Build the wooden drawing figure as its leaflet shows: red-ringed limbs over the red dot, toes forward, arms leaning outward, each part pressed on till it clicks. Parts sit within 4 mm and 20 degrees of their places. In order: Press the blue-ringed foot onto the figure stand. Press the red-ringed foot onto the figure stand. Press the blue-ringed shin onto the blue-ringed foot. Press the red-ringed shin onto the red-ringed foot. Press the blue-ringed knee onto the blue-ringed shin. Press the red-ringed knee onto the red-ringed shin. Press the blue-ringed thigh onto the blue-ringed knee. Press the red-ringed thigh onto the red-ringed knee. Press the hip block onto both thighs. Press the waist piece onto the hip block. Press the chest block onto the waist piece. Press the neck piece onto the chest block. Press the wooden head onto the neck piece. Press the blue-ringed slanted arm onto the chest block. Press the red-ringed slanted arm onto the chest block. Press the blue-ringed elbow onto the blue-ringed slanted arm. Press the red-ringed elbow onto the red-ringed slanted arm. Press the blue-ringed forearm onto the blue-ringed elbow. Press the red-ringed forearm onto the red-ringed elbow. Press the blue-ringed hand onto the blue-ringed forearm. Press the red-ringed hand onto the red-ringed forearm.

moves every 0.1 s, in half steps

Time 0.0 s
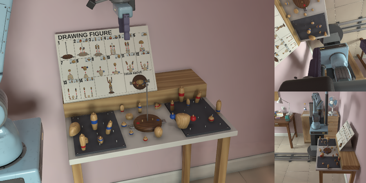C527 R487580504501600500523500403072e413524471

hold
B500505500
B500518500
B500533500
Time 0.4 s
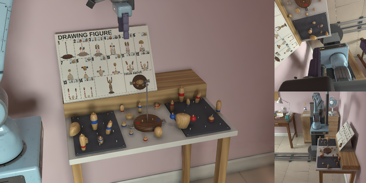C527 R486580509501600501522500403072e412524474

B500541499
B499539499
B499527500
hold
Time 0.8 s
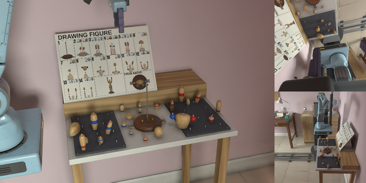C527 R482580524501600500522500403072e408524489

hold
hold
hold
hold
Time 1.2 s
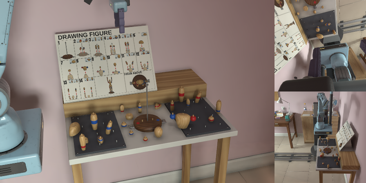C527 R483580523501600500522500403072e408524489

hold
hold
R495520497501492502460
R487540494499484503460
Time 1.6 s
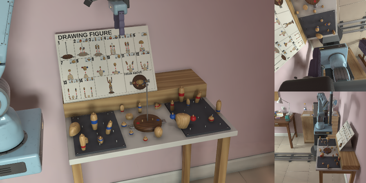C527 R482583522500600500527500404066e408524489

R482560489499476503460
R477574486499468504500
R477578486497464505500
R477576488497464505500
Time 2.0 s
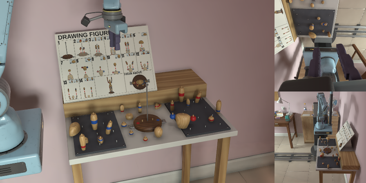C527 R477599520497600498549500413030e408524488

R479574486497464505500
R481574485496462506500
R479570488496464506500
R479568488495464504500
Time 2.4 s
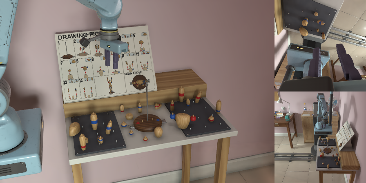C527 R473616517493600494572500430030e411525489

R481566487497464503500
R481566487497462503500
R481566487495462504500
R481564487494464502500
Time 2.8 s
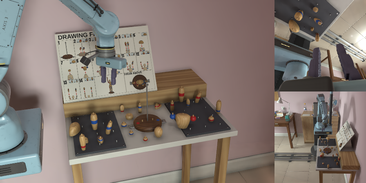C527 R468631514493599488589500454030e416527490

R481566487494464502500
R481566487494464502500
R482568489494464502500
R481570487494462500500
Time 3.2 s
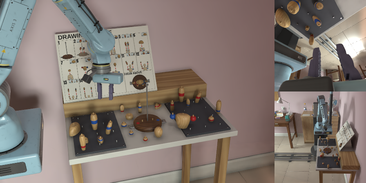C527 R464646511496598482598500481030e423531493

R481570487496464499500
R481570487496464499500
R482576485494464500500
R483578487494464500500
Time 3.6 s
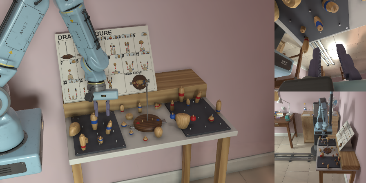C527 R461663508502597477600500508030e432537501

R483574487496468499500
R486566488496472499500
R491548490497480499500
R496530493497488499500
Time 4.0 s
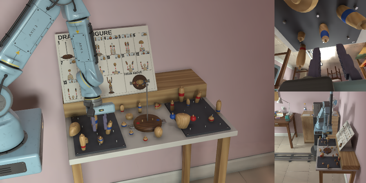C527 R458676506507597475596500527030e438546515

R499514496499494498500
hold
hold
hold
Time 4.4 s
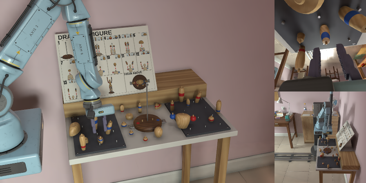C527 R458677505508597475596500529030e437548519

R503522495500502500500
R505542490500504500500
R504538492
R501520496
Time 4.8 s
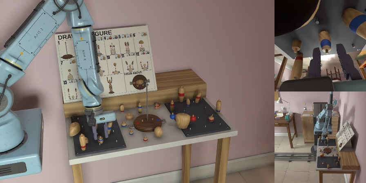C527 R459684504507597475596500527030e440554525

R501510497
R502506499
R502504499
hold
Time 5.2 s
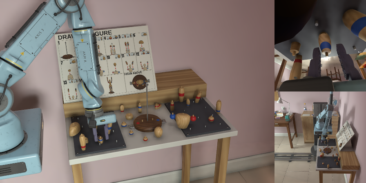C527 R459685503507597475596500527030e441556528

hold
R500498500500500500470
hold
R500500500
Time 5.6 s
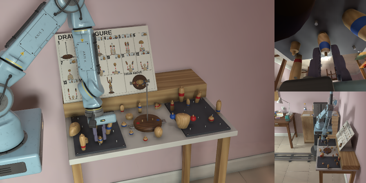C527 R459685503507597475596500527021e441556527

hold
hold
hold
hold
hold
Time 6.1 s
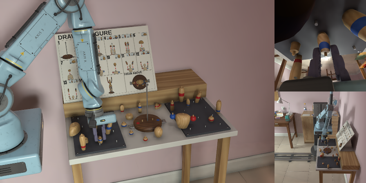C527 R459685504507597475596500527020e441556528

R500486500500504500500
R502474499500510500500
R510472499500520500500
R517478501500530500500
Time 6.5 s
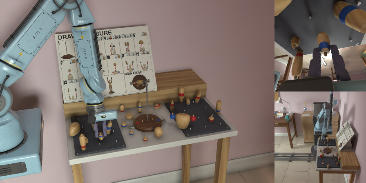C527 R461680503505597474599499516020e442551519

R523486501500534500500
R526492502500536500500
R526496502501536502500
R525498500501536502500
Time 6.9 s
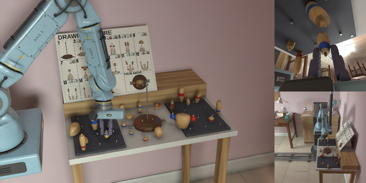C527 R466678504497597475599500488020e446550508

R525500500500536500500
R526500502500536500500
R526500502500538500500
R525500500501536502500
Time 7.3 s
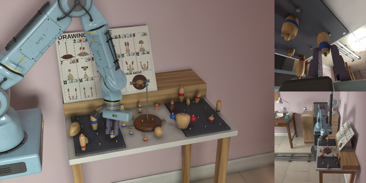C527 R472678504490597477592500461020e451552503

R523500501501536502500
R524500503500536500500
R524500503500536500500
R523500501500536500500
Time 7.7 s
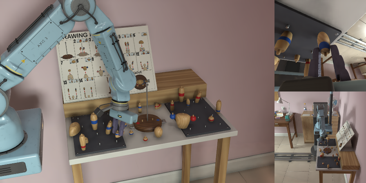C527 R477678504483597481577501437020e454555499

R525500500500536500500
R526500502500536500500
R528500503501538502500
R528500502501536502500
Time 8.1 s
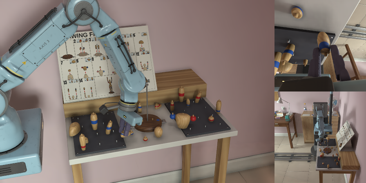C527 R483678505478597487557502418020e457557497

R528504502500536500500
R528508502500536500500
R521514501500532500500
R513520502500526500500
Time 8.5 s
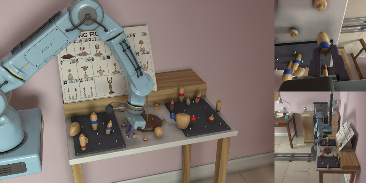C527 R488680505475597493534502406020e460561495

R505522503500516500500
R502520499502506499500
R500514500
R500506500500500500500
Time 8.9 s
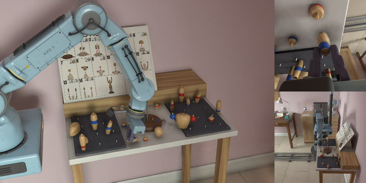C527 R488684505475597495529502404020e463564495

hold
hold
R500506500498500501500
R500514500
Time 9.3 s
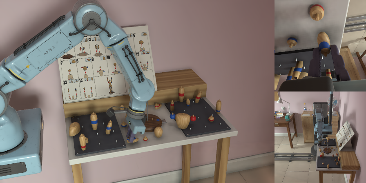C527 R488685505475597494529501404020e463565495

R500516500
R500512500
hold
hold
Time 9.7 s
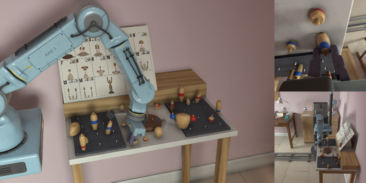C527 R488687505475597494529501404020e464566496

R500502500500500500510
R500502500500500500505
hold
hold
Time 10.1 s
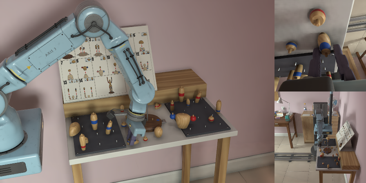C527 R488687505475596494529501404025e464567496

R500496500
R504480501
R509466503500500500507
R518470505497498505500
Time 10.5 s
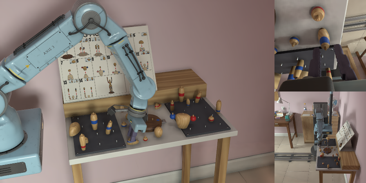C527 R490682506474596493529501404030e462564496

R525482505493498511500
R520496508492498513500
R510504511495498510500
R505506509
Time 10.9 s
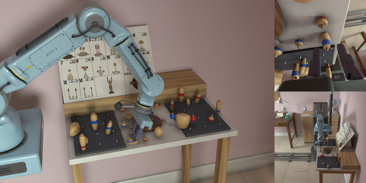C527 R493682508467594489530499405032e464568498

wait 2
R500500500
hold
R497508499
R492526496499502503500
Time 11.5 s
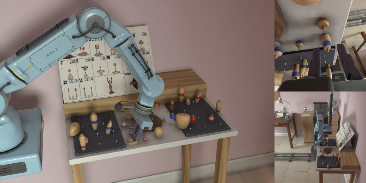C527 R493683507467594489530499405032e465568499

R490532495499504503500
R493522498
R495512497
R499508496
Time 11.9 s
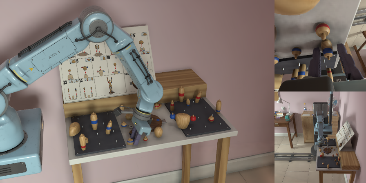C527 R492688507466593489529499404032e466572499

R499504498
hold
hold
R500500500500500500469
hold
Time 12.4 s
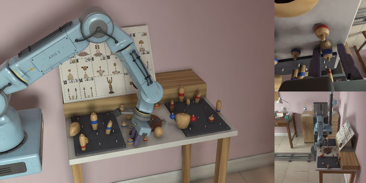C527 R492688507466593489529499404031e467572499

hold
hold
hold
hold
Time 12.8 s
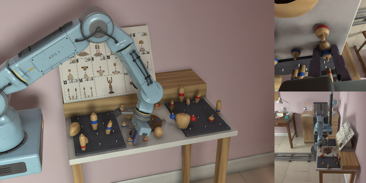C527 R492688507466593489529499404020e467572499

hold
hold
R502484499500504500500
R506468498500508500500
R517460494500520500500
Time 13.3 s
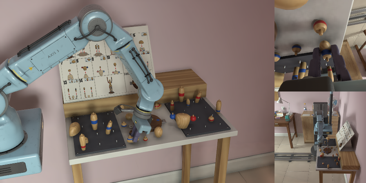C527 R492684506466593490526499403020e465570498

R529462491500530500500
R537464490500536500500
R539470492501536502500
R541474495501536502500
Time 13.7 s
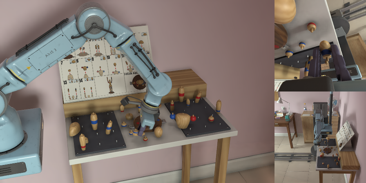C527 R500676505464593499500499400020e465568494

R540478500500536500500
R541480504500536500500
R541484510500536500500
R541488516500536500500
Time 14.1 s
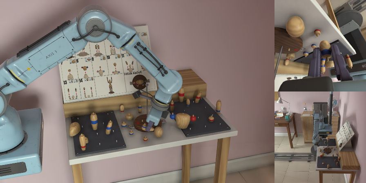C527 R509672505465593509473499404020e467570492

R538488521500536500500
R536492528500536500500
R532496534500536500500
R526500536500536500500
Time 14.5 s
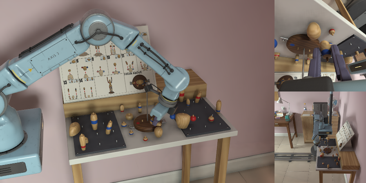C527 R517670511468593518448499415020e468573494

R521502539500536500500
R515504546500536500500
R508506546500536500500
R500508546502536499500
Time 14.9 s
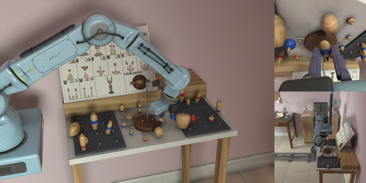C527 R520671521475593526426499433020e468575498

R496512547502536499500
R490516547500536500500
R486520547500536500500
R485524538500532500500
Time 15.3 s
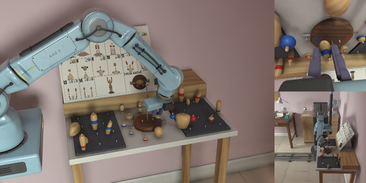C527 R518674532483593533410499456020e466574504

R490526526500526500500
R492528515500518500500
R497524505
R500514500
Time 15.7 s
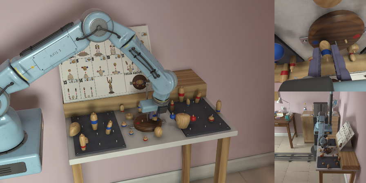C527 R517680535488593535405499469020e466575507

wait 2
R500500500
hold
R498502501
R497504499
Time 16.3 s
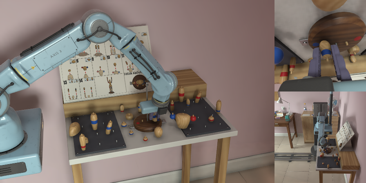C527 R516681535488593535405500468020e466576507

R497506499
R497510499
R499510498
R500506500
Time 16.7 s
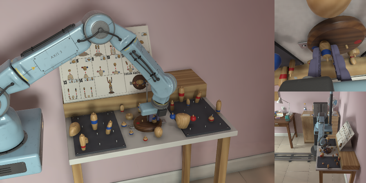C527 R516683535488593535405499468020e467576507

hold
hold
hold
R499512503
R499524503
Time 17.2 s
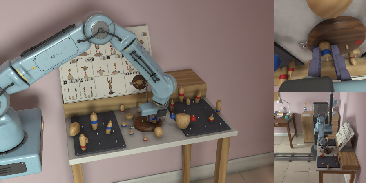C527 R516683535488593535405500468020e467577507

R499528503
R497528505
R497520503
R499512503
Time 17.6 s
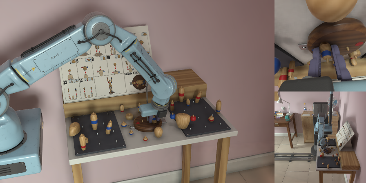C527 R516684535488593535405500468021e467578507

R498504501
R500496500
R500494500
hold
hold
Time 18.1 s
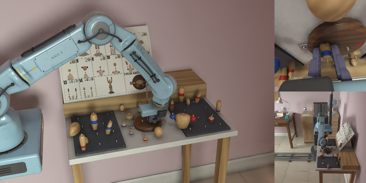C527 R516684535488593535405500468021e467577507

R500494500500500500510
R500494500500500500505
hold
hold
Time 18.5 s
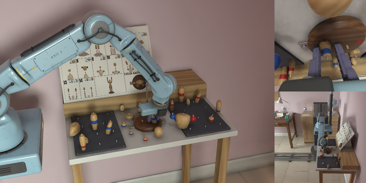C527 R516683535488593535405500468026e467577507

hold
hold
R501492496
R503474489
R509464489497492499504
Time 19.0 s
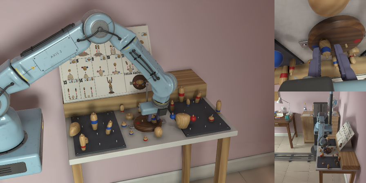C527 R516681534488593535405500468026e466575507

R512470498492478496500
R513482508488468495500
R515488514487464494500
R516494518489464493500
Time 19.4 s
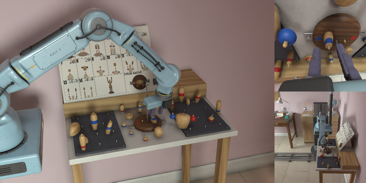C527 R520675535485596525414500449030e465575510

R515498520489466493500
R515500520489466491500
R512500519489466491500
R512498519491464490500
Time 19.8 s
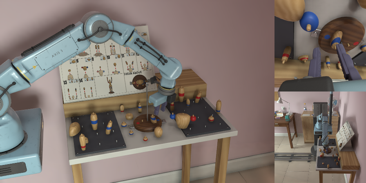C527 R523675540486598512431499428030e465579516

R512500519492466488500
R511500520492466488500
R507500521492464488500
R507500523494464487500
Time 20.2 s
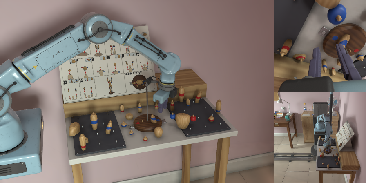C527 R525675544493600503453499412030e463581521

R505498522496466487500
R503498522496466487500
R501500523496466487500
R500500521498466486500
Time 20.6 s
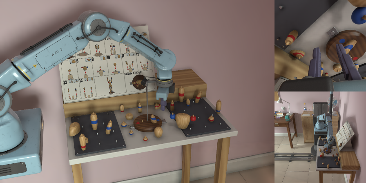C527 R526675549502600499478499402030e461580524

R497500522498466486500
R495500523500464485500
R493500523500464487500
R492500520502466487500
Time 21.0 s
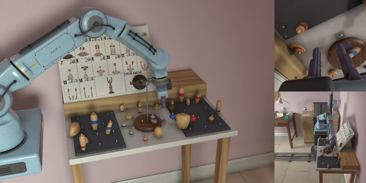C527 R525675554513599500506499400030e458577526

R490504520502466487500
R490504520504464486500
R488502521504464486500
R486502521504466486500
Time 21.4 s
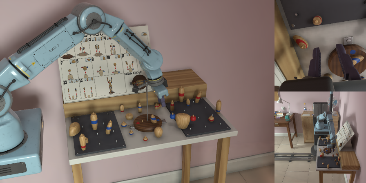C527 R523675558522597507532499405030e457573525

R486504521506466487500
R486506521506466487500
R486508521508466487500
R483510525509464489500
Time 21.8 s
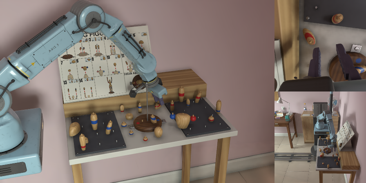C527 R519677563529594518556499417030e457571522

R485510519510464491500
R486512521510468491500
R490514520508472493500
R494514514506478494500
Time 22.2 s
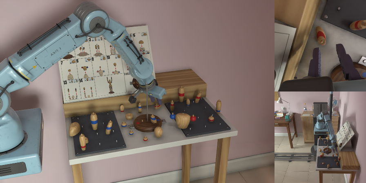C527 R516680568528591531575499434030e461573515

R501510508505486496500
R499506504504492499500
R501502502502496499500
R500500500
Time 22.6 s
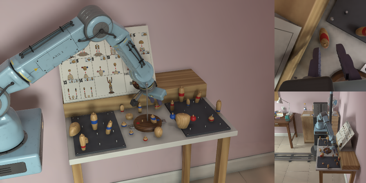C527 R516681569528589536580499440030e464575512

hold
hold
R504516505
R506530513
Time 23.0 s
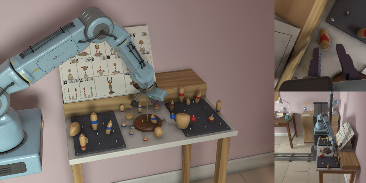C527 R517684570528589536580499440030e464576513

R506528511
R504516507
R505508503
R503506501
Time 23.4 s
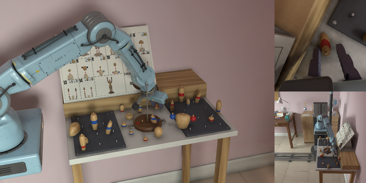C527 R518687571528589536580499440030e466580515

hold
hold
R500500500500500500470
hold
hold
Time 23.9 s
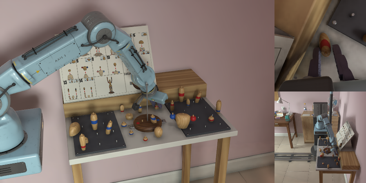C527 R518687571528589536580499440020e466580515

hold
hold
hold
hold
hold
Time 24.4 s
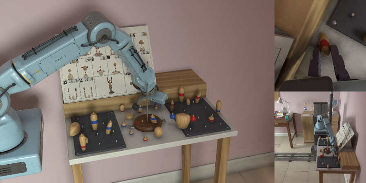C527 R518687571528589536580499440019e466580515

R500482500500504500500
R495464497500508500500
R481456493500518500500
R471456488500528500500
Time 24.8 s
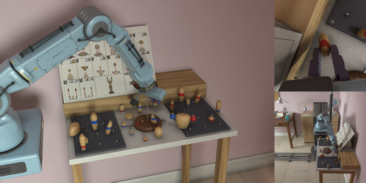C527 R516681571530589534575499434019e462574517

R463456483498534501500
R463462476498536501500
R462470474498538501500
R462474472499538503500
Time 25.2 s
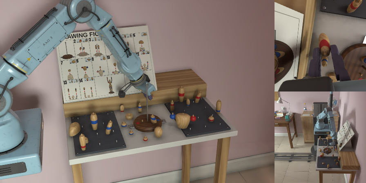C527 R508672566538589524555500416019e447562526

R462478468499536503500
R466482465499536503500
R467488464498536501500
R468490460498538501500
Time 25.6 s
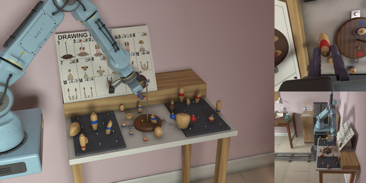C527 R500668559542590513529500404019e435556534

R470492459499538503500
R472496459499536503500
R474498458498536501500
R476500457498536501500
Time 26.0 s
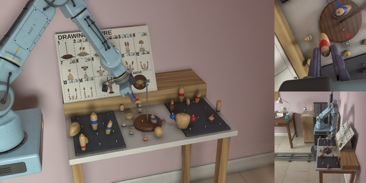C527 R494666550544590501502500400019e425554540

R479502454498536501500
R481502456500536500500
R481504456500538500500
R485506454500536500500
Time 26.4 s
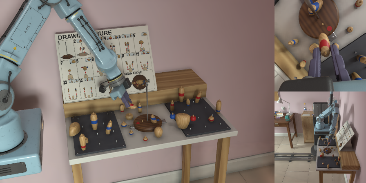C527 R489667540542590489473501404019e419555544

R487508452498536501500
R490510451497536499500
R493512454499536498500
R497512453500536500500
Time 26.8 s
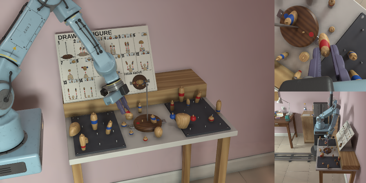C527 R487669530538590478448501415019e418559549

R503514451498536501500
R505518450497538499500
R509518451499536498500
R514520451500536500500
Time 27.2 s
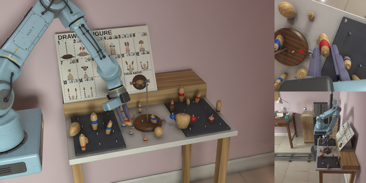C527 R488672519531589468426501432019e422565552

R516526453498536501500
R517528457497536499500
R517528463500530500500
R514530472500524500500
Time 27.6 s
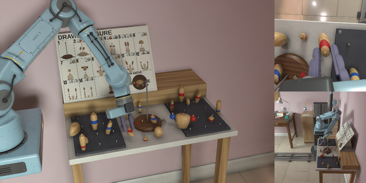C527 R492678509521589460411500454019e430574554

R508530485500514500500
R503526495500506500500
R501516497
hold
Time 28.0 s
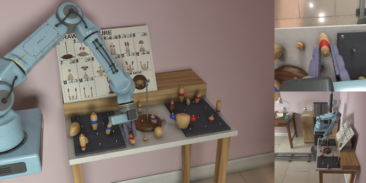C527 R493684507518589459408500461019e433580554

hold
R500508500
R500514500502500499500
R500514500
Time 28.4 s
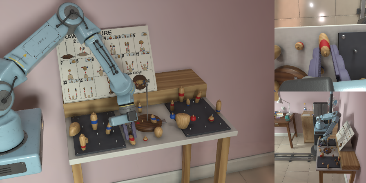C527 R493686507518590459408501461019e434580554

R500510500
R500506500
hold
R500502500
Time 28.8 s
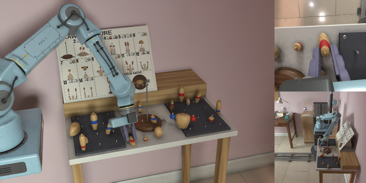C527 R493687507518590460408501461019e435581554

hold
R500502500501500502510
R500502500501500502504
hold
hold
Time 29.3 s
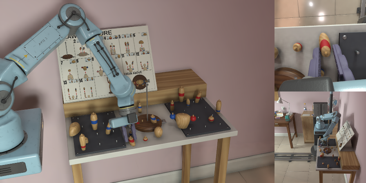C527 R493687507518590460408500461023e435581553

R499496503
R497482509
R497466516500498500508
R509458514500486500500
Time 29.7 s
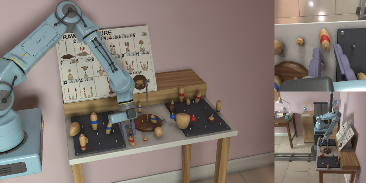C527 R493682509518590460409500458030e432579554

R526460508500474500500
R539464504500468500500
R545466504502464499500
R545468502502462499500
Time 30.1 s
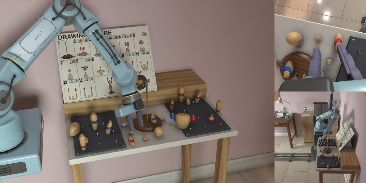C527 R501674510528590467422501437031e434570548

R544470500501462502500
R546472500501462502500
R544474500500464500500
R542474501502462499500
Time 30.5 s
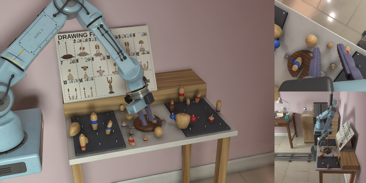C527 R511668510536590476444500417031e439562537

R542476501502462499500
R541478497500464500500
R542478501501462502500
R540478500501462502500
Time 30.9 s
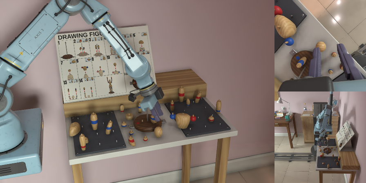C527 R521663510540591487470500405031e444557523

R539480498500464500500
R540480500502462499500
R541480497503462501500
R539482496501464502500
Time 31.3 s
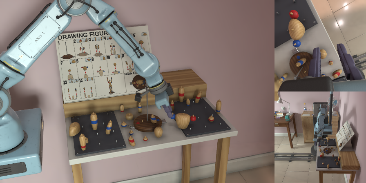C527 R529658509542591499498499400031e450554508

R539482498500462500500
R541484495500462500500
R539486492501462502500
R537488492501462502500
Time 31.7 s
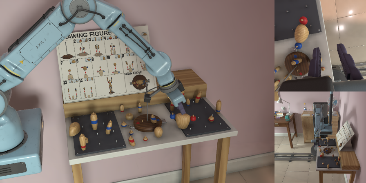C527 R538655508539591510527499404031e456555493

R534492487500464500500
R516502484500466500500
R496510482501466502500
R480516483501466502500
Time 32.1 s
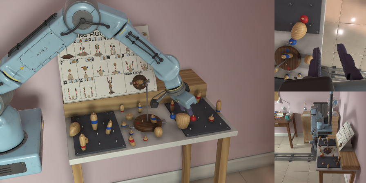C527 R540656504534592520552499415031e460559480

R467520488500464500500
R460520492500464500500
R458520495501464502500
R458520495501462502500
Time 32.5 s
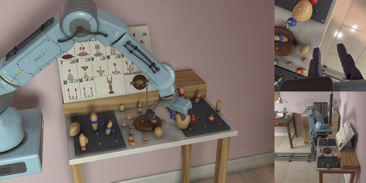C527 R531661503527592528574499433031e460560468

R458518495500462500500
R456520495500462500500
R456520495501462502500
R456520495499464503500
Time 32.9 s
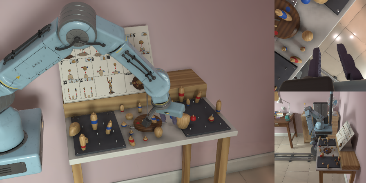C527 R522665501517593534590499457031e460562458

R455520496498462501500
R455520496500462500500
R456520495500464500500
R453522496498462501500
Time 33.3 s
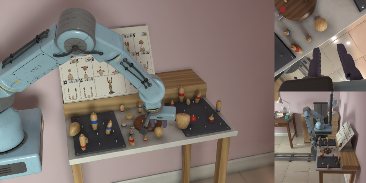C527 R512670500507593536599499485031e460564451

R451522497498462501500
R451522497500462500500
R450524495500462500500
R450526495498464501500
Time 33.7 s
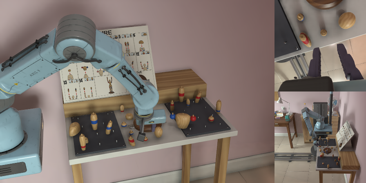C527 R500675500496593536599499514031e460567447

R449528498498464501500
R453526498500468500500
R461522498500472500500
R473520500500480500500
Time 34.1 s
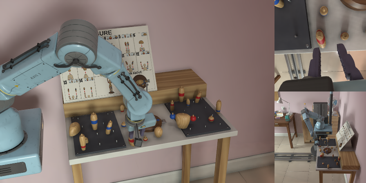C527 R491681499488594533593499537031e461570445

R484516503500486500500
hold
R497502499
R499500498
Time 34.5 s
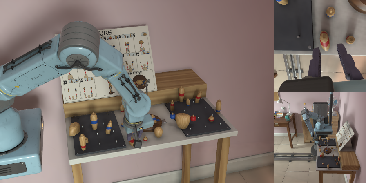C527 R489682499486594533591499541031e462571445

hold
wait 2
R496518506499502503500
R493532511499504503500
R495530510
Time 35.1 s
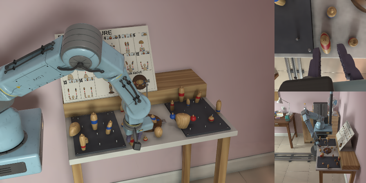C527 R489686501486594532592501539031e464573446

R496518508
R499510504
R501506502
hold
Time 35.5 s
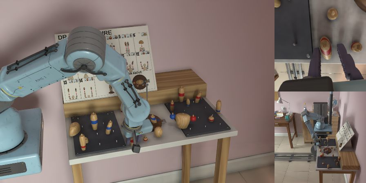C527 R488689502486594532592501539031e465575448

hold
R500500500500500500469
hold
hold
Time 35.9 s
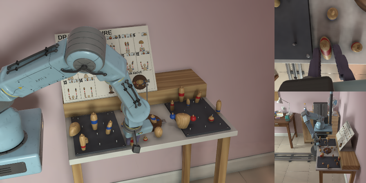C527 R489689502486594532592501539022e466575448

hold
hold
hold
hold
hold
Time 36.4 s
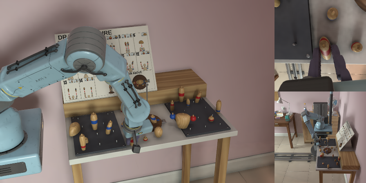C527 R488689502486594532592501539021e466575448

R501484502
R504466507500504500500
R516462524500508500500
R531466543500512500500
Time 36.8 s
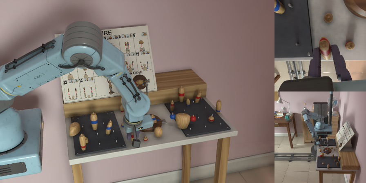C527 R490683504487594533593500536021e464571449

R540472565500518500500
R542476577499522498500
R531482583499520498500
R518486580500518500500
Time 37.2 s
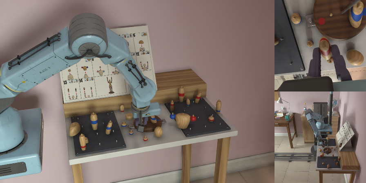C527 R498678520492594534598500522021e466569462

R509498566500516500500
R504512545500512500500
R501520523
R501522508
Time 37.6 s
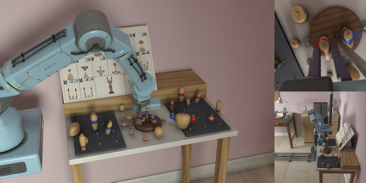C527 R500679531495594535599500514021e468570471

R500516500
hold
hold
hold
R503502501
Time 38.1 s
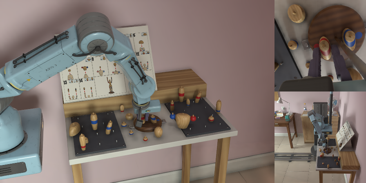C527 R500681531495594535599500514021e469572472

R505504503
R503510501
R500512500
hold
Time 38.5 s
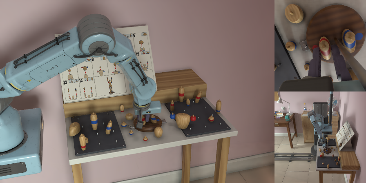C527 R500683531495594535599500514021e470573472

R500502500
R500500500499502498500
hold
hold
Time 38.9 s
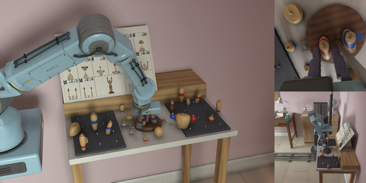C527 R500683531496594535599499513021e469573472

R501514502
R499526504
R499524504
R501524504
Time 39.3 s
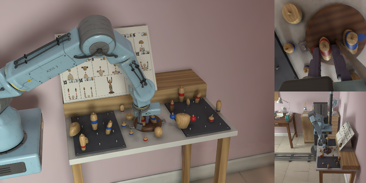C527 R500685531497594535599499513021e470574473

R501518502
R501512502
R500504500
R502496499
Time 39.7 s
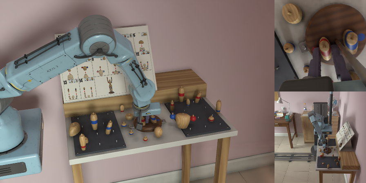C527 R500685531496594535599499513021e470574473

R502494499
hold
R502494499500500500500
hold
R502494499500500500510
R502494499500500500505
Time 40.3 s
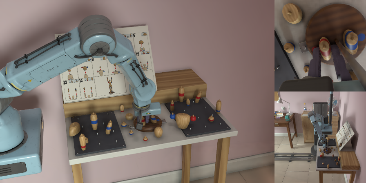C527 R500684531495594534599500513022e470574473

hold
hold
R501496497
R503488495
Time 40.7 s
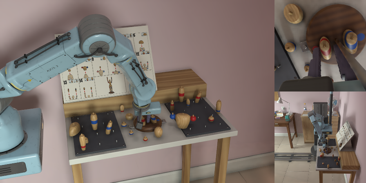C527 R500684531495594534599500513026e470573473

R501480491
R501478491
R500484494
R501490496
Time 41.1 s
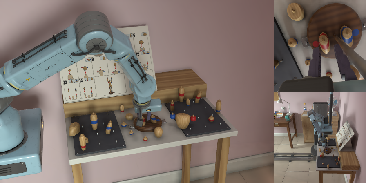C527 R500679530496594534599500513026e468570471

hold
hold
hold
hold
Re497492516
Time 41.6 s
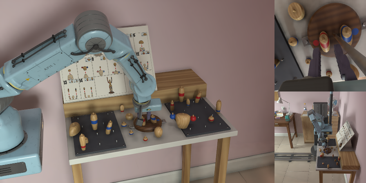C527 R500679529495594534599500513026e468570470

Re493486530
Re493486530
R500500500e493488530
Re493488530
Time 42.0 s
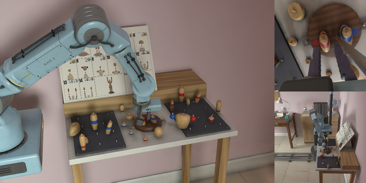C527 R500679529496594534599500513026e466567477

Re495490529
R500500500e495490529
Re493492530
Re493492530
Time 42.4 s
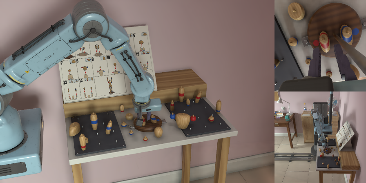C527 R500679529496594534599500513026e465565483

Re492492528
hold
hold
R501500497500500500506
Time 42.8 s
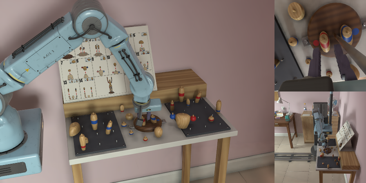C527 R500679529496594534599500513026e464564487

R509490489496494499500
R520482477491488499500
R535480464484482497500
R548484453479476494500
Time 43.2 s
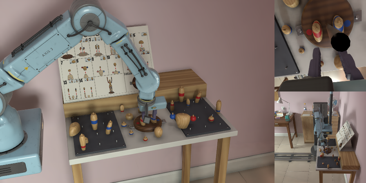C527 R506675523494597525597499524032e462562488

R554486453477472493500
R555490455477472493500
R558492458476472491500
R557492461478472490500
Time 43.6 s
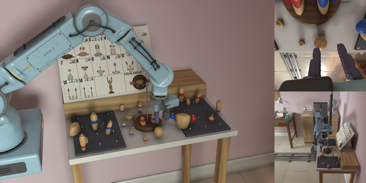C527 R518673513497600507590500544032e463565493

R556492465479472488500
R559494466479472486500
R558494473479472486500
R558492479481472485500
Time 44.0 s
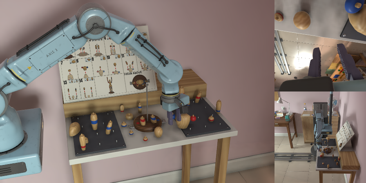C527 R531671507507599491578500562032e465569497

R561492487480472483500
R561492495482472483500e506522532
R561494506484472482500
R560496516485472480500
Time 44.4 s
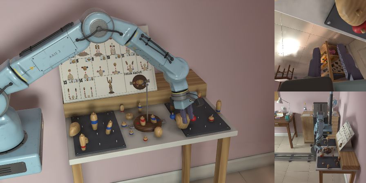C527 R544669506523596481563500578032e467574502

R557496526485472480500
R555496533487470479500
R550498538489470478500
R546500544488470476500
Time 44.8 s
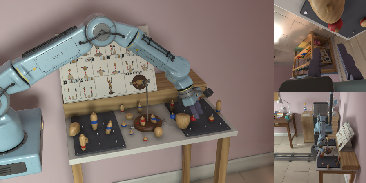C527 R556668514542588479544500590032e468579509

R541502550491472478500
R539502550493472477500
R540502552493472477500
R539504557495472477500
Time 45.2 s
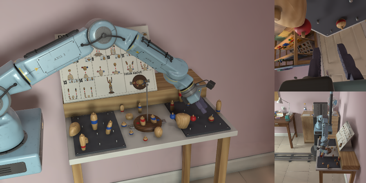C527 R565669526560579485524501597032e467585516

R538506559496472476500
R537506562496470474500
R539506563498470473500
R539508563499472477500
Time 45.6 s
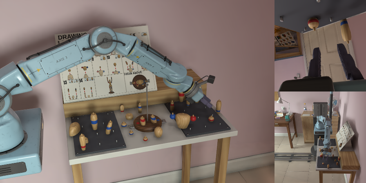C527 R574670539575566498502501600032e466593525

R538510559500474479500
R534512552502478480500
R528510535502484487500
R521508519501490491500
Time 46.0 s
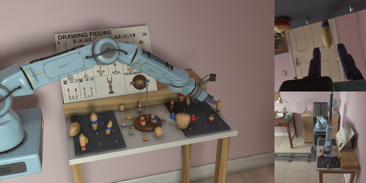C527 R580672549582556510487501599032e467605528

R513506506
hold
hold
hold
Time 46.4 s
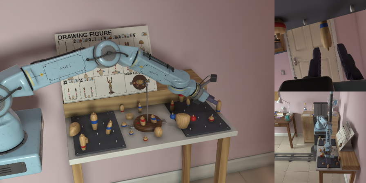C527 R581673550583555511486501599032e468608528

R511508503
R525516505
R524518503502500499500
R516510503
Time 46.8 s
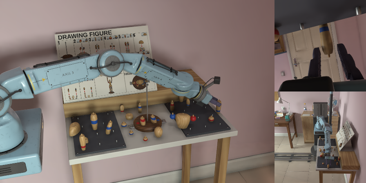C527 R585676551583555511486501599032e471614523

R509506503
hold
R501502502
R501500502500500500468
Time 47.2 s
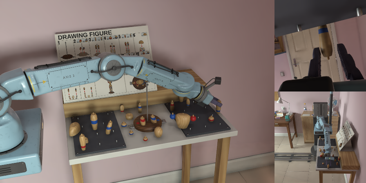C527 R586676551583555511486501599032e472617521

hold
hold
hold
hold
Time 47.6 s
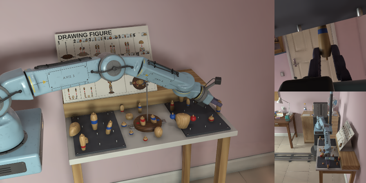C527 R586676551583555511486501599020e472617521

hold
hold
hold
R500484500500504500500
R500466500500508500500
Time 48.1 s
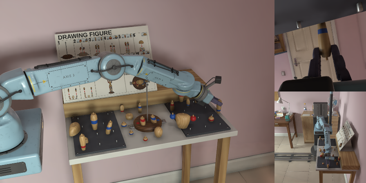C527 R586674551583555509488501599020e472616522

R494450502500518500500
R490446503500530500500
R485444505498536501500
R478448505499536503500
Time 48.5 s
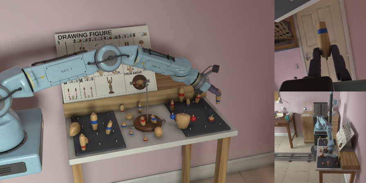C527 R584662551583556491510501599020e469611527

R470452504499538503500
R463458502499538503500
R457468497499538503500
R452476494501536502500
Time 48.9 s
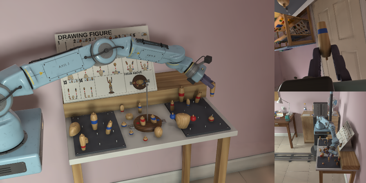C527 R575654551576557469537501593020e464607534

R448484494501538502500
R447492492499538503500
R447498492499538503500
R446498490501538502500
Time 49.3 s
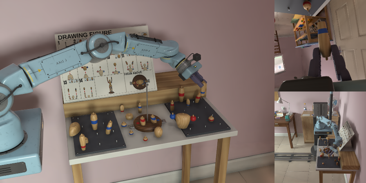C527 R564652550564558450562500579020e460606540

R446502490501538502500
R448504489498536501500
R448506489498538501500
R448506489498538501500
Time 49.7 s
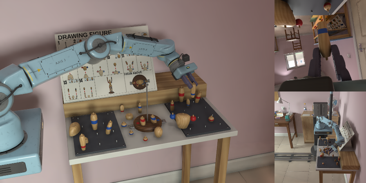C527 R552653547547559434581501559020e458608543

R448508489498538501500
R448510489498536501500
R448510487498538501500
R448508489498536501500
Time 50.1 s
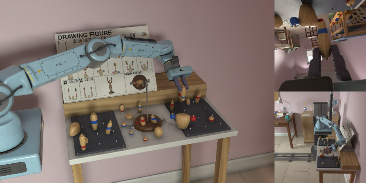C527 R541655545528558423594501534020e457612544

R446510490498538501500
R444510491498538501500
R446510488498538501500
R444510489497538503500
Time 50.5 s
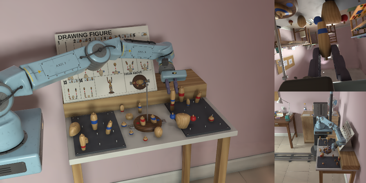C527 R529657543505557418600501507020e457615545

R443510487497536503500
R441510487498538501500
R437506489498538501500
R441510487499536503500
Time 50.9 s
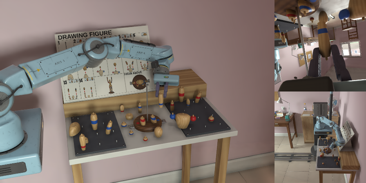C527 R517659540482556419598502480020e455612547

R449514485499532503500e485488511
R460522486498528501500
R477524493498516501500
R490524495500508500500
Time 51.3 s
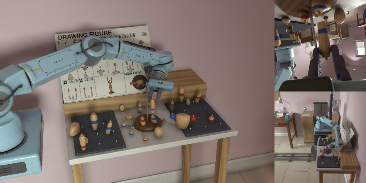C527 R510663538468556423593502463020e453611548

R499514498
hold
R500500500
hold
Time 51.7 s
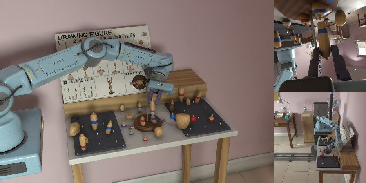C527 R510665538468556424593502463020e454612548

hold
R501504502
R501508502
R501510502
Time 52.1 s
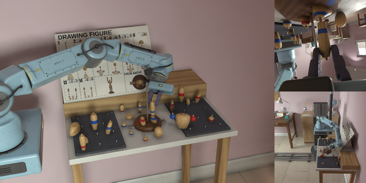C527 R510666538468556424593502463020e454613548

R500510500
R500508500
hold
hold
hold
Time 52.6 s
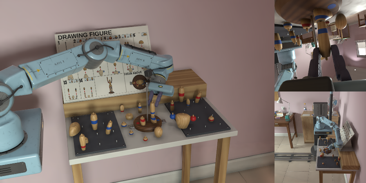C527 R510667538468556424593502463020e454614548

R499510498
R499520496
R499520496
R499520496503500501500
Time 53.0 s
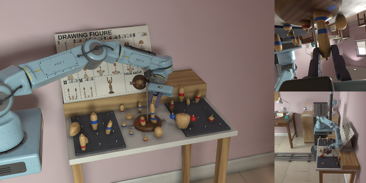C527 R510668538469556423593501463020e454615548

R499516496
R499510498
R500504500
R501498502
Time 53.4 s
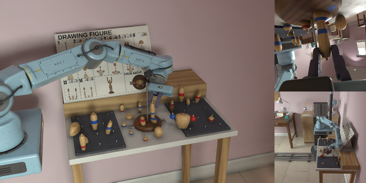C527 R510668538469556423593502463020e454614548

R501496502
hold
hold
R500496500500500500510
R500496500500500500507
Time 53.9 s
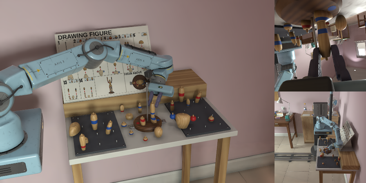C527 R510668538468557424593502463021e454614548

hold
hold
R502496508
R509484522
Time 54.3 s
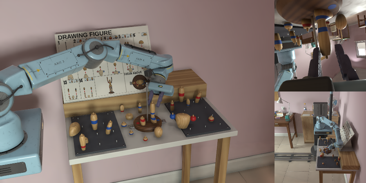C527 R510667539468556424593503463027e454614548

R504472530500498500504
R488460529502498499500
R471452522504496499500
R458456512504492499500
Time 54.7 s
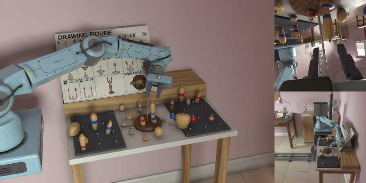C527 R508658545470558424594502465032e451609550

R451460503506490498500
R446462501508488498500
R439466492508486498500e419410528
R431470487507484496500
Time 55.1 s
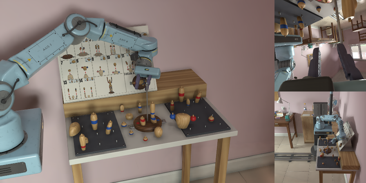C527 R496650544478562425596503474032e436589557

R426476478509482495500
R418486468510482497500
R412492461510484497500
R410500456510486497500e418426487
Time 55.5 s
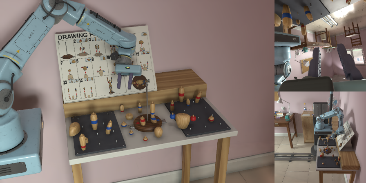C527 R478647538489568427599501486032e417569557

R407508446510488499500e425434482
R411516440508494499500e439446480
R416524437508500498500e454460481
R423532432506504498500e470474486
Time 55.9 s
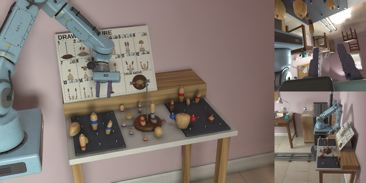C527 R458651525494573432600500491031e403557553

R435542429504504499500e489488493
R448552422504506499500e509502501
R459558425506506498500e525516507
R474558433506502498500e537524509
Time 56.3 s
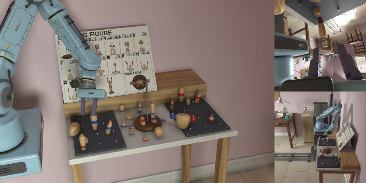C527 R446662508492575435599500487032e404557553

R484552444e539528510
R492536463502500499500e532524507
R495522478502500499500e520514504
R499510492e509506501
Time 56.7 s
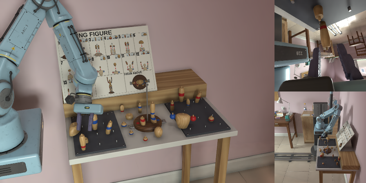C527 R444670499492577436599499487031e411562555

Re502500499
hold
hold
R498518486
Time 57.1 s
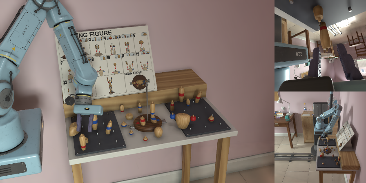C527 R444671499492577436599499487031e412562555

R495534472502498499500
R497532472
R498524480
R498516488
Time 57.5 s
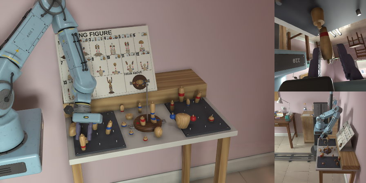C527 R443678494493577437599499488032e418568556

R501506496
R501500497
hold
R500500500
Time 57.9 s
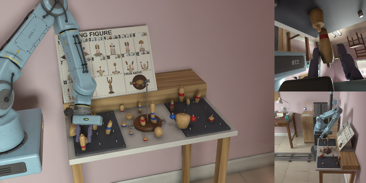C527 R443678493493577437599499488031e419569556

R500500500500500500469
hold
hold
hold
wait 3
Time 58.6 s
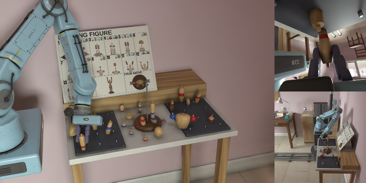C527 R444678493493577437599499488021e419569556

hold
hold
hold
R503484501500498500500
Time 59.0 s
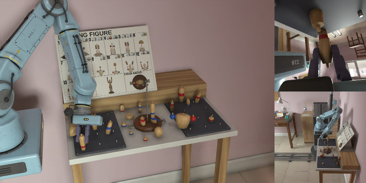C527 R444678493493577437599499488021e419569556

R508468506500494500500
R524464515500484500500
R544470526500474500500
R557476534500466500500
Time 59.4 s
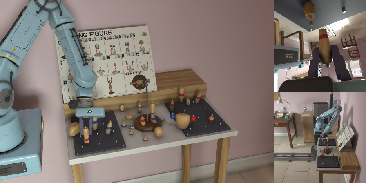C527 R449671496501577437600499500020e413563554

R558482536500464500500e476500510
R558488536500464500500
R557492534500464500500
R557494534500464500500
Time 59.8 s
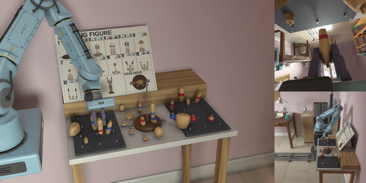C527 R462668504518577439596500527020e409563556

R555496535500464500500
R553496535500466500500
R552496536500466500500
R552498536500464500500
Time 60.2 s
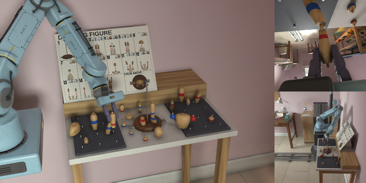C527 R474667512533577445586500552020e409564557

R552498536502464499500
R552496536502464499500
R552492538500464500500
R553490540500466500500
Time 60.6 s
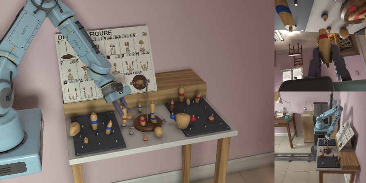C527 R485666520546577456568500573020e411564557

R555490541502466499500
R555490541502464499500
R553492542500466500500
R547500535499474498500
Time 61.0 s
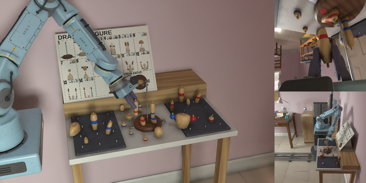C527 R497664529556577470547500588020e415564555

R538508526499480498500
R521516514500486500500
R507520502
R500516500
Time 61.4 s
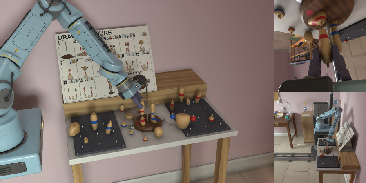C527 R503667532559577476537501593020e418568556

hold
R500500500
hold
hold
R500502500
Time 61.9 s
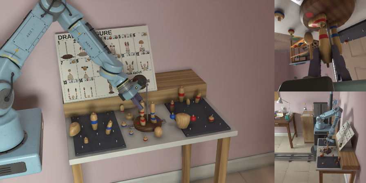C527 R503667533559577476537500593020e418569557

R500506500
R500512500
R500512500
hold
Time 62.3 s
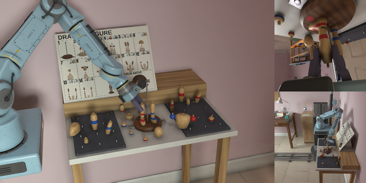C527 R503670533559577476537501593020e418571558

R500502500502500499500
hold
hold
R502510499
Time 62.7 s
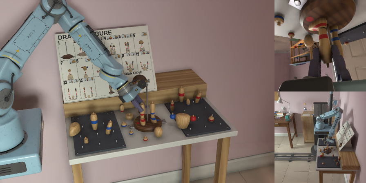C527 R503670533560577476537500593020e418571558

R504520499
R504522499
hold
R503518501
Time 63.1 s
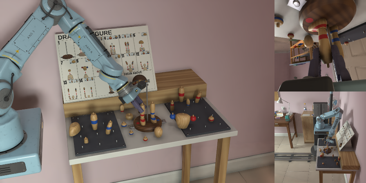C527 R503671532561576477537499593020e418573559

R503512501
R500504500
R498496501
R498494501
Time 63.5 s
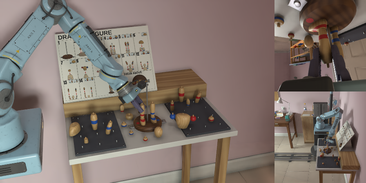C527 R503670533560577476537500593020e418572559

hold
hold
R498494501500500500510
R498494501500500500507
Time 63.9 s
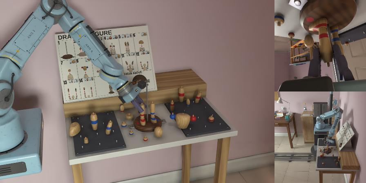C527 R503670532560577476537500593027e418571558

R499498503
hold
R493494504
R482478508
R473466507500504500506
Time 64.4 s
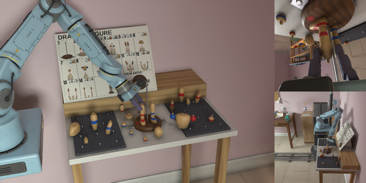C527 R501668533559577476537500593027e416569557

R469462502501510502500
R469468489501518504500
R471478469502526506500
R476488459504532507500
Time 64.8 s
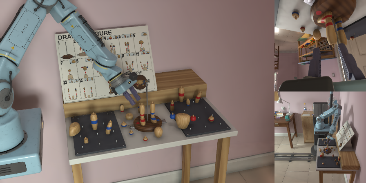C527 R494661530554578469549500587033e413560552

R478492459504536507500e514478472
R478494459504536505500e514484477
R481496460504536505500e517484475
R482498457506536506500e521486474
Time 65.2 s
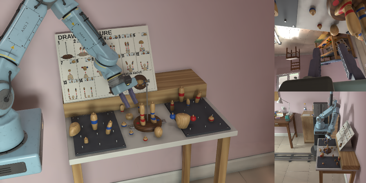C527 R490659521541582459571499570033e416555546

R481500462506536506500e520488477
R479500462506536504500e522488476
R482500464505534503500
R482502464506536504500
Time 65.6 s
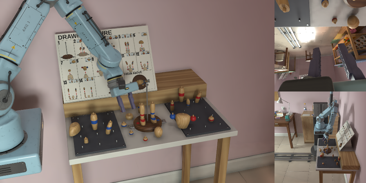C527 R485659512526585455587499549033e421553541

R483504466506536504500
R482508470507536502500
R481514475507534502500
R484522488507534502500
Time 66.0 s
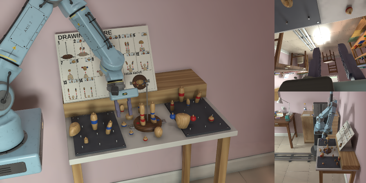C527 R481661506512588454597499524033e426552537

R490526509507536502500
R495524525507536502500
R499520530506534500500
R500518534508534499500
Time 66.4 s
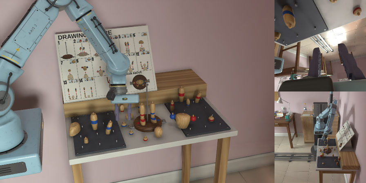C527 R480667510499590457600499497033e431556537

R502516537508536499500e513520508
R503516535508536499500
R503516537508534498500
R503514537506536498500
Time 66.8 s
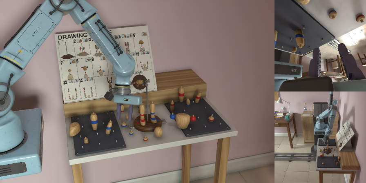C527 R481670518489593465595499470033e434560538

R502516539506536498500
R505516541507536496500
R504516539507534496500
R505518541507534496500
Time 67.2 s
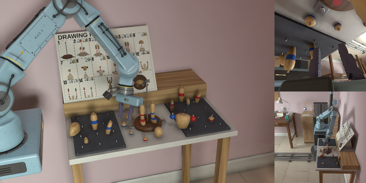C527 R481674527483595473584499445033e436564540

R505518542507536496500
R504520539505532496500
R502522533503528497500e502524518
R502520525503522497500
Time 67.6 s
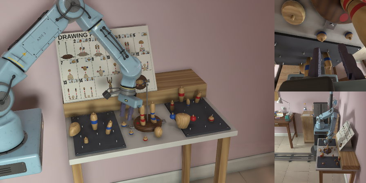C527 R482678535480596482567500426033e437569544

R500516513503514497500
R499510504502508499500
R499506503500504500500
hold
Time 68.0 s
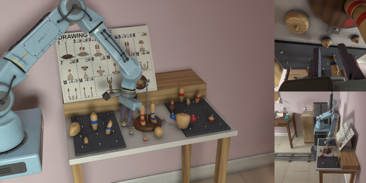C527 R482681537480597485561500421033e438570544

hold
hold
R497516497
R494532494
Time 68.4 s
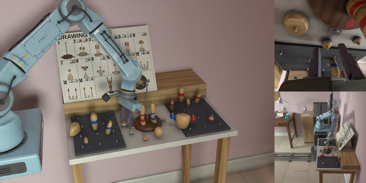C527 R482683537480597484561500421033e438571545

R494534494
R496522495
R499514496
R499508498
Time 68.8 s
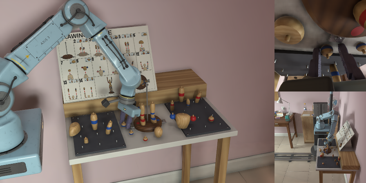C527 R481688536480597484561500421033e440574545

hold
hold
R500498500500500500467
hold
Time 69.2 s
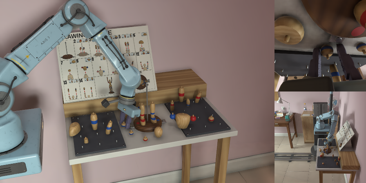C527 R481688536480597484561500421026e441574545

R500500500
hold
hold
hold
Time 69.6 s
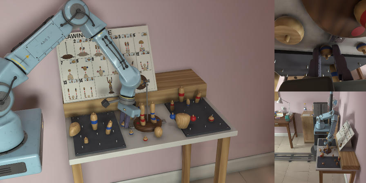C527 R481688536480597484561500421022e440575545

hold
hold
R501482497500502500500
R503460495500504500500
R505436488501512497500
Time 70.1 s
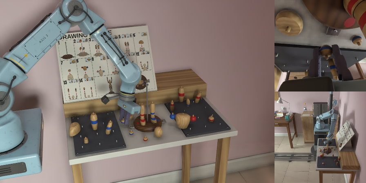C527 R481682535480597485559500419022e439571544

R510418480501522497500e477446476
R521410472503528497500e480446471
R528414470503528497500
R541418470501530497500
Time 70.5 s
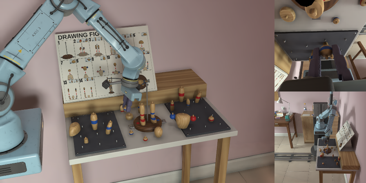C527 R486662529481598492541500409022e435560537

R554426472501530497500
R571450479500528500500
R586468487501528502500
R590490505499524504500
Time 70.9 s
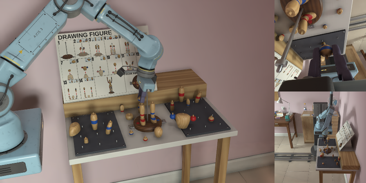C527 R503652525479598496520500402022e441560531

R581504522499518504500
R557512547499510504500e540560512
R530514562
R507520561501500502500
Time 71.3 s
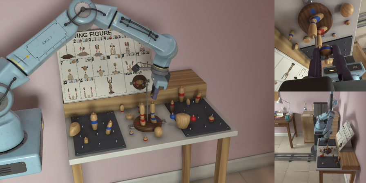C527 R513654536476597497514500401022e450572533

R494526548
R494526527
R497524509
R500516500
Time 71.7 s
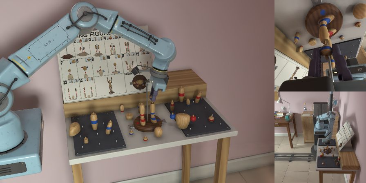C527 R512660540475597497514501401022e451576536

hold
hold
R498502501
R498506501
R498510501
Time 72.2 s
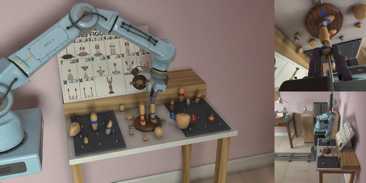C527 R512661540476597497514501401022e451577536

R500512500
R500508500
hold
hold
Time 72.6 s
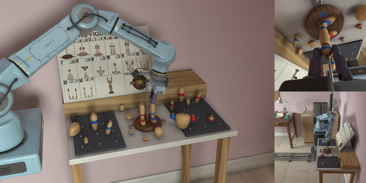C527 R512662540475597497514501401022e451577536

R498512501
R498522501
R498522501
R496522499
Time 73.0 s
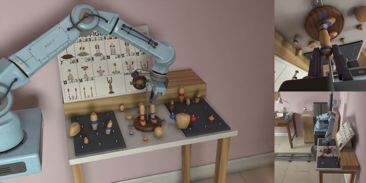C527 R512664540476597497514500401022e451578537

R496516501501500502500
R498506501
R500498500
R500494500
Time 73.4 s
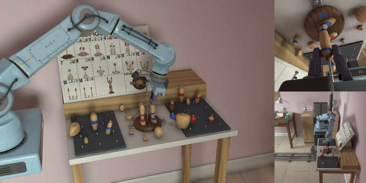C527 R512664540475597497514500401022e452578537

R500492500
hold
hold
R500492500500500500510
R500492500500500500507
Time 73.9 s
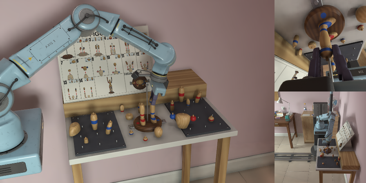C527 R512664541475597497514501401024e451578536

R500496500
hold
R503492501
R507474502
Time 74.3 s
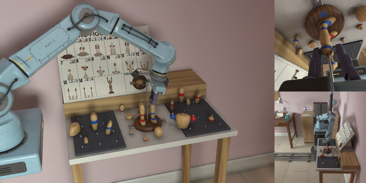C527 R512662541475597497514501401029e451578536

R515462501499500498504
R526460502500500494500e497494497
R547472502503500484500
R571492500505500475500
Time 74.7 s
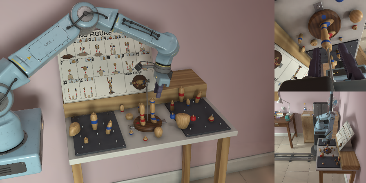C527 R518655541481598498515501401033e452576535

R589508495505502469500
R589520496503502465500
R587526497505500463500
R585532498505500463500
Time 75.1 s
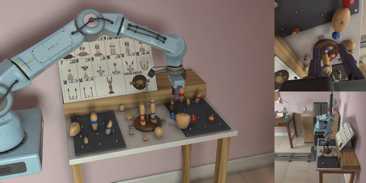C527 R537658540506600501514500401033e457583533

R580536495505500463500
R577542496505500463500
R575546499505502465500
R573552498505502465500e520552498
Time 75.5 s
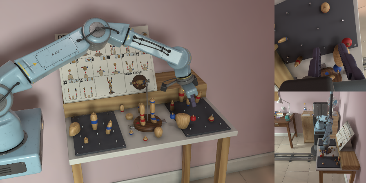C527 R555666540532595504514500401033e462591531

R568552497503500465500e518554498
R561550499503500470500
R548542499503500476500
R531532498503500484500
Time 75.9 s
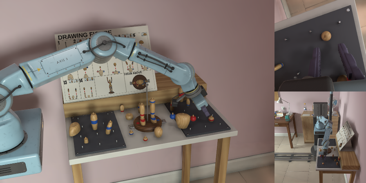C527 R568677539551586507514499401033e466603530

R515518501
R507510502501500496500
hold
hold
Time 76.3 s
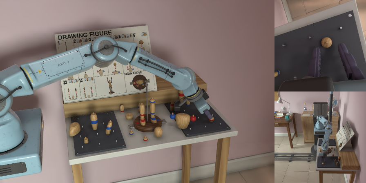C527 R570679540555583507515499401033e467605529

R500500500
R506508500
R515522501
R517528501501502502500
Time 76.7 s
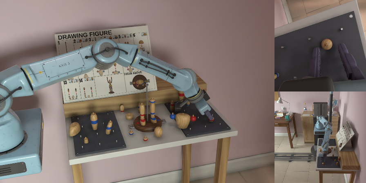C527 R572681540555583507515499401033e468609528

R513522502
R509512501
R506508498
R503504497
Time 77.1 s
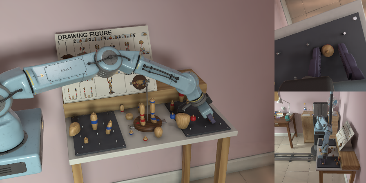C527 R574685540554584507514500401033e470615526

hold
hold
R500500500500500500467
hold
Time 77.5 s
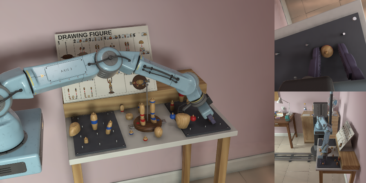C527 R574685540554584507514500401031e470615526

hold
hold
hold
hold
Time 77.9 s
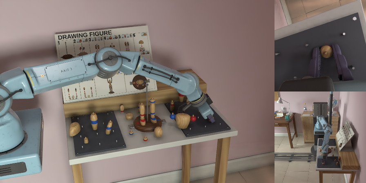C527 R574685540554584507514500401022e470615526

hold
hold
R501478502
R497452505500502500500
R486428515499506498500
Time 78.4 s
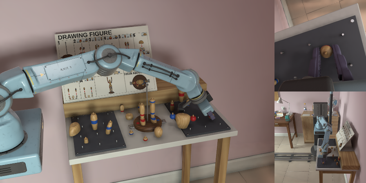C527 R574680540554584507513500401022e469611527

R473416528499510498500
R449416537499514498500
R431430541499516498500
R417444543501516496500e416434578
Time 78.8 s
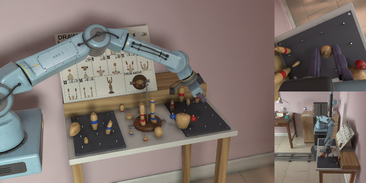C527 R564663547556583502504500400022e458595538

R408456540501516496500e407442576
R403468538499516498500e406450566
R402474534498516501500
R397480531498514501500
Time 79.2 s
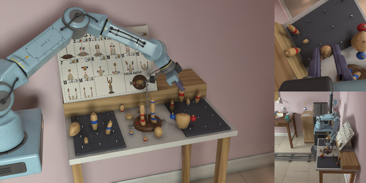C527 R543655556558581496492501400022e437583553

R393482528500510500500
R391486520501508502500
R392488510499506504500
R398494489499502504500
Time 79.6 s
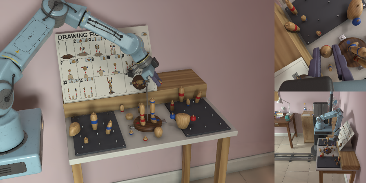C527 R519651560557582492485501401022e417574560

R405498466499498504500
R429506437499496504500
R457516417
R480524418501498502500
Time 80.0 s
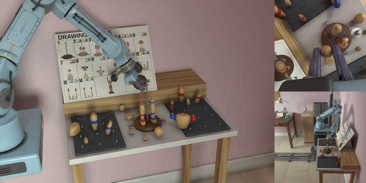C527 R504653547555583493487500401022e413558551

R496526436
R503528463
R502526487
R499516498
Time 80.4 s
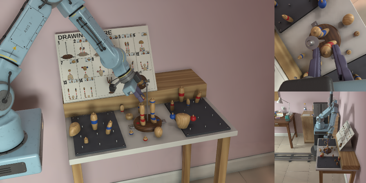C527 R503659538555583494488501401022e423554541

hold
hold
hold
R502504499501500502500
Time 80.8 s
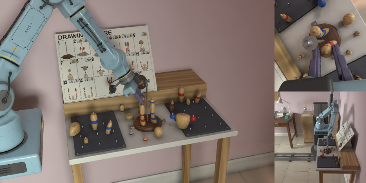C527 R503660538555584494487501401022e423554541

R500508500
R500512500
R500512500
hold
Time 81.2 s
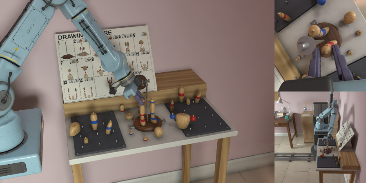C527 R504662538554584494487501401022e425555541

R500502500
hold
hold
R502512499
R504522499
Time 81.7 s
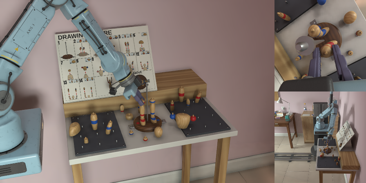C527 R504663538554584494487501401022e426555540

R504522499
R504522501
R502512499
R500502500
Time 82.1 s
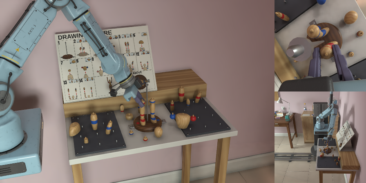C527 R504664538555584493487501401022e427556540

R500496500
R498492501
hold
R500490500
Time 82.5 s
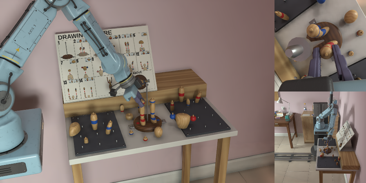C527 R504664538554584494487501401022e427556540

hold
hold
R500492500
R500494500
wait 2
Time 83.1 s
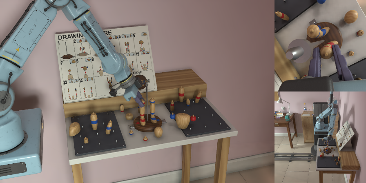C527 R504664538554584494487501401022e427556540

R500496500499500498510
R500496500499500498506
hold
hold
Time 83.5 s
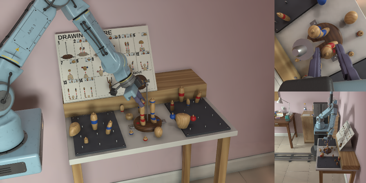C527 R504663538554584494487501401029e427556540

R492494501
R484478503
R472468505499496504509
R461470502500492513500
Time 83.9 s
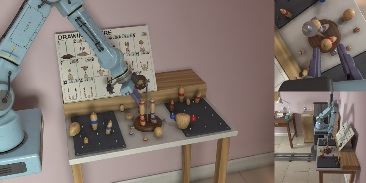C527 R499658539552585495489501401036e422553541

R449478498502486518500
R438492497502482525500e484466469
R432504492500480527500
R432510492499480530500
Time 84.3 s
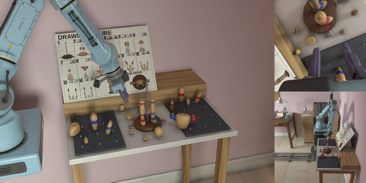C527 R486657538536593502503501400038e418545534

R438510491498480528500
R436510491497478528500
R436508489495478529500
R438508491495480529500
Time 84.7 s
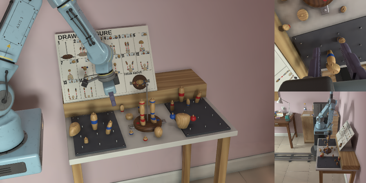C527 R471659536515599503519500402038e417542530

R438510491495480529500
R437510489494480527500
R437512489493482525500
R444518489492484521500e500508513
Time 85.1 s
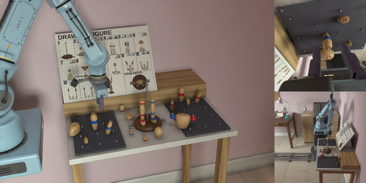C527 R458662533495600499533500405038e417542529

R460520492493486517500e504514518
R475520495495490512500
R489514497498496507500
R497506499
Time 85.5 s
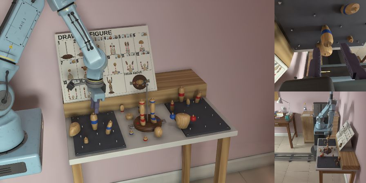C527 R453666532487599495538500408038e418544532

hold
R500500500
hold
R499516498
R495542497
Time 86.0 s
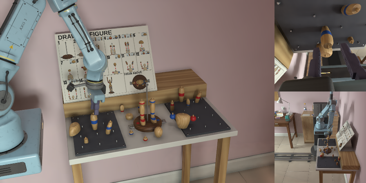C527 R453668532488599495538500408038e420545533

R493554498500498500500
R493546498
R497530497
R499514496
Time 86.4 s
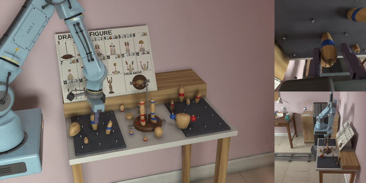C527 R452677531488599495539500408038e426551535

R499504498
hold
hold
R500500500500500500463
hold
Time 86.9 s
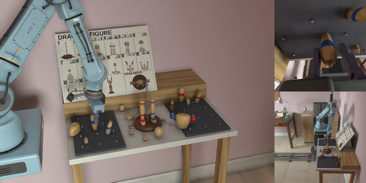C527 R452677531488599495539500408031e427551535

hold
hold
hold
hold
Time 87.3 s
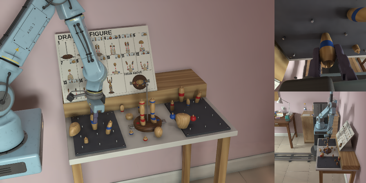C527 R452677531488599495539500408026e427551535

hold
hold
R499480503
R500456506
R498434520500496500500
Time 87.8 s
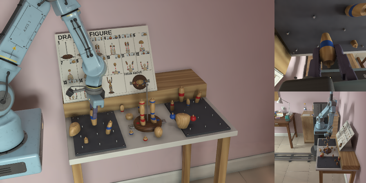C527 R452671532488599495539500408026e423548534

R502420533498490501500
R518414543498482501500
R538420547501478502500e466480492
R560438544501476504500
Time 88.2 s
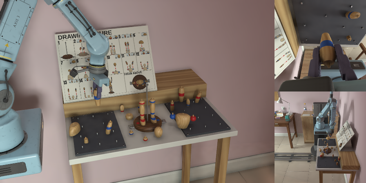C527 R457653542488599493552500414026e412541531

R577448542499474503500
R591462536499476503500
R594472531501478502500
R602478524502478499500
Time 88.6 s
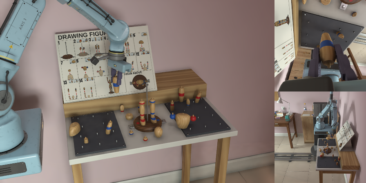C527 R477644549488599490567501425026e419545533

R603482519504480499500
R602486509504484499500
R602490498502484499500e563544501
R594494478502486499500e558540492
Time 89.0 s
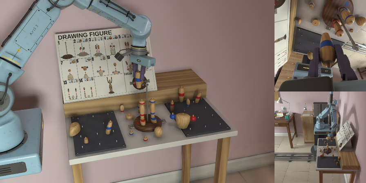C527 R499641550490599490576501435026e433554533

R582498461502488499500
R555510451501492497500
R531522452501494497500
R509526470
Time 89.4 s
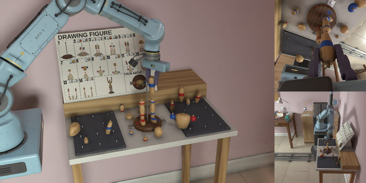C527 R510644540491599490580501439026e442559528

R502524487
R499516498
R500506500
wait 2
R498502501
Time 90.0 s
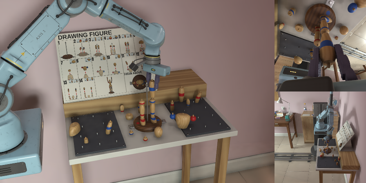C527 R510647539491599490580501440026e443559528

R498506501
R500510500
R500510500
R500506500
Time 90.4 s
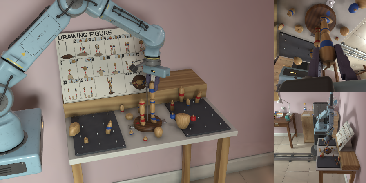C527 R510649540491599490580501439026e444560528

R500502500
hold
hold
R500512500
R500524500
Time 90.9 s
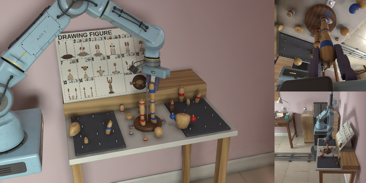C527 R510650539491599490580501439026e444561529

R498524501
R497524499501500502500
R497520499
R498512501
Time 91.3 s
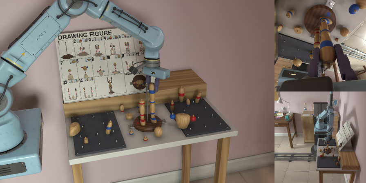C527 R510650539492599490580500439026e444561529

R498502501
R498494501
hold
R501492502
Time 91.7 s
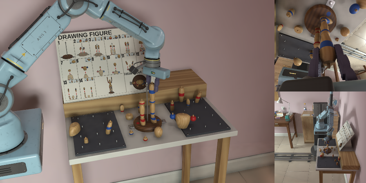C527 R510650539491599490580501439026e444560528

hold
hold
R498494501502500499510
R498494501502500499507
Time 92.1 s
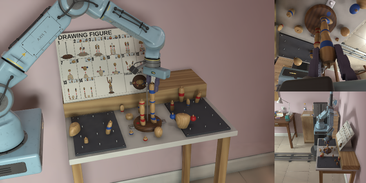C527 R510650539491599490580501440026e444560528

hold
R500500500
R502498499
R503482501
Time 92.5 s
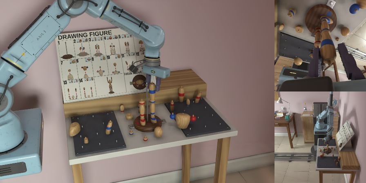C527 R510649540491599491580502440033e444560528

R504464505
R504450507502498499500
R510446511505496496505
R523464520510490493500e496492495
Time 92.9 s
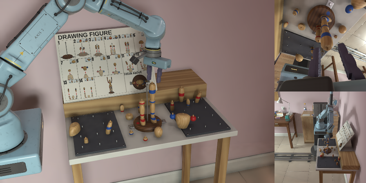C527 R511638541493599493580502441035e442556526

R535492531517486488500
R543512536521482487500
R545518536525480486500
R543524535527482485500
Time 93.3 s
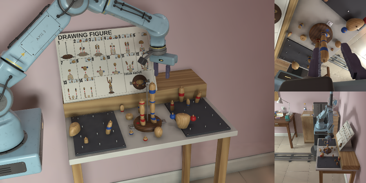C527 R520639549502600507588502452038e446559524

R540526533527480485500
R535528531527480487500
R533530531528482489500
R533530529528480489500
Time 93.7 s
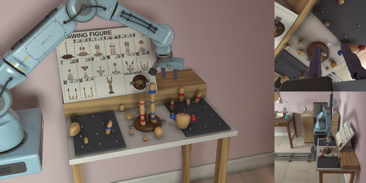C527 R528645556509596527594501466038e453563518

R533530529529480491500
R529532526529480493500
R529534526531480492500
R528534527531480492500
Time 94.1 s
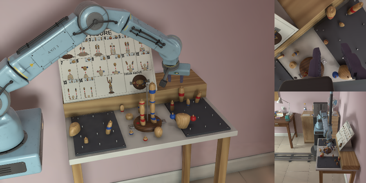C527 R535652562508587548598501482038e463571510

R526534527530482495500
R525536526530482496500
R527538525531480498500
R526538527529480499500
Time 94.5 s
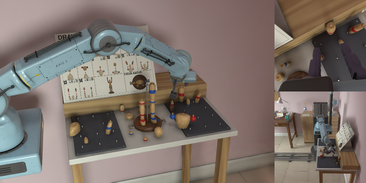C527 R540660567502574567600500497038e473587503

R522540531529480499500
R517536528528484502500
R514534525524486503500
R509524520515490501500
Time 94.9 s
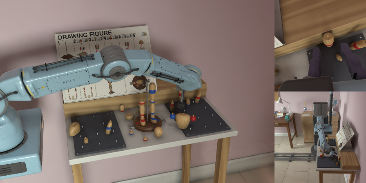C527 R544668574491560580599500511038e478609503

R503516516509494501500
R499506509506498500500
hold
hold
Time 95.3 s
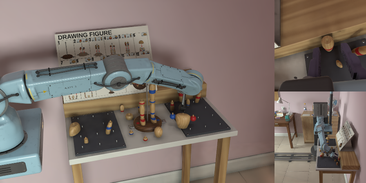C527 R545670576489556582599499514038e479616504

hold
R499510515
R498518528
R496518527
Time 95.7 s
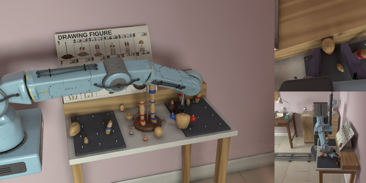C527 R544672579489556582599499514038e478620507

R497510518
R499506511
R502506506
R503502501
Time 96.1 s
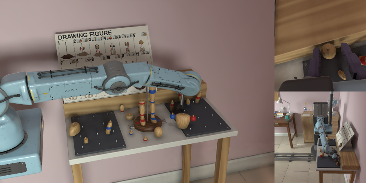C527 R544673582489556582599499514038e477623509

hold
hold
R500500500500500500462
hold
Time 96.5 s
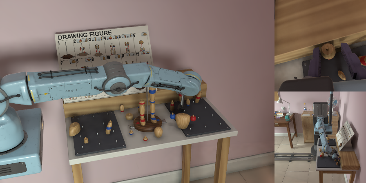C527 R544674582489556582599499513037e477624509

hold
hold
hold
hold
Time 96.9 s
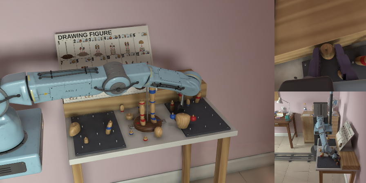C527 R544674582489556582599499513027e477624509

hold
hold
R501480497
R506456492
R519434475500506500500
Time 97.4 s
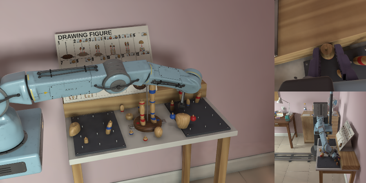C527 R545669581489556582599499513027e477620509

R531424459500514500500
R533418445500522500500
R528418438500528500500e494386447
R521422428498534501500
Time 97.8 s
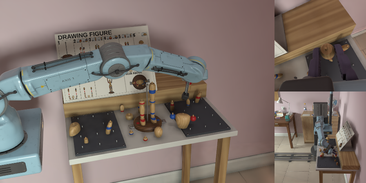C527 R552652570502556583600499497027e478600499

R512428420498536501500
R500436414500536500500
R486446412500534500500
R472452412501532502500
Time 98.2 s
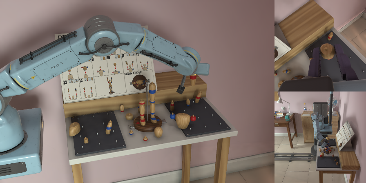C527 R552637551525556579595499470027e470574483

R460458410501530502500
R451468415500524500500e444422436
R442476418500520500500
R431480423501516502500
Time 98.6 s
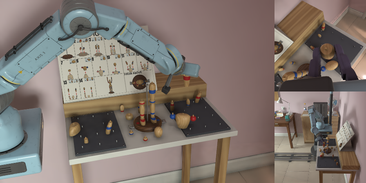C527 R541630531541555572587500451027e458556468

R423486432501512502500
R413496450500508500500
R405506472500504500500e448466456
R413516503501502502500e461468498
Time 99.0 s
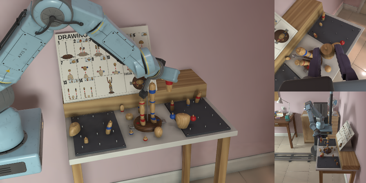C527 R523628520546556569583500444027e445547455

R421522528501502502500e473468540
R438524537500502500500e484474560
R457520535e492482559
R470516531500502500500e498490551
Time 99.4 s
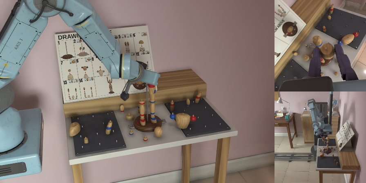C527 R509633526547556568582501443027e441541466

R474518529500504500500e500494546
R472518532500504500500e496492564
R478518530e494492584
R481520527500502500500e493498590
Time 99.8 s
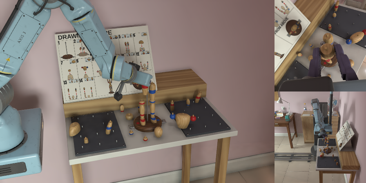C527 R503637533549556567581501441027e440539480

R485520526500504500500e491502589
R486520523e492508585
R492522515e499514570
R498522507e505516553
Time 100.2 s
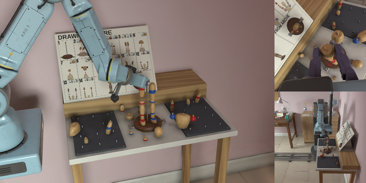C527 R500641538550555567580501440027e438540497

R501514502e505512528
hold
hold
hold
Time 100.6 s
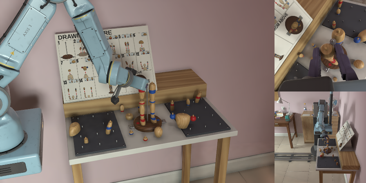C527 R500643538550555567580501439027e439542501

R500504500502500499500
R499506498e504506511
R500510500e501508523
R498512501e502510525
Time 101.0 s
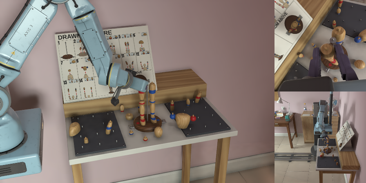C527 R500645538550555567580501440027e439543503

Re501506516
hold
hold
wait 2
R503512501e504510520
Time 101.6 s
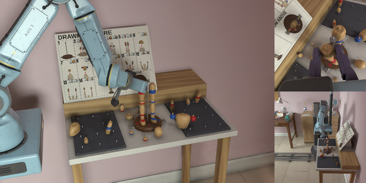C527 R500645538550555567580501440027e440544505

R503520503e507520535
R501520504e506516532
R501520502
R501516502
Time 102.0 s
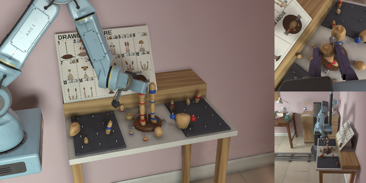C527 R501646538551553568580500439026e440546510

R498510501497500505500
R497504499
R497498499
R497496499
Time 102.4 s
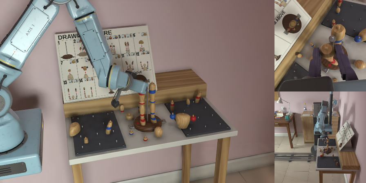C527 R501646538551554567579501439026e439545510

hold
hold
R498496501500500500510
R498496501500500500507
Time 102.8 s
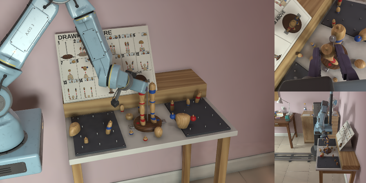C527 R500646538551555566579501439031e439545510

hold
hold
R499500498
R489490487
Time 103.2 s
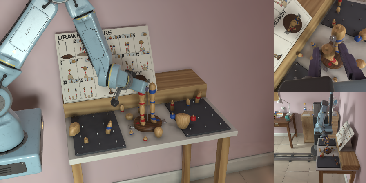C527 R500645537550555567579501439034e438544510

R477480474501500502513
R461482471492496507500
R450492476483494512500
R438508484476492516500
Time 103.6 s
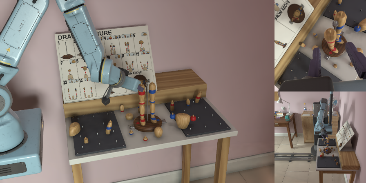C527 R491642531545563563581501441047e432538505

R429524489471490520500
R432534492469492521500
R437536495468492519500
R441538498468490519500
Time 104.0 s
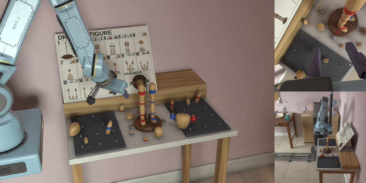C527 R476650530530582548585500447047e425535507

R441538498466490519500
R442538498468490519500
R443536499468490519500
R445534499468492517500
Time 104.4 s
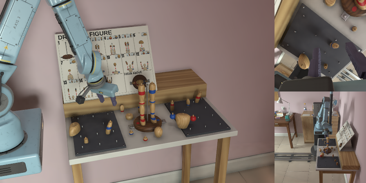C527 R463658530515595528588500452047e422535512

R445534499468492517500
R443534499466492517500
R443534499465492515500
R441530500466492513500
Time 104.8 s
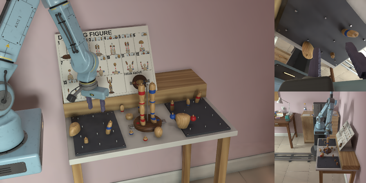C527 R451665530502600504591499458047e416540527

R439528501465492515500
R435528502465492515500e428552601
R435526500464492514500
R441526498468492510500
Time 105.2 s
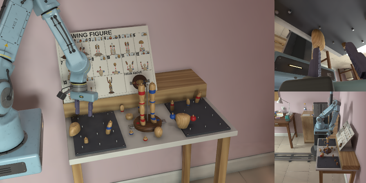C527 R437671530493597478593499464047e401550547

R449526498473494509500
R465524495481496506500
R481520493489496506500
R492512496495498504500
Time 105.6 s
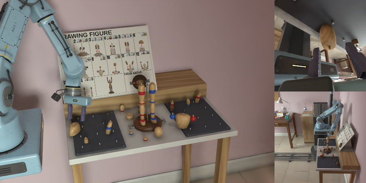C527 R430676529489593465594499467047e394558557

hold
hold
hold
R498524492502500499500
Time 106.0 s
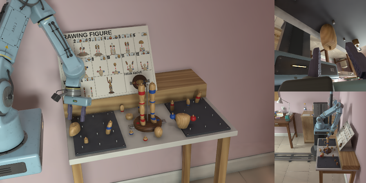C527 R430677529489593465595499467047e394559557

R494546483504502501500
R496546480
R495534485
R498520492
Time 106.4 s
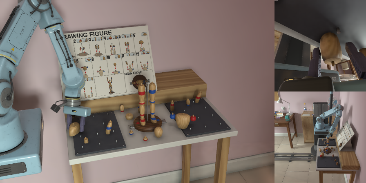C527 R429686526488594467594500466047e403564559

R501508497
hold
hold
R500500500500500500460
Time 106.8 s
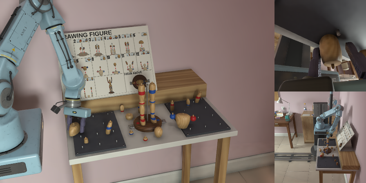C527 R429687525488594467594500466047e404565559

R500500500500500500460e495502504
R500500500500500500460e495502504
R500500500500500500462e498500501
Re500498500
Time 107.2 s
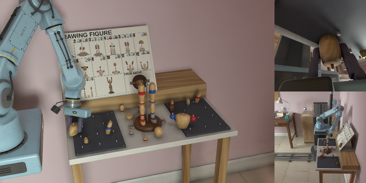C527 R429687525488594467594500467035e404565559

hold
hold
hold
R503482501500502500500
R510466505500504500500
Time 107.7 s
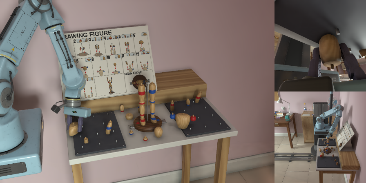C527 R429685525488594467594500466035e403564559

R531458517500512500500
R554454531500520500500
R569452537500526500500e499496498
R576452541499528498500e512502498
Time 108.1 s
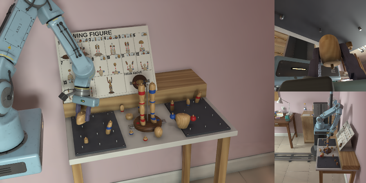C527 R440675531484594469588500453035e401561557

R579450542500532500500e525500494
R580446539500534500500e532500490
R581442535500534500500e536500488
R577440530500534500500e537500486
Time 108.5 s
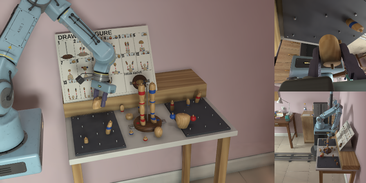C527 R457662540477594474574499433035e407561555

R578438525500536500500e543500484
R578436521500536500500e546502481
R582438513500534500500e554506478
R582442507500532500500e558510477
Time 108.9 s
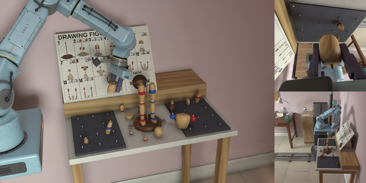C527 R474648544472594480553498415035e417561551

R589446501502532499500e565514475
R589452495503530501500e570518471
R589462488501528502500e574524468
R584472486500524500500e569528467
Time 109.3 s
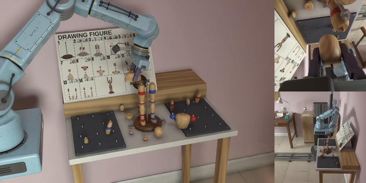C527 R494637543467594488532499405035e433565545

R569486486500516500500e558530473
R549500488502510499500
R526514496
R510520499500502500500
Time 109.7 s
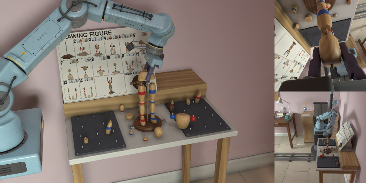C527 R505636541467594491524499403035e443571540

R502514499
hold
hold
hold
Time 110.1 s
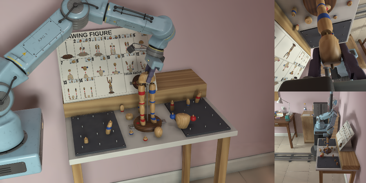C527 R506638541466594491523499403035e443572541

R498504501499500498500
R498508501
R498510501
R500512500
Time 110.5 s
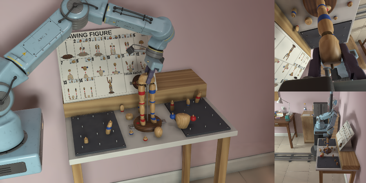C527 R505639541467594491523499403035e443572541

hold
hold
hold
R498512501
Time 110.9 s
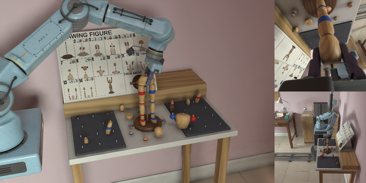C527 R505640541467594491523498403035e443573542

R497524499
R497524499
R496526499
R498518501
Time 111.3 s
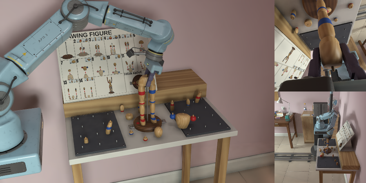C527 R505642541468594490523498403036e443573542

R500506500
R500498500
R501490502
R502490499
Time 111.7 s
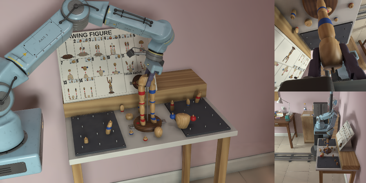C527 R505642541467594491523498403035e443573542

hold
hold
hold
R500496500
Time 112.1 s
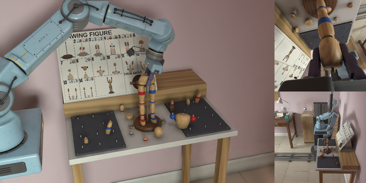C527 R506641541467594491523499403035e443573541

hold
R500496500
hold
hold
hold
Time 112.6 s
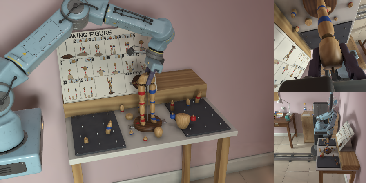C527 R506640541467594491523499403035e443572541

R500494500
R500488500
R500488500
R500492500
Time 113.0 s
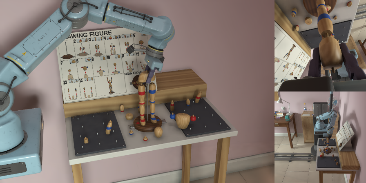C527 R505638541467594491523498403035e443571541

R500496500
hold
hold
R500508500499498498500
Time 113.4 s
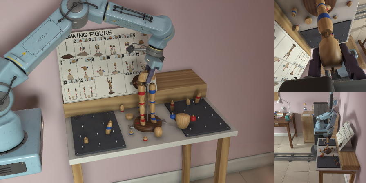C527 R506638541467594491523498403035e443571540

R498518501499496496500e492510515
R498520501499498496500
R500514500
hold
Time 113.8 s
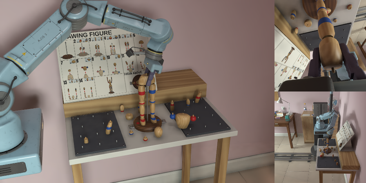C527 R505641541469595490525497403035e442573543

R500504500
hold
hold
hold
R500502500500500500510
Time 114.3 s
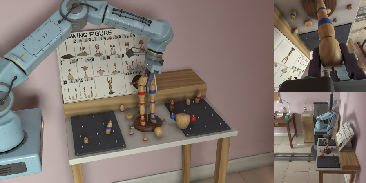C527 R505642541469595490525497403035e442573543

R500502500500500500505
hold
hold
hold
hold
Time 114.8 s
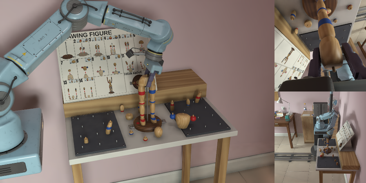C527 R505642541469595490525497403040e442573543

R500500500500500500460
hold
hold
hold
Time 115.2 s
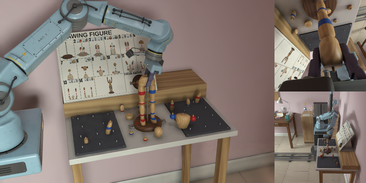C527 R505642541469595490525497403036e442573543

R500502500
R498512501
R497524499
R496528499
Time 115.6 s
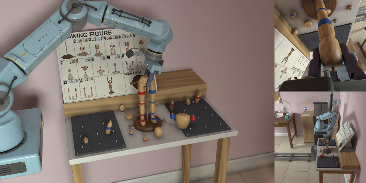C527 R505642541470595489525497403035e442573543

R496528499
R498518501
R498506501
R501496502
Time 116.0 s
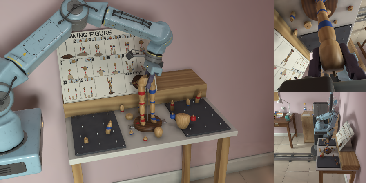C527 R505644541470595489525497403035e442574543

R501488502
hold
hold
R501492502
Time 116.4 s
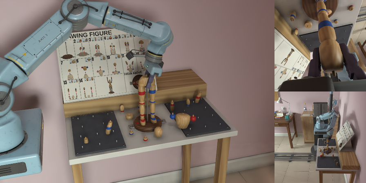C527 R505644541469595490524498403035e442574543

R501494502
R501496502
hold
hold
R501496502498500501510
R501496502498500501506
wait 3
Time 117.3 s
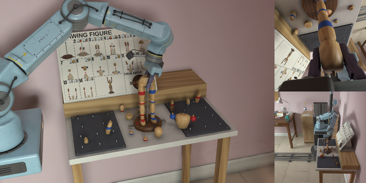C527 R505644541469594490524498403035e443574543

hold
hold
hold
R503490501
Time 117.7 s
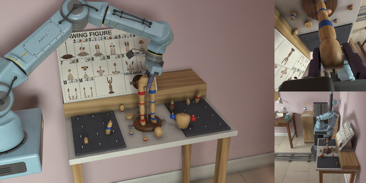C527 R505643541469594490524497403041e443574543

R509474503
R514460504
R516452505
R503454497502500499503e494482489
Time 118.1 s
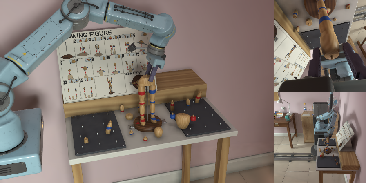C527 R508635542469594489524497403041e444572540

R481460481
R455466470501498497500
R434472465502500493500
R424486478501500491500
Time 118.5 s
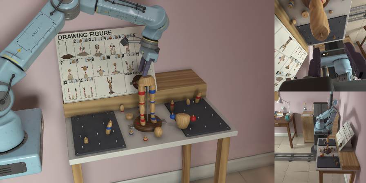C527 R499628536472596491524498403044e434561539

R434504503501500491500e427464521
R447530524503502491500e439488532
R461558536503504489500e456512539
R479580538504508486500e470530545
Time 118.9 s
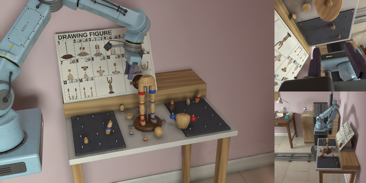C527 R487634540479598494523499403044e421557546

R491590538503510484500e482542548
R498592534503514484500e488550548
R502598533503518482500e491560549
R505596530503520482500e492564547
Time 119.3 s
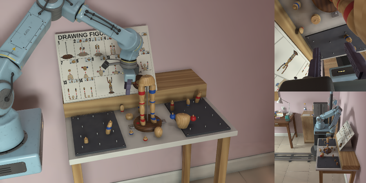C527 R486655548491600498513499401044e418568556

R507596527503520482500e493568544
R508592525502518487500e498568539
R507578521501512491500e503560528
R504562513501506496500e506548519
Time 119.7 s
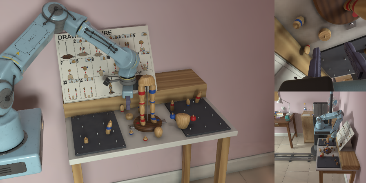C527 R488675553500600500500500400044e418583564

R502540508
R501522504
hold
hold
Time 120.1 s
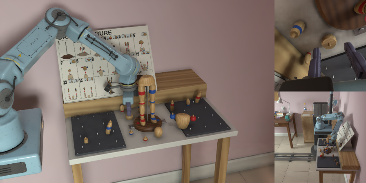C527 R488681555501600500499500400044e419587566

hold
R500520500
R500536500500502500500
R500536500
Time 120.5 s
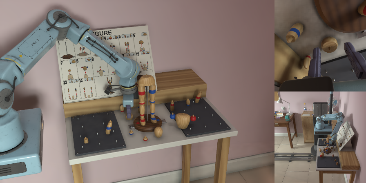C527 R488685555501600500499500400044e420590566

R500524500
R499514498
R499508498
hold
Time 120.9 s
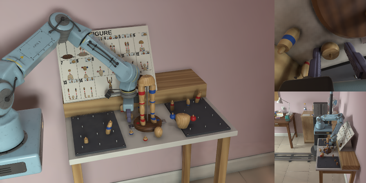C527 R488688554501600500499500400044e421592567

hold
R500500500500500500460
R500500500500500500460
R500500500500500500460
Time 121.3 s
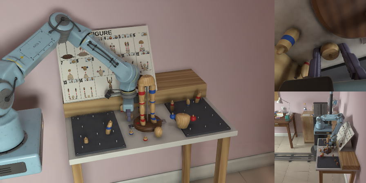C527 R488688554501600500499500400034e421592567

hold
hold
hold
hold
hold
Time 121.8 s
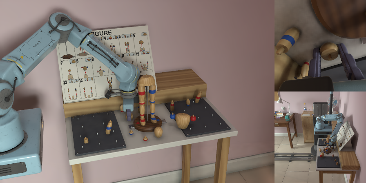C527 R488688554501600500498500400033e421592567

R500480500
R500456500e488472495
R501432497e484456490
R505414496e484446484
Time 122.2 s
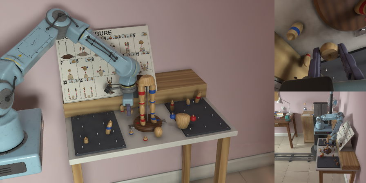C527 R488680554501600500498500400033e419586566

R508400493e485440480
R508400493500502500500e486440477
R511402494e489442474
R514400491e493446471
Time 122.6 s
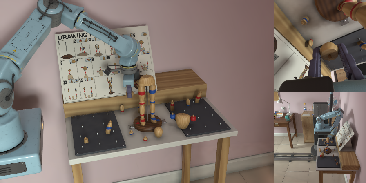C527 R490657553502600500497500400033e415573561

R517400488e496448468
R522404484e503454465
R535410478e517460463
R545420469501498502500e531470460
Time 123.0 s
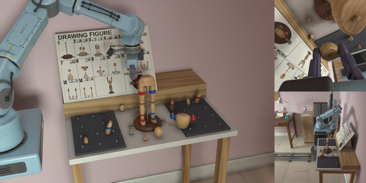C527 R495636549501600500497500400033e416563553

R552440464
R550462465
R539484473
R526502483
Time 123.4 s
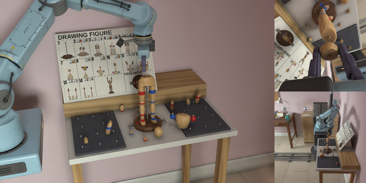C527 R505626541501600500498500400033e425560546

R513516494
R504522499499500498500
R500516500
hold
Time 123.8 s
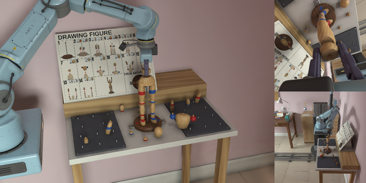C527 R507630541501600500498500400033e427562546

hold
hold
R500502500
R500506500
R500510500
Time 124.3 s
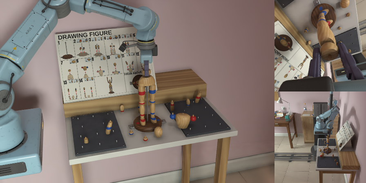C527 R507631541501600500498500400033e427562547

R500512500
hold
R500502500
hold
hold
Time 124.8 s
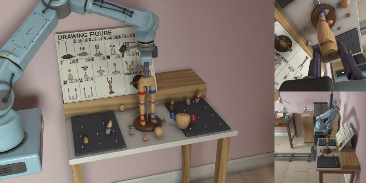C527 R507632541501600500498500400033e427563547

R500512500
R500524500
R500524500
R500524500
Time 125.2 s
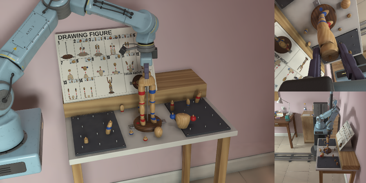C527 R507634541502600500498500400033e427564548

R499516498
R497506499
R498498501
R500490500e500498500
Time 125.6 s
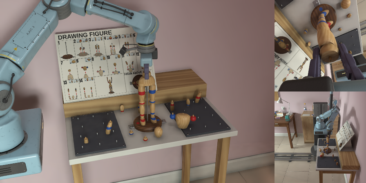C527 R507634541501600500498500400033e427564547

R499488498e500498500
hold
hold
R499490498
R499494498
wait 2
R500494500500498500510
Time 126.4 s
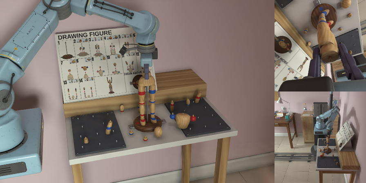C527 R507634541501600501498501400033e427564548

R500494500500498500506
hold
hold
R497492499
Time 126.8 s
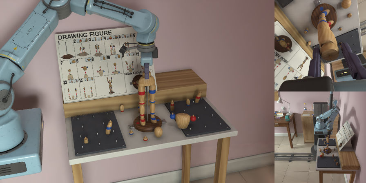C527 R507633541501600501499501400039e427564547

R498474501
R502460499498502501511
R506456500
R520474498
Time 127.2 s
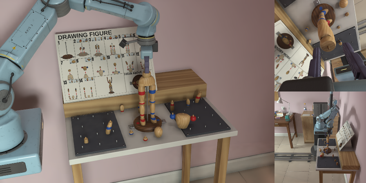C527 R508626541501600500498500400046e427561545

R540500493
R558526492
R568546491501500502500e570556488
R574558489e575568486
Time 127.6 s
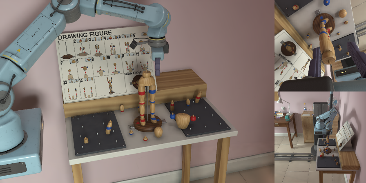C527 R519629539500600499498500400050e438568542

R575568491e574572482
R568568491502506499500e567570478
R565574487502514499500e564576477
R558582483502520499500
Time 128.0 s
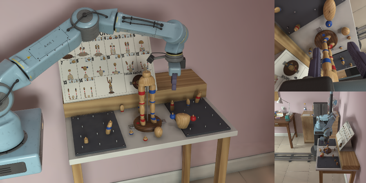C527 R535645537499600500493500400050e454584538

R547584483501522497500
R536582482499522498500
R524574484499518498500
R513558487501512497500
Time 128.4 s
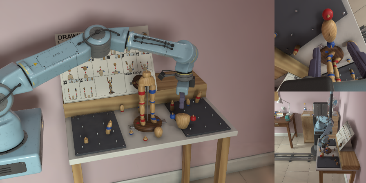C527 R543663533500600500478500402050e462598534

R504538494
R499522498500502500500
hold
hold
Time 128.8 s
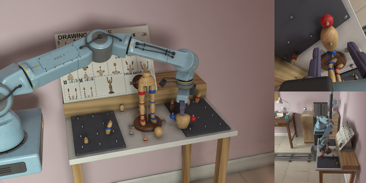C527 R543668532500600500476500403050e463601534

hold
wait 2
Re503488491
Re507476481
Re506474479
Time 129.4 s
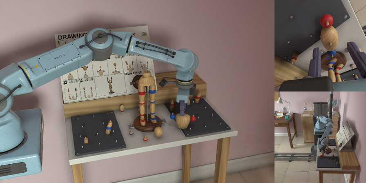C527 R543668532500600500476500403050e464599532

Re506476479
R500502500e507478477
Re507480477
Re507482477
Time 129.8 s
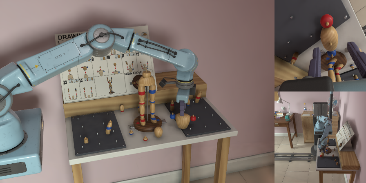C527 R544668532501600500476500403050e465594527

R499498503e507482477
Re507482475
Re508486474
Re508488474
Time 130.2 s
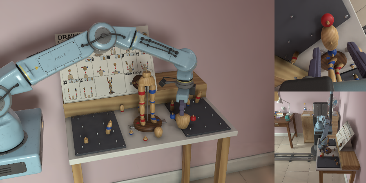C527 R543668532501600500475500403050e467590521

Re508490474
Re508490474
Re508492474
R500500500
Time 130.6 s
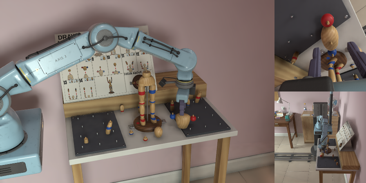C527 R543668532501600500475500403050e469588516

hold
hold
hold
R501506497
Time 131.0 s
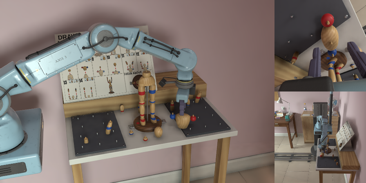C527 R544668532501600500475500403050e469588515

R501514497
R501530497
R500540500
R500540500
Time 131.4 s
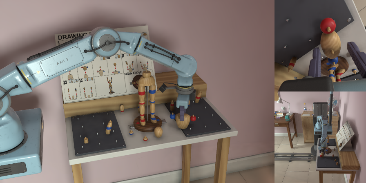C527 R544675532500600500475500403050e470591515

R500532500
R500522500
R499510498
hold
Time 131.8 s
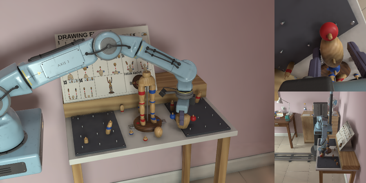C527 R544679531501600500475500403050e471594515

hold
hold
R500500500498500501460
R500500500498500501460
R501500502500500500460
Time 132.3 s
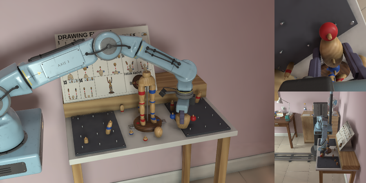C527 R544679531500600499475500403039e471595516

R500500500500500500460
hold
hold
hold
hold
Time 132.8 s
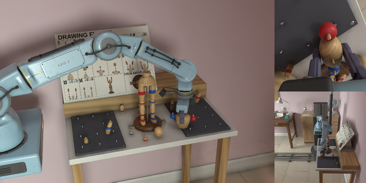C527 R544679531500600499475500403038e471595516

R501484502500504500500
R503468501500508500500
R504456505500518500500
R506452511500530500500
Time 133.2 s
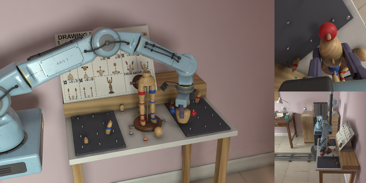C527 R544672532500600500465500406038e470592516

R504452513500536500500
R504454513500536500500
R504456513501534502500
R502458514501534502500
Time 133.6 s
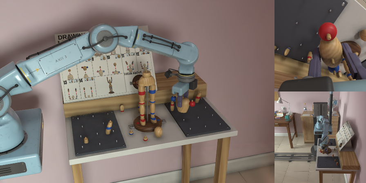C527 R545662535500600500441500419038e468590518

R504458513500536500500
R502458514502536499500
R500460513503536501500
R500460513501536502500
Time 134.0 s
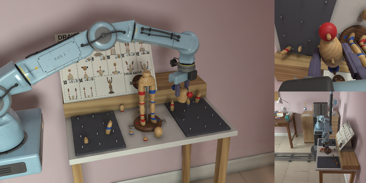C527 R545653538500600501421501439038e467588519

R500464513501536502500
R498464513500536500500
R495462512500536500500
R494462513500536500500
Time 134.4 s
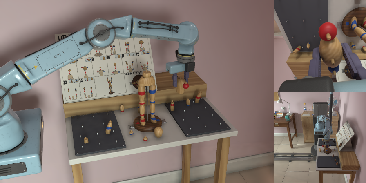C527 R544644541500600502407500464038e466587520

R492464513502534499500
R489464512502536499500
R487466511501536502500
R486468509501536502500
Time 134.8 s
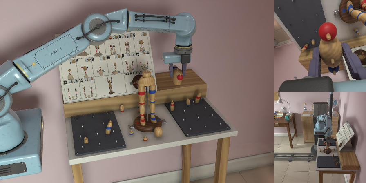C527 R542637544500600503400500491038e463583522

R482468510500536500500
R478470509500534500500
R475472508500534500500
R472474505500536500500
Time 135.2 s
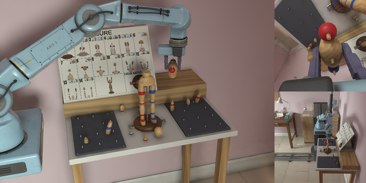C527 R537630546501600503402501518038e458576525

R470474505500536500500
R468476504498536501500
R467480502498536501500
R466480500500536500500
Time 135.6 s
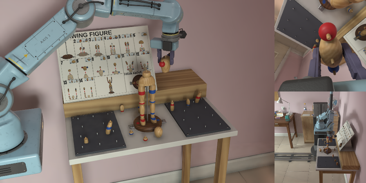C527 R530625546502600502411501545038e450568529

R465482497500536500500
R465482495499536503500
R462482493499536503500
R463484489498536501500
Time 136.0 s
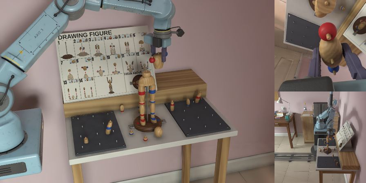C527 R522622545502600501427500568038e442562532

R462482487498536501500
R465482484498534501500
R467480477501536502500
R468480472501536502500
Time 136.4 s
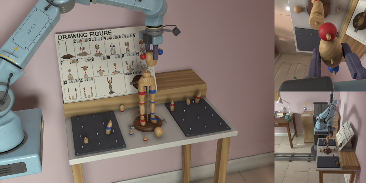C527 R514617541502600501448500586038e434555534

R471482467498536501500
R474484466498534501500
R478492465500532500500
R484504469500526500500
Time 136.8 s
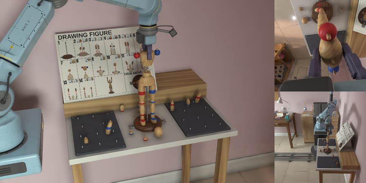C527 R509615533502600500471500596038e428551534

R492514482500516500500
R498518494500506500500
R500514500
hold
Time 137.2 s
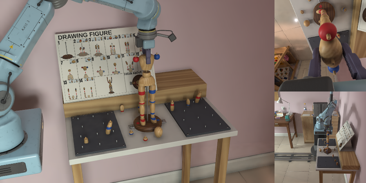C527 R508618532502600500476500597038e427551535

R500500500
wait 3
R500502500501502502500
R498504501
R500508500
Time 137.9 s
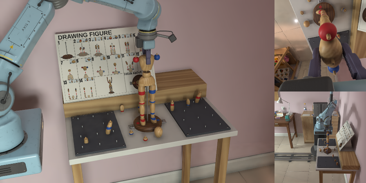C527 R508619532501600500477500597038e428552535

R500510500
R500508500
hold
R500500500
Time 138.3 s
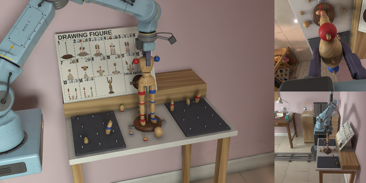C527 R508620532501600500477500597038e428552535

hold
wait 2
R500512500
R500524500
R500524500
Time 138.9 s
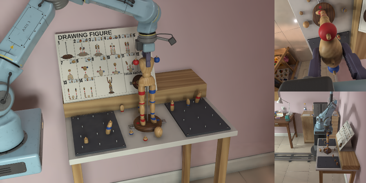C527 R508621532501600501477499597038e428552535

R500526500
R500520500498500501500
R500512500
R500502500
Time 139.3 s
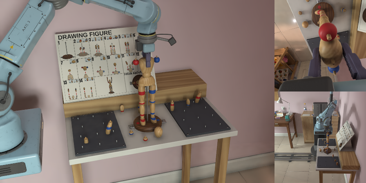C527 R508621532501600502477498597038e428552535

R500494500
R500492500
hold
hold
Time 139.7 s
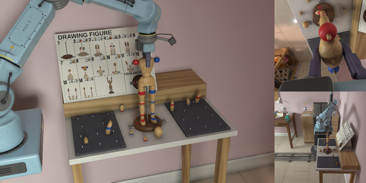C527 R508621532501600501477499597038e428552535

R499492498499500498510
R499492498499500498506
hold
R501502502
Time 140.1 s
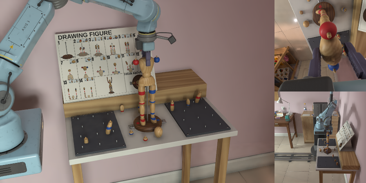C527 R508620532502600501477500597045e428552535

R500490500
R500470500
R499454498
R497448497501498502500
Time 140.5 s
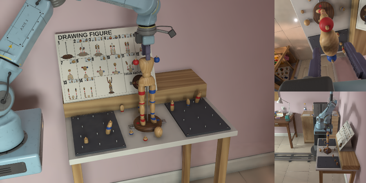C527 R508613531502600501477500597045e427550533

R482462491499492504482
R459486484497486505500
R436510477497478505500
R419526469498470507500
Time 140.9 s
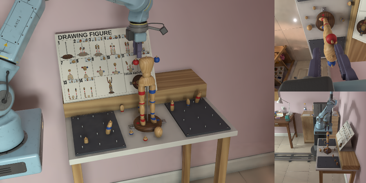C527 R497611527498600500464500593027e420544530

R409534466497466509500
R409536466495466510500
R414538467494466508500
R419542469494464508500
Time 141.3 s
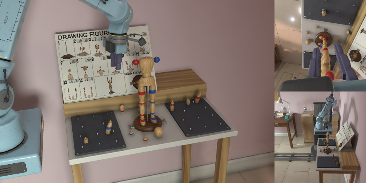C527 R478620520493600495440500580027e409535524

R424550472492464509500
R433554473492464509500
R438560476492464507500
R445566478492464507500
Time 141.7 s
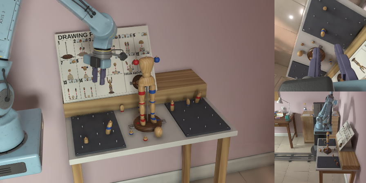C527 R464633514490599486421500561027e404533521

R452574482492464507500
R461578483491466505500
R468580485491466505500
R470582486491466505500
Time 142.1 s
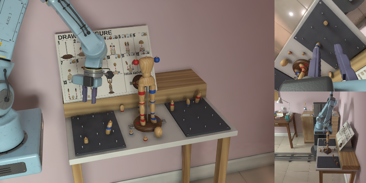C527 R455651511491597476407500537027e407537528

R475588487490464503500
R477592488490464501500
R482590489490468501500
R488580489492474502500
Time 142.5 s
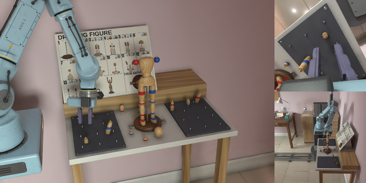C527 R451671508497594467401501512027e416549539

R491564490494480502500
R496544493498486501500
R497522497500492500500
R499508498
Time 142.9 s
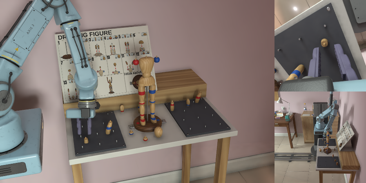C527 R450679507499594465400500503027e423557544

hold
hold
R499518492
R501534485497500499500
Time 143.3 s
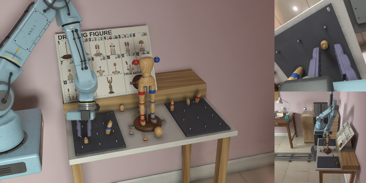C527 R450682505499594465400500503027e425558543

R502530487
R500518494
R499510496
R499508498
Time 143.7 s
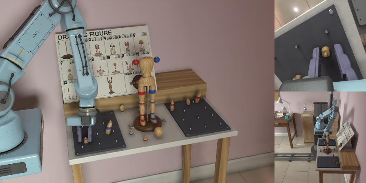C527 R450686504500593464400501503027e430562544

hold
hold
R500498500500500500474
hold
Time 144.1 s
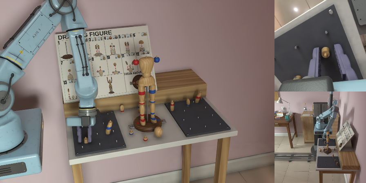C527 R450686504500593464400501503024e430563544

hold
hold
hold
hold
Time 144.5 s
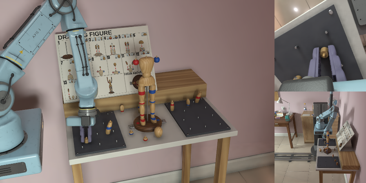C527 R450686504500593464400501503015e430563544

hold
hold
R500482500
R505460503
R516436505e457450483
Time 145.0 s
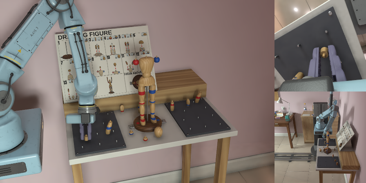C527 R450682504500593464400501503015e427559544

R530418509e446442477
R537410511500498500500e442444477
R542408514500494500500
R544410513499492498500
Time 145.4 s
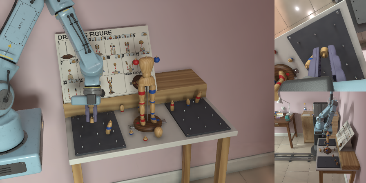C527 R458662506500594465400501501015e415546537

R544412513499490498500
R547410514498488501500
R552410517498488501500
R552416519499490498500
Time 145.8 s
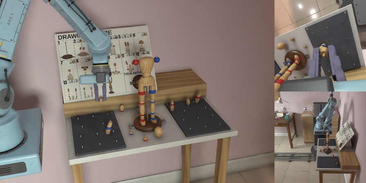C527 R468642510504593465400501492015e407538530

R555416522499490498500
R561420527499488498500
R567426533499490498500
R572436540499492498500
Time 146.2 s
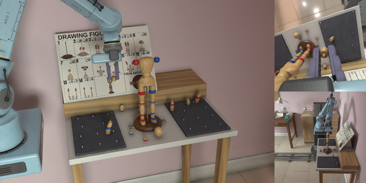C527 R481624515507593465401502485015e407536526

R574444546499492498500
R574450552500492500500
R574454552500492500500
R572460553499494498500
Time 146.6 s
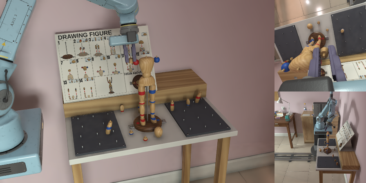C527 R497612526510593465402502479015e415541530

R566468548499496498500
R553482540
R541498529
R521512514
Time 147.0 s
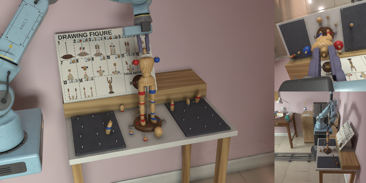C527 R508608535511593464403503477015e424548534

R508518506
R500514500
hold
R500500500
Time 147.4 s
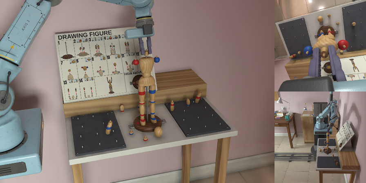C527 R509610535511593465403503477015e425550535

hold
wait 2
R500502500
R500506500502500499500
R500510500
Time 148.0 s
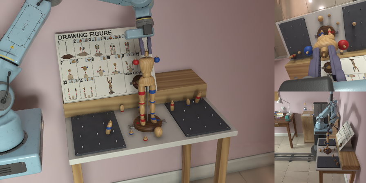C527 R509611535511593465403503477015e425550535

R500510500
R500508500
hold
R500500500
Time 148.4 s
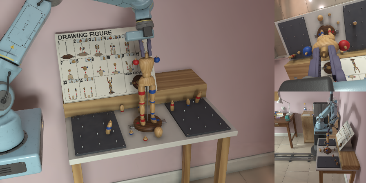C527 R509612535511593466403503477015e425550535

hold
R500502500
R501512497
R501522497
R501524496
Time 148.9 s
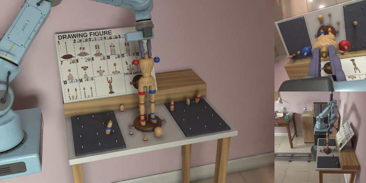C527 R509613535512593466403504477015e425550535

R503524495
R501520497
R501512497
R502504499
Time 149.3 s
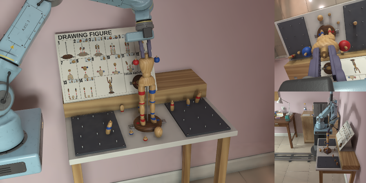C527 R509613535511593466403503477015e425550535

R500496500
R500494500
hold
hold
R500494500500500500510
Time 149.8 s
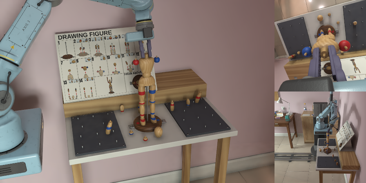C527 R509613536511593465403503477015e425550535

R500494500500500500506
hold
hold
R499492504
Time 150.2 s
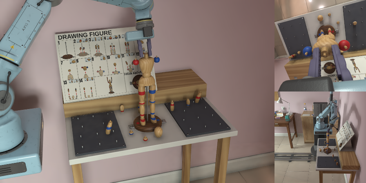C527 R509612536511593465403503477022e425550535

R499474511
R492460509500500500522
R480456502
R460458486503494501500
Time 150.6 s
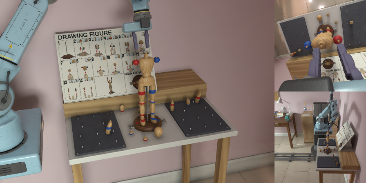C527 R506604537511593466403503477038e423548533

R435464466505486503500
R422480447507480502500
R424508440509472503500
R441540441510468505500
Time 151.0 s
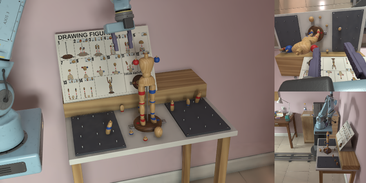C527 R490603525515595474409503460044e408533520

R461566445511466507500
R483582455509466508500
R495588459509464508500
R502586468509464508500
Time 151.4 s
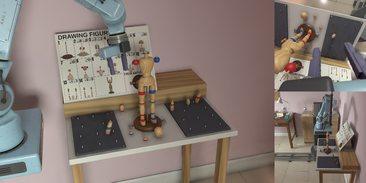C527 R487621515515598485423502437044e409530512

R510586472509464510500
R515586476507464508500
R520586477506464506500
R524586484505464509500
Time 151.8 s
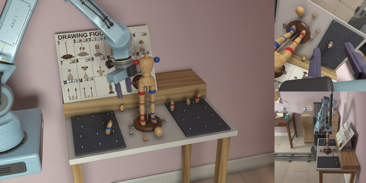C527 R491640510512599494443502418044e422534510

R531586486505464509500
R538588494504462507500
R544584500502464506500
R556578511502464506500
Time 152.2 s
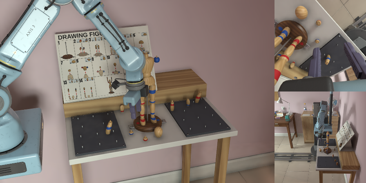C527 R500660509507600498468501405044e441545507

R568572522502464508500
R571564530502466508500
R564552534500472506500
R550538530499480504500
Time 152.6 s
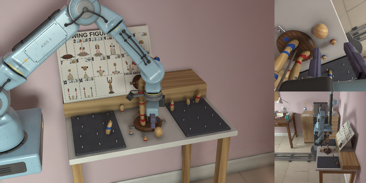C527 R514673515502600500492500400044e457561507

R532528521501486502500
R516518510500492500500
R505508503
R501502502500500500500
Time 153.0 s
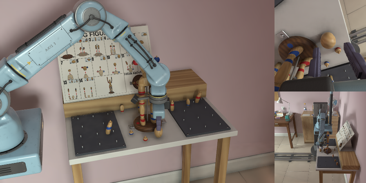C527 R517676517501600500497500400044e461567508

hold
hold
R500520500
R500540500
R500540500
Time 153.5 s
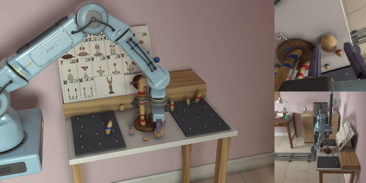C527 R517681517501600500497500400044e462570509

R500530500
R500518500
R501508497
hold
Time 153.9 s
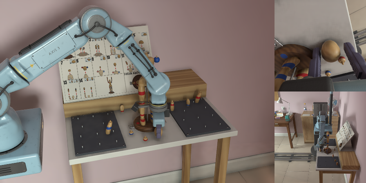C527 R518685517501600500497500400044e464573509

hold
R500500500500500500460
R500500500500500500460
R500500500500500500460
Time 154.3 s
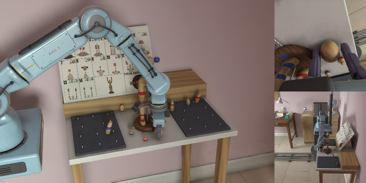C527 R518685517501600500497500400033e464573509

R500500500500500500467
hold
hold
hold
hold
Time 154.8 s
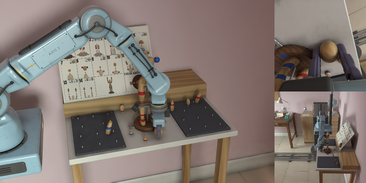C527 R518685517501600500497500400031e464573509

R497480499
R493458498
R480434492500498500500
R470418486499498503500
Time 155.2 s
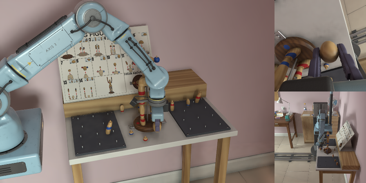C527 R516677516501600500497500400031e460566508

R462408487499498503500
R459404490499498504500
R460406494499498504500
R464406499499496504500
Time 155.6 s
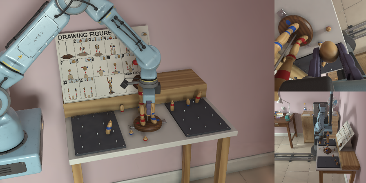C527 R507656514499600500498500400031e448550504

R466404507
R471402516
R474402525
R481404533
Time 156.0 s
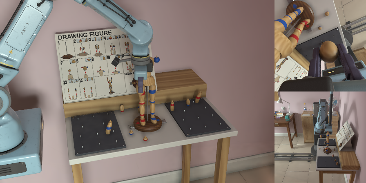C527 R500634517498600499500499400031e434539502

R490406541
R498408545500502500500
R508412550499504498500
R516416556
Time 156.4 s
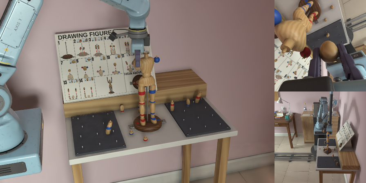C527 R499613527499600499498499400031e427535503

R525428557499502498500
R532444553
R533468544501500497500
R529492533
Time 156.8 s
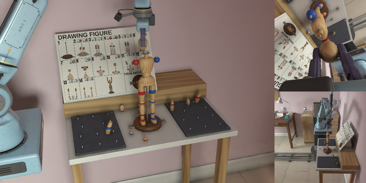C527 R505600538500600499497499400031e430538508

R516510518
R506520506500500500500
R500516500
hold
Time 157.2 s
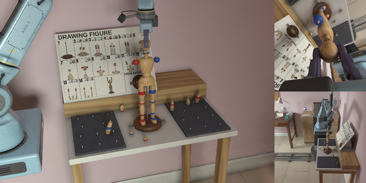C527 R507603540500600499497499400031e433540510

R500500500
hold
hold
R500504500
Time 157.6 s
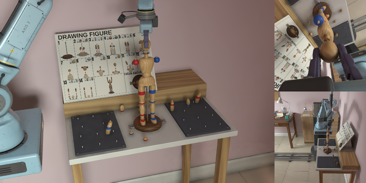C527 R507603540500600499497499400031e433540510

R500506500
R500510500
R500510500
R500506500
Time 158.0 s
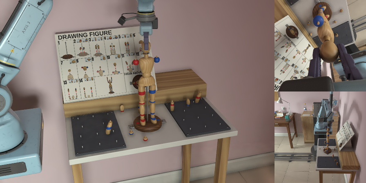C527 R507605540500600499497499400031e433540510

R500502500
hold
hold
R500514500
R500524500
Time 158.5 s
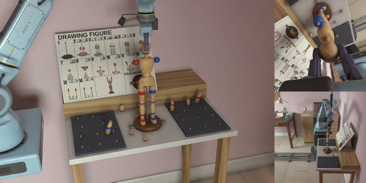C527 R507606540500600499497499400031e433541510

R500522500
R500524500
R500518500
R501510502
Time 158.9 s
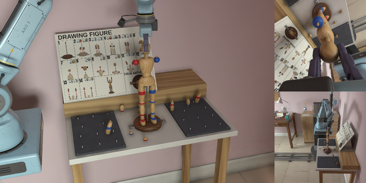C527 R507607540501600498497498400031e433540510

R501502502501500502500
R501494502
hold
R500492500
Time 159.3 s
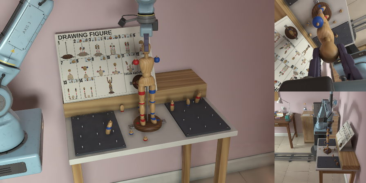C527 R507607540500600498497498400031e433541510

hold
hold
R500492500500500500510
R500492500500500500507
hold
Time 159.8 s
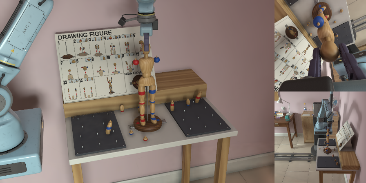C527 R507605540500600499497499400039e433541510

R500502500
hold
hold
hold
hold
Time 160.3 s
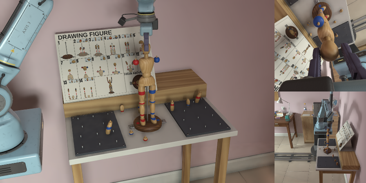C527 R507606540500600499497499400039e433541510

R500480500
R499460503500500500491
R496450499
R488458495
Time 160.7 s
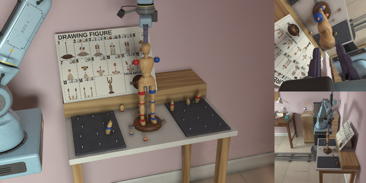C527 R507597540500600499497499400030e432540509

R465482484
R443510474501496502500
R433540473501494504500
R434566479499492504500
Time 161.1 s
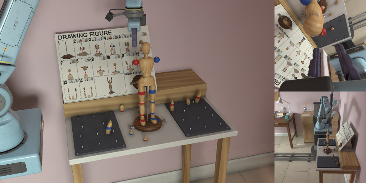C527 R495602535498600499500499400030e423533505

R440582484499490504500
R448588487500490506500e486496502
R456592487500490506500
R460598486499490504500
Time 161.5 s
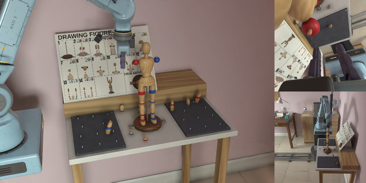C527 R484622532495600499508499400030e420532504

R463596483499490504500
R465596482500488506500
R467598481500488506500
R470598478499490504500
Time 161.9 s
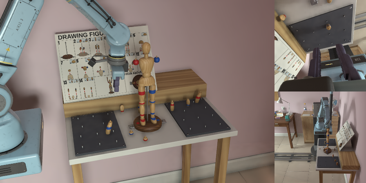C527 R476644528490600498517499401030e426535507

R470598478499490504500
R472596478499490504500
R475586481499492504500
R480572483501494502500
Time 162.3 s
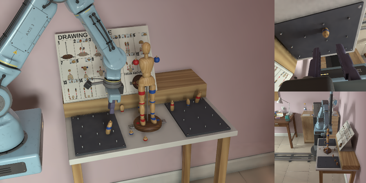C527 R470665524487599497523500403030e436543510

R487552492
R492532496
R497514497
hold
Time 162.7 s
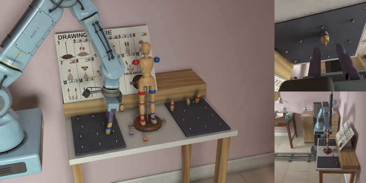C527 R469671522488599497524500403030e441547511

hold
hold
R498518501498500501500
R496538499
R493548498
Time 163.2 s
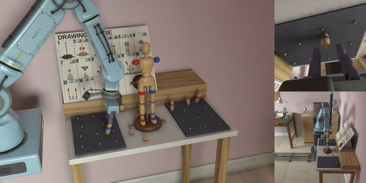C527 R469675523487599496524499403030e443550513

R492550496
R494544500
R496534499
R497518499
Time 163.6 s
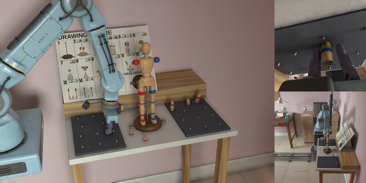C527 R467684522487599496524499403030e449556515

R499508498
hold
hold
R500500500500500500471
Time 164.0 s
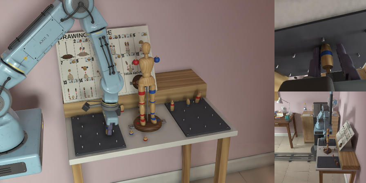C527 R467685522487599496524499403030e450557515

hold
hold
hold
hold
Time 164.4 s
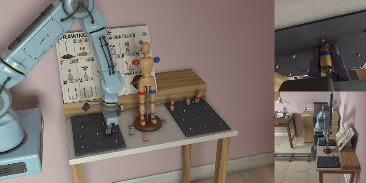C527 R467685522487599496524499403019e450557515

hold
hold
hold
R502482499
R507460496
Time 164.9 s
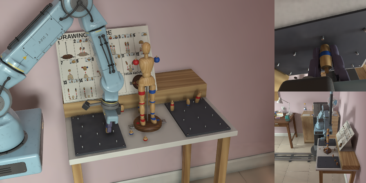C527 R468683522488599496524499403019e449556515

R525440486
R547430476
R560426472
R567426472
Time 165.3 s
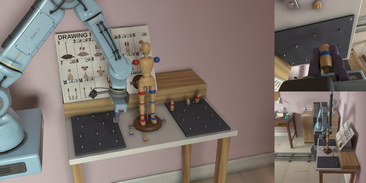C527 R478667516487599496524499403019e444548508

R569428473
R570430475
R571428479499502498500
R570426484
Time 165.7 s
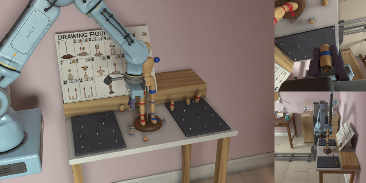C527 R493651511488599496523499403019e442544502

R568424491
R567426499
R563422511
R558422523
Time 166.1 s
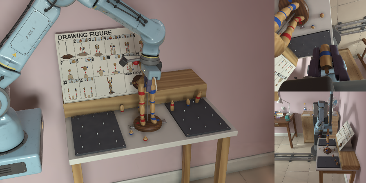C527 R508633512488599496523499403019e443544500

R548422539
R539426555
R530428568
R522438575
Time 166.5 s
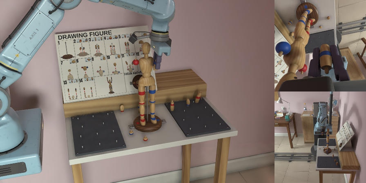C527 R516616524488599496523498403019e445547503

R515446579
R508456577
R504474564
R500494546
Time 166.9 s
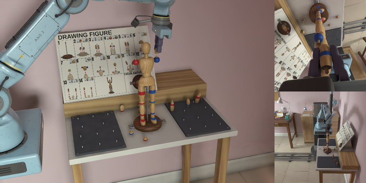C527 R517608539488599496523498403019e447552511

R500510525
R499518511
R499514503
R500504500
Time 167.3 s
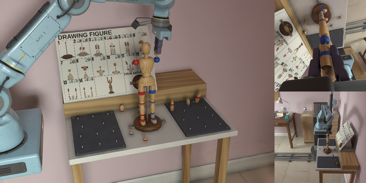C527 R517611541488599496523499403019e448554512

R500500500
hold
hold
R499504498
R499506498
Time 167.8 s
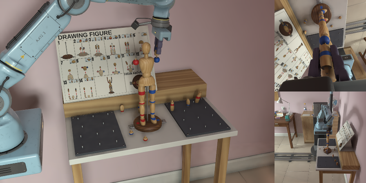C527 R517611541488599496523499403019e448554512

R501508497
R500512500
R500510500498500501500
hold
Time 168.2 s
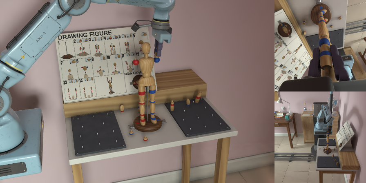C527 R517613541488599495523498403019e448554513

hold
R500498500
R500500500
R500512500
R500522500
R498526501
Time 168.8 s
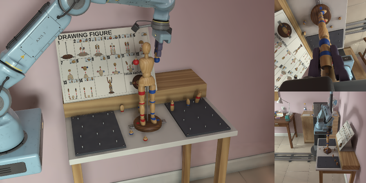C527 R517614541489599495523498403019e448554513

R498526501
R499516498
R499506498
R500496500
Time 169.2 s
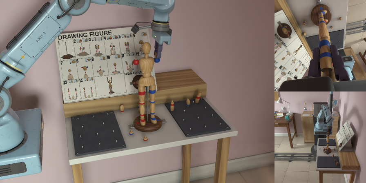C527 R517615541488599495523498403019e448554513

R500488500
R502486499
hold
hold
R502492499
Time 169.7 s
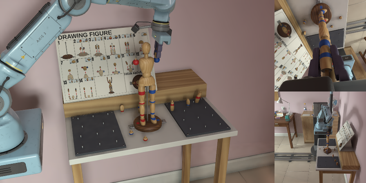C527 R517614541487599496523499403019e448554513

R502494499
R502496499
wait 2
R502496499499500498510
R502496499499500498506
hold
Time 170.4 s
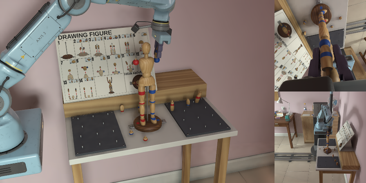C527 R517614541488599496523498403025e448554513

hold
R503490501
R505472503
R506452504
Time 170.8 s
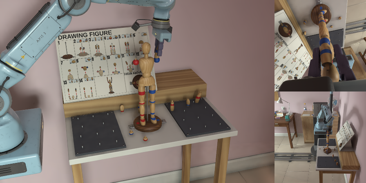C527 R517611541488599495523498403025e448554513

R508434504
R508428504500500500504
R505432503
R501446502
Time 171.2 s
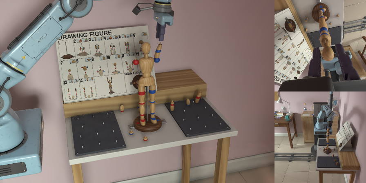C527 R519596542489599495523498403029e450556513

R500462500
R500478500
hold
hold
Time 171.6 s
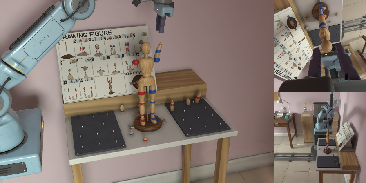C527 R518590542488599495523498403029e451558514

hold
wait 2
R502502499
R504504501502500499500
R509508501504500499500
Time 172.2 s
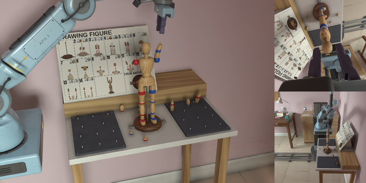C527 R519591542489599496523499403029e452558513

R513512500504502499500e504508507
R515516501504502499500e504512511
R518516505505502496500e507512508
R524518503505502496500e508516504
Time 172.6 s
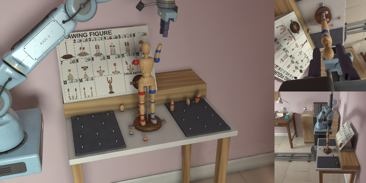C527 R523594543491600500522502402029e453561515

R527522504506502494500e511516509
R529524505506504494500e509518510
R530524507508504491500e512518511
R536524507508504491500e511522507
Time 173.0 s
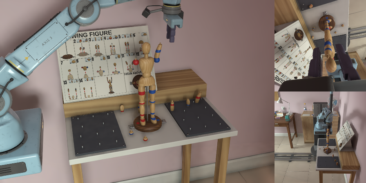C527 R529600544496600505520506402029e455565517

R536524507509504489500e512524511
R541524510508504487500e510524511
R540522512508502485500e511526513
R542520514508502485500e511526513
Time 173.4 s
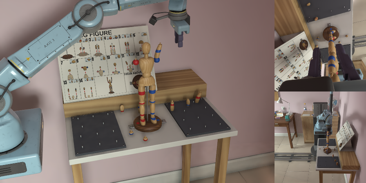C527 R538605547506599511519510402029e458571519

R541520516509502482500e511524515
R542518518509502482500e507524515
R543516522508502480500e509528514
R543512524508500479500e507526515
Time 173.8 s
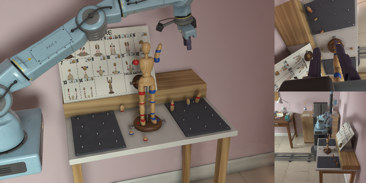C527 R548609551519597517520513403029e460577522

R540510525508500479500e506524517
R536508528506500479500e506522517
R535508531506498479500e503526516
R532506534506498479500e504524518
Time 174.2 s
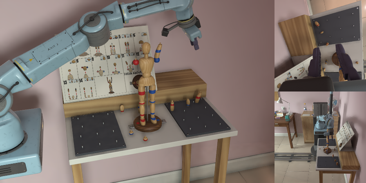C527 R555611558534592522523514404029e462583525

R530504534507498481500e502524514
R526502536507496481500e500522515
R522502537507496481500e500520519
R518502536505496484500e499520515
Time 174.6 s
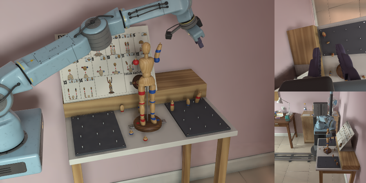C527 R560611566545585527528515405029e462588528

R515502535506496486500e500518513
R515502533504496486500e499520511
R510502530504496486500
R507502529505496488500
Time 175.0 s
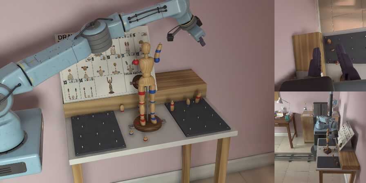C527 R563612573552579531533515407029e462592532

R506502525504496492500
R506502519502496493500
R505502515e501516504
R500500513501498496500e502510506
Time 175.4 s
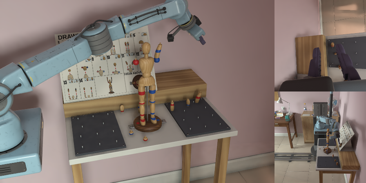C527 R564612577555577533536514408029e462594532

R502502508e498506501
hold
R500500500
hold
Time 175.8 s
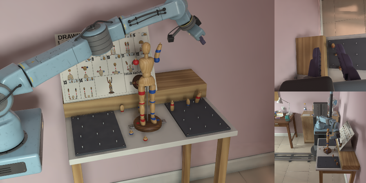C527 R564612578556576534536514408029e462595533

hold
R500520500
R497542499
R496570501
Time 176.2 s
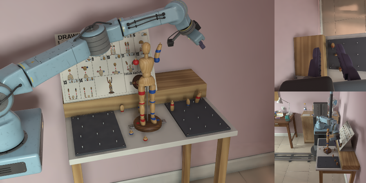C527 R564619578556576534536514408029e460597537

R496586499
R496600499
R494600500e480548536
R493602498e485554530
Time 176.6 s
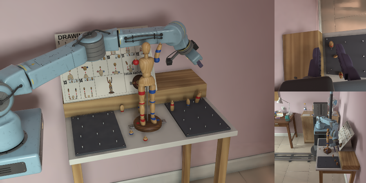C527 R563640578556576534537515408029e454605546

R496600499e488552521
R496602499
R496598501
R499588503
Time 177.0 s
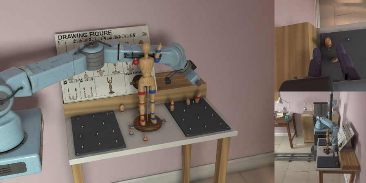C527 R562662578556576534537515408029e453617549

R505574503
R508552504
R508530506
R503512503
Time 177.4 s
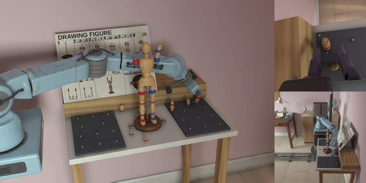C527 R563672579556576534536515408029e455624547

R502504499
hold
hold
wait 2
R510510505499500498500
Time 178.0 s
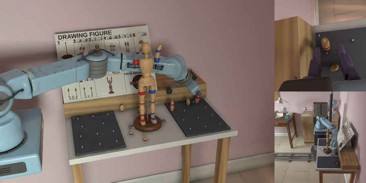C527 R564673579556576534536515408029e456624547

R518522511
R518524509
R511514507
R505508503
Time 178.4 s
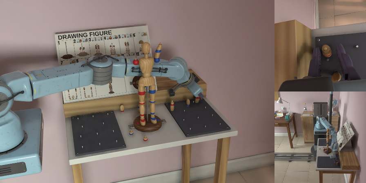C527 R567677581556576534537514408029e460628540

R504506501
R502502499
hold
hold
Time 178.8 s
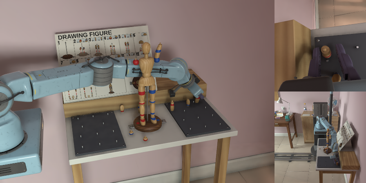C527 R567677581556575534537514408029e461629539

R500500500500500500471
hold
hold
hold
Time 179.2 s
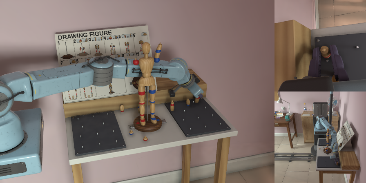C527 R567677581556575534537514408018e461629539

hold
hold
hold
hold
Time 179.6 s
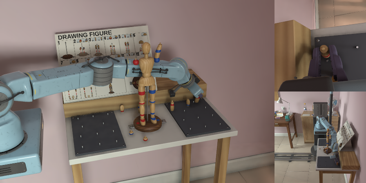C527 R567677581556575534537514408017e461629540

R500482500
R501458496
R500430485e487462517
R501412477499502498500e486454521
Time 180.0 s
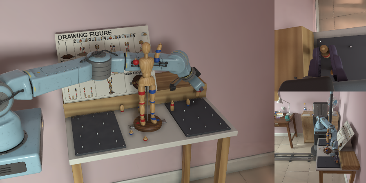C527 R567666579557575534536514408016e460624542

R500404473499504498500
R500402466501506497500
R498402463501506497500
R498404461501508497500
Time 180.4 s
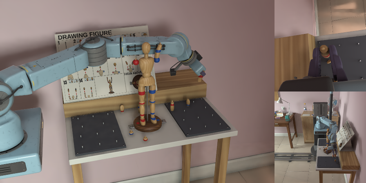C527 R567644571560574532532514406016e456611545

R497406457501508496500e485450507
R495406453501508496500
R494412447501506497500
R490416442501504497500
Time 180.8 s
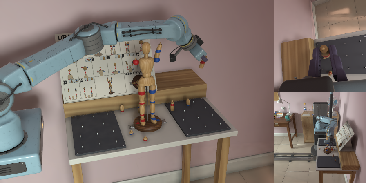C527 R566624560563572529528514405016e453598546

R482424432501500497500e484444495
R477438423501496497500e483448493
R470468419500492500500
R462500420500490500500
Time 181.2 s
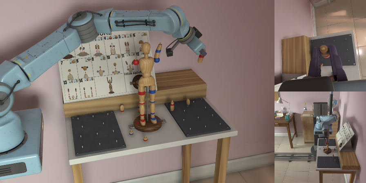C527 R560613543563570532532514406016e449586544

R458534429500484500500
R454562441499480503500e495484497
R455580460499478503500e502500499
R456590474499474503500e509506495
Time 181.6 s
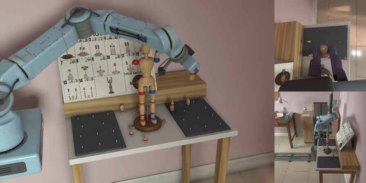C527 R550627531557571541546515412016e447582544

R461594483499472503500e516512491
R462598487497472503500e520520491
R462600493497476503500e518528496
R463598497499480503500e518534498
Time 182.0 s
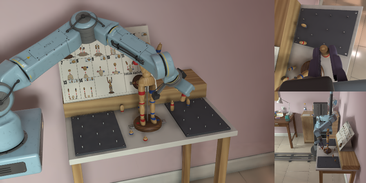C527 R542649529547573550562514422016e451586542

R468600498499484503500e519540500
R471596501499488503500e516544503
R476588504499492503500e513548506
R482576504498496501500
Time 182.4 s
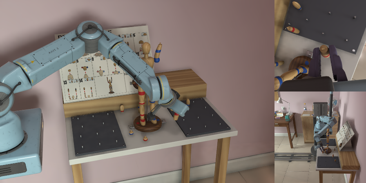C527 R536670529541574553568515428016e454596543

R490554501500498500500
R496534501
R501518502
R501508502
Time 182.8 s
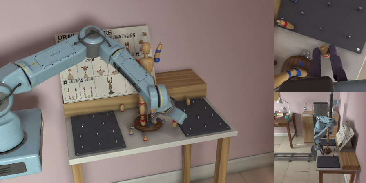C527 R535676529541574554568515428016e455600543

hold
hold
hold
Re505480488
Re510456472
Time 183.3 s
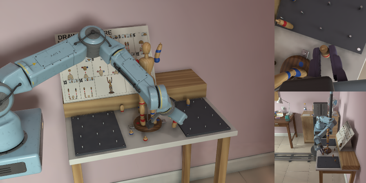C527 R535677530541574554568515428016e456599543

Re513446462
R500498500e512446458
R499498503e512452458
Re511456456
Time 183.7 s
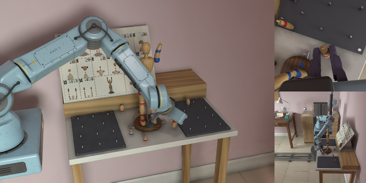C527 R535676530541574554568515428016e459588534

Re512460454
Re513464450
R500498500e512468452
Re511470450
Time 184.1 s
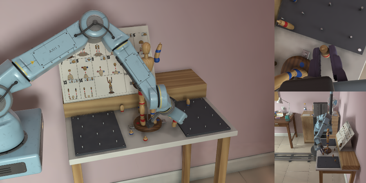C527 R536676530541574554568515428016e461580523

R499498503498498501500e513474450
Re513478450
Re513482448
Re512484446
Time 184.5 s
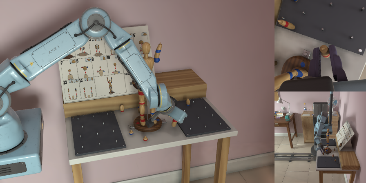C527 R536676530541574553568514428016e464575512

Re511486448
Re513490448
R500500500e512492446
Re510496446
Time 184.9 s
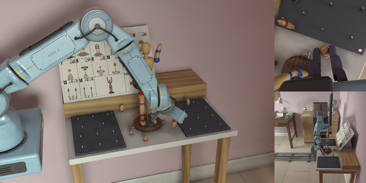C527 R536676530541574553568514428016e467572500

R501498502e507498451
hold
R500498500
hold
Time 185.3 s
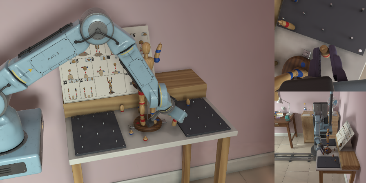C527 R536676530541574553568514428016e468572494

hold
hold
R500510500502500499500
R500520500504500499500
R500518500504500499500
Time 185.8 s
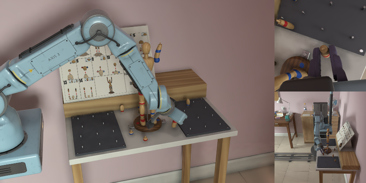C527 R536678530541573554568515428016e469574494

R500512500
hold
R500502500
hold
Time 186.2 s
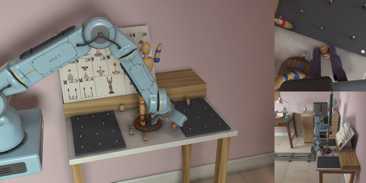C527 R536679530542573555568515428016e469575493

hold
R500502500500500500510
R500502500500500500508
hold
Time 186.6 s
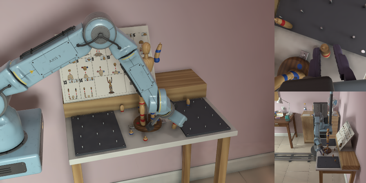C527 R536680530542573555568515428025e469575493

hold
R494492496
R485478486
R484470482497494503505
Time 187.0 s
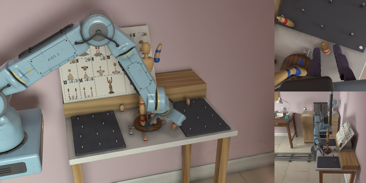C527 R534677528541573555568515429025e468573493

R487476487494482508500e491480497
R491484492492474513500e496494508
R494488496490470516500e499502517
R499488496490468514500
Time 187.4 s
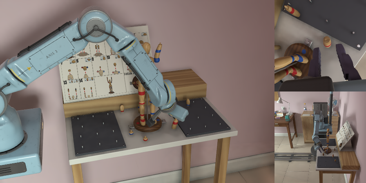C527 R532673526523580556580518442030e467570494

R503492497488466514500
R506494498485468513500
R508494499485468511500
R506494500487468511500
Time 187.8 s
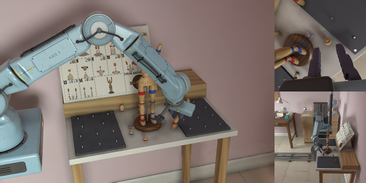C527 R533671526501587550590521461030e468575499

R508494498487466511500
R508494499486468509500
R508494499484468509500
R508496499483468507500
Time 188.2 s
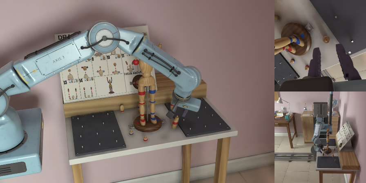C527 R535670526484591538595524482030e471583502

R510500499485468507500
R508504499487468506500
R502510499487472504500
R498510501488480502500
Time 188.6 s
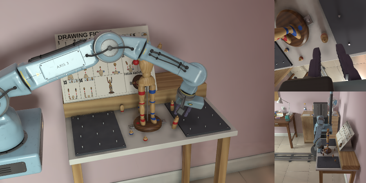C527 R536671526474594523596527500030e474592504

R496508501492486502500
R498504501496492501500
R500502500
hold
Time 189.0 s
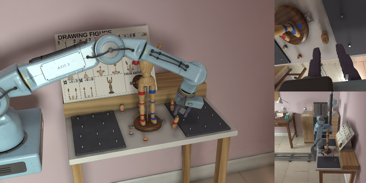C527 R536672526472594519596528504030e474594506

hold
hold
R492526507
R485550513500498500500
R485550513
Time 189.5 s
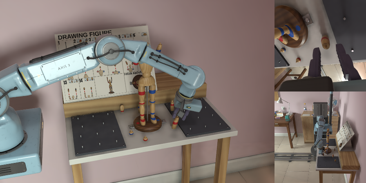C527 R534677527472594519596528505030e475596507

R490532507500500500500e498512513
R493520504
R499510503
hold
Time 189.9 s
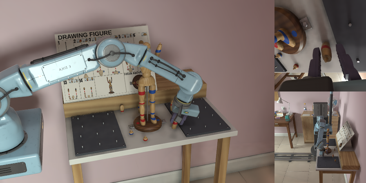C527 R532682528472594519596528505030e474598509

hold
R500500500500500500471
hold
hold
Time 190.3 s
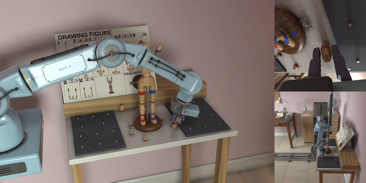C527 R533682528472594519596528505019e474598509

hold
hold
hold
hold
hold
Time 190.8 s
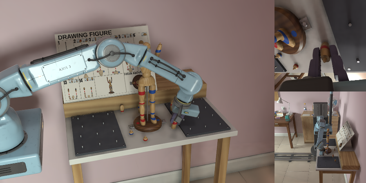C527 R533682528472594519596528505018e474598509

R499480496500504500500
R498460492500510500500
R491440480500520500500
R486428469500530500500
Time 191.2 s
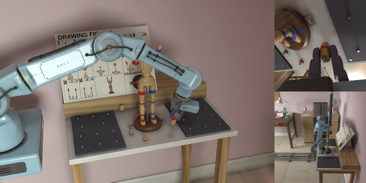C527 R532675526473594521596528497018e473590508

R481418462500536500500
R479422461500536500500
R479426462501536502500e463424489
R479424462501536502500
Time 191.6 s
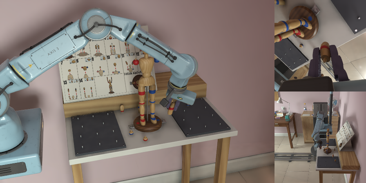C527 R527657517481594529591528470018e465571504

R479424462498536501500
R479426461498536501500
R478428463501536502500
R478430465501536502500
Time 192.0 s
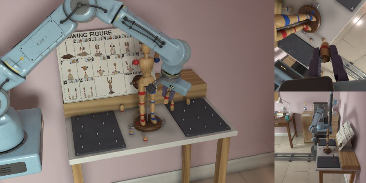C527 R522641509489594533579528446018e455556500

R481434466500536500500
R481432466500536500500
R479434469501536502500e453458498
R480438471501536502500
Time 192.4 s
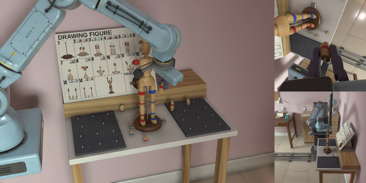C527 R518626502499594535561529426018e445546498

R480438471498536501500
R480440471498536501500
R479442475500536500500
R479444475500536500500
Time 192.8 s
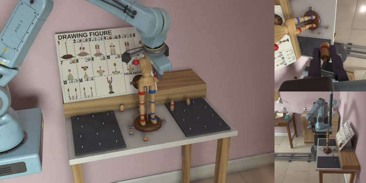C527 R513612495509594534537529412018e434537497

R479442475500536500500
R478444478500536500500
R479446480501536502500
R477444482501536502500
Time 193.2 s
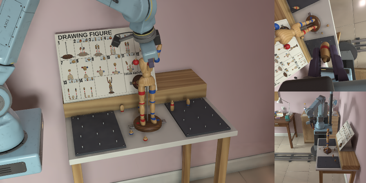C527 R508600490518593531511529405018e423531496

R478446484500536500500e449480500
R477448486500536500500
R475448489500536500500
R474448492500536500500
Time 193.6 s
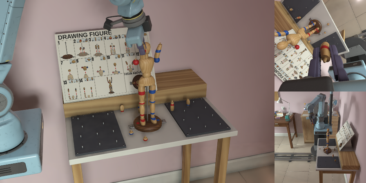C527 R503588487526593525484530406018e412526494

R470450499500536500500
R471452509500538500500
R471460522500538500500
R474474536499536503500
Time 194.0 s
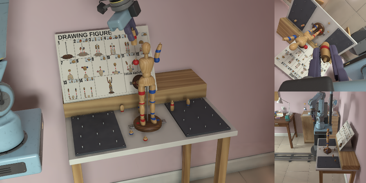C527 R497577489532593517458530415018e399523490

R481492546499536503500
R490506554500538500500
R495516556500538500500e491500524
R498522553500536500500e498504539
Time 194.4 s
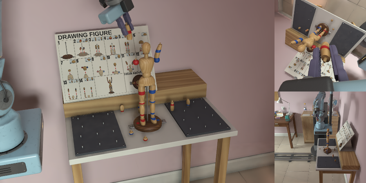C527 R494578500535593507435530430018e395522491

R503528554500536500500e501508550
R504532551500536500500e506514559
R504534551500536500500e507518567
R505536555500538500500
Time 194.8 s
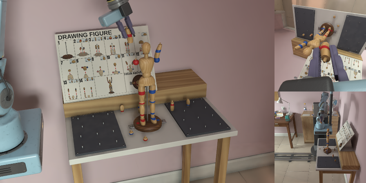C527 R494585511535593497418530450018e396525504

R507538554500538500500
R509542554500536500500
R510544556500536500500
R510548556500536500500
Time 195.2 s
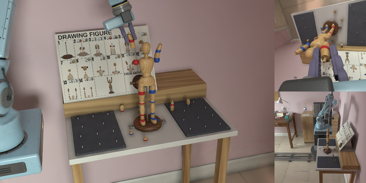C527 R496593524533593488408530475018e399532523

R508550552500532500500
R507546540502526499500
R505538522502516499500
R503530510500506500500
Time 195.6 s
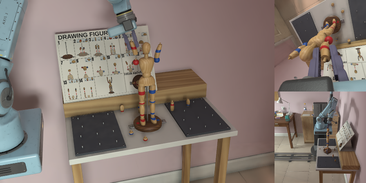C527 R498603533531593482405530494018e402541536

R500516500500502500500
hold
R500500500
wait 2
R500502500
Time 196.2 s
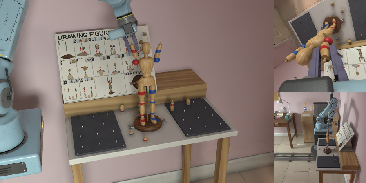C527 R498606533530593481405530495018e403542537

R501504502498500501500
R499510503
R500512500
hold
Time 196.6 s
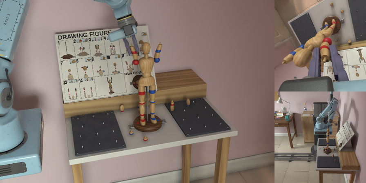C527 R498607533530593481405530495018e403542538

R500502500
hold
hold
R500502500
R502512499
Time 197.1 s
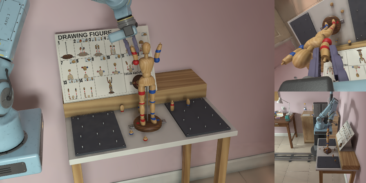C527 R498608533530593481405530495018e403542538

R503522497
R503522497
R504524499
R504518499
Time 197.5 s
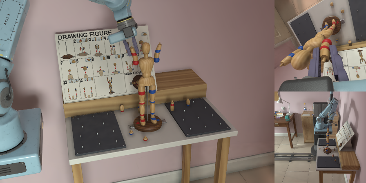C527 R498609533531593481405530495018e403543538

R503510501
R502502499
R500496500
hold
hold
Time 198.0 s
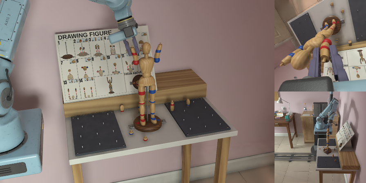C527 R498609533530593481405530495018e403543538

R499496498500500500510
R500496500500500500507
hold
R498500501
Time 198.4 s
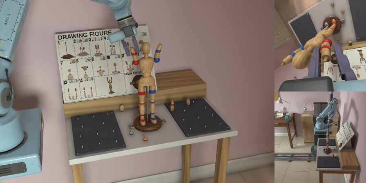C527 R498608533531593481405530495025e403542538

R498498501
R495482504
R492466507
R486456509501498502500
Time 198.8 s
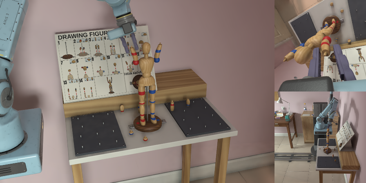C527 R497604534530593481405530495025e401541537

R480456509501498502503
R463476502503496503500
R446502494506490504500
R438532482506486506500
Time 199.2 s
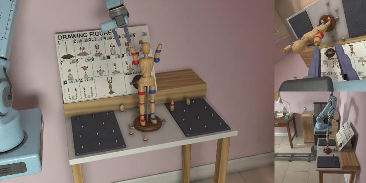C527 R489599534529594484404528492028e395536531

R439558473507482508500
R460576467509480510500
R481588462510480511500
R501592464509480514500
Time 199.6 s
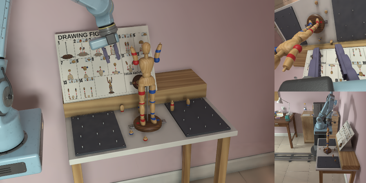C527 R480615527524597494405522480028e394531522

R511596469509478514500
R518594477509480514500
R519596481509480514500
R521596487508482512500
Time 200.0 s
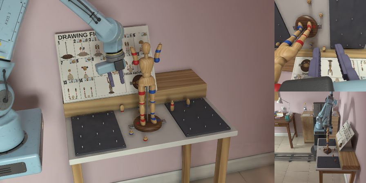C527 R484637522514599503407514465028e413536522

R522596489506482513500e591546508
R521596493506484513500e589552509
R520596496506486513500
R520596496506486513500
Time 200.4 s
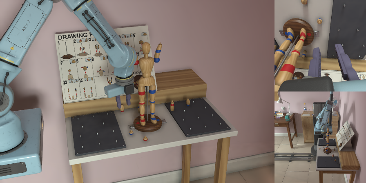C527 R488659520503600509411507454028e433547523

R518594498504486511500
R516584499503488510500
R513572502502492508500
R507550502502496506500
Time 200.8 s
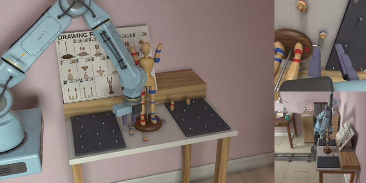C527 R492677520495599511415501447028e448560523

R503532501501496504500
R501514502
R500504500
hold
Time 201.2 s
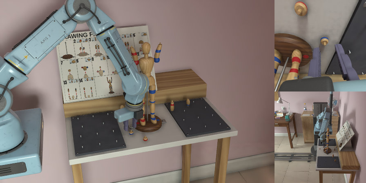C527 R493682520493599511416500445028e451564523

hold
hold
R499514503
R499530503
R499530503
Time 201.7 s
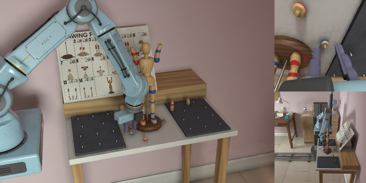C527 R492685520493599511416500445028e453566523

R499520503
R499512503
R498508501
hold
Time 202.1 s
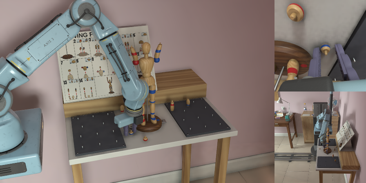C527 R492688521493599511416500445028e454568523

hold
R500500500499500498473
hold
hold
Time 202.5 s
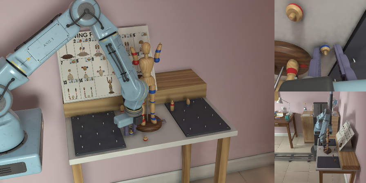C527 R492688521494599511416501445021e454568523

hold
hold
hold
hold
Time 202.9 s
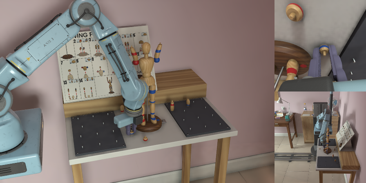C527 R492688521494599511416501445016e454568523

hold
R501480496
R503460491
R512440477
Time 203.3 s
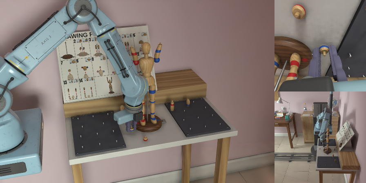C527 R493682519494599511416501445016e452565523

R520426464
R527416453497500499500
R530416450
R533414452497500499500
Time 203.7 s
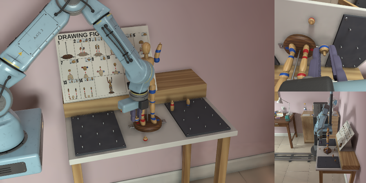C527 R499664509495599510416501445016e447555517

R536414455497500497500
R540416462497500497500
R544416467497500499500e487482487
R550414478497500499500e493490492
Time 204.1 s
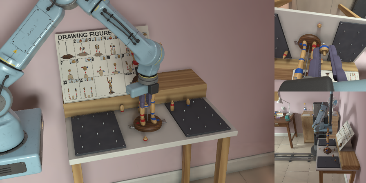C527 R508644501496600508416501445016e443549512

R554416497497500499500e499496490
R556420518e504502494
R553424535e509508503
R544430553503500501500
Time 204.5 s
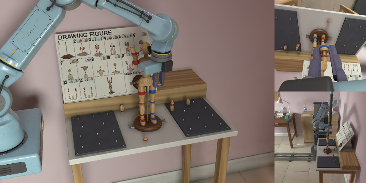C527 R519626505497600507416501446016e444549511

R535432569
R525432576504500501500
R513432580505500503500
R506432582505500503500
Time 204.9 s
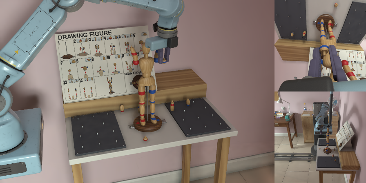C527 R523610522495599509416501446016e445551513

R499436580
R495440575503498501500
R493448570
R493468555503500501500
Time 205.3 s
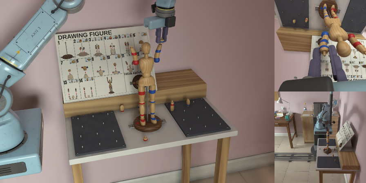C527 R522598537494599511416501445016e445553517

R492484540
R497504522
R499516509
R499514503
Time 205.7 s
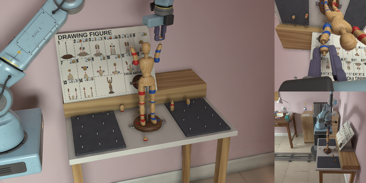C527 R521599542494599511416501446016e445554519

hold
hold
hold
R500504500
R502508499
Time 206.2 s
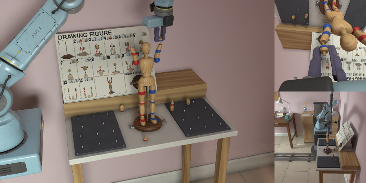C527 R521600542494599511416501446016e444554519

R502510499
R500510500
R500508500
hold
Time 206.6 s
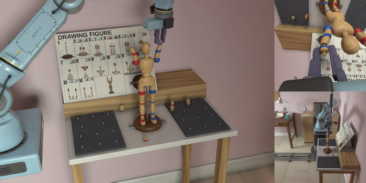C527 R521601542494599511416501446016e444554520

hold
hold
R500512500
R500522500
R498522501
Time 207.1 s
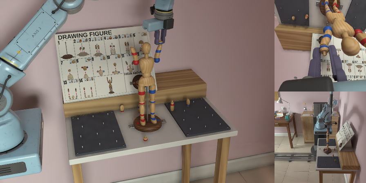C527 R521602541495599512416502446016e444554520

R499522503
R498518501
R500510500
R500502500
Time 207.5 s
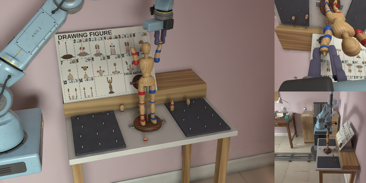C527 R521602542495599511416502446016e444554520

R500496500
R500494500
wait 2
R500494500500500500510
R502494499500500500507
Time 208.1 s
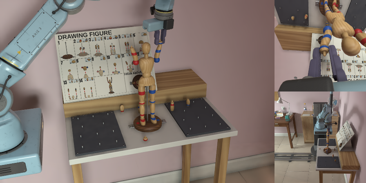C527 R521602542494599511416501446016e444554520

hold
hold
R500492500
R501476497
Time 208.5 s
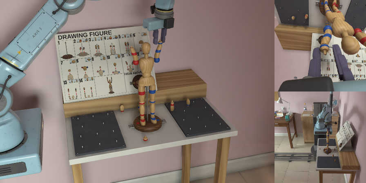C527 R521601542494599511416501446023e445554519

R506470494
R513476487
R523498474500498500504
R536522457500494500500
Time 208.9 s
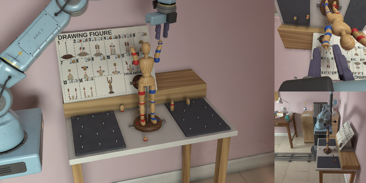C527 R524597538494599511416501445024e448556517

R547542443497488499500
R549556438497486499500
R545564437497484497500
R540572435497484497500
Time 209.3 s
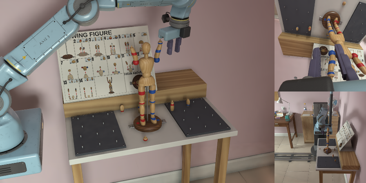C527 R535608525494599508423501437027e457563511

R529576440497482499500
R520582445497480497500
R506586452497480497500e504506499
R485590461499480496500e494496508
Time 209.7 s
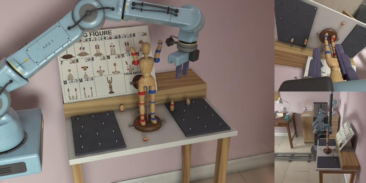C527 R539626513494600505433500426027e461567508

R470592472497478497500e485486511
R457588484496476495500e481480512
R447586492496476495500e480480515
R440584496497474497500e482484514
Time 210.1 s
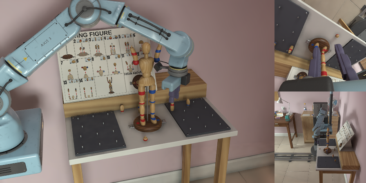C527 R531647508497600503447501415027e457564510

R439578501497474497500
R437578501497476497500
R436578504499476496500
R437578506499476496500
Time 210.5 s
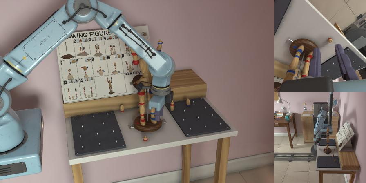C527 R517665508499600501465501406027e455561512

R441572506497480497500
R452564507497484499500
R464552505499488498500
R479536500500492500500
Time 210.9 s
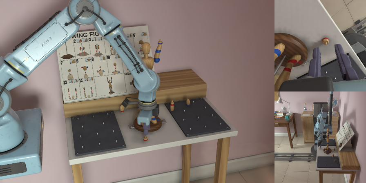C527 R506679510501600500477500403027e456563513

R489522499500496500500
hold
hold
hold
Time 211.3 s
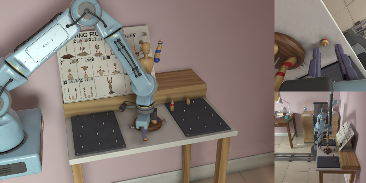C527 R505682510501600500479500402027e457565513

R500500500
R500502500
R500518500
R500532500
R500530500
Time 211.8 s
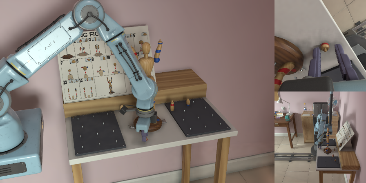C527 R505687510501600500479500402027e459567513

R501520502
R500512500
R499506498
hold
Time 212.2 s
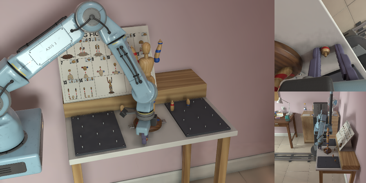C527 R505689510501600500479500402027e460569513

hold
R500500500500500500473
hold
hold
hold
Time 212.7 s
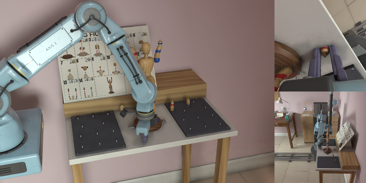C527 R505689510501600500479500402017e460569513

hold
hold
hold
hold
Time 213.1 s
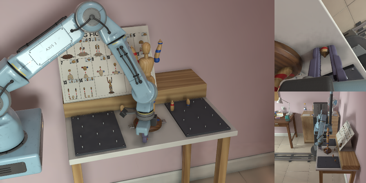C527 R505689510501600500479500402016e460569513

R501480502
R501456502
R498430507500498500500
R495410512
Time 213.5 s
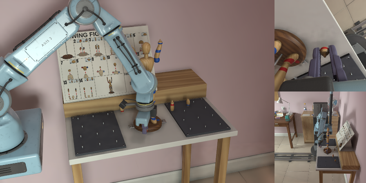C527 R505677511501600500480500402016e456563513

R494400513
R492398515500498500500
R493396519
R493396519500498500500
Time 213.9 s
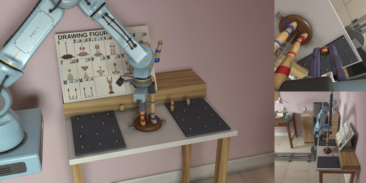C527 R503654514501600500481500402016e443550513

R493396519
R493396519501498502500e449462498
R494400521e453466496
R495398523
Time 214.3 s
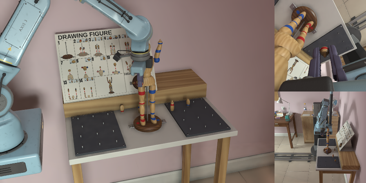C527 R501631519501600500482500402016e431540512

R493398523500502500500
R492398528
R491400530500502500500
R488404533
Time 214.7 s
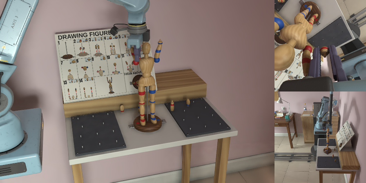C527 R499608525501600500480501402016e423534509

R484414541501502502500
R481434544
R481466540
R483494533500500500500
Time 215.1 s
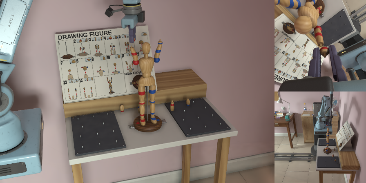C527 R495596533501600500479501402016e418532509

R492516520
R496524508
R500518500
R500506500
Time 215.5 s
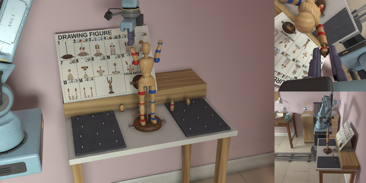C527 R494600535501600501479501402016e418533510

hold
hold
R500504500
R500506500502500499500
R500510500
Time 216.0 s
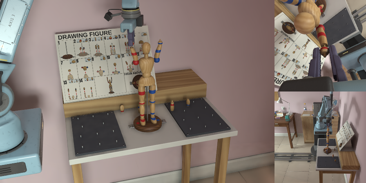C527 R494600535501600501479501402016e418533510

R500510500
R500508500
hold
hold
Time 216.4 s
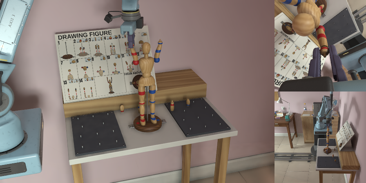C527 R494602535501600501479502402016e418533510

hold
R500512500
R500522500
R500522500
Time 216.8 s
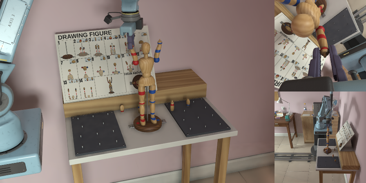C527 R494603535501600501479502402017e418533511

R503522501
R503514501
R503504501
R503496501
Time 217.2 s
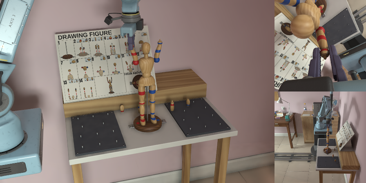C527 R494604535501600501479501402016e418533511

R500490500
R500488500
hold
hold
R497490499500500500510
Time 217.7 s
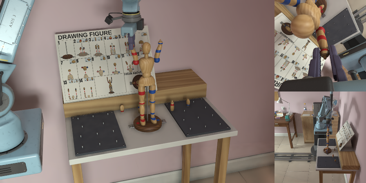C527 R494603535501600501479501402016e418533511

R497490499500500500507
hold
hold
R500498500
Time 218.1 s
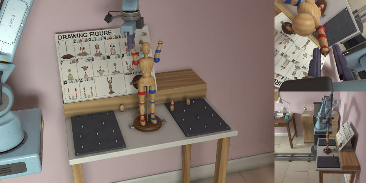C527 R494602535501600501479502402023e418533510

R501482502
R499466503500500500504
R490464507500498500500
R480478515500496500500
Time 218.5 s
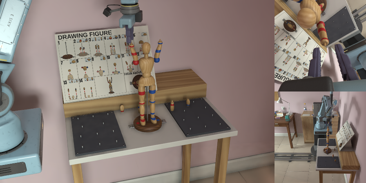C527 R493596536501600501480501402027e417532509

R462506531499492498500
R450534546499488498500
R455556556499484498500
R470570562499482498500
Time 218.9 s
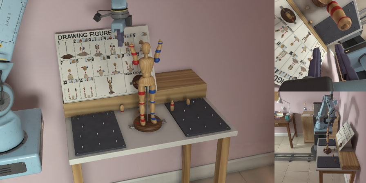C527 R483605547502600501490501401027e412531511

R488582561499482496500e509522548
R502588552499482496500
R514594544499480498500
R523594532501480497500
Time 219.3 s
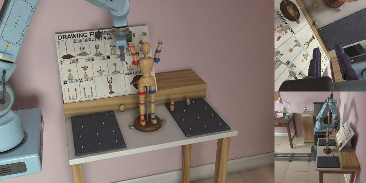C527 R485625558504600501505500400027e417537522

R527596525502478499500
R529598518500478500500
R532598513499480503500
R531600511499480503500
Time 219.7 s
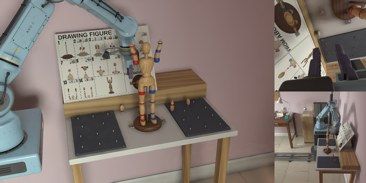C527 R491646562502600500521500402027e428548529

R534602508501482502500
R533598506501484502500
R528588503
R521572501500498500500
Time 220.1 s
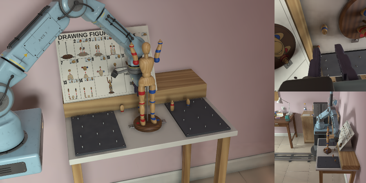C527 R497667564501600500530500405027e441562534

R515550500
R508532499
R502516499500500500500
hold
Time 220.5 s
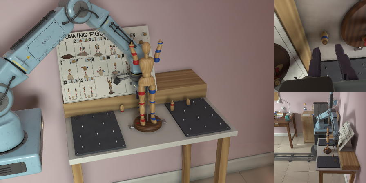C527 R499673563501600500531500405027e444568536

hold
hold
R501520502
R503542501500498500500
R502552499
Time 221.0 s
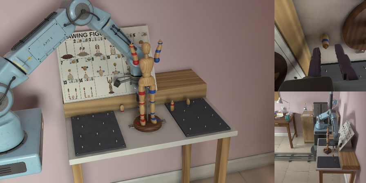C527 R499678564501600500531500405027e446571537

R501548497
R500538500
R500528500
R500516500
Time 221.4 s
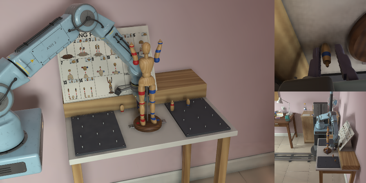C527 R499687564501600500532500405027e449576538

R499508498
R499504498
hold
hold
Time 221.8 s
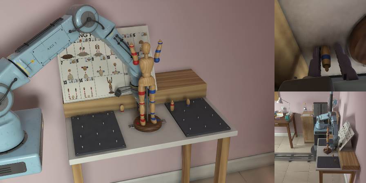C527 R499688563501600500531500405027e449577538

R500500500500500500473
hold
hold
hold
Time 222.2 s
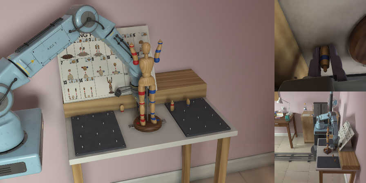C527 R499688563501600500531500405016e449577538

hold
hold
hold
hold
R503480501
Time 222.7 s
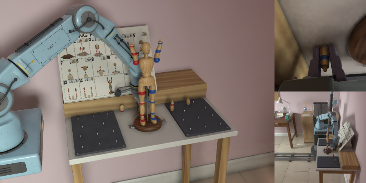C527 R499687563501600500531500405016e449577538

R507458502500496500500
R518436505500490500500
R533422506500484500500
R540412506500482500500
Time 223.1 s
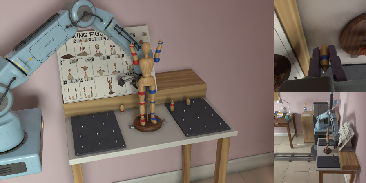C527 R505672564501600500540500408016e448571535

R542408507500480500500e496478482
R544410505500478500500e501484483
R545408502501478502500
R542408499501478502500
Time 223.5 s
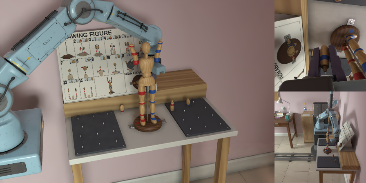C527 R514651565500600500554500416016e448567531

R537406498502476499500
R533408491502476499500
R531406486500476500500
R525404479501476502500
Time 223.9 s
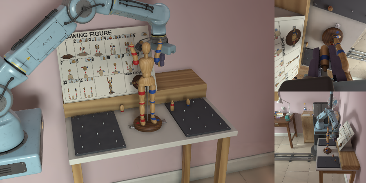C527 R521630563501600501569500428016e450564525

R517408474501476502500
R512406465500476500500
R504410461500478500500
R496412455500478500500
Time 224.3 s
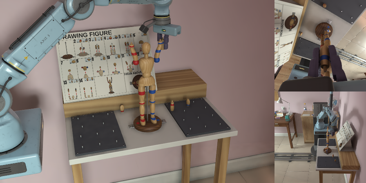C527 R522610555500600501581500441016e450559519

R492414448501478502500
R487424447501482502500
R486440450500486500500
R487460460500488500500
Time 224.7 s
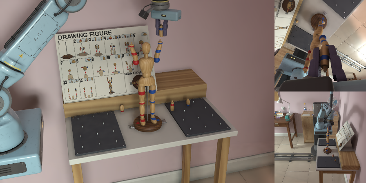C527 R520594543500600501588501452016e446551511

R490480470500492500500
R494504483
R496516493500498500500
R500514500
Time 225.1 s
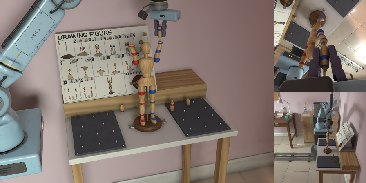C527 R518595540499600501589501455016e443548508

hold
hold
hold
R500504500
R500506500
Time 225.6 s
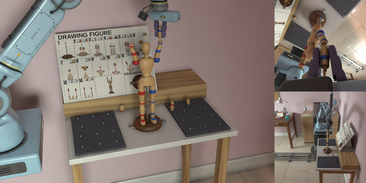C527 R518596540499600501589501455016e444548508

R500510500
R500512500
hold
hold
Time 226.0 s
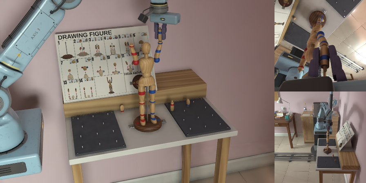C527 R518598540499600501589501455016e443548508

hold
R500514500
R500524500
R500522500
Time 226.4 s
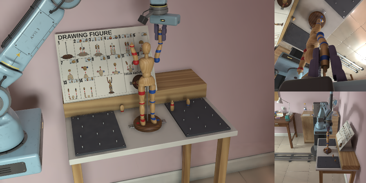C527 R519599540501600502589500455016e443548508

R498522501
R498516501
R498506501499500504500
R498498501
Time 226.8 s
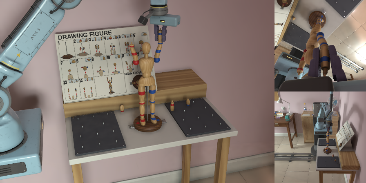C527 R519599540499600501589501455016e443548508

R500490500
R500490500
hold
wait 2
R501490502499500498510
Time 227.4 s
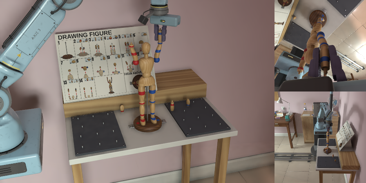C527 R518599540498600501589502454016e444548509

R501490502499500498507
hold
hold
R500492500
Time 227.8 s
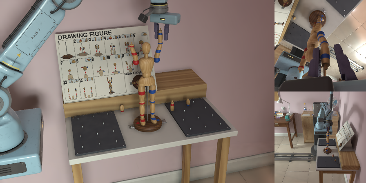C527 R518598540499600501589501454026e444548509

R499470498
R500452500
R500440500
R490446509498496501505
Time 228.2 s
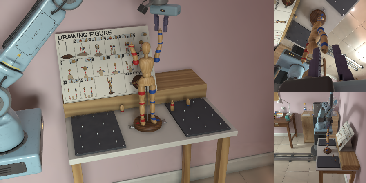C527 R518588540499600501589501454023e444549509

R474464523497490503500
R462492544495484504500
R461520563490480503500
R476546569489478504500
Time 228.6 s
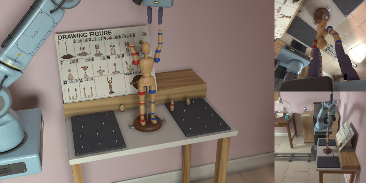C527 R511586549498600496593501464028e442549514

R498568566487474504500
R519582553486472502500
R526592540486472502500
R526596527485472500500
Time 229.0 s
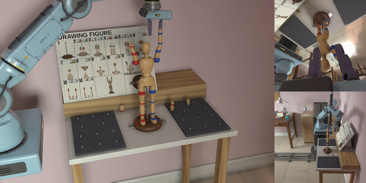C527 R514603561497599485599501484028e447561525

R527598519485470500500
R527600512485468500500
R526602508485466499500
R523596505486466496500
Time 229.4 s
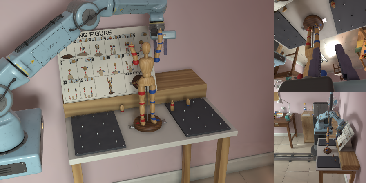C527 R520625565502596473600501509028e452573532

R521596501486468496500
R523600499486468496500
R523600499488466495500
R523600499490466495500
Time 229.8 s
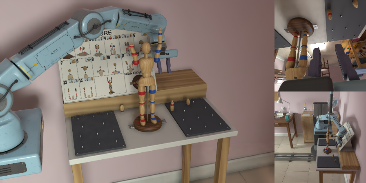C527 R525647565512593464594500534028e454582535

R522602497489468493500
R520596496492474494500
R518582496494480496500
R515564495496486495500
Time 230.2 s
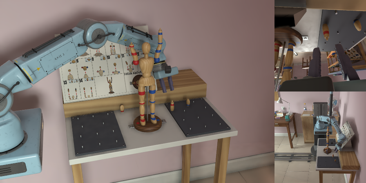C527 R529668564523589462585500552028e457592538

R509542495
R505522496
hold
R499502498
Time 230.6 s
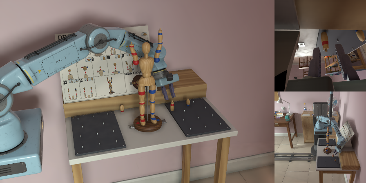C527 R531674563526589462584499555028e458595538

hold
R500500500
R504514494
R510538484
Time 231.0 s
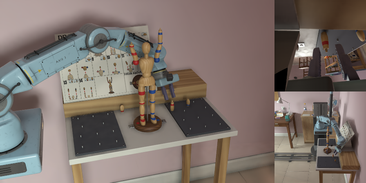C527 R531675562526589462584499554028e458596538

R514550479
R513544481
R509530489
R506516494
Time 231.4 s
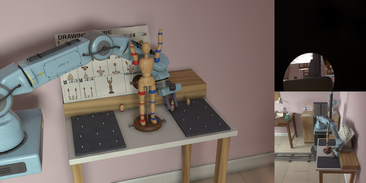C527 R534685559526589462584499554028e461602537

R504506499
hold
hold
R500500500500500500472
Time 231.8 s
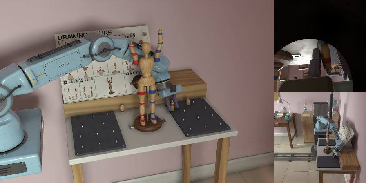C527 R534685558526589462584499554028e461603537

hold
hold
hold
hold
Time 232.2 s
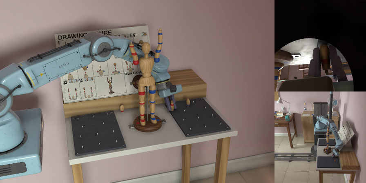C527 R534685558526589462584499554016e461603537

hold
hold
hold
R496480501
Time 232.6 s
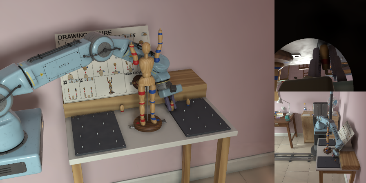C527 R534685558525589462584499554016e461603537

R492456502
R478432509
R463422514
R452410515501500502500
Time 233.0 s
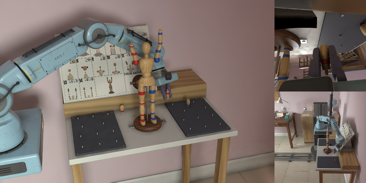C527 R528670561526589462584499554016e457590537

R451408510
R449408506
R448410502
R450408495
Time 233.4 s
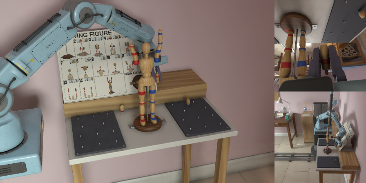C527 R517650562525589462584499554016e448571535

R452406488
R454406481
R457408476499500503500
R459408471
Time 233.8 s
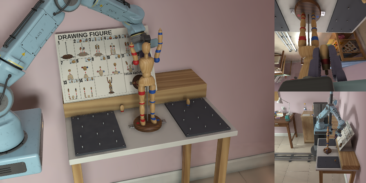C527 R507629557525589462584500555016e437554529

R462410466
R462410460
R464410455
R471416448
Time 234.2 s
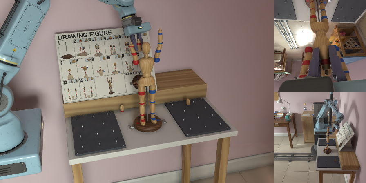C527 R499609548524589462584500554016e427541519

R473418443
R476424438
R481438441
R487458447
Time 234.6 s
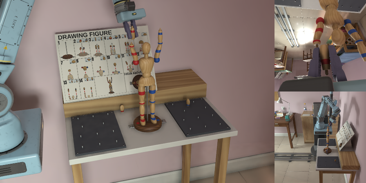C527 R493594535524589462584500554016e417532508

R492482461498500501500
R497504478
R499518492
R500514500
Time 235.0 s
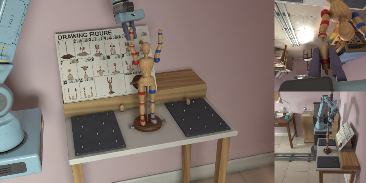C527 R493595531524589462584501554016e415530505

hold
hold
hold
R500504500
R498508501
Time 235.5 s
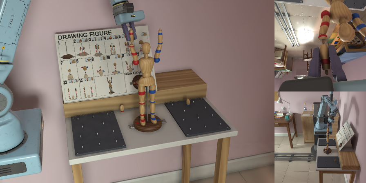C527 R493596531524589462584501554016e415530505

R499510503
R501510502
R500508500
hold
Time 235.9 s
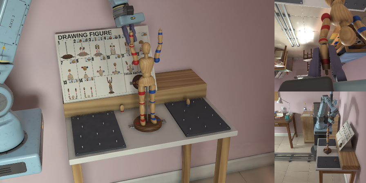C527 R492598531524589462584501554016e416530506

R500500500
hold
hold
R501512497
R501522497
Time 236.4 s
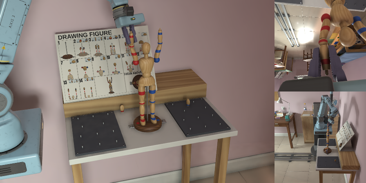C527 R492598531524589462584500554016e416530506

R501522497
R505522496
R506516498
R504510501
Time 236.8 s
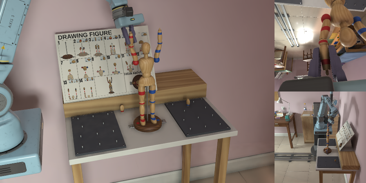C527 R492599531525589462584500554016e416530506

R503504501
R501498502
R500498500
hold
hold
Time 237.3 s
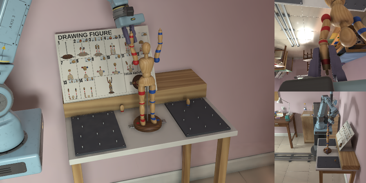C527 R493598531524589462584501554016e416531506

hold
R498496501
hold
R498494501
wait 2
R498494501500500500510
R498494501500500500507
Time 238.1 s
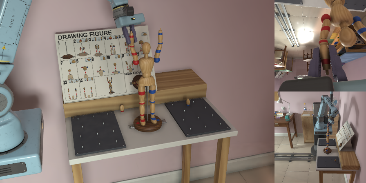C527 R493598531524589462584501554020e416530506

hold
hold
R497492505
R493474511
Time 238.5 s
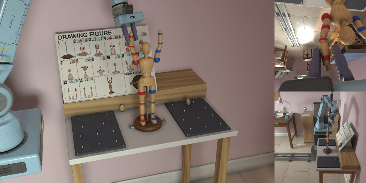C527 R492596532524589462584501554023e416530506

R488458516500500500508
R484446522
R479442532
R473440547
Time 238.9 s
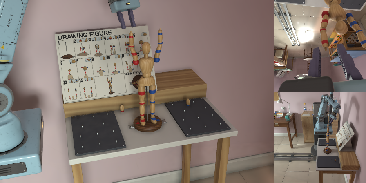C527 R488584538524589462584501554031e413529506

R470442556
R470450556
R477462545
R483474533
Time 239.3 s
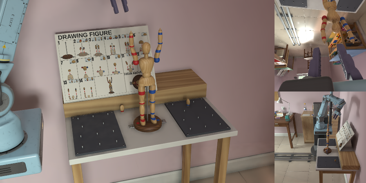C527 R482574549524589462584501554031e411530511

R491486518
hold
hold
hold
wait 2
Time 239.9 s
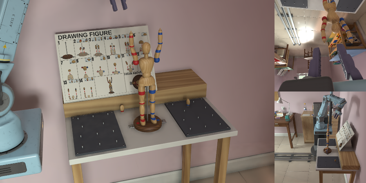C527 R481573550524589462584501554031e412531512

R501502502501502502500
R503506503
R506514504503504501500e501504510
R508520506505506503500e504506513
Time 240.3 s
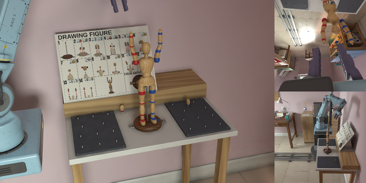C527 R482575551522590463585501552031e412532513

R510526511506508504500e511510515
R513532513508510506500e516512516
R516538516510512505500e516514518
R518544517510514505500e520518523
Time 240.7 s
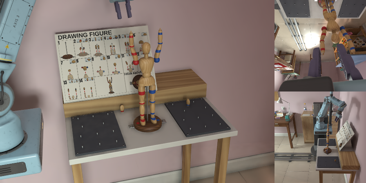C527 R485582554515593467589501545031e415534517

R521550519510518505500e523522524
R523554520513520506500e525524526
R526558523514522506500e526528529
R527560525514522504500e526530529
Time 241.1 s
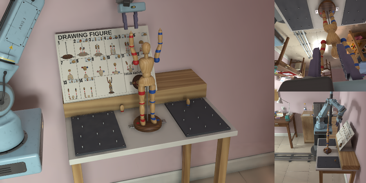C527 R490595559506596474595502531031e421540523

R528564527516526503500e527534531
R532568528518528503500e528536533
R534566527517528501500e528538533
R536566528517532501500e529542533
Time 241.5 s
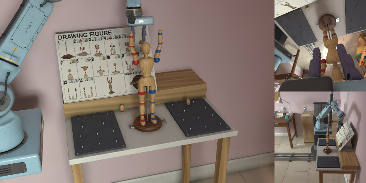C527 R498609565500599486600501510031e427548531

R538570528516534499500e529544533
R542570526516534497500e526546534
R542566526516534497500e526548534
R546566525517534494500e525550532
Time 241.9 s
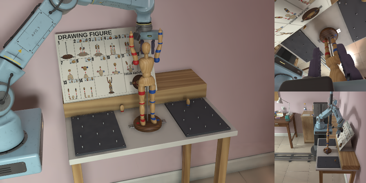C527 R507625572500600498599500484031e433559538

R548566524517534493500e522552531
R548564524517536493500e520554529
R547560523516534491500e517552528
R549556520515532489500e515552527
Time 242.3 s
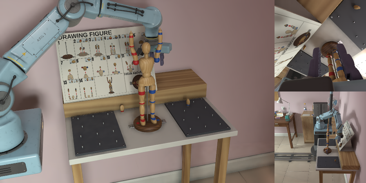C527 R518638577507599510591498459031e438571545

R548552518515532489500e514552525
R545548517513532489500e512552524
R545546517513530489500e511552522
R543542516515528489500e509550520
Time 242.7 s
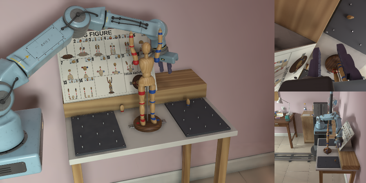C527 R528649581518597517579497439031e441583550

R540538512513524489500e506548517
R536534514513522487500e506544517
R533532512511522490500e504542513
R530528509511520490500e504538511
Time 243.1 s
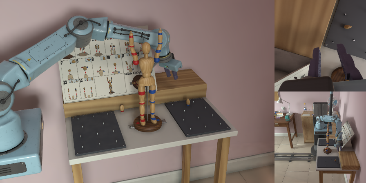C527 R535656584528593522567498426031e443593553

R528524508510516491500e501534510
R522520510510514491500e501530510
R518516509508512493500e500522506
R514514506506510494500e500520506
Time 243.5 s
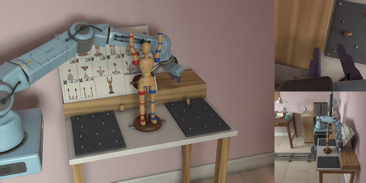C527 R540660586536590525559499419031e443600555

R512512505505508496500e501518504
R509508503503506497500e501516504
R507504502503504497500
hold
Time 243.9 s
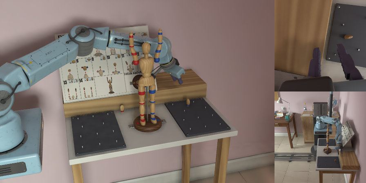C527 R542662586539588526556500417031e443603556

hold
R500500500
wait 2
R506510487
R512522473
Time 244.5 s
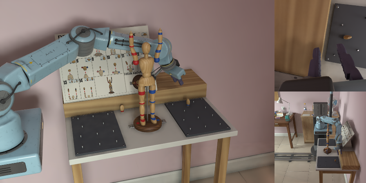C527 R543664585539588526556500417031e444603556

R521536455
R525542448
R526544450499498498500
R523540459e520526485
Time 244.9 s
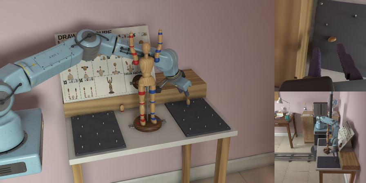C527 R548673574540588526556499417031e449606551

R517532475e515526489
R510522493
R504510499
hold
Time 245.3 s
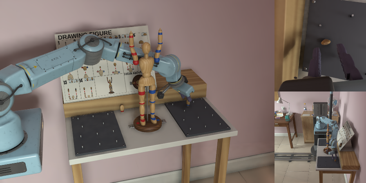C527 R550677572540588526557499418031e452610550

hold
hold
R508516504
R513530508
R513530508
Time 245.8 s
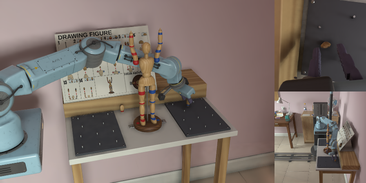C527 R552680573539588526556499417031e454614548

R509520508
R507512502
hold
R503500501
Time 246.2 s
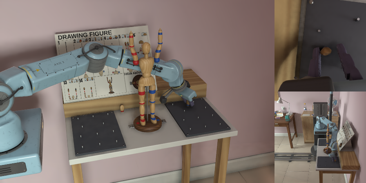C527 R553683573539588526557499417031e455617547

R501500502500498500469
hold
hold
hold
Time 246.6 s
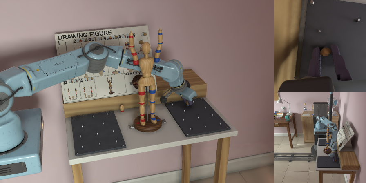C527 R553684574539588526557499418020e456617546

hold
hold
hold
hold
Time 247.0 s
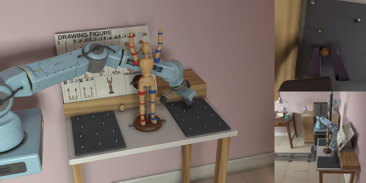C527 R553684574539588527557499418019e456617546

R498480501
R490460503500498500500
R475438512500490500500
R459426522500484500500e462434527
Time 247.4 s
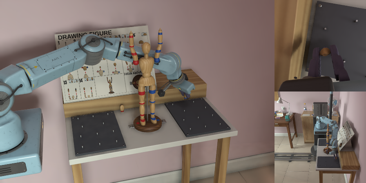C527 R549673575538588529561499421019e453610549

R447416525500480500500
R443414525498476501500
R442414523498476501500
R440412523501474502500
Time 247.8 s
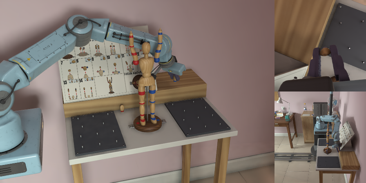C527 R537654581533588534574499433019e443592553

R440414522501474502500e458428501
R441412519498472501500e457430497
R442412517498472501500e461430490
R442410510500470500500e463428483
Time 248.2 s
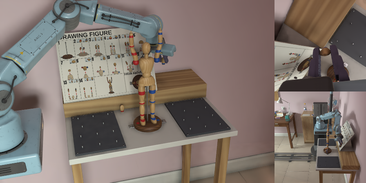C527 R524634584525588540586498449019e433576552

R443410499500468500500e467430475
R448410489499468503500
R456408474499468503500
R466408459500466500500
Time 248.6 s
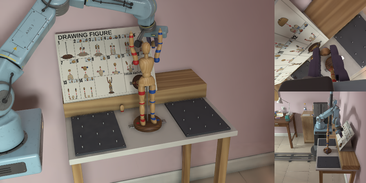C527 R513615581514588545596499472019e426560545

R477414442500466500500
R492420429500466500500e512454439
R503424423500468500500e523466440
R510428419500468500500e532476437
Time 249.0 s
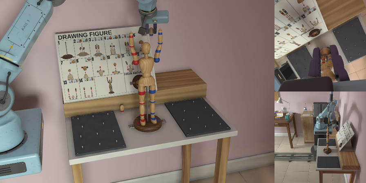C527 R511597565504588547600498496019e428549531

R516434419500468500500e539484437
R520434418501470502500e543492438
R520440420501474502500
R519452429500478500500
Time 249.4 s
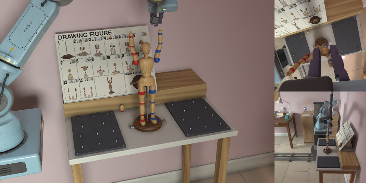C527 R515584548493588546598498518019e437547518

R518468444500486500500
R516484457500492500500
R508504479
R502516493
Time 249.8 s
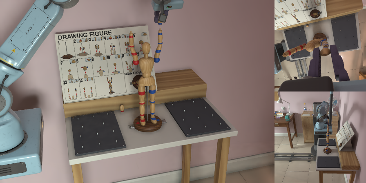C527 R517582540491588546597498523019e442547511

R500514500
hold
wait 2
R500502500
R500506500501502502500
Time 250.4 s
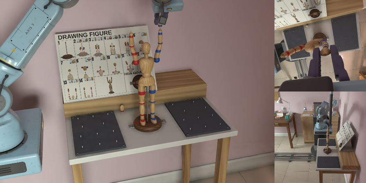C527 R518583540491588546597498523019e441547511

R500510500
R502512499
R500508500
hold
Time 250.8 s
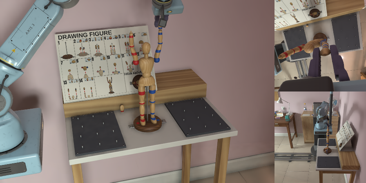C527 R518585540490588546597499522019e441548512

hold
hold
hold
R501512502
R499522504
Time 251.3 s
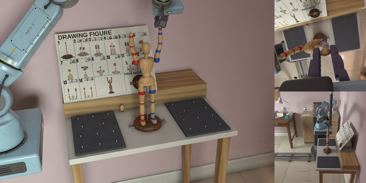C527 R518586540491588546597499522019e441547512

R499522504
R499524503
R501516502
R501510502
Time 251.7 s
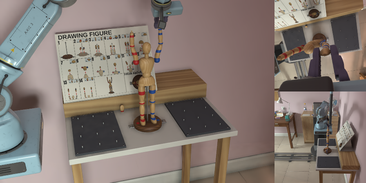C527 R517586540492588547597497522019e441547512

R500502500
R499494498e503504503
R502494499
hold
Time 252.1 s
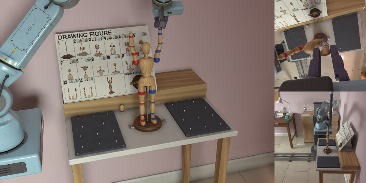C527 R518586540490588546597500522018e442548512

hold
R501494497501500497510
R501494497501500497508
hold
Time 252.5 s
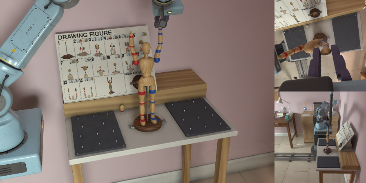C527 R518585540490588546597499522025e441548512

R500500500
hold
hold
hold
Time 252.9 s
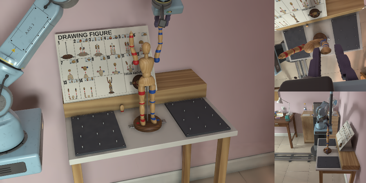C527 R518585540491588546597499522027e441547512

R501484491
R500470481
R492468475
R481482473498500501504
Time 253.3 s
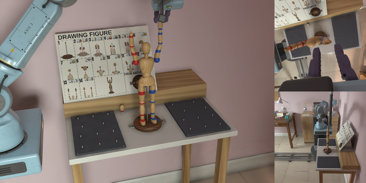C527 R516580535491588546598499522027e441546509

R459502465
R439520455497502499500
R426534452496504499500e420448494
R422546454494506500500e420454494
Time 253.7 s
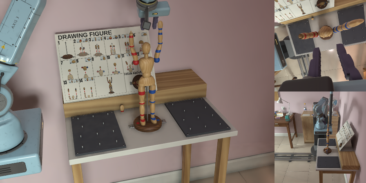C527 R503585526492589544598499520031e428536507

R419558459494508500500e422458485
R421560463496510499500e429466481
R426566471494510500500
R431572480493508498500
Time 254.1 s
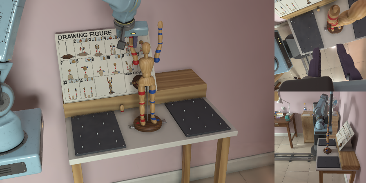C527 R486600518496591541599499512031e412528503

R436580489493506498500
R438586497494506500500
R446588509494504500500e488500516
R451592518494502500500
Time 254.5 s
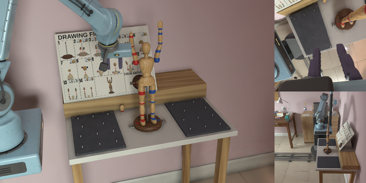C527 R473619519498593538600499509031e406526503

R463594529494498500500
R472594538494494500500
R484592547494492500500e536536566
R492588553494490500500e538544572
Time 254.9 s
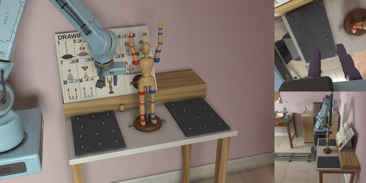C527 R468640528496594533599499513031e412532514

R503586562495488497500e540550573
R511582566495488497500e540556571
R515578567496488499500e537560570
R520574569496486499500
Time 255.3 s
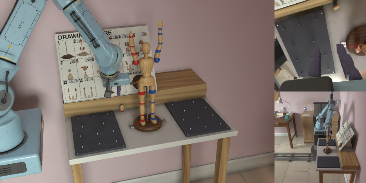C527 R470658543494596529597500523031e421545530

R525572572497486497500
R528570573497490497500
R525564565497494499500
R522556556497496499500e515560548
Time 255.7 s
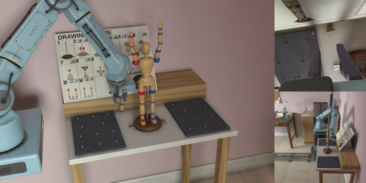C527 R476673558492596525595499530031e428559543

R517540539
R510528524
R505514509
R501502502
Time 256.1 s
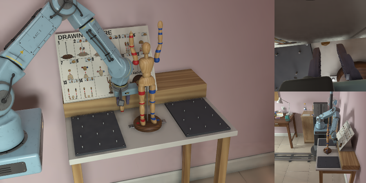C527 R478679562493597525595499531031e429566548

hold
R500500500500498500500
hold
hold
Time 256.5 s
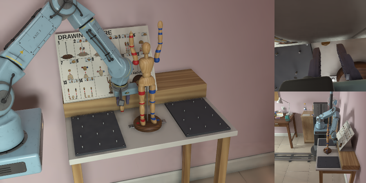C527 R478679562493597525595499531031e430566548

R499518504500496500500
R498536507500494500500
R498534507500496500500
R500522506
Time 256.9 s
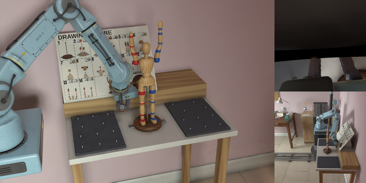C527 R477684564492597525594499534031e432570549

R499512504
R501508502
hold
hold
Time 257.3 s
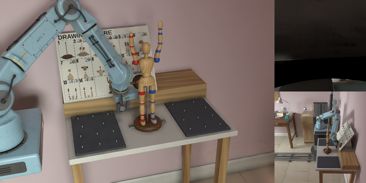C527 R477686564492597525594499534031e432571550

R500500500500500500470
hold
hold
hold
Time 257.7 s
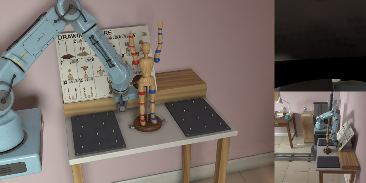C527 R477686564492597525594499534020e433571550

hold
hold
hold
hold
R499478498e487488500
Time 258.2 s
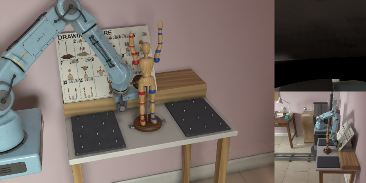C527 R477686564492597525594499534018e432571550

R499454496
R493428490
R490410482
R488398476500502500500e454430467
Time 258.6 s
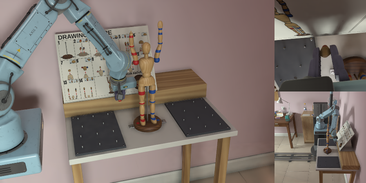C527 R476668561493596525594498534018e426561545

R488396476
R488398476498504501500
R491396473
R496398474501504502500e458446455
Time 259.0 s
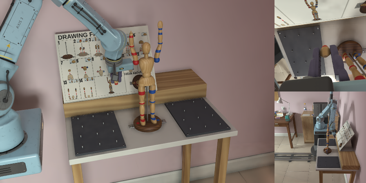C527 R473645555493597525595498531018e416545535

R498396473501504502500e458450455
R502394472e463454449
R506396473500504500500e468458447
R510396474e473464450
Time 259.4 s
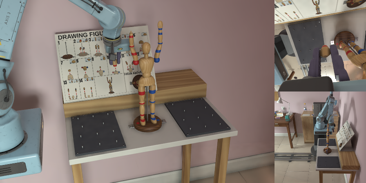C527 R474622549494596526596498528018e407535524

R512398473498504501500e479472454
R521400472498504501500e486478458
R526400471500504500500e497484463
R532402469e505488469
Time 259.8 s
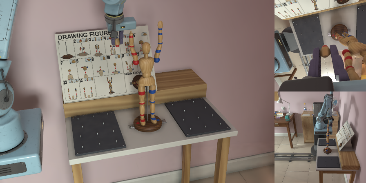C527 R478599542495597526597498525019e404530515

R536408467501504502500e514496479
R542416468
R546428468500502500500
R542454474500502500500
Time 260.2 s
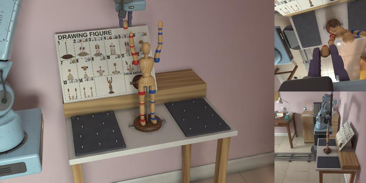C527 R487582535495597526597499523019e408529511

R534480481
R520504489
R508518498
R501516502
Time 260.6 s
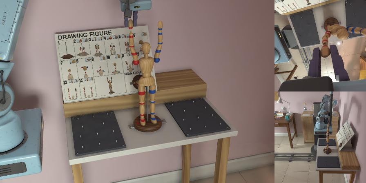C527 R491583533495597526597499522018e412531511

R500506500
hold
hold
R501502502
R501506502
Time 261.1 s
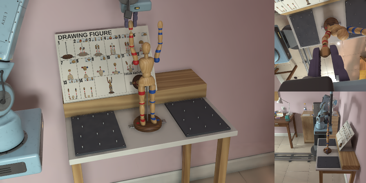C527 R491583533495596526597499522018e412531511

R500510500
R500512500
hold
hold
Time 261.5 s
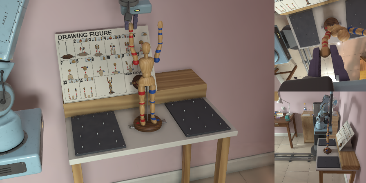C527 R491585533495596526597499523018e413531512

hold
R500514500
R501524502
R501522504
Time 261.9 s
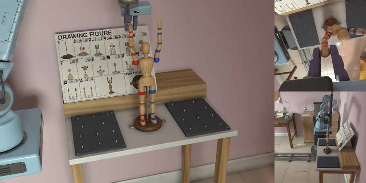C527 R491586533496596526597498522019e413531512

R501524504
R501518504e500506513
R503510501
R503502501
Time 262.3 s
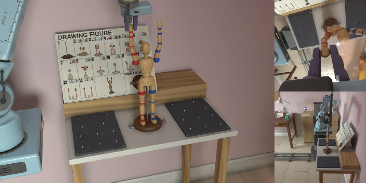C527 R491586533496596526597498522018e412531512

R499494498
R499492498
hold
hold
hold
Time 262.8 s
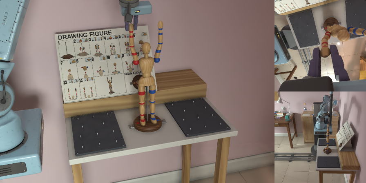C527 R491586533495597526597499523019e413531512

R497494499500502500510
R497494499500500500507
hold
hold
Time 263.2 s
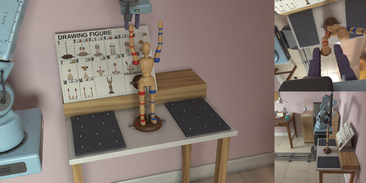C527 R491585533495596526597499523026e412531512

hold
hold
hold
R501484496
R499466490500500500540
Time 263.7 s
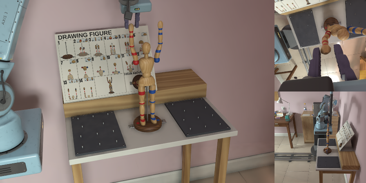C527 R491583532495597526597499523026e412531512

R493456483500502500540
R482456483500500500540
R457466476500500500536
R433478467
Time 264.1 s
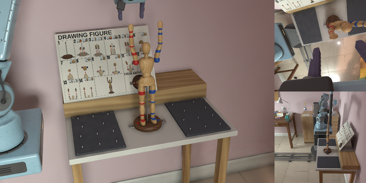C527 R484575528496596526598499522071e407527505

R418486461
R416490462
R424490466
R436492472
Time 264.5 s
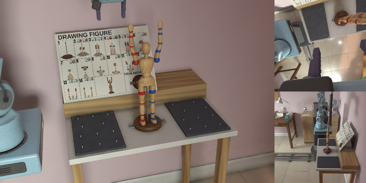C527 R467572519496596526598499521072e392521486

R457494483
R473496488
R487500494
hold
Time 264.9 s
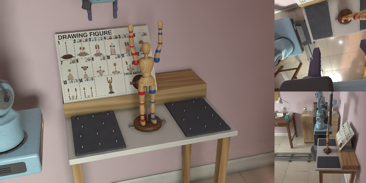C527 R462572517495596526598499521072e387520477

hold
hold
hold
hold
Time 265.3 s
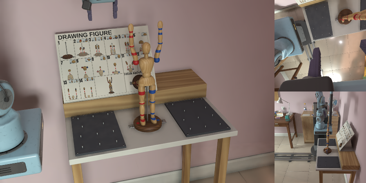C527 R462572517495596526598499522072e387520477

hold
hold
hold
hold
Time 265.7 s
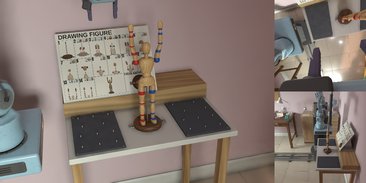C527 R462572517495596526598499522072e387520477

done
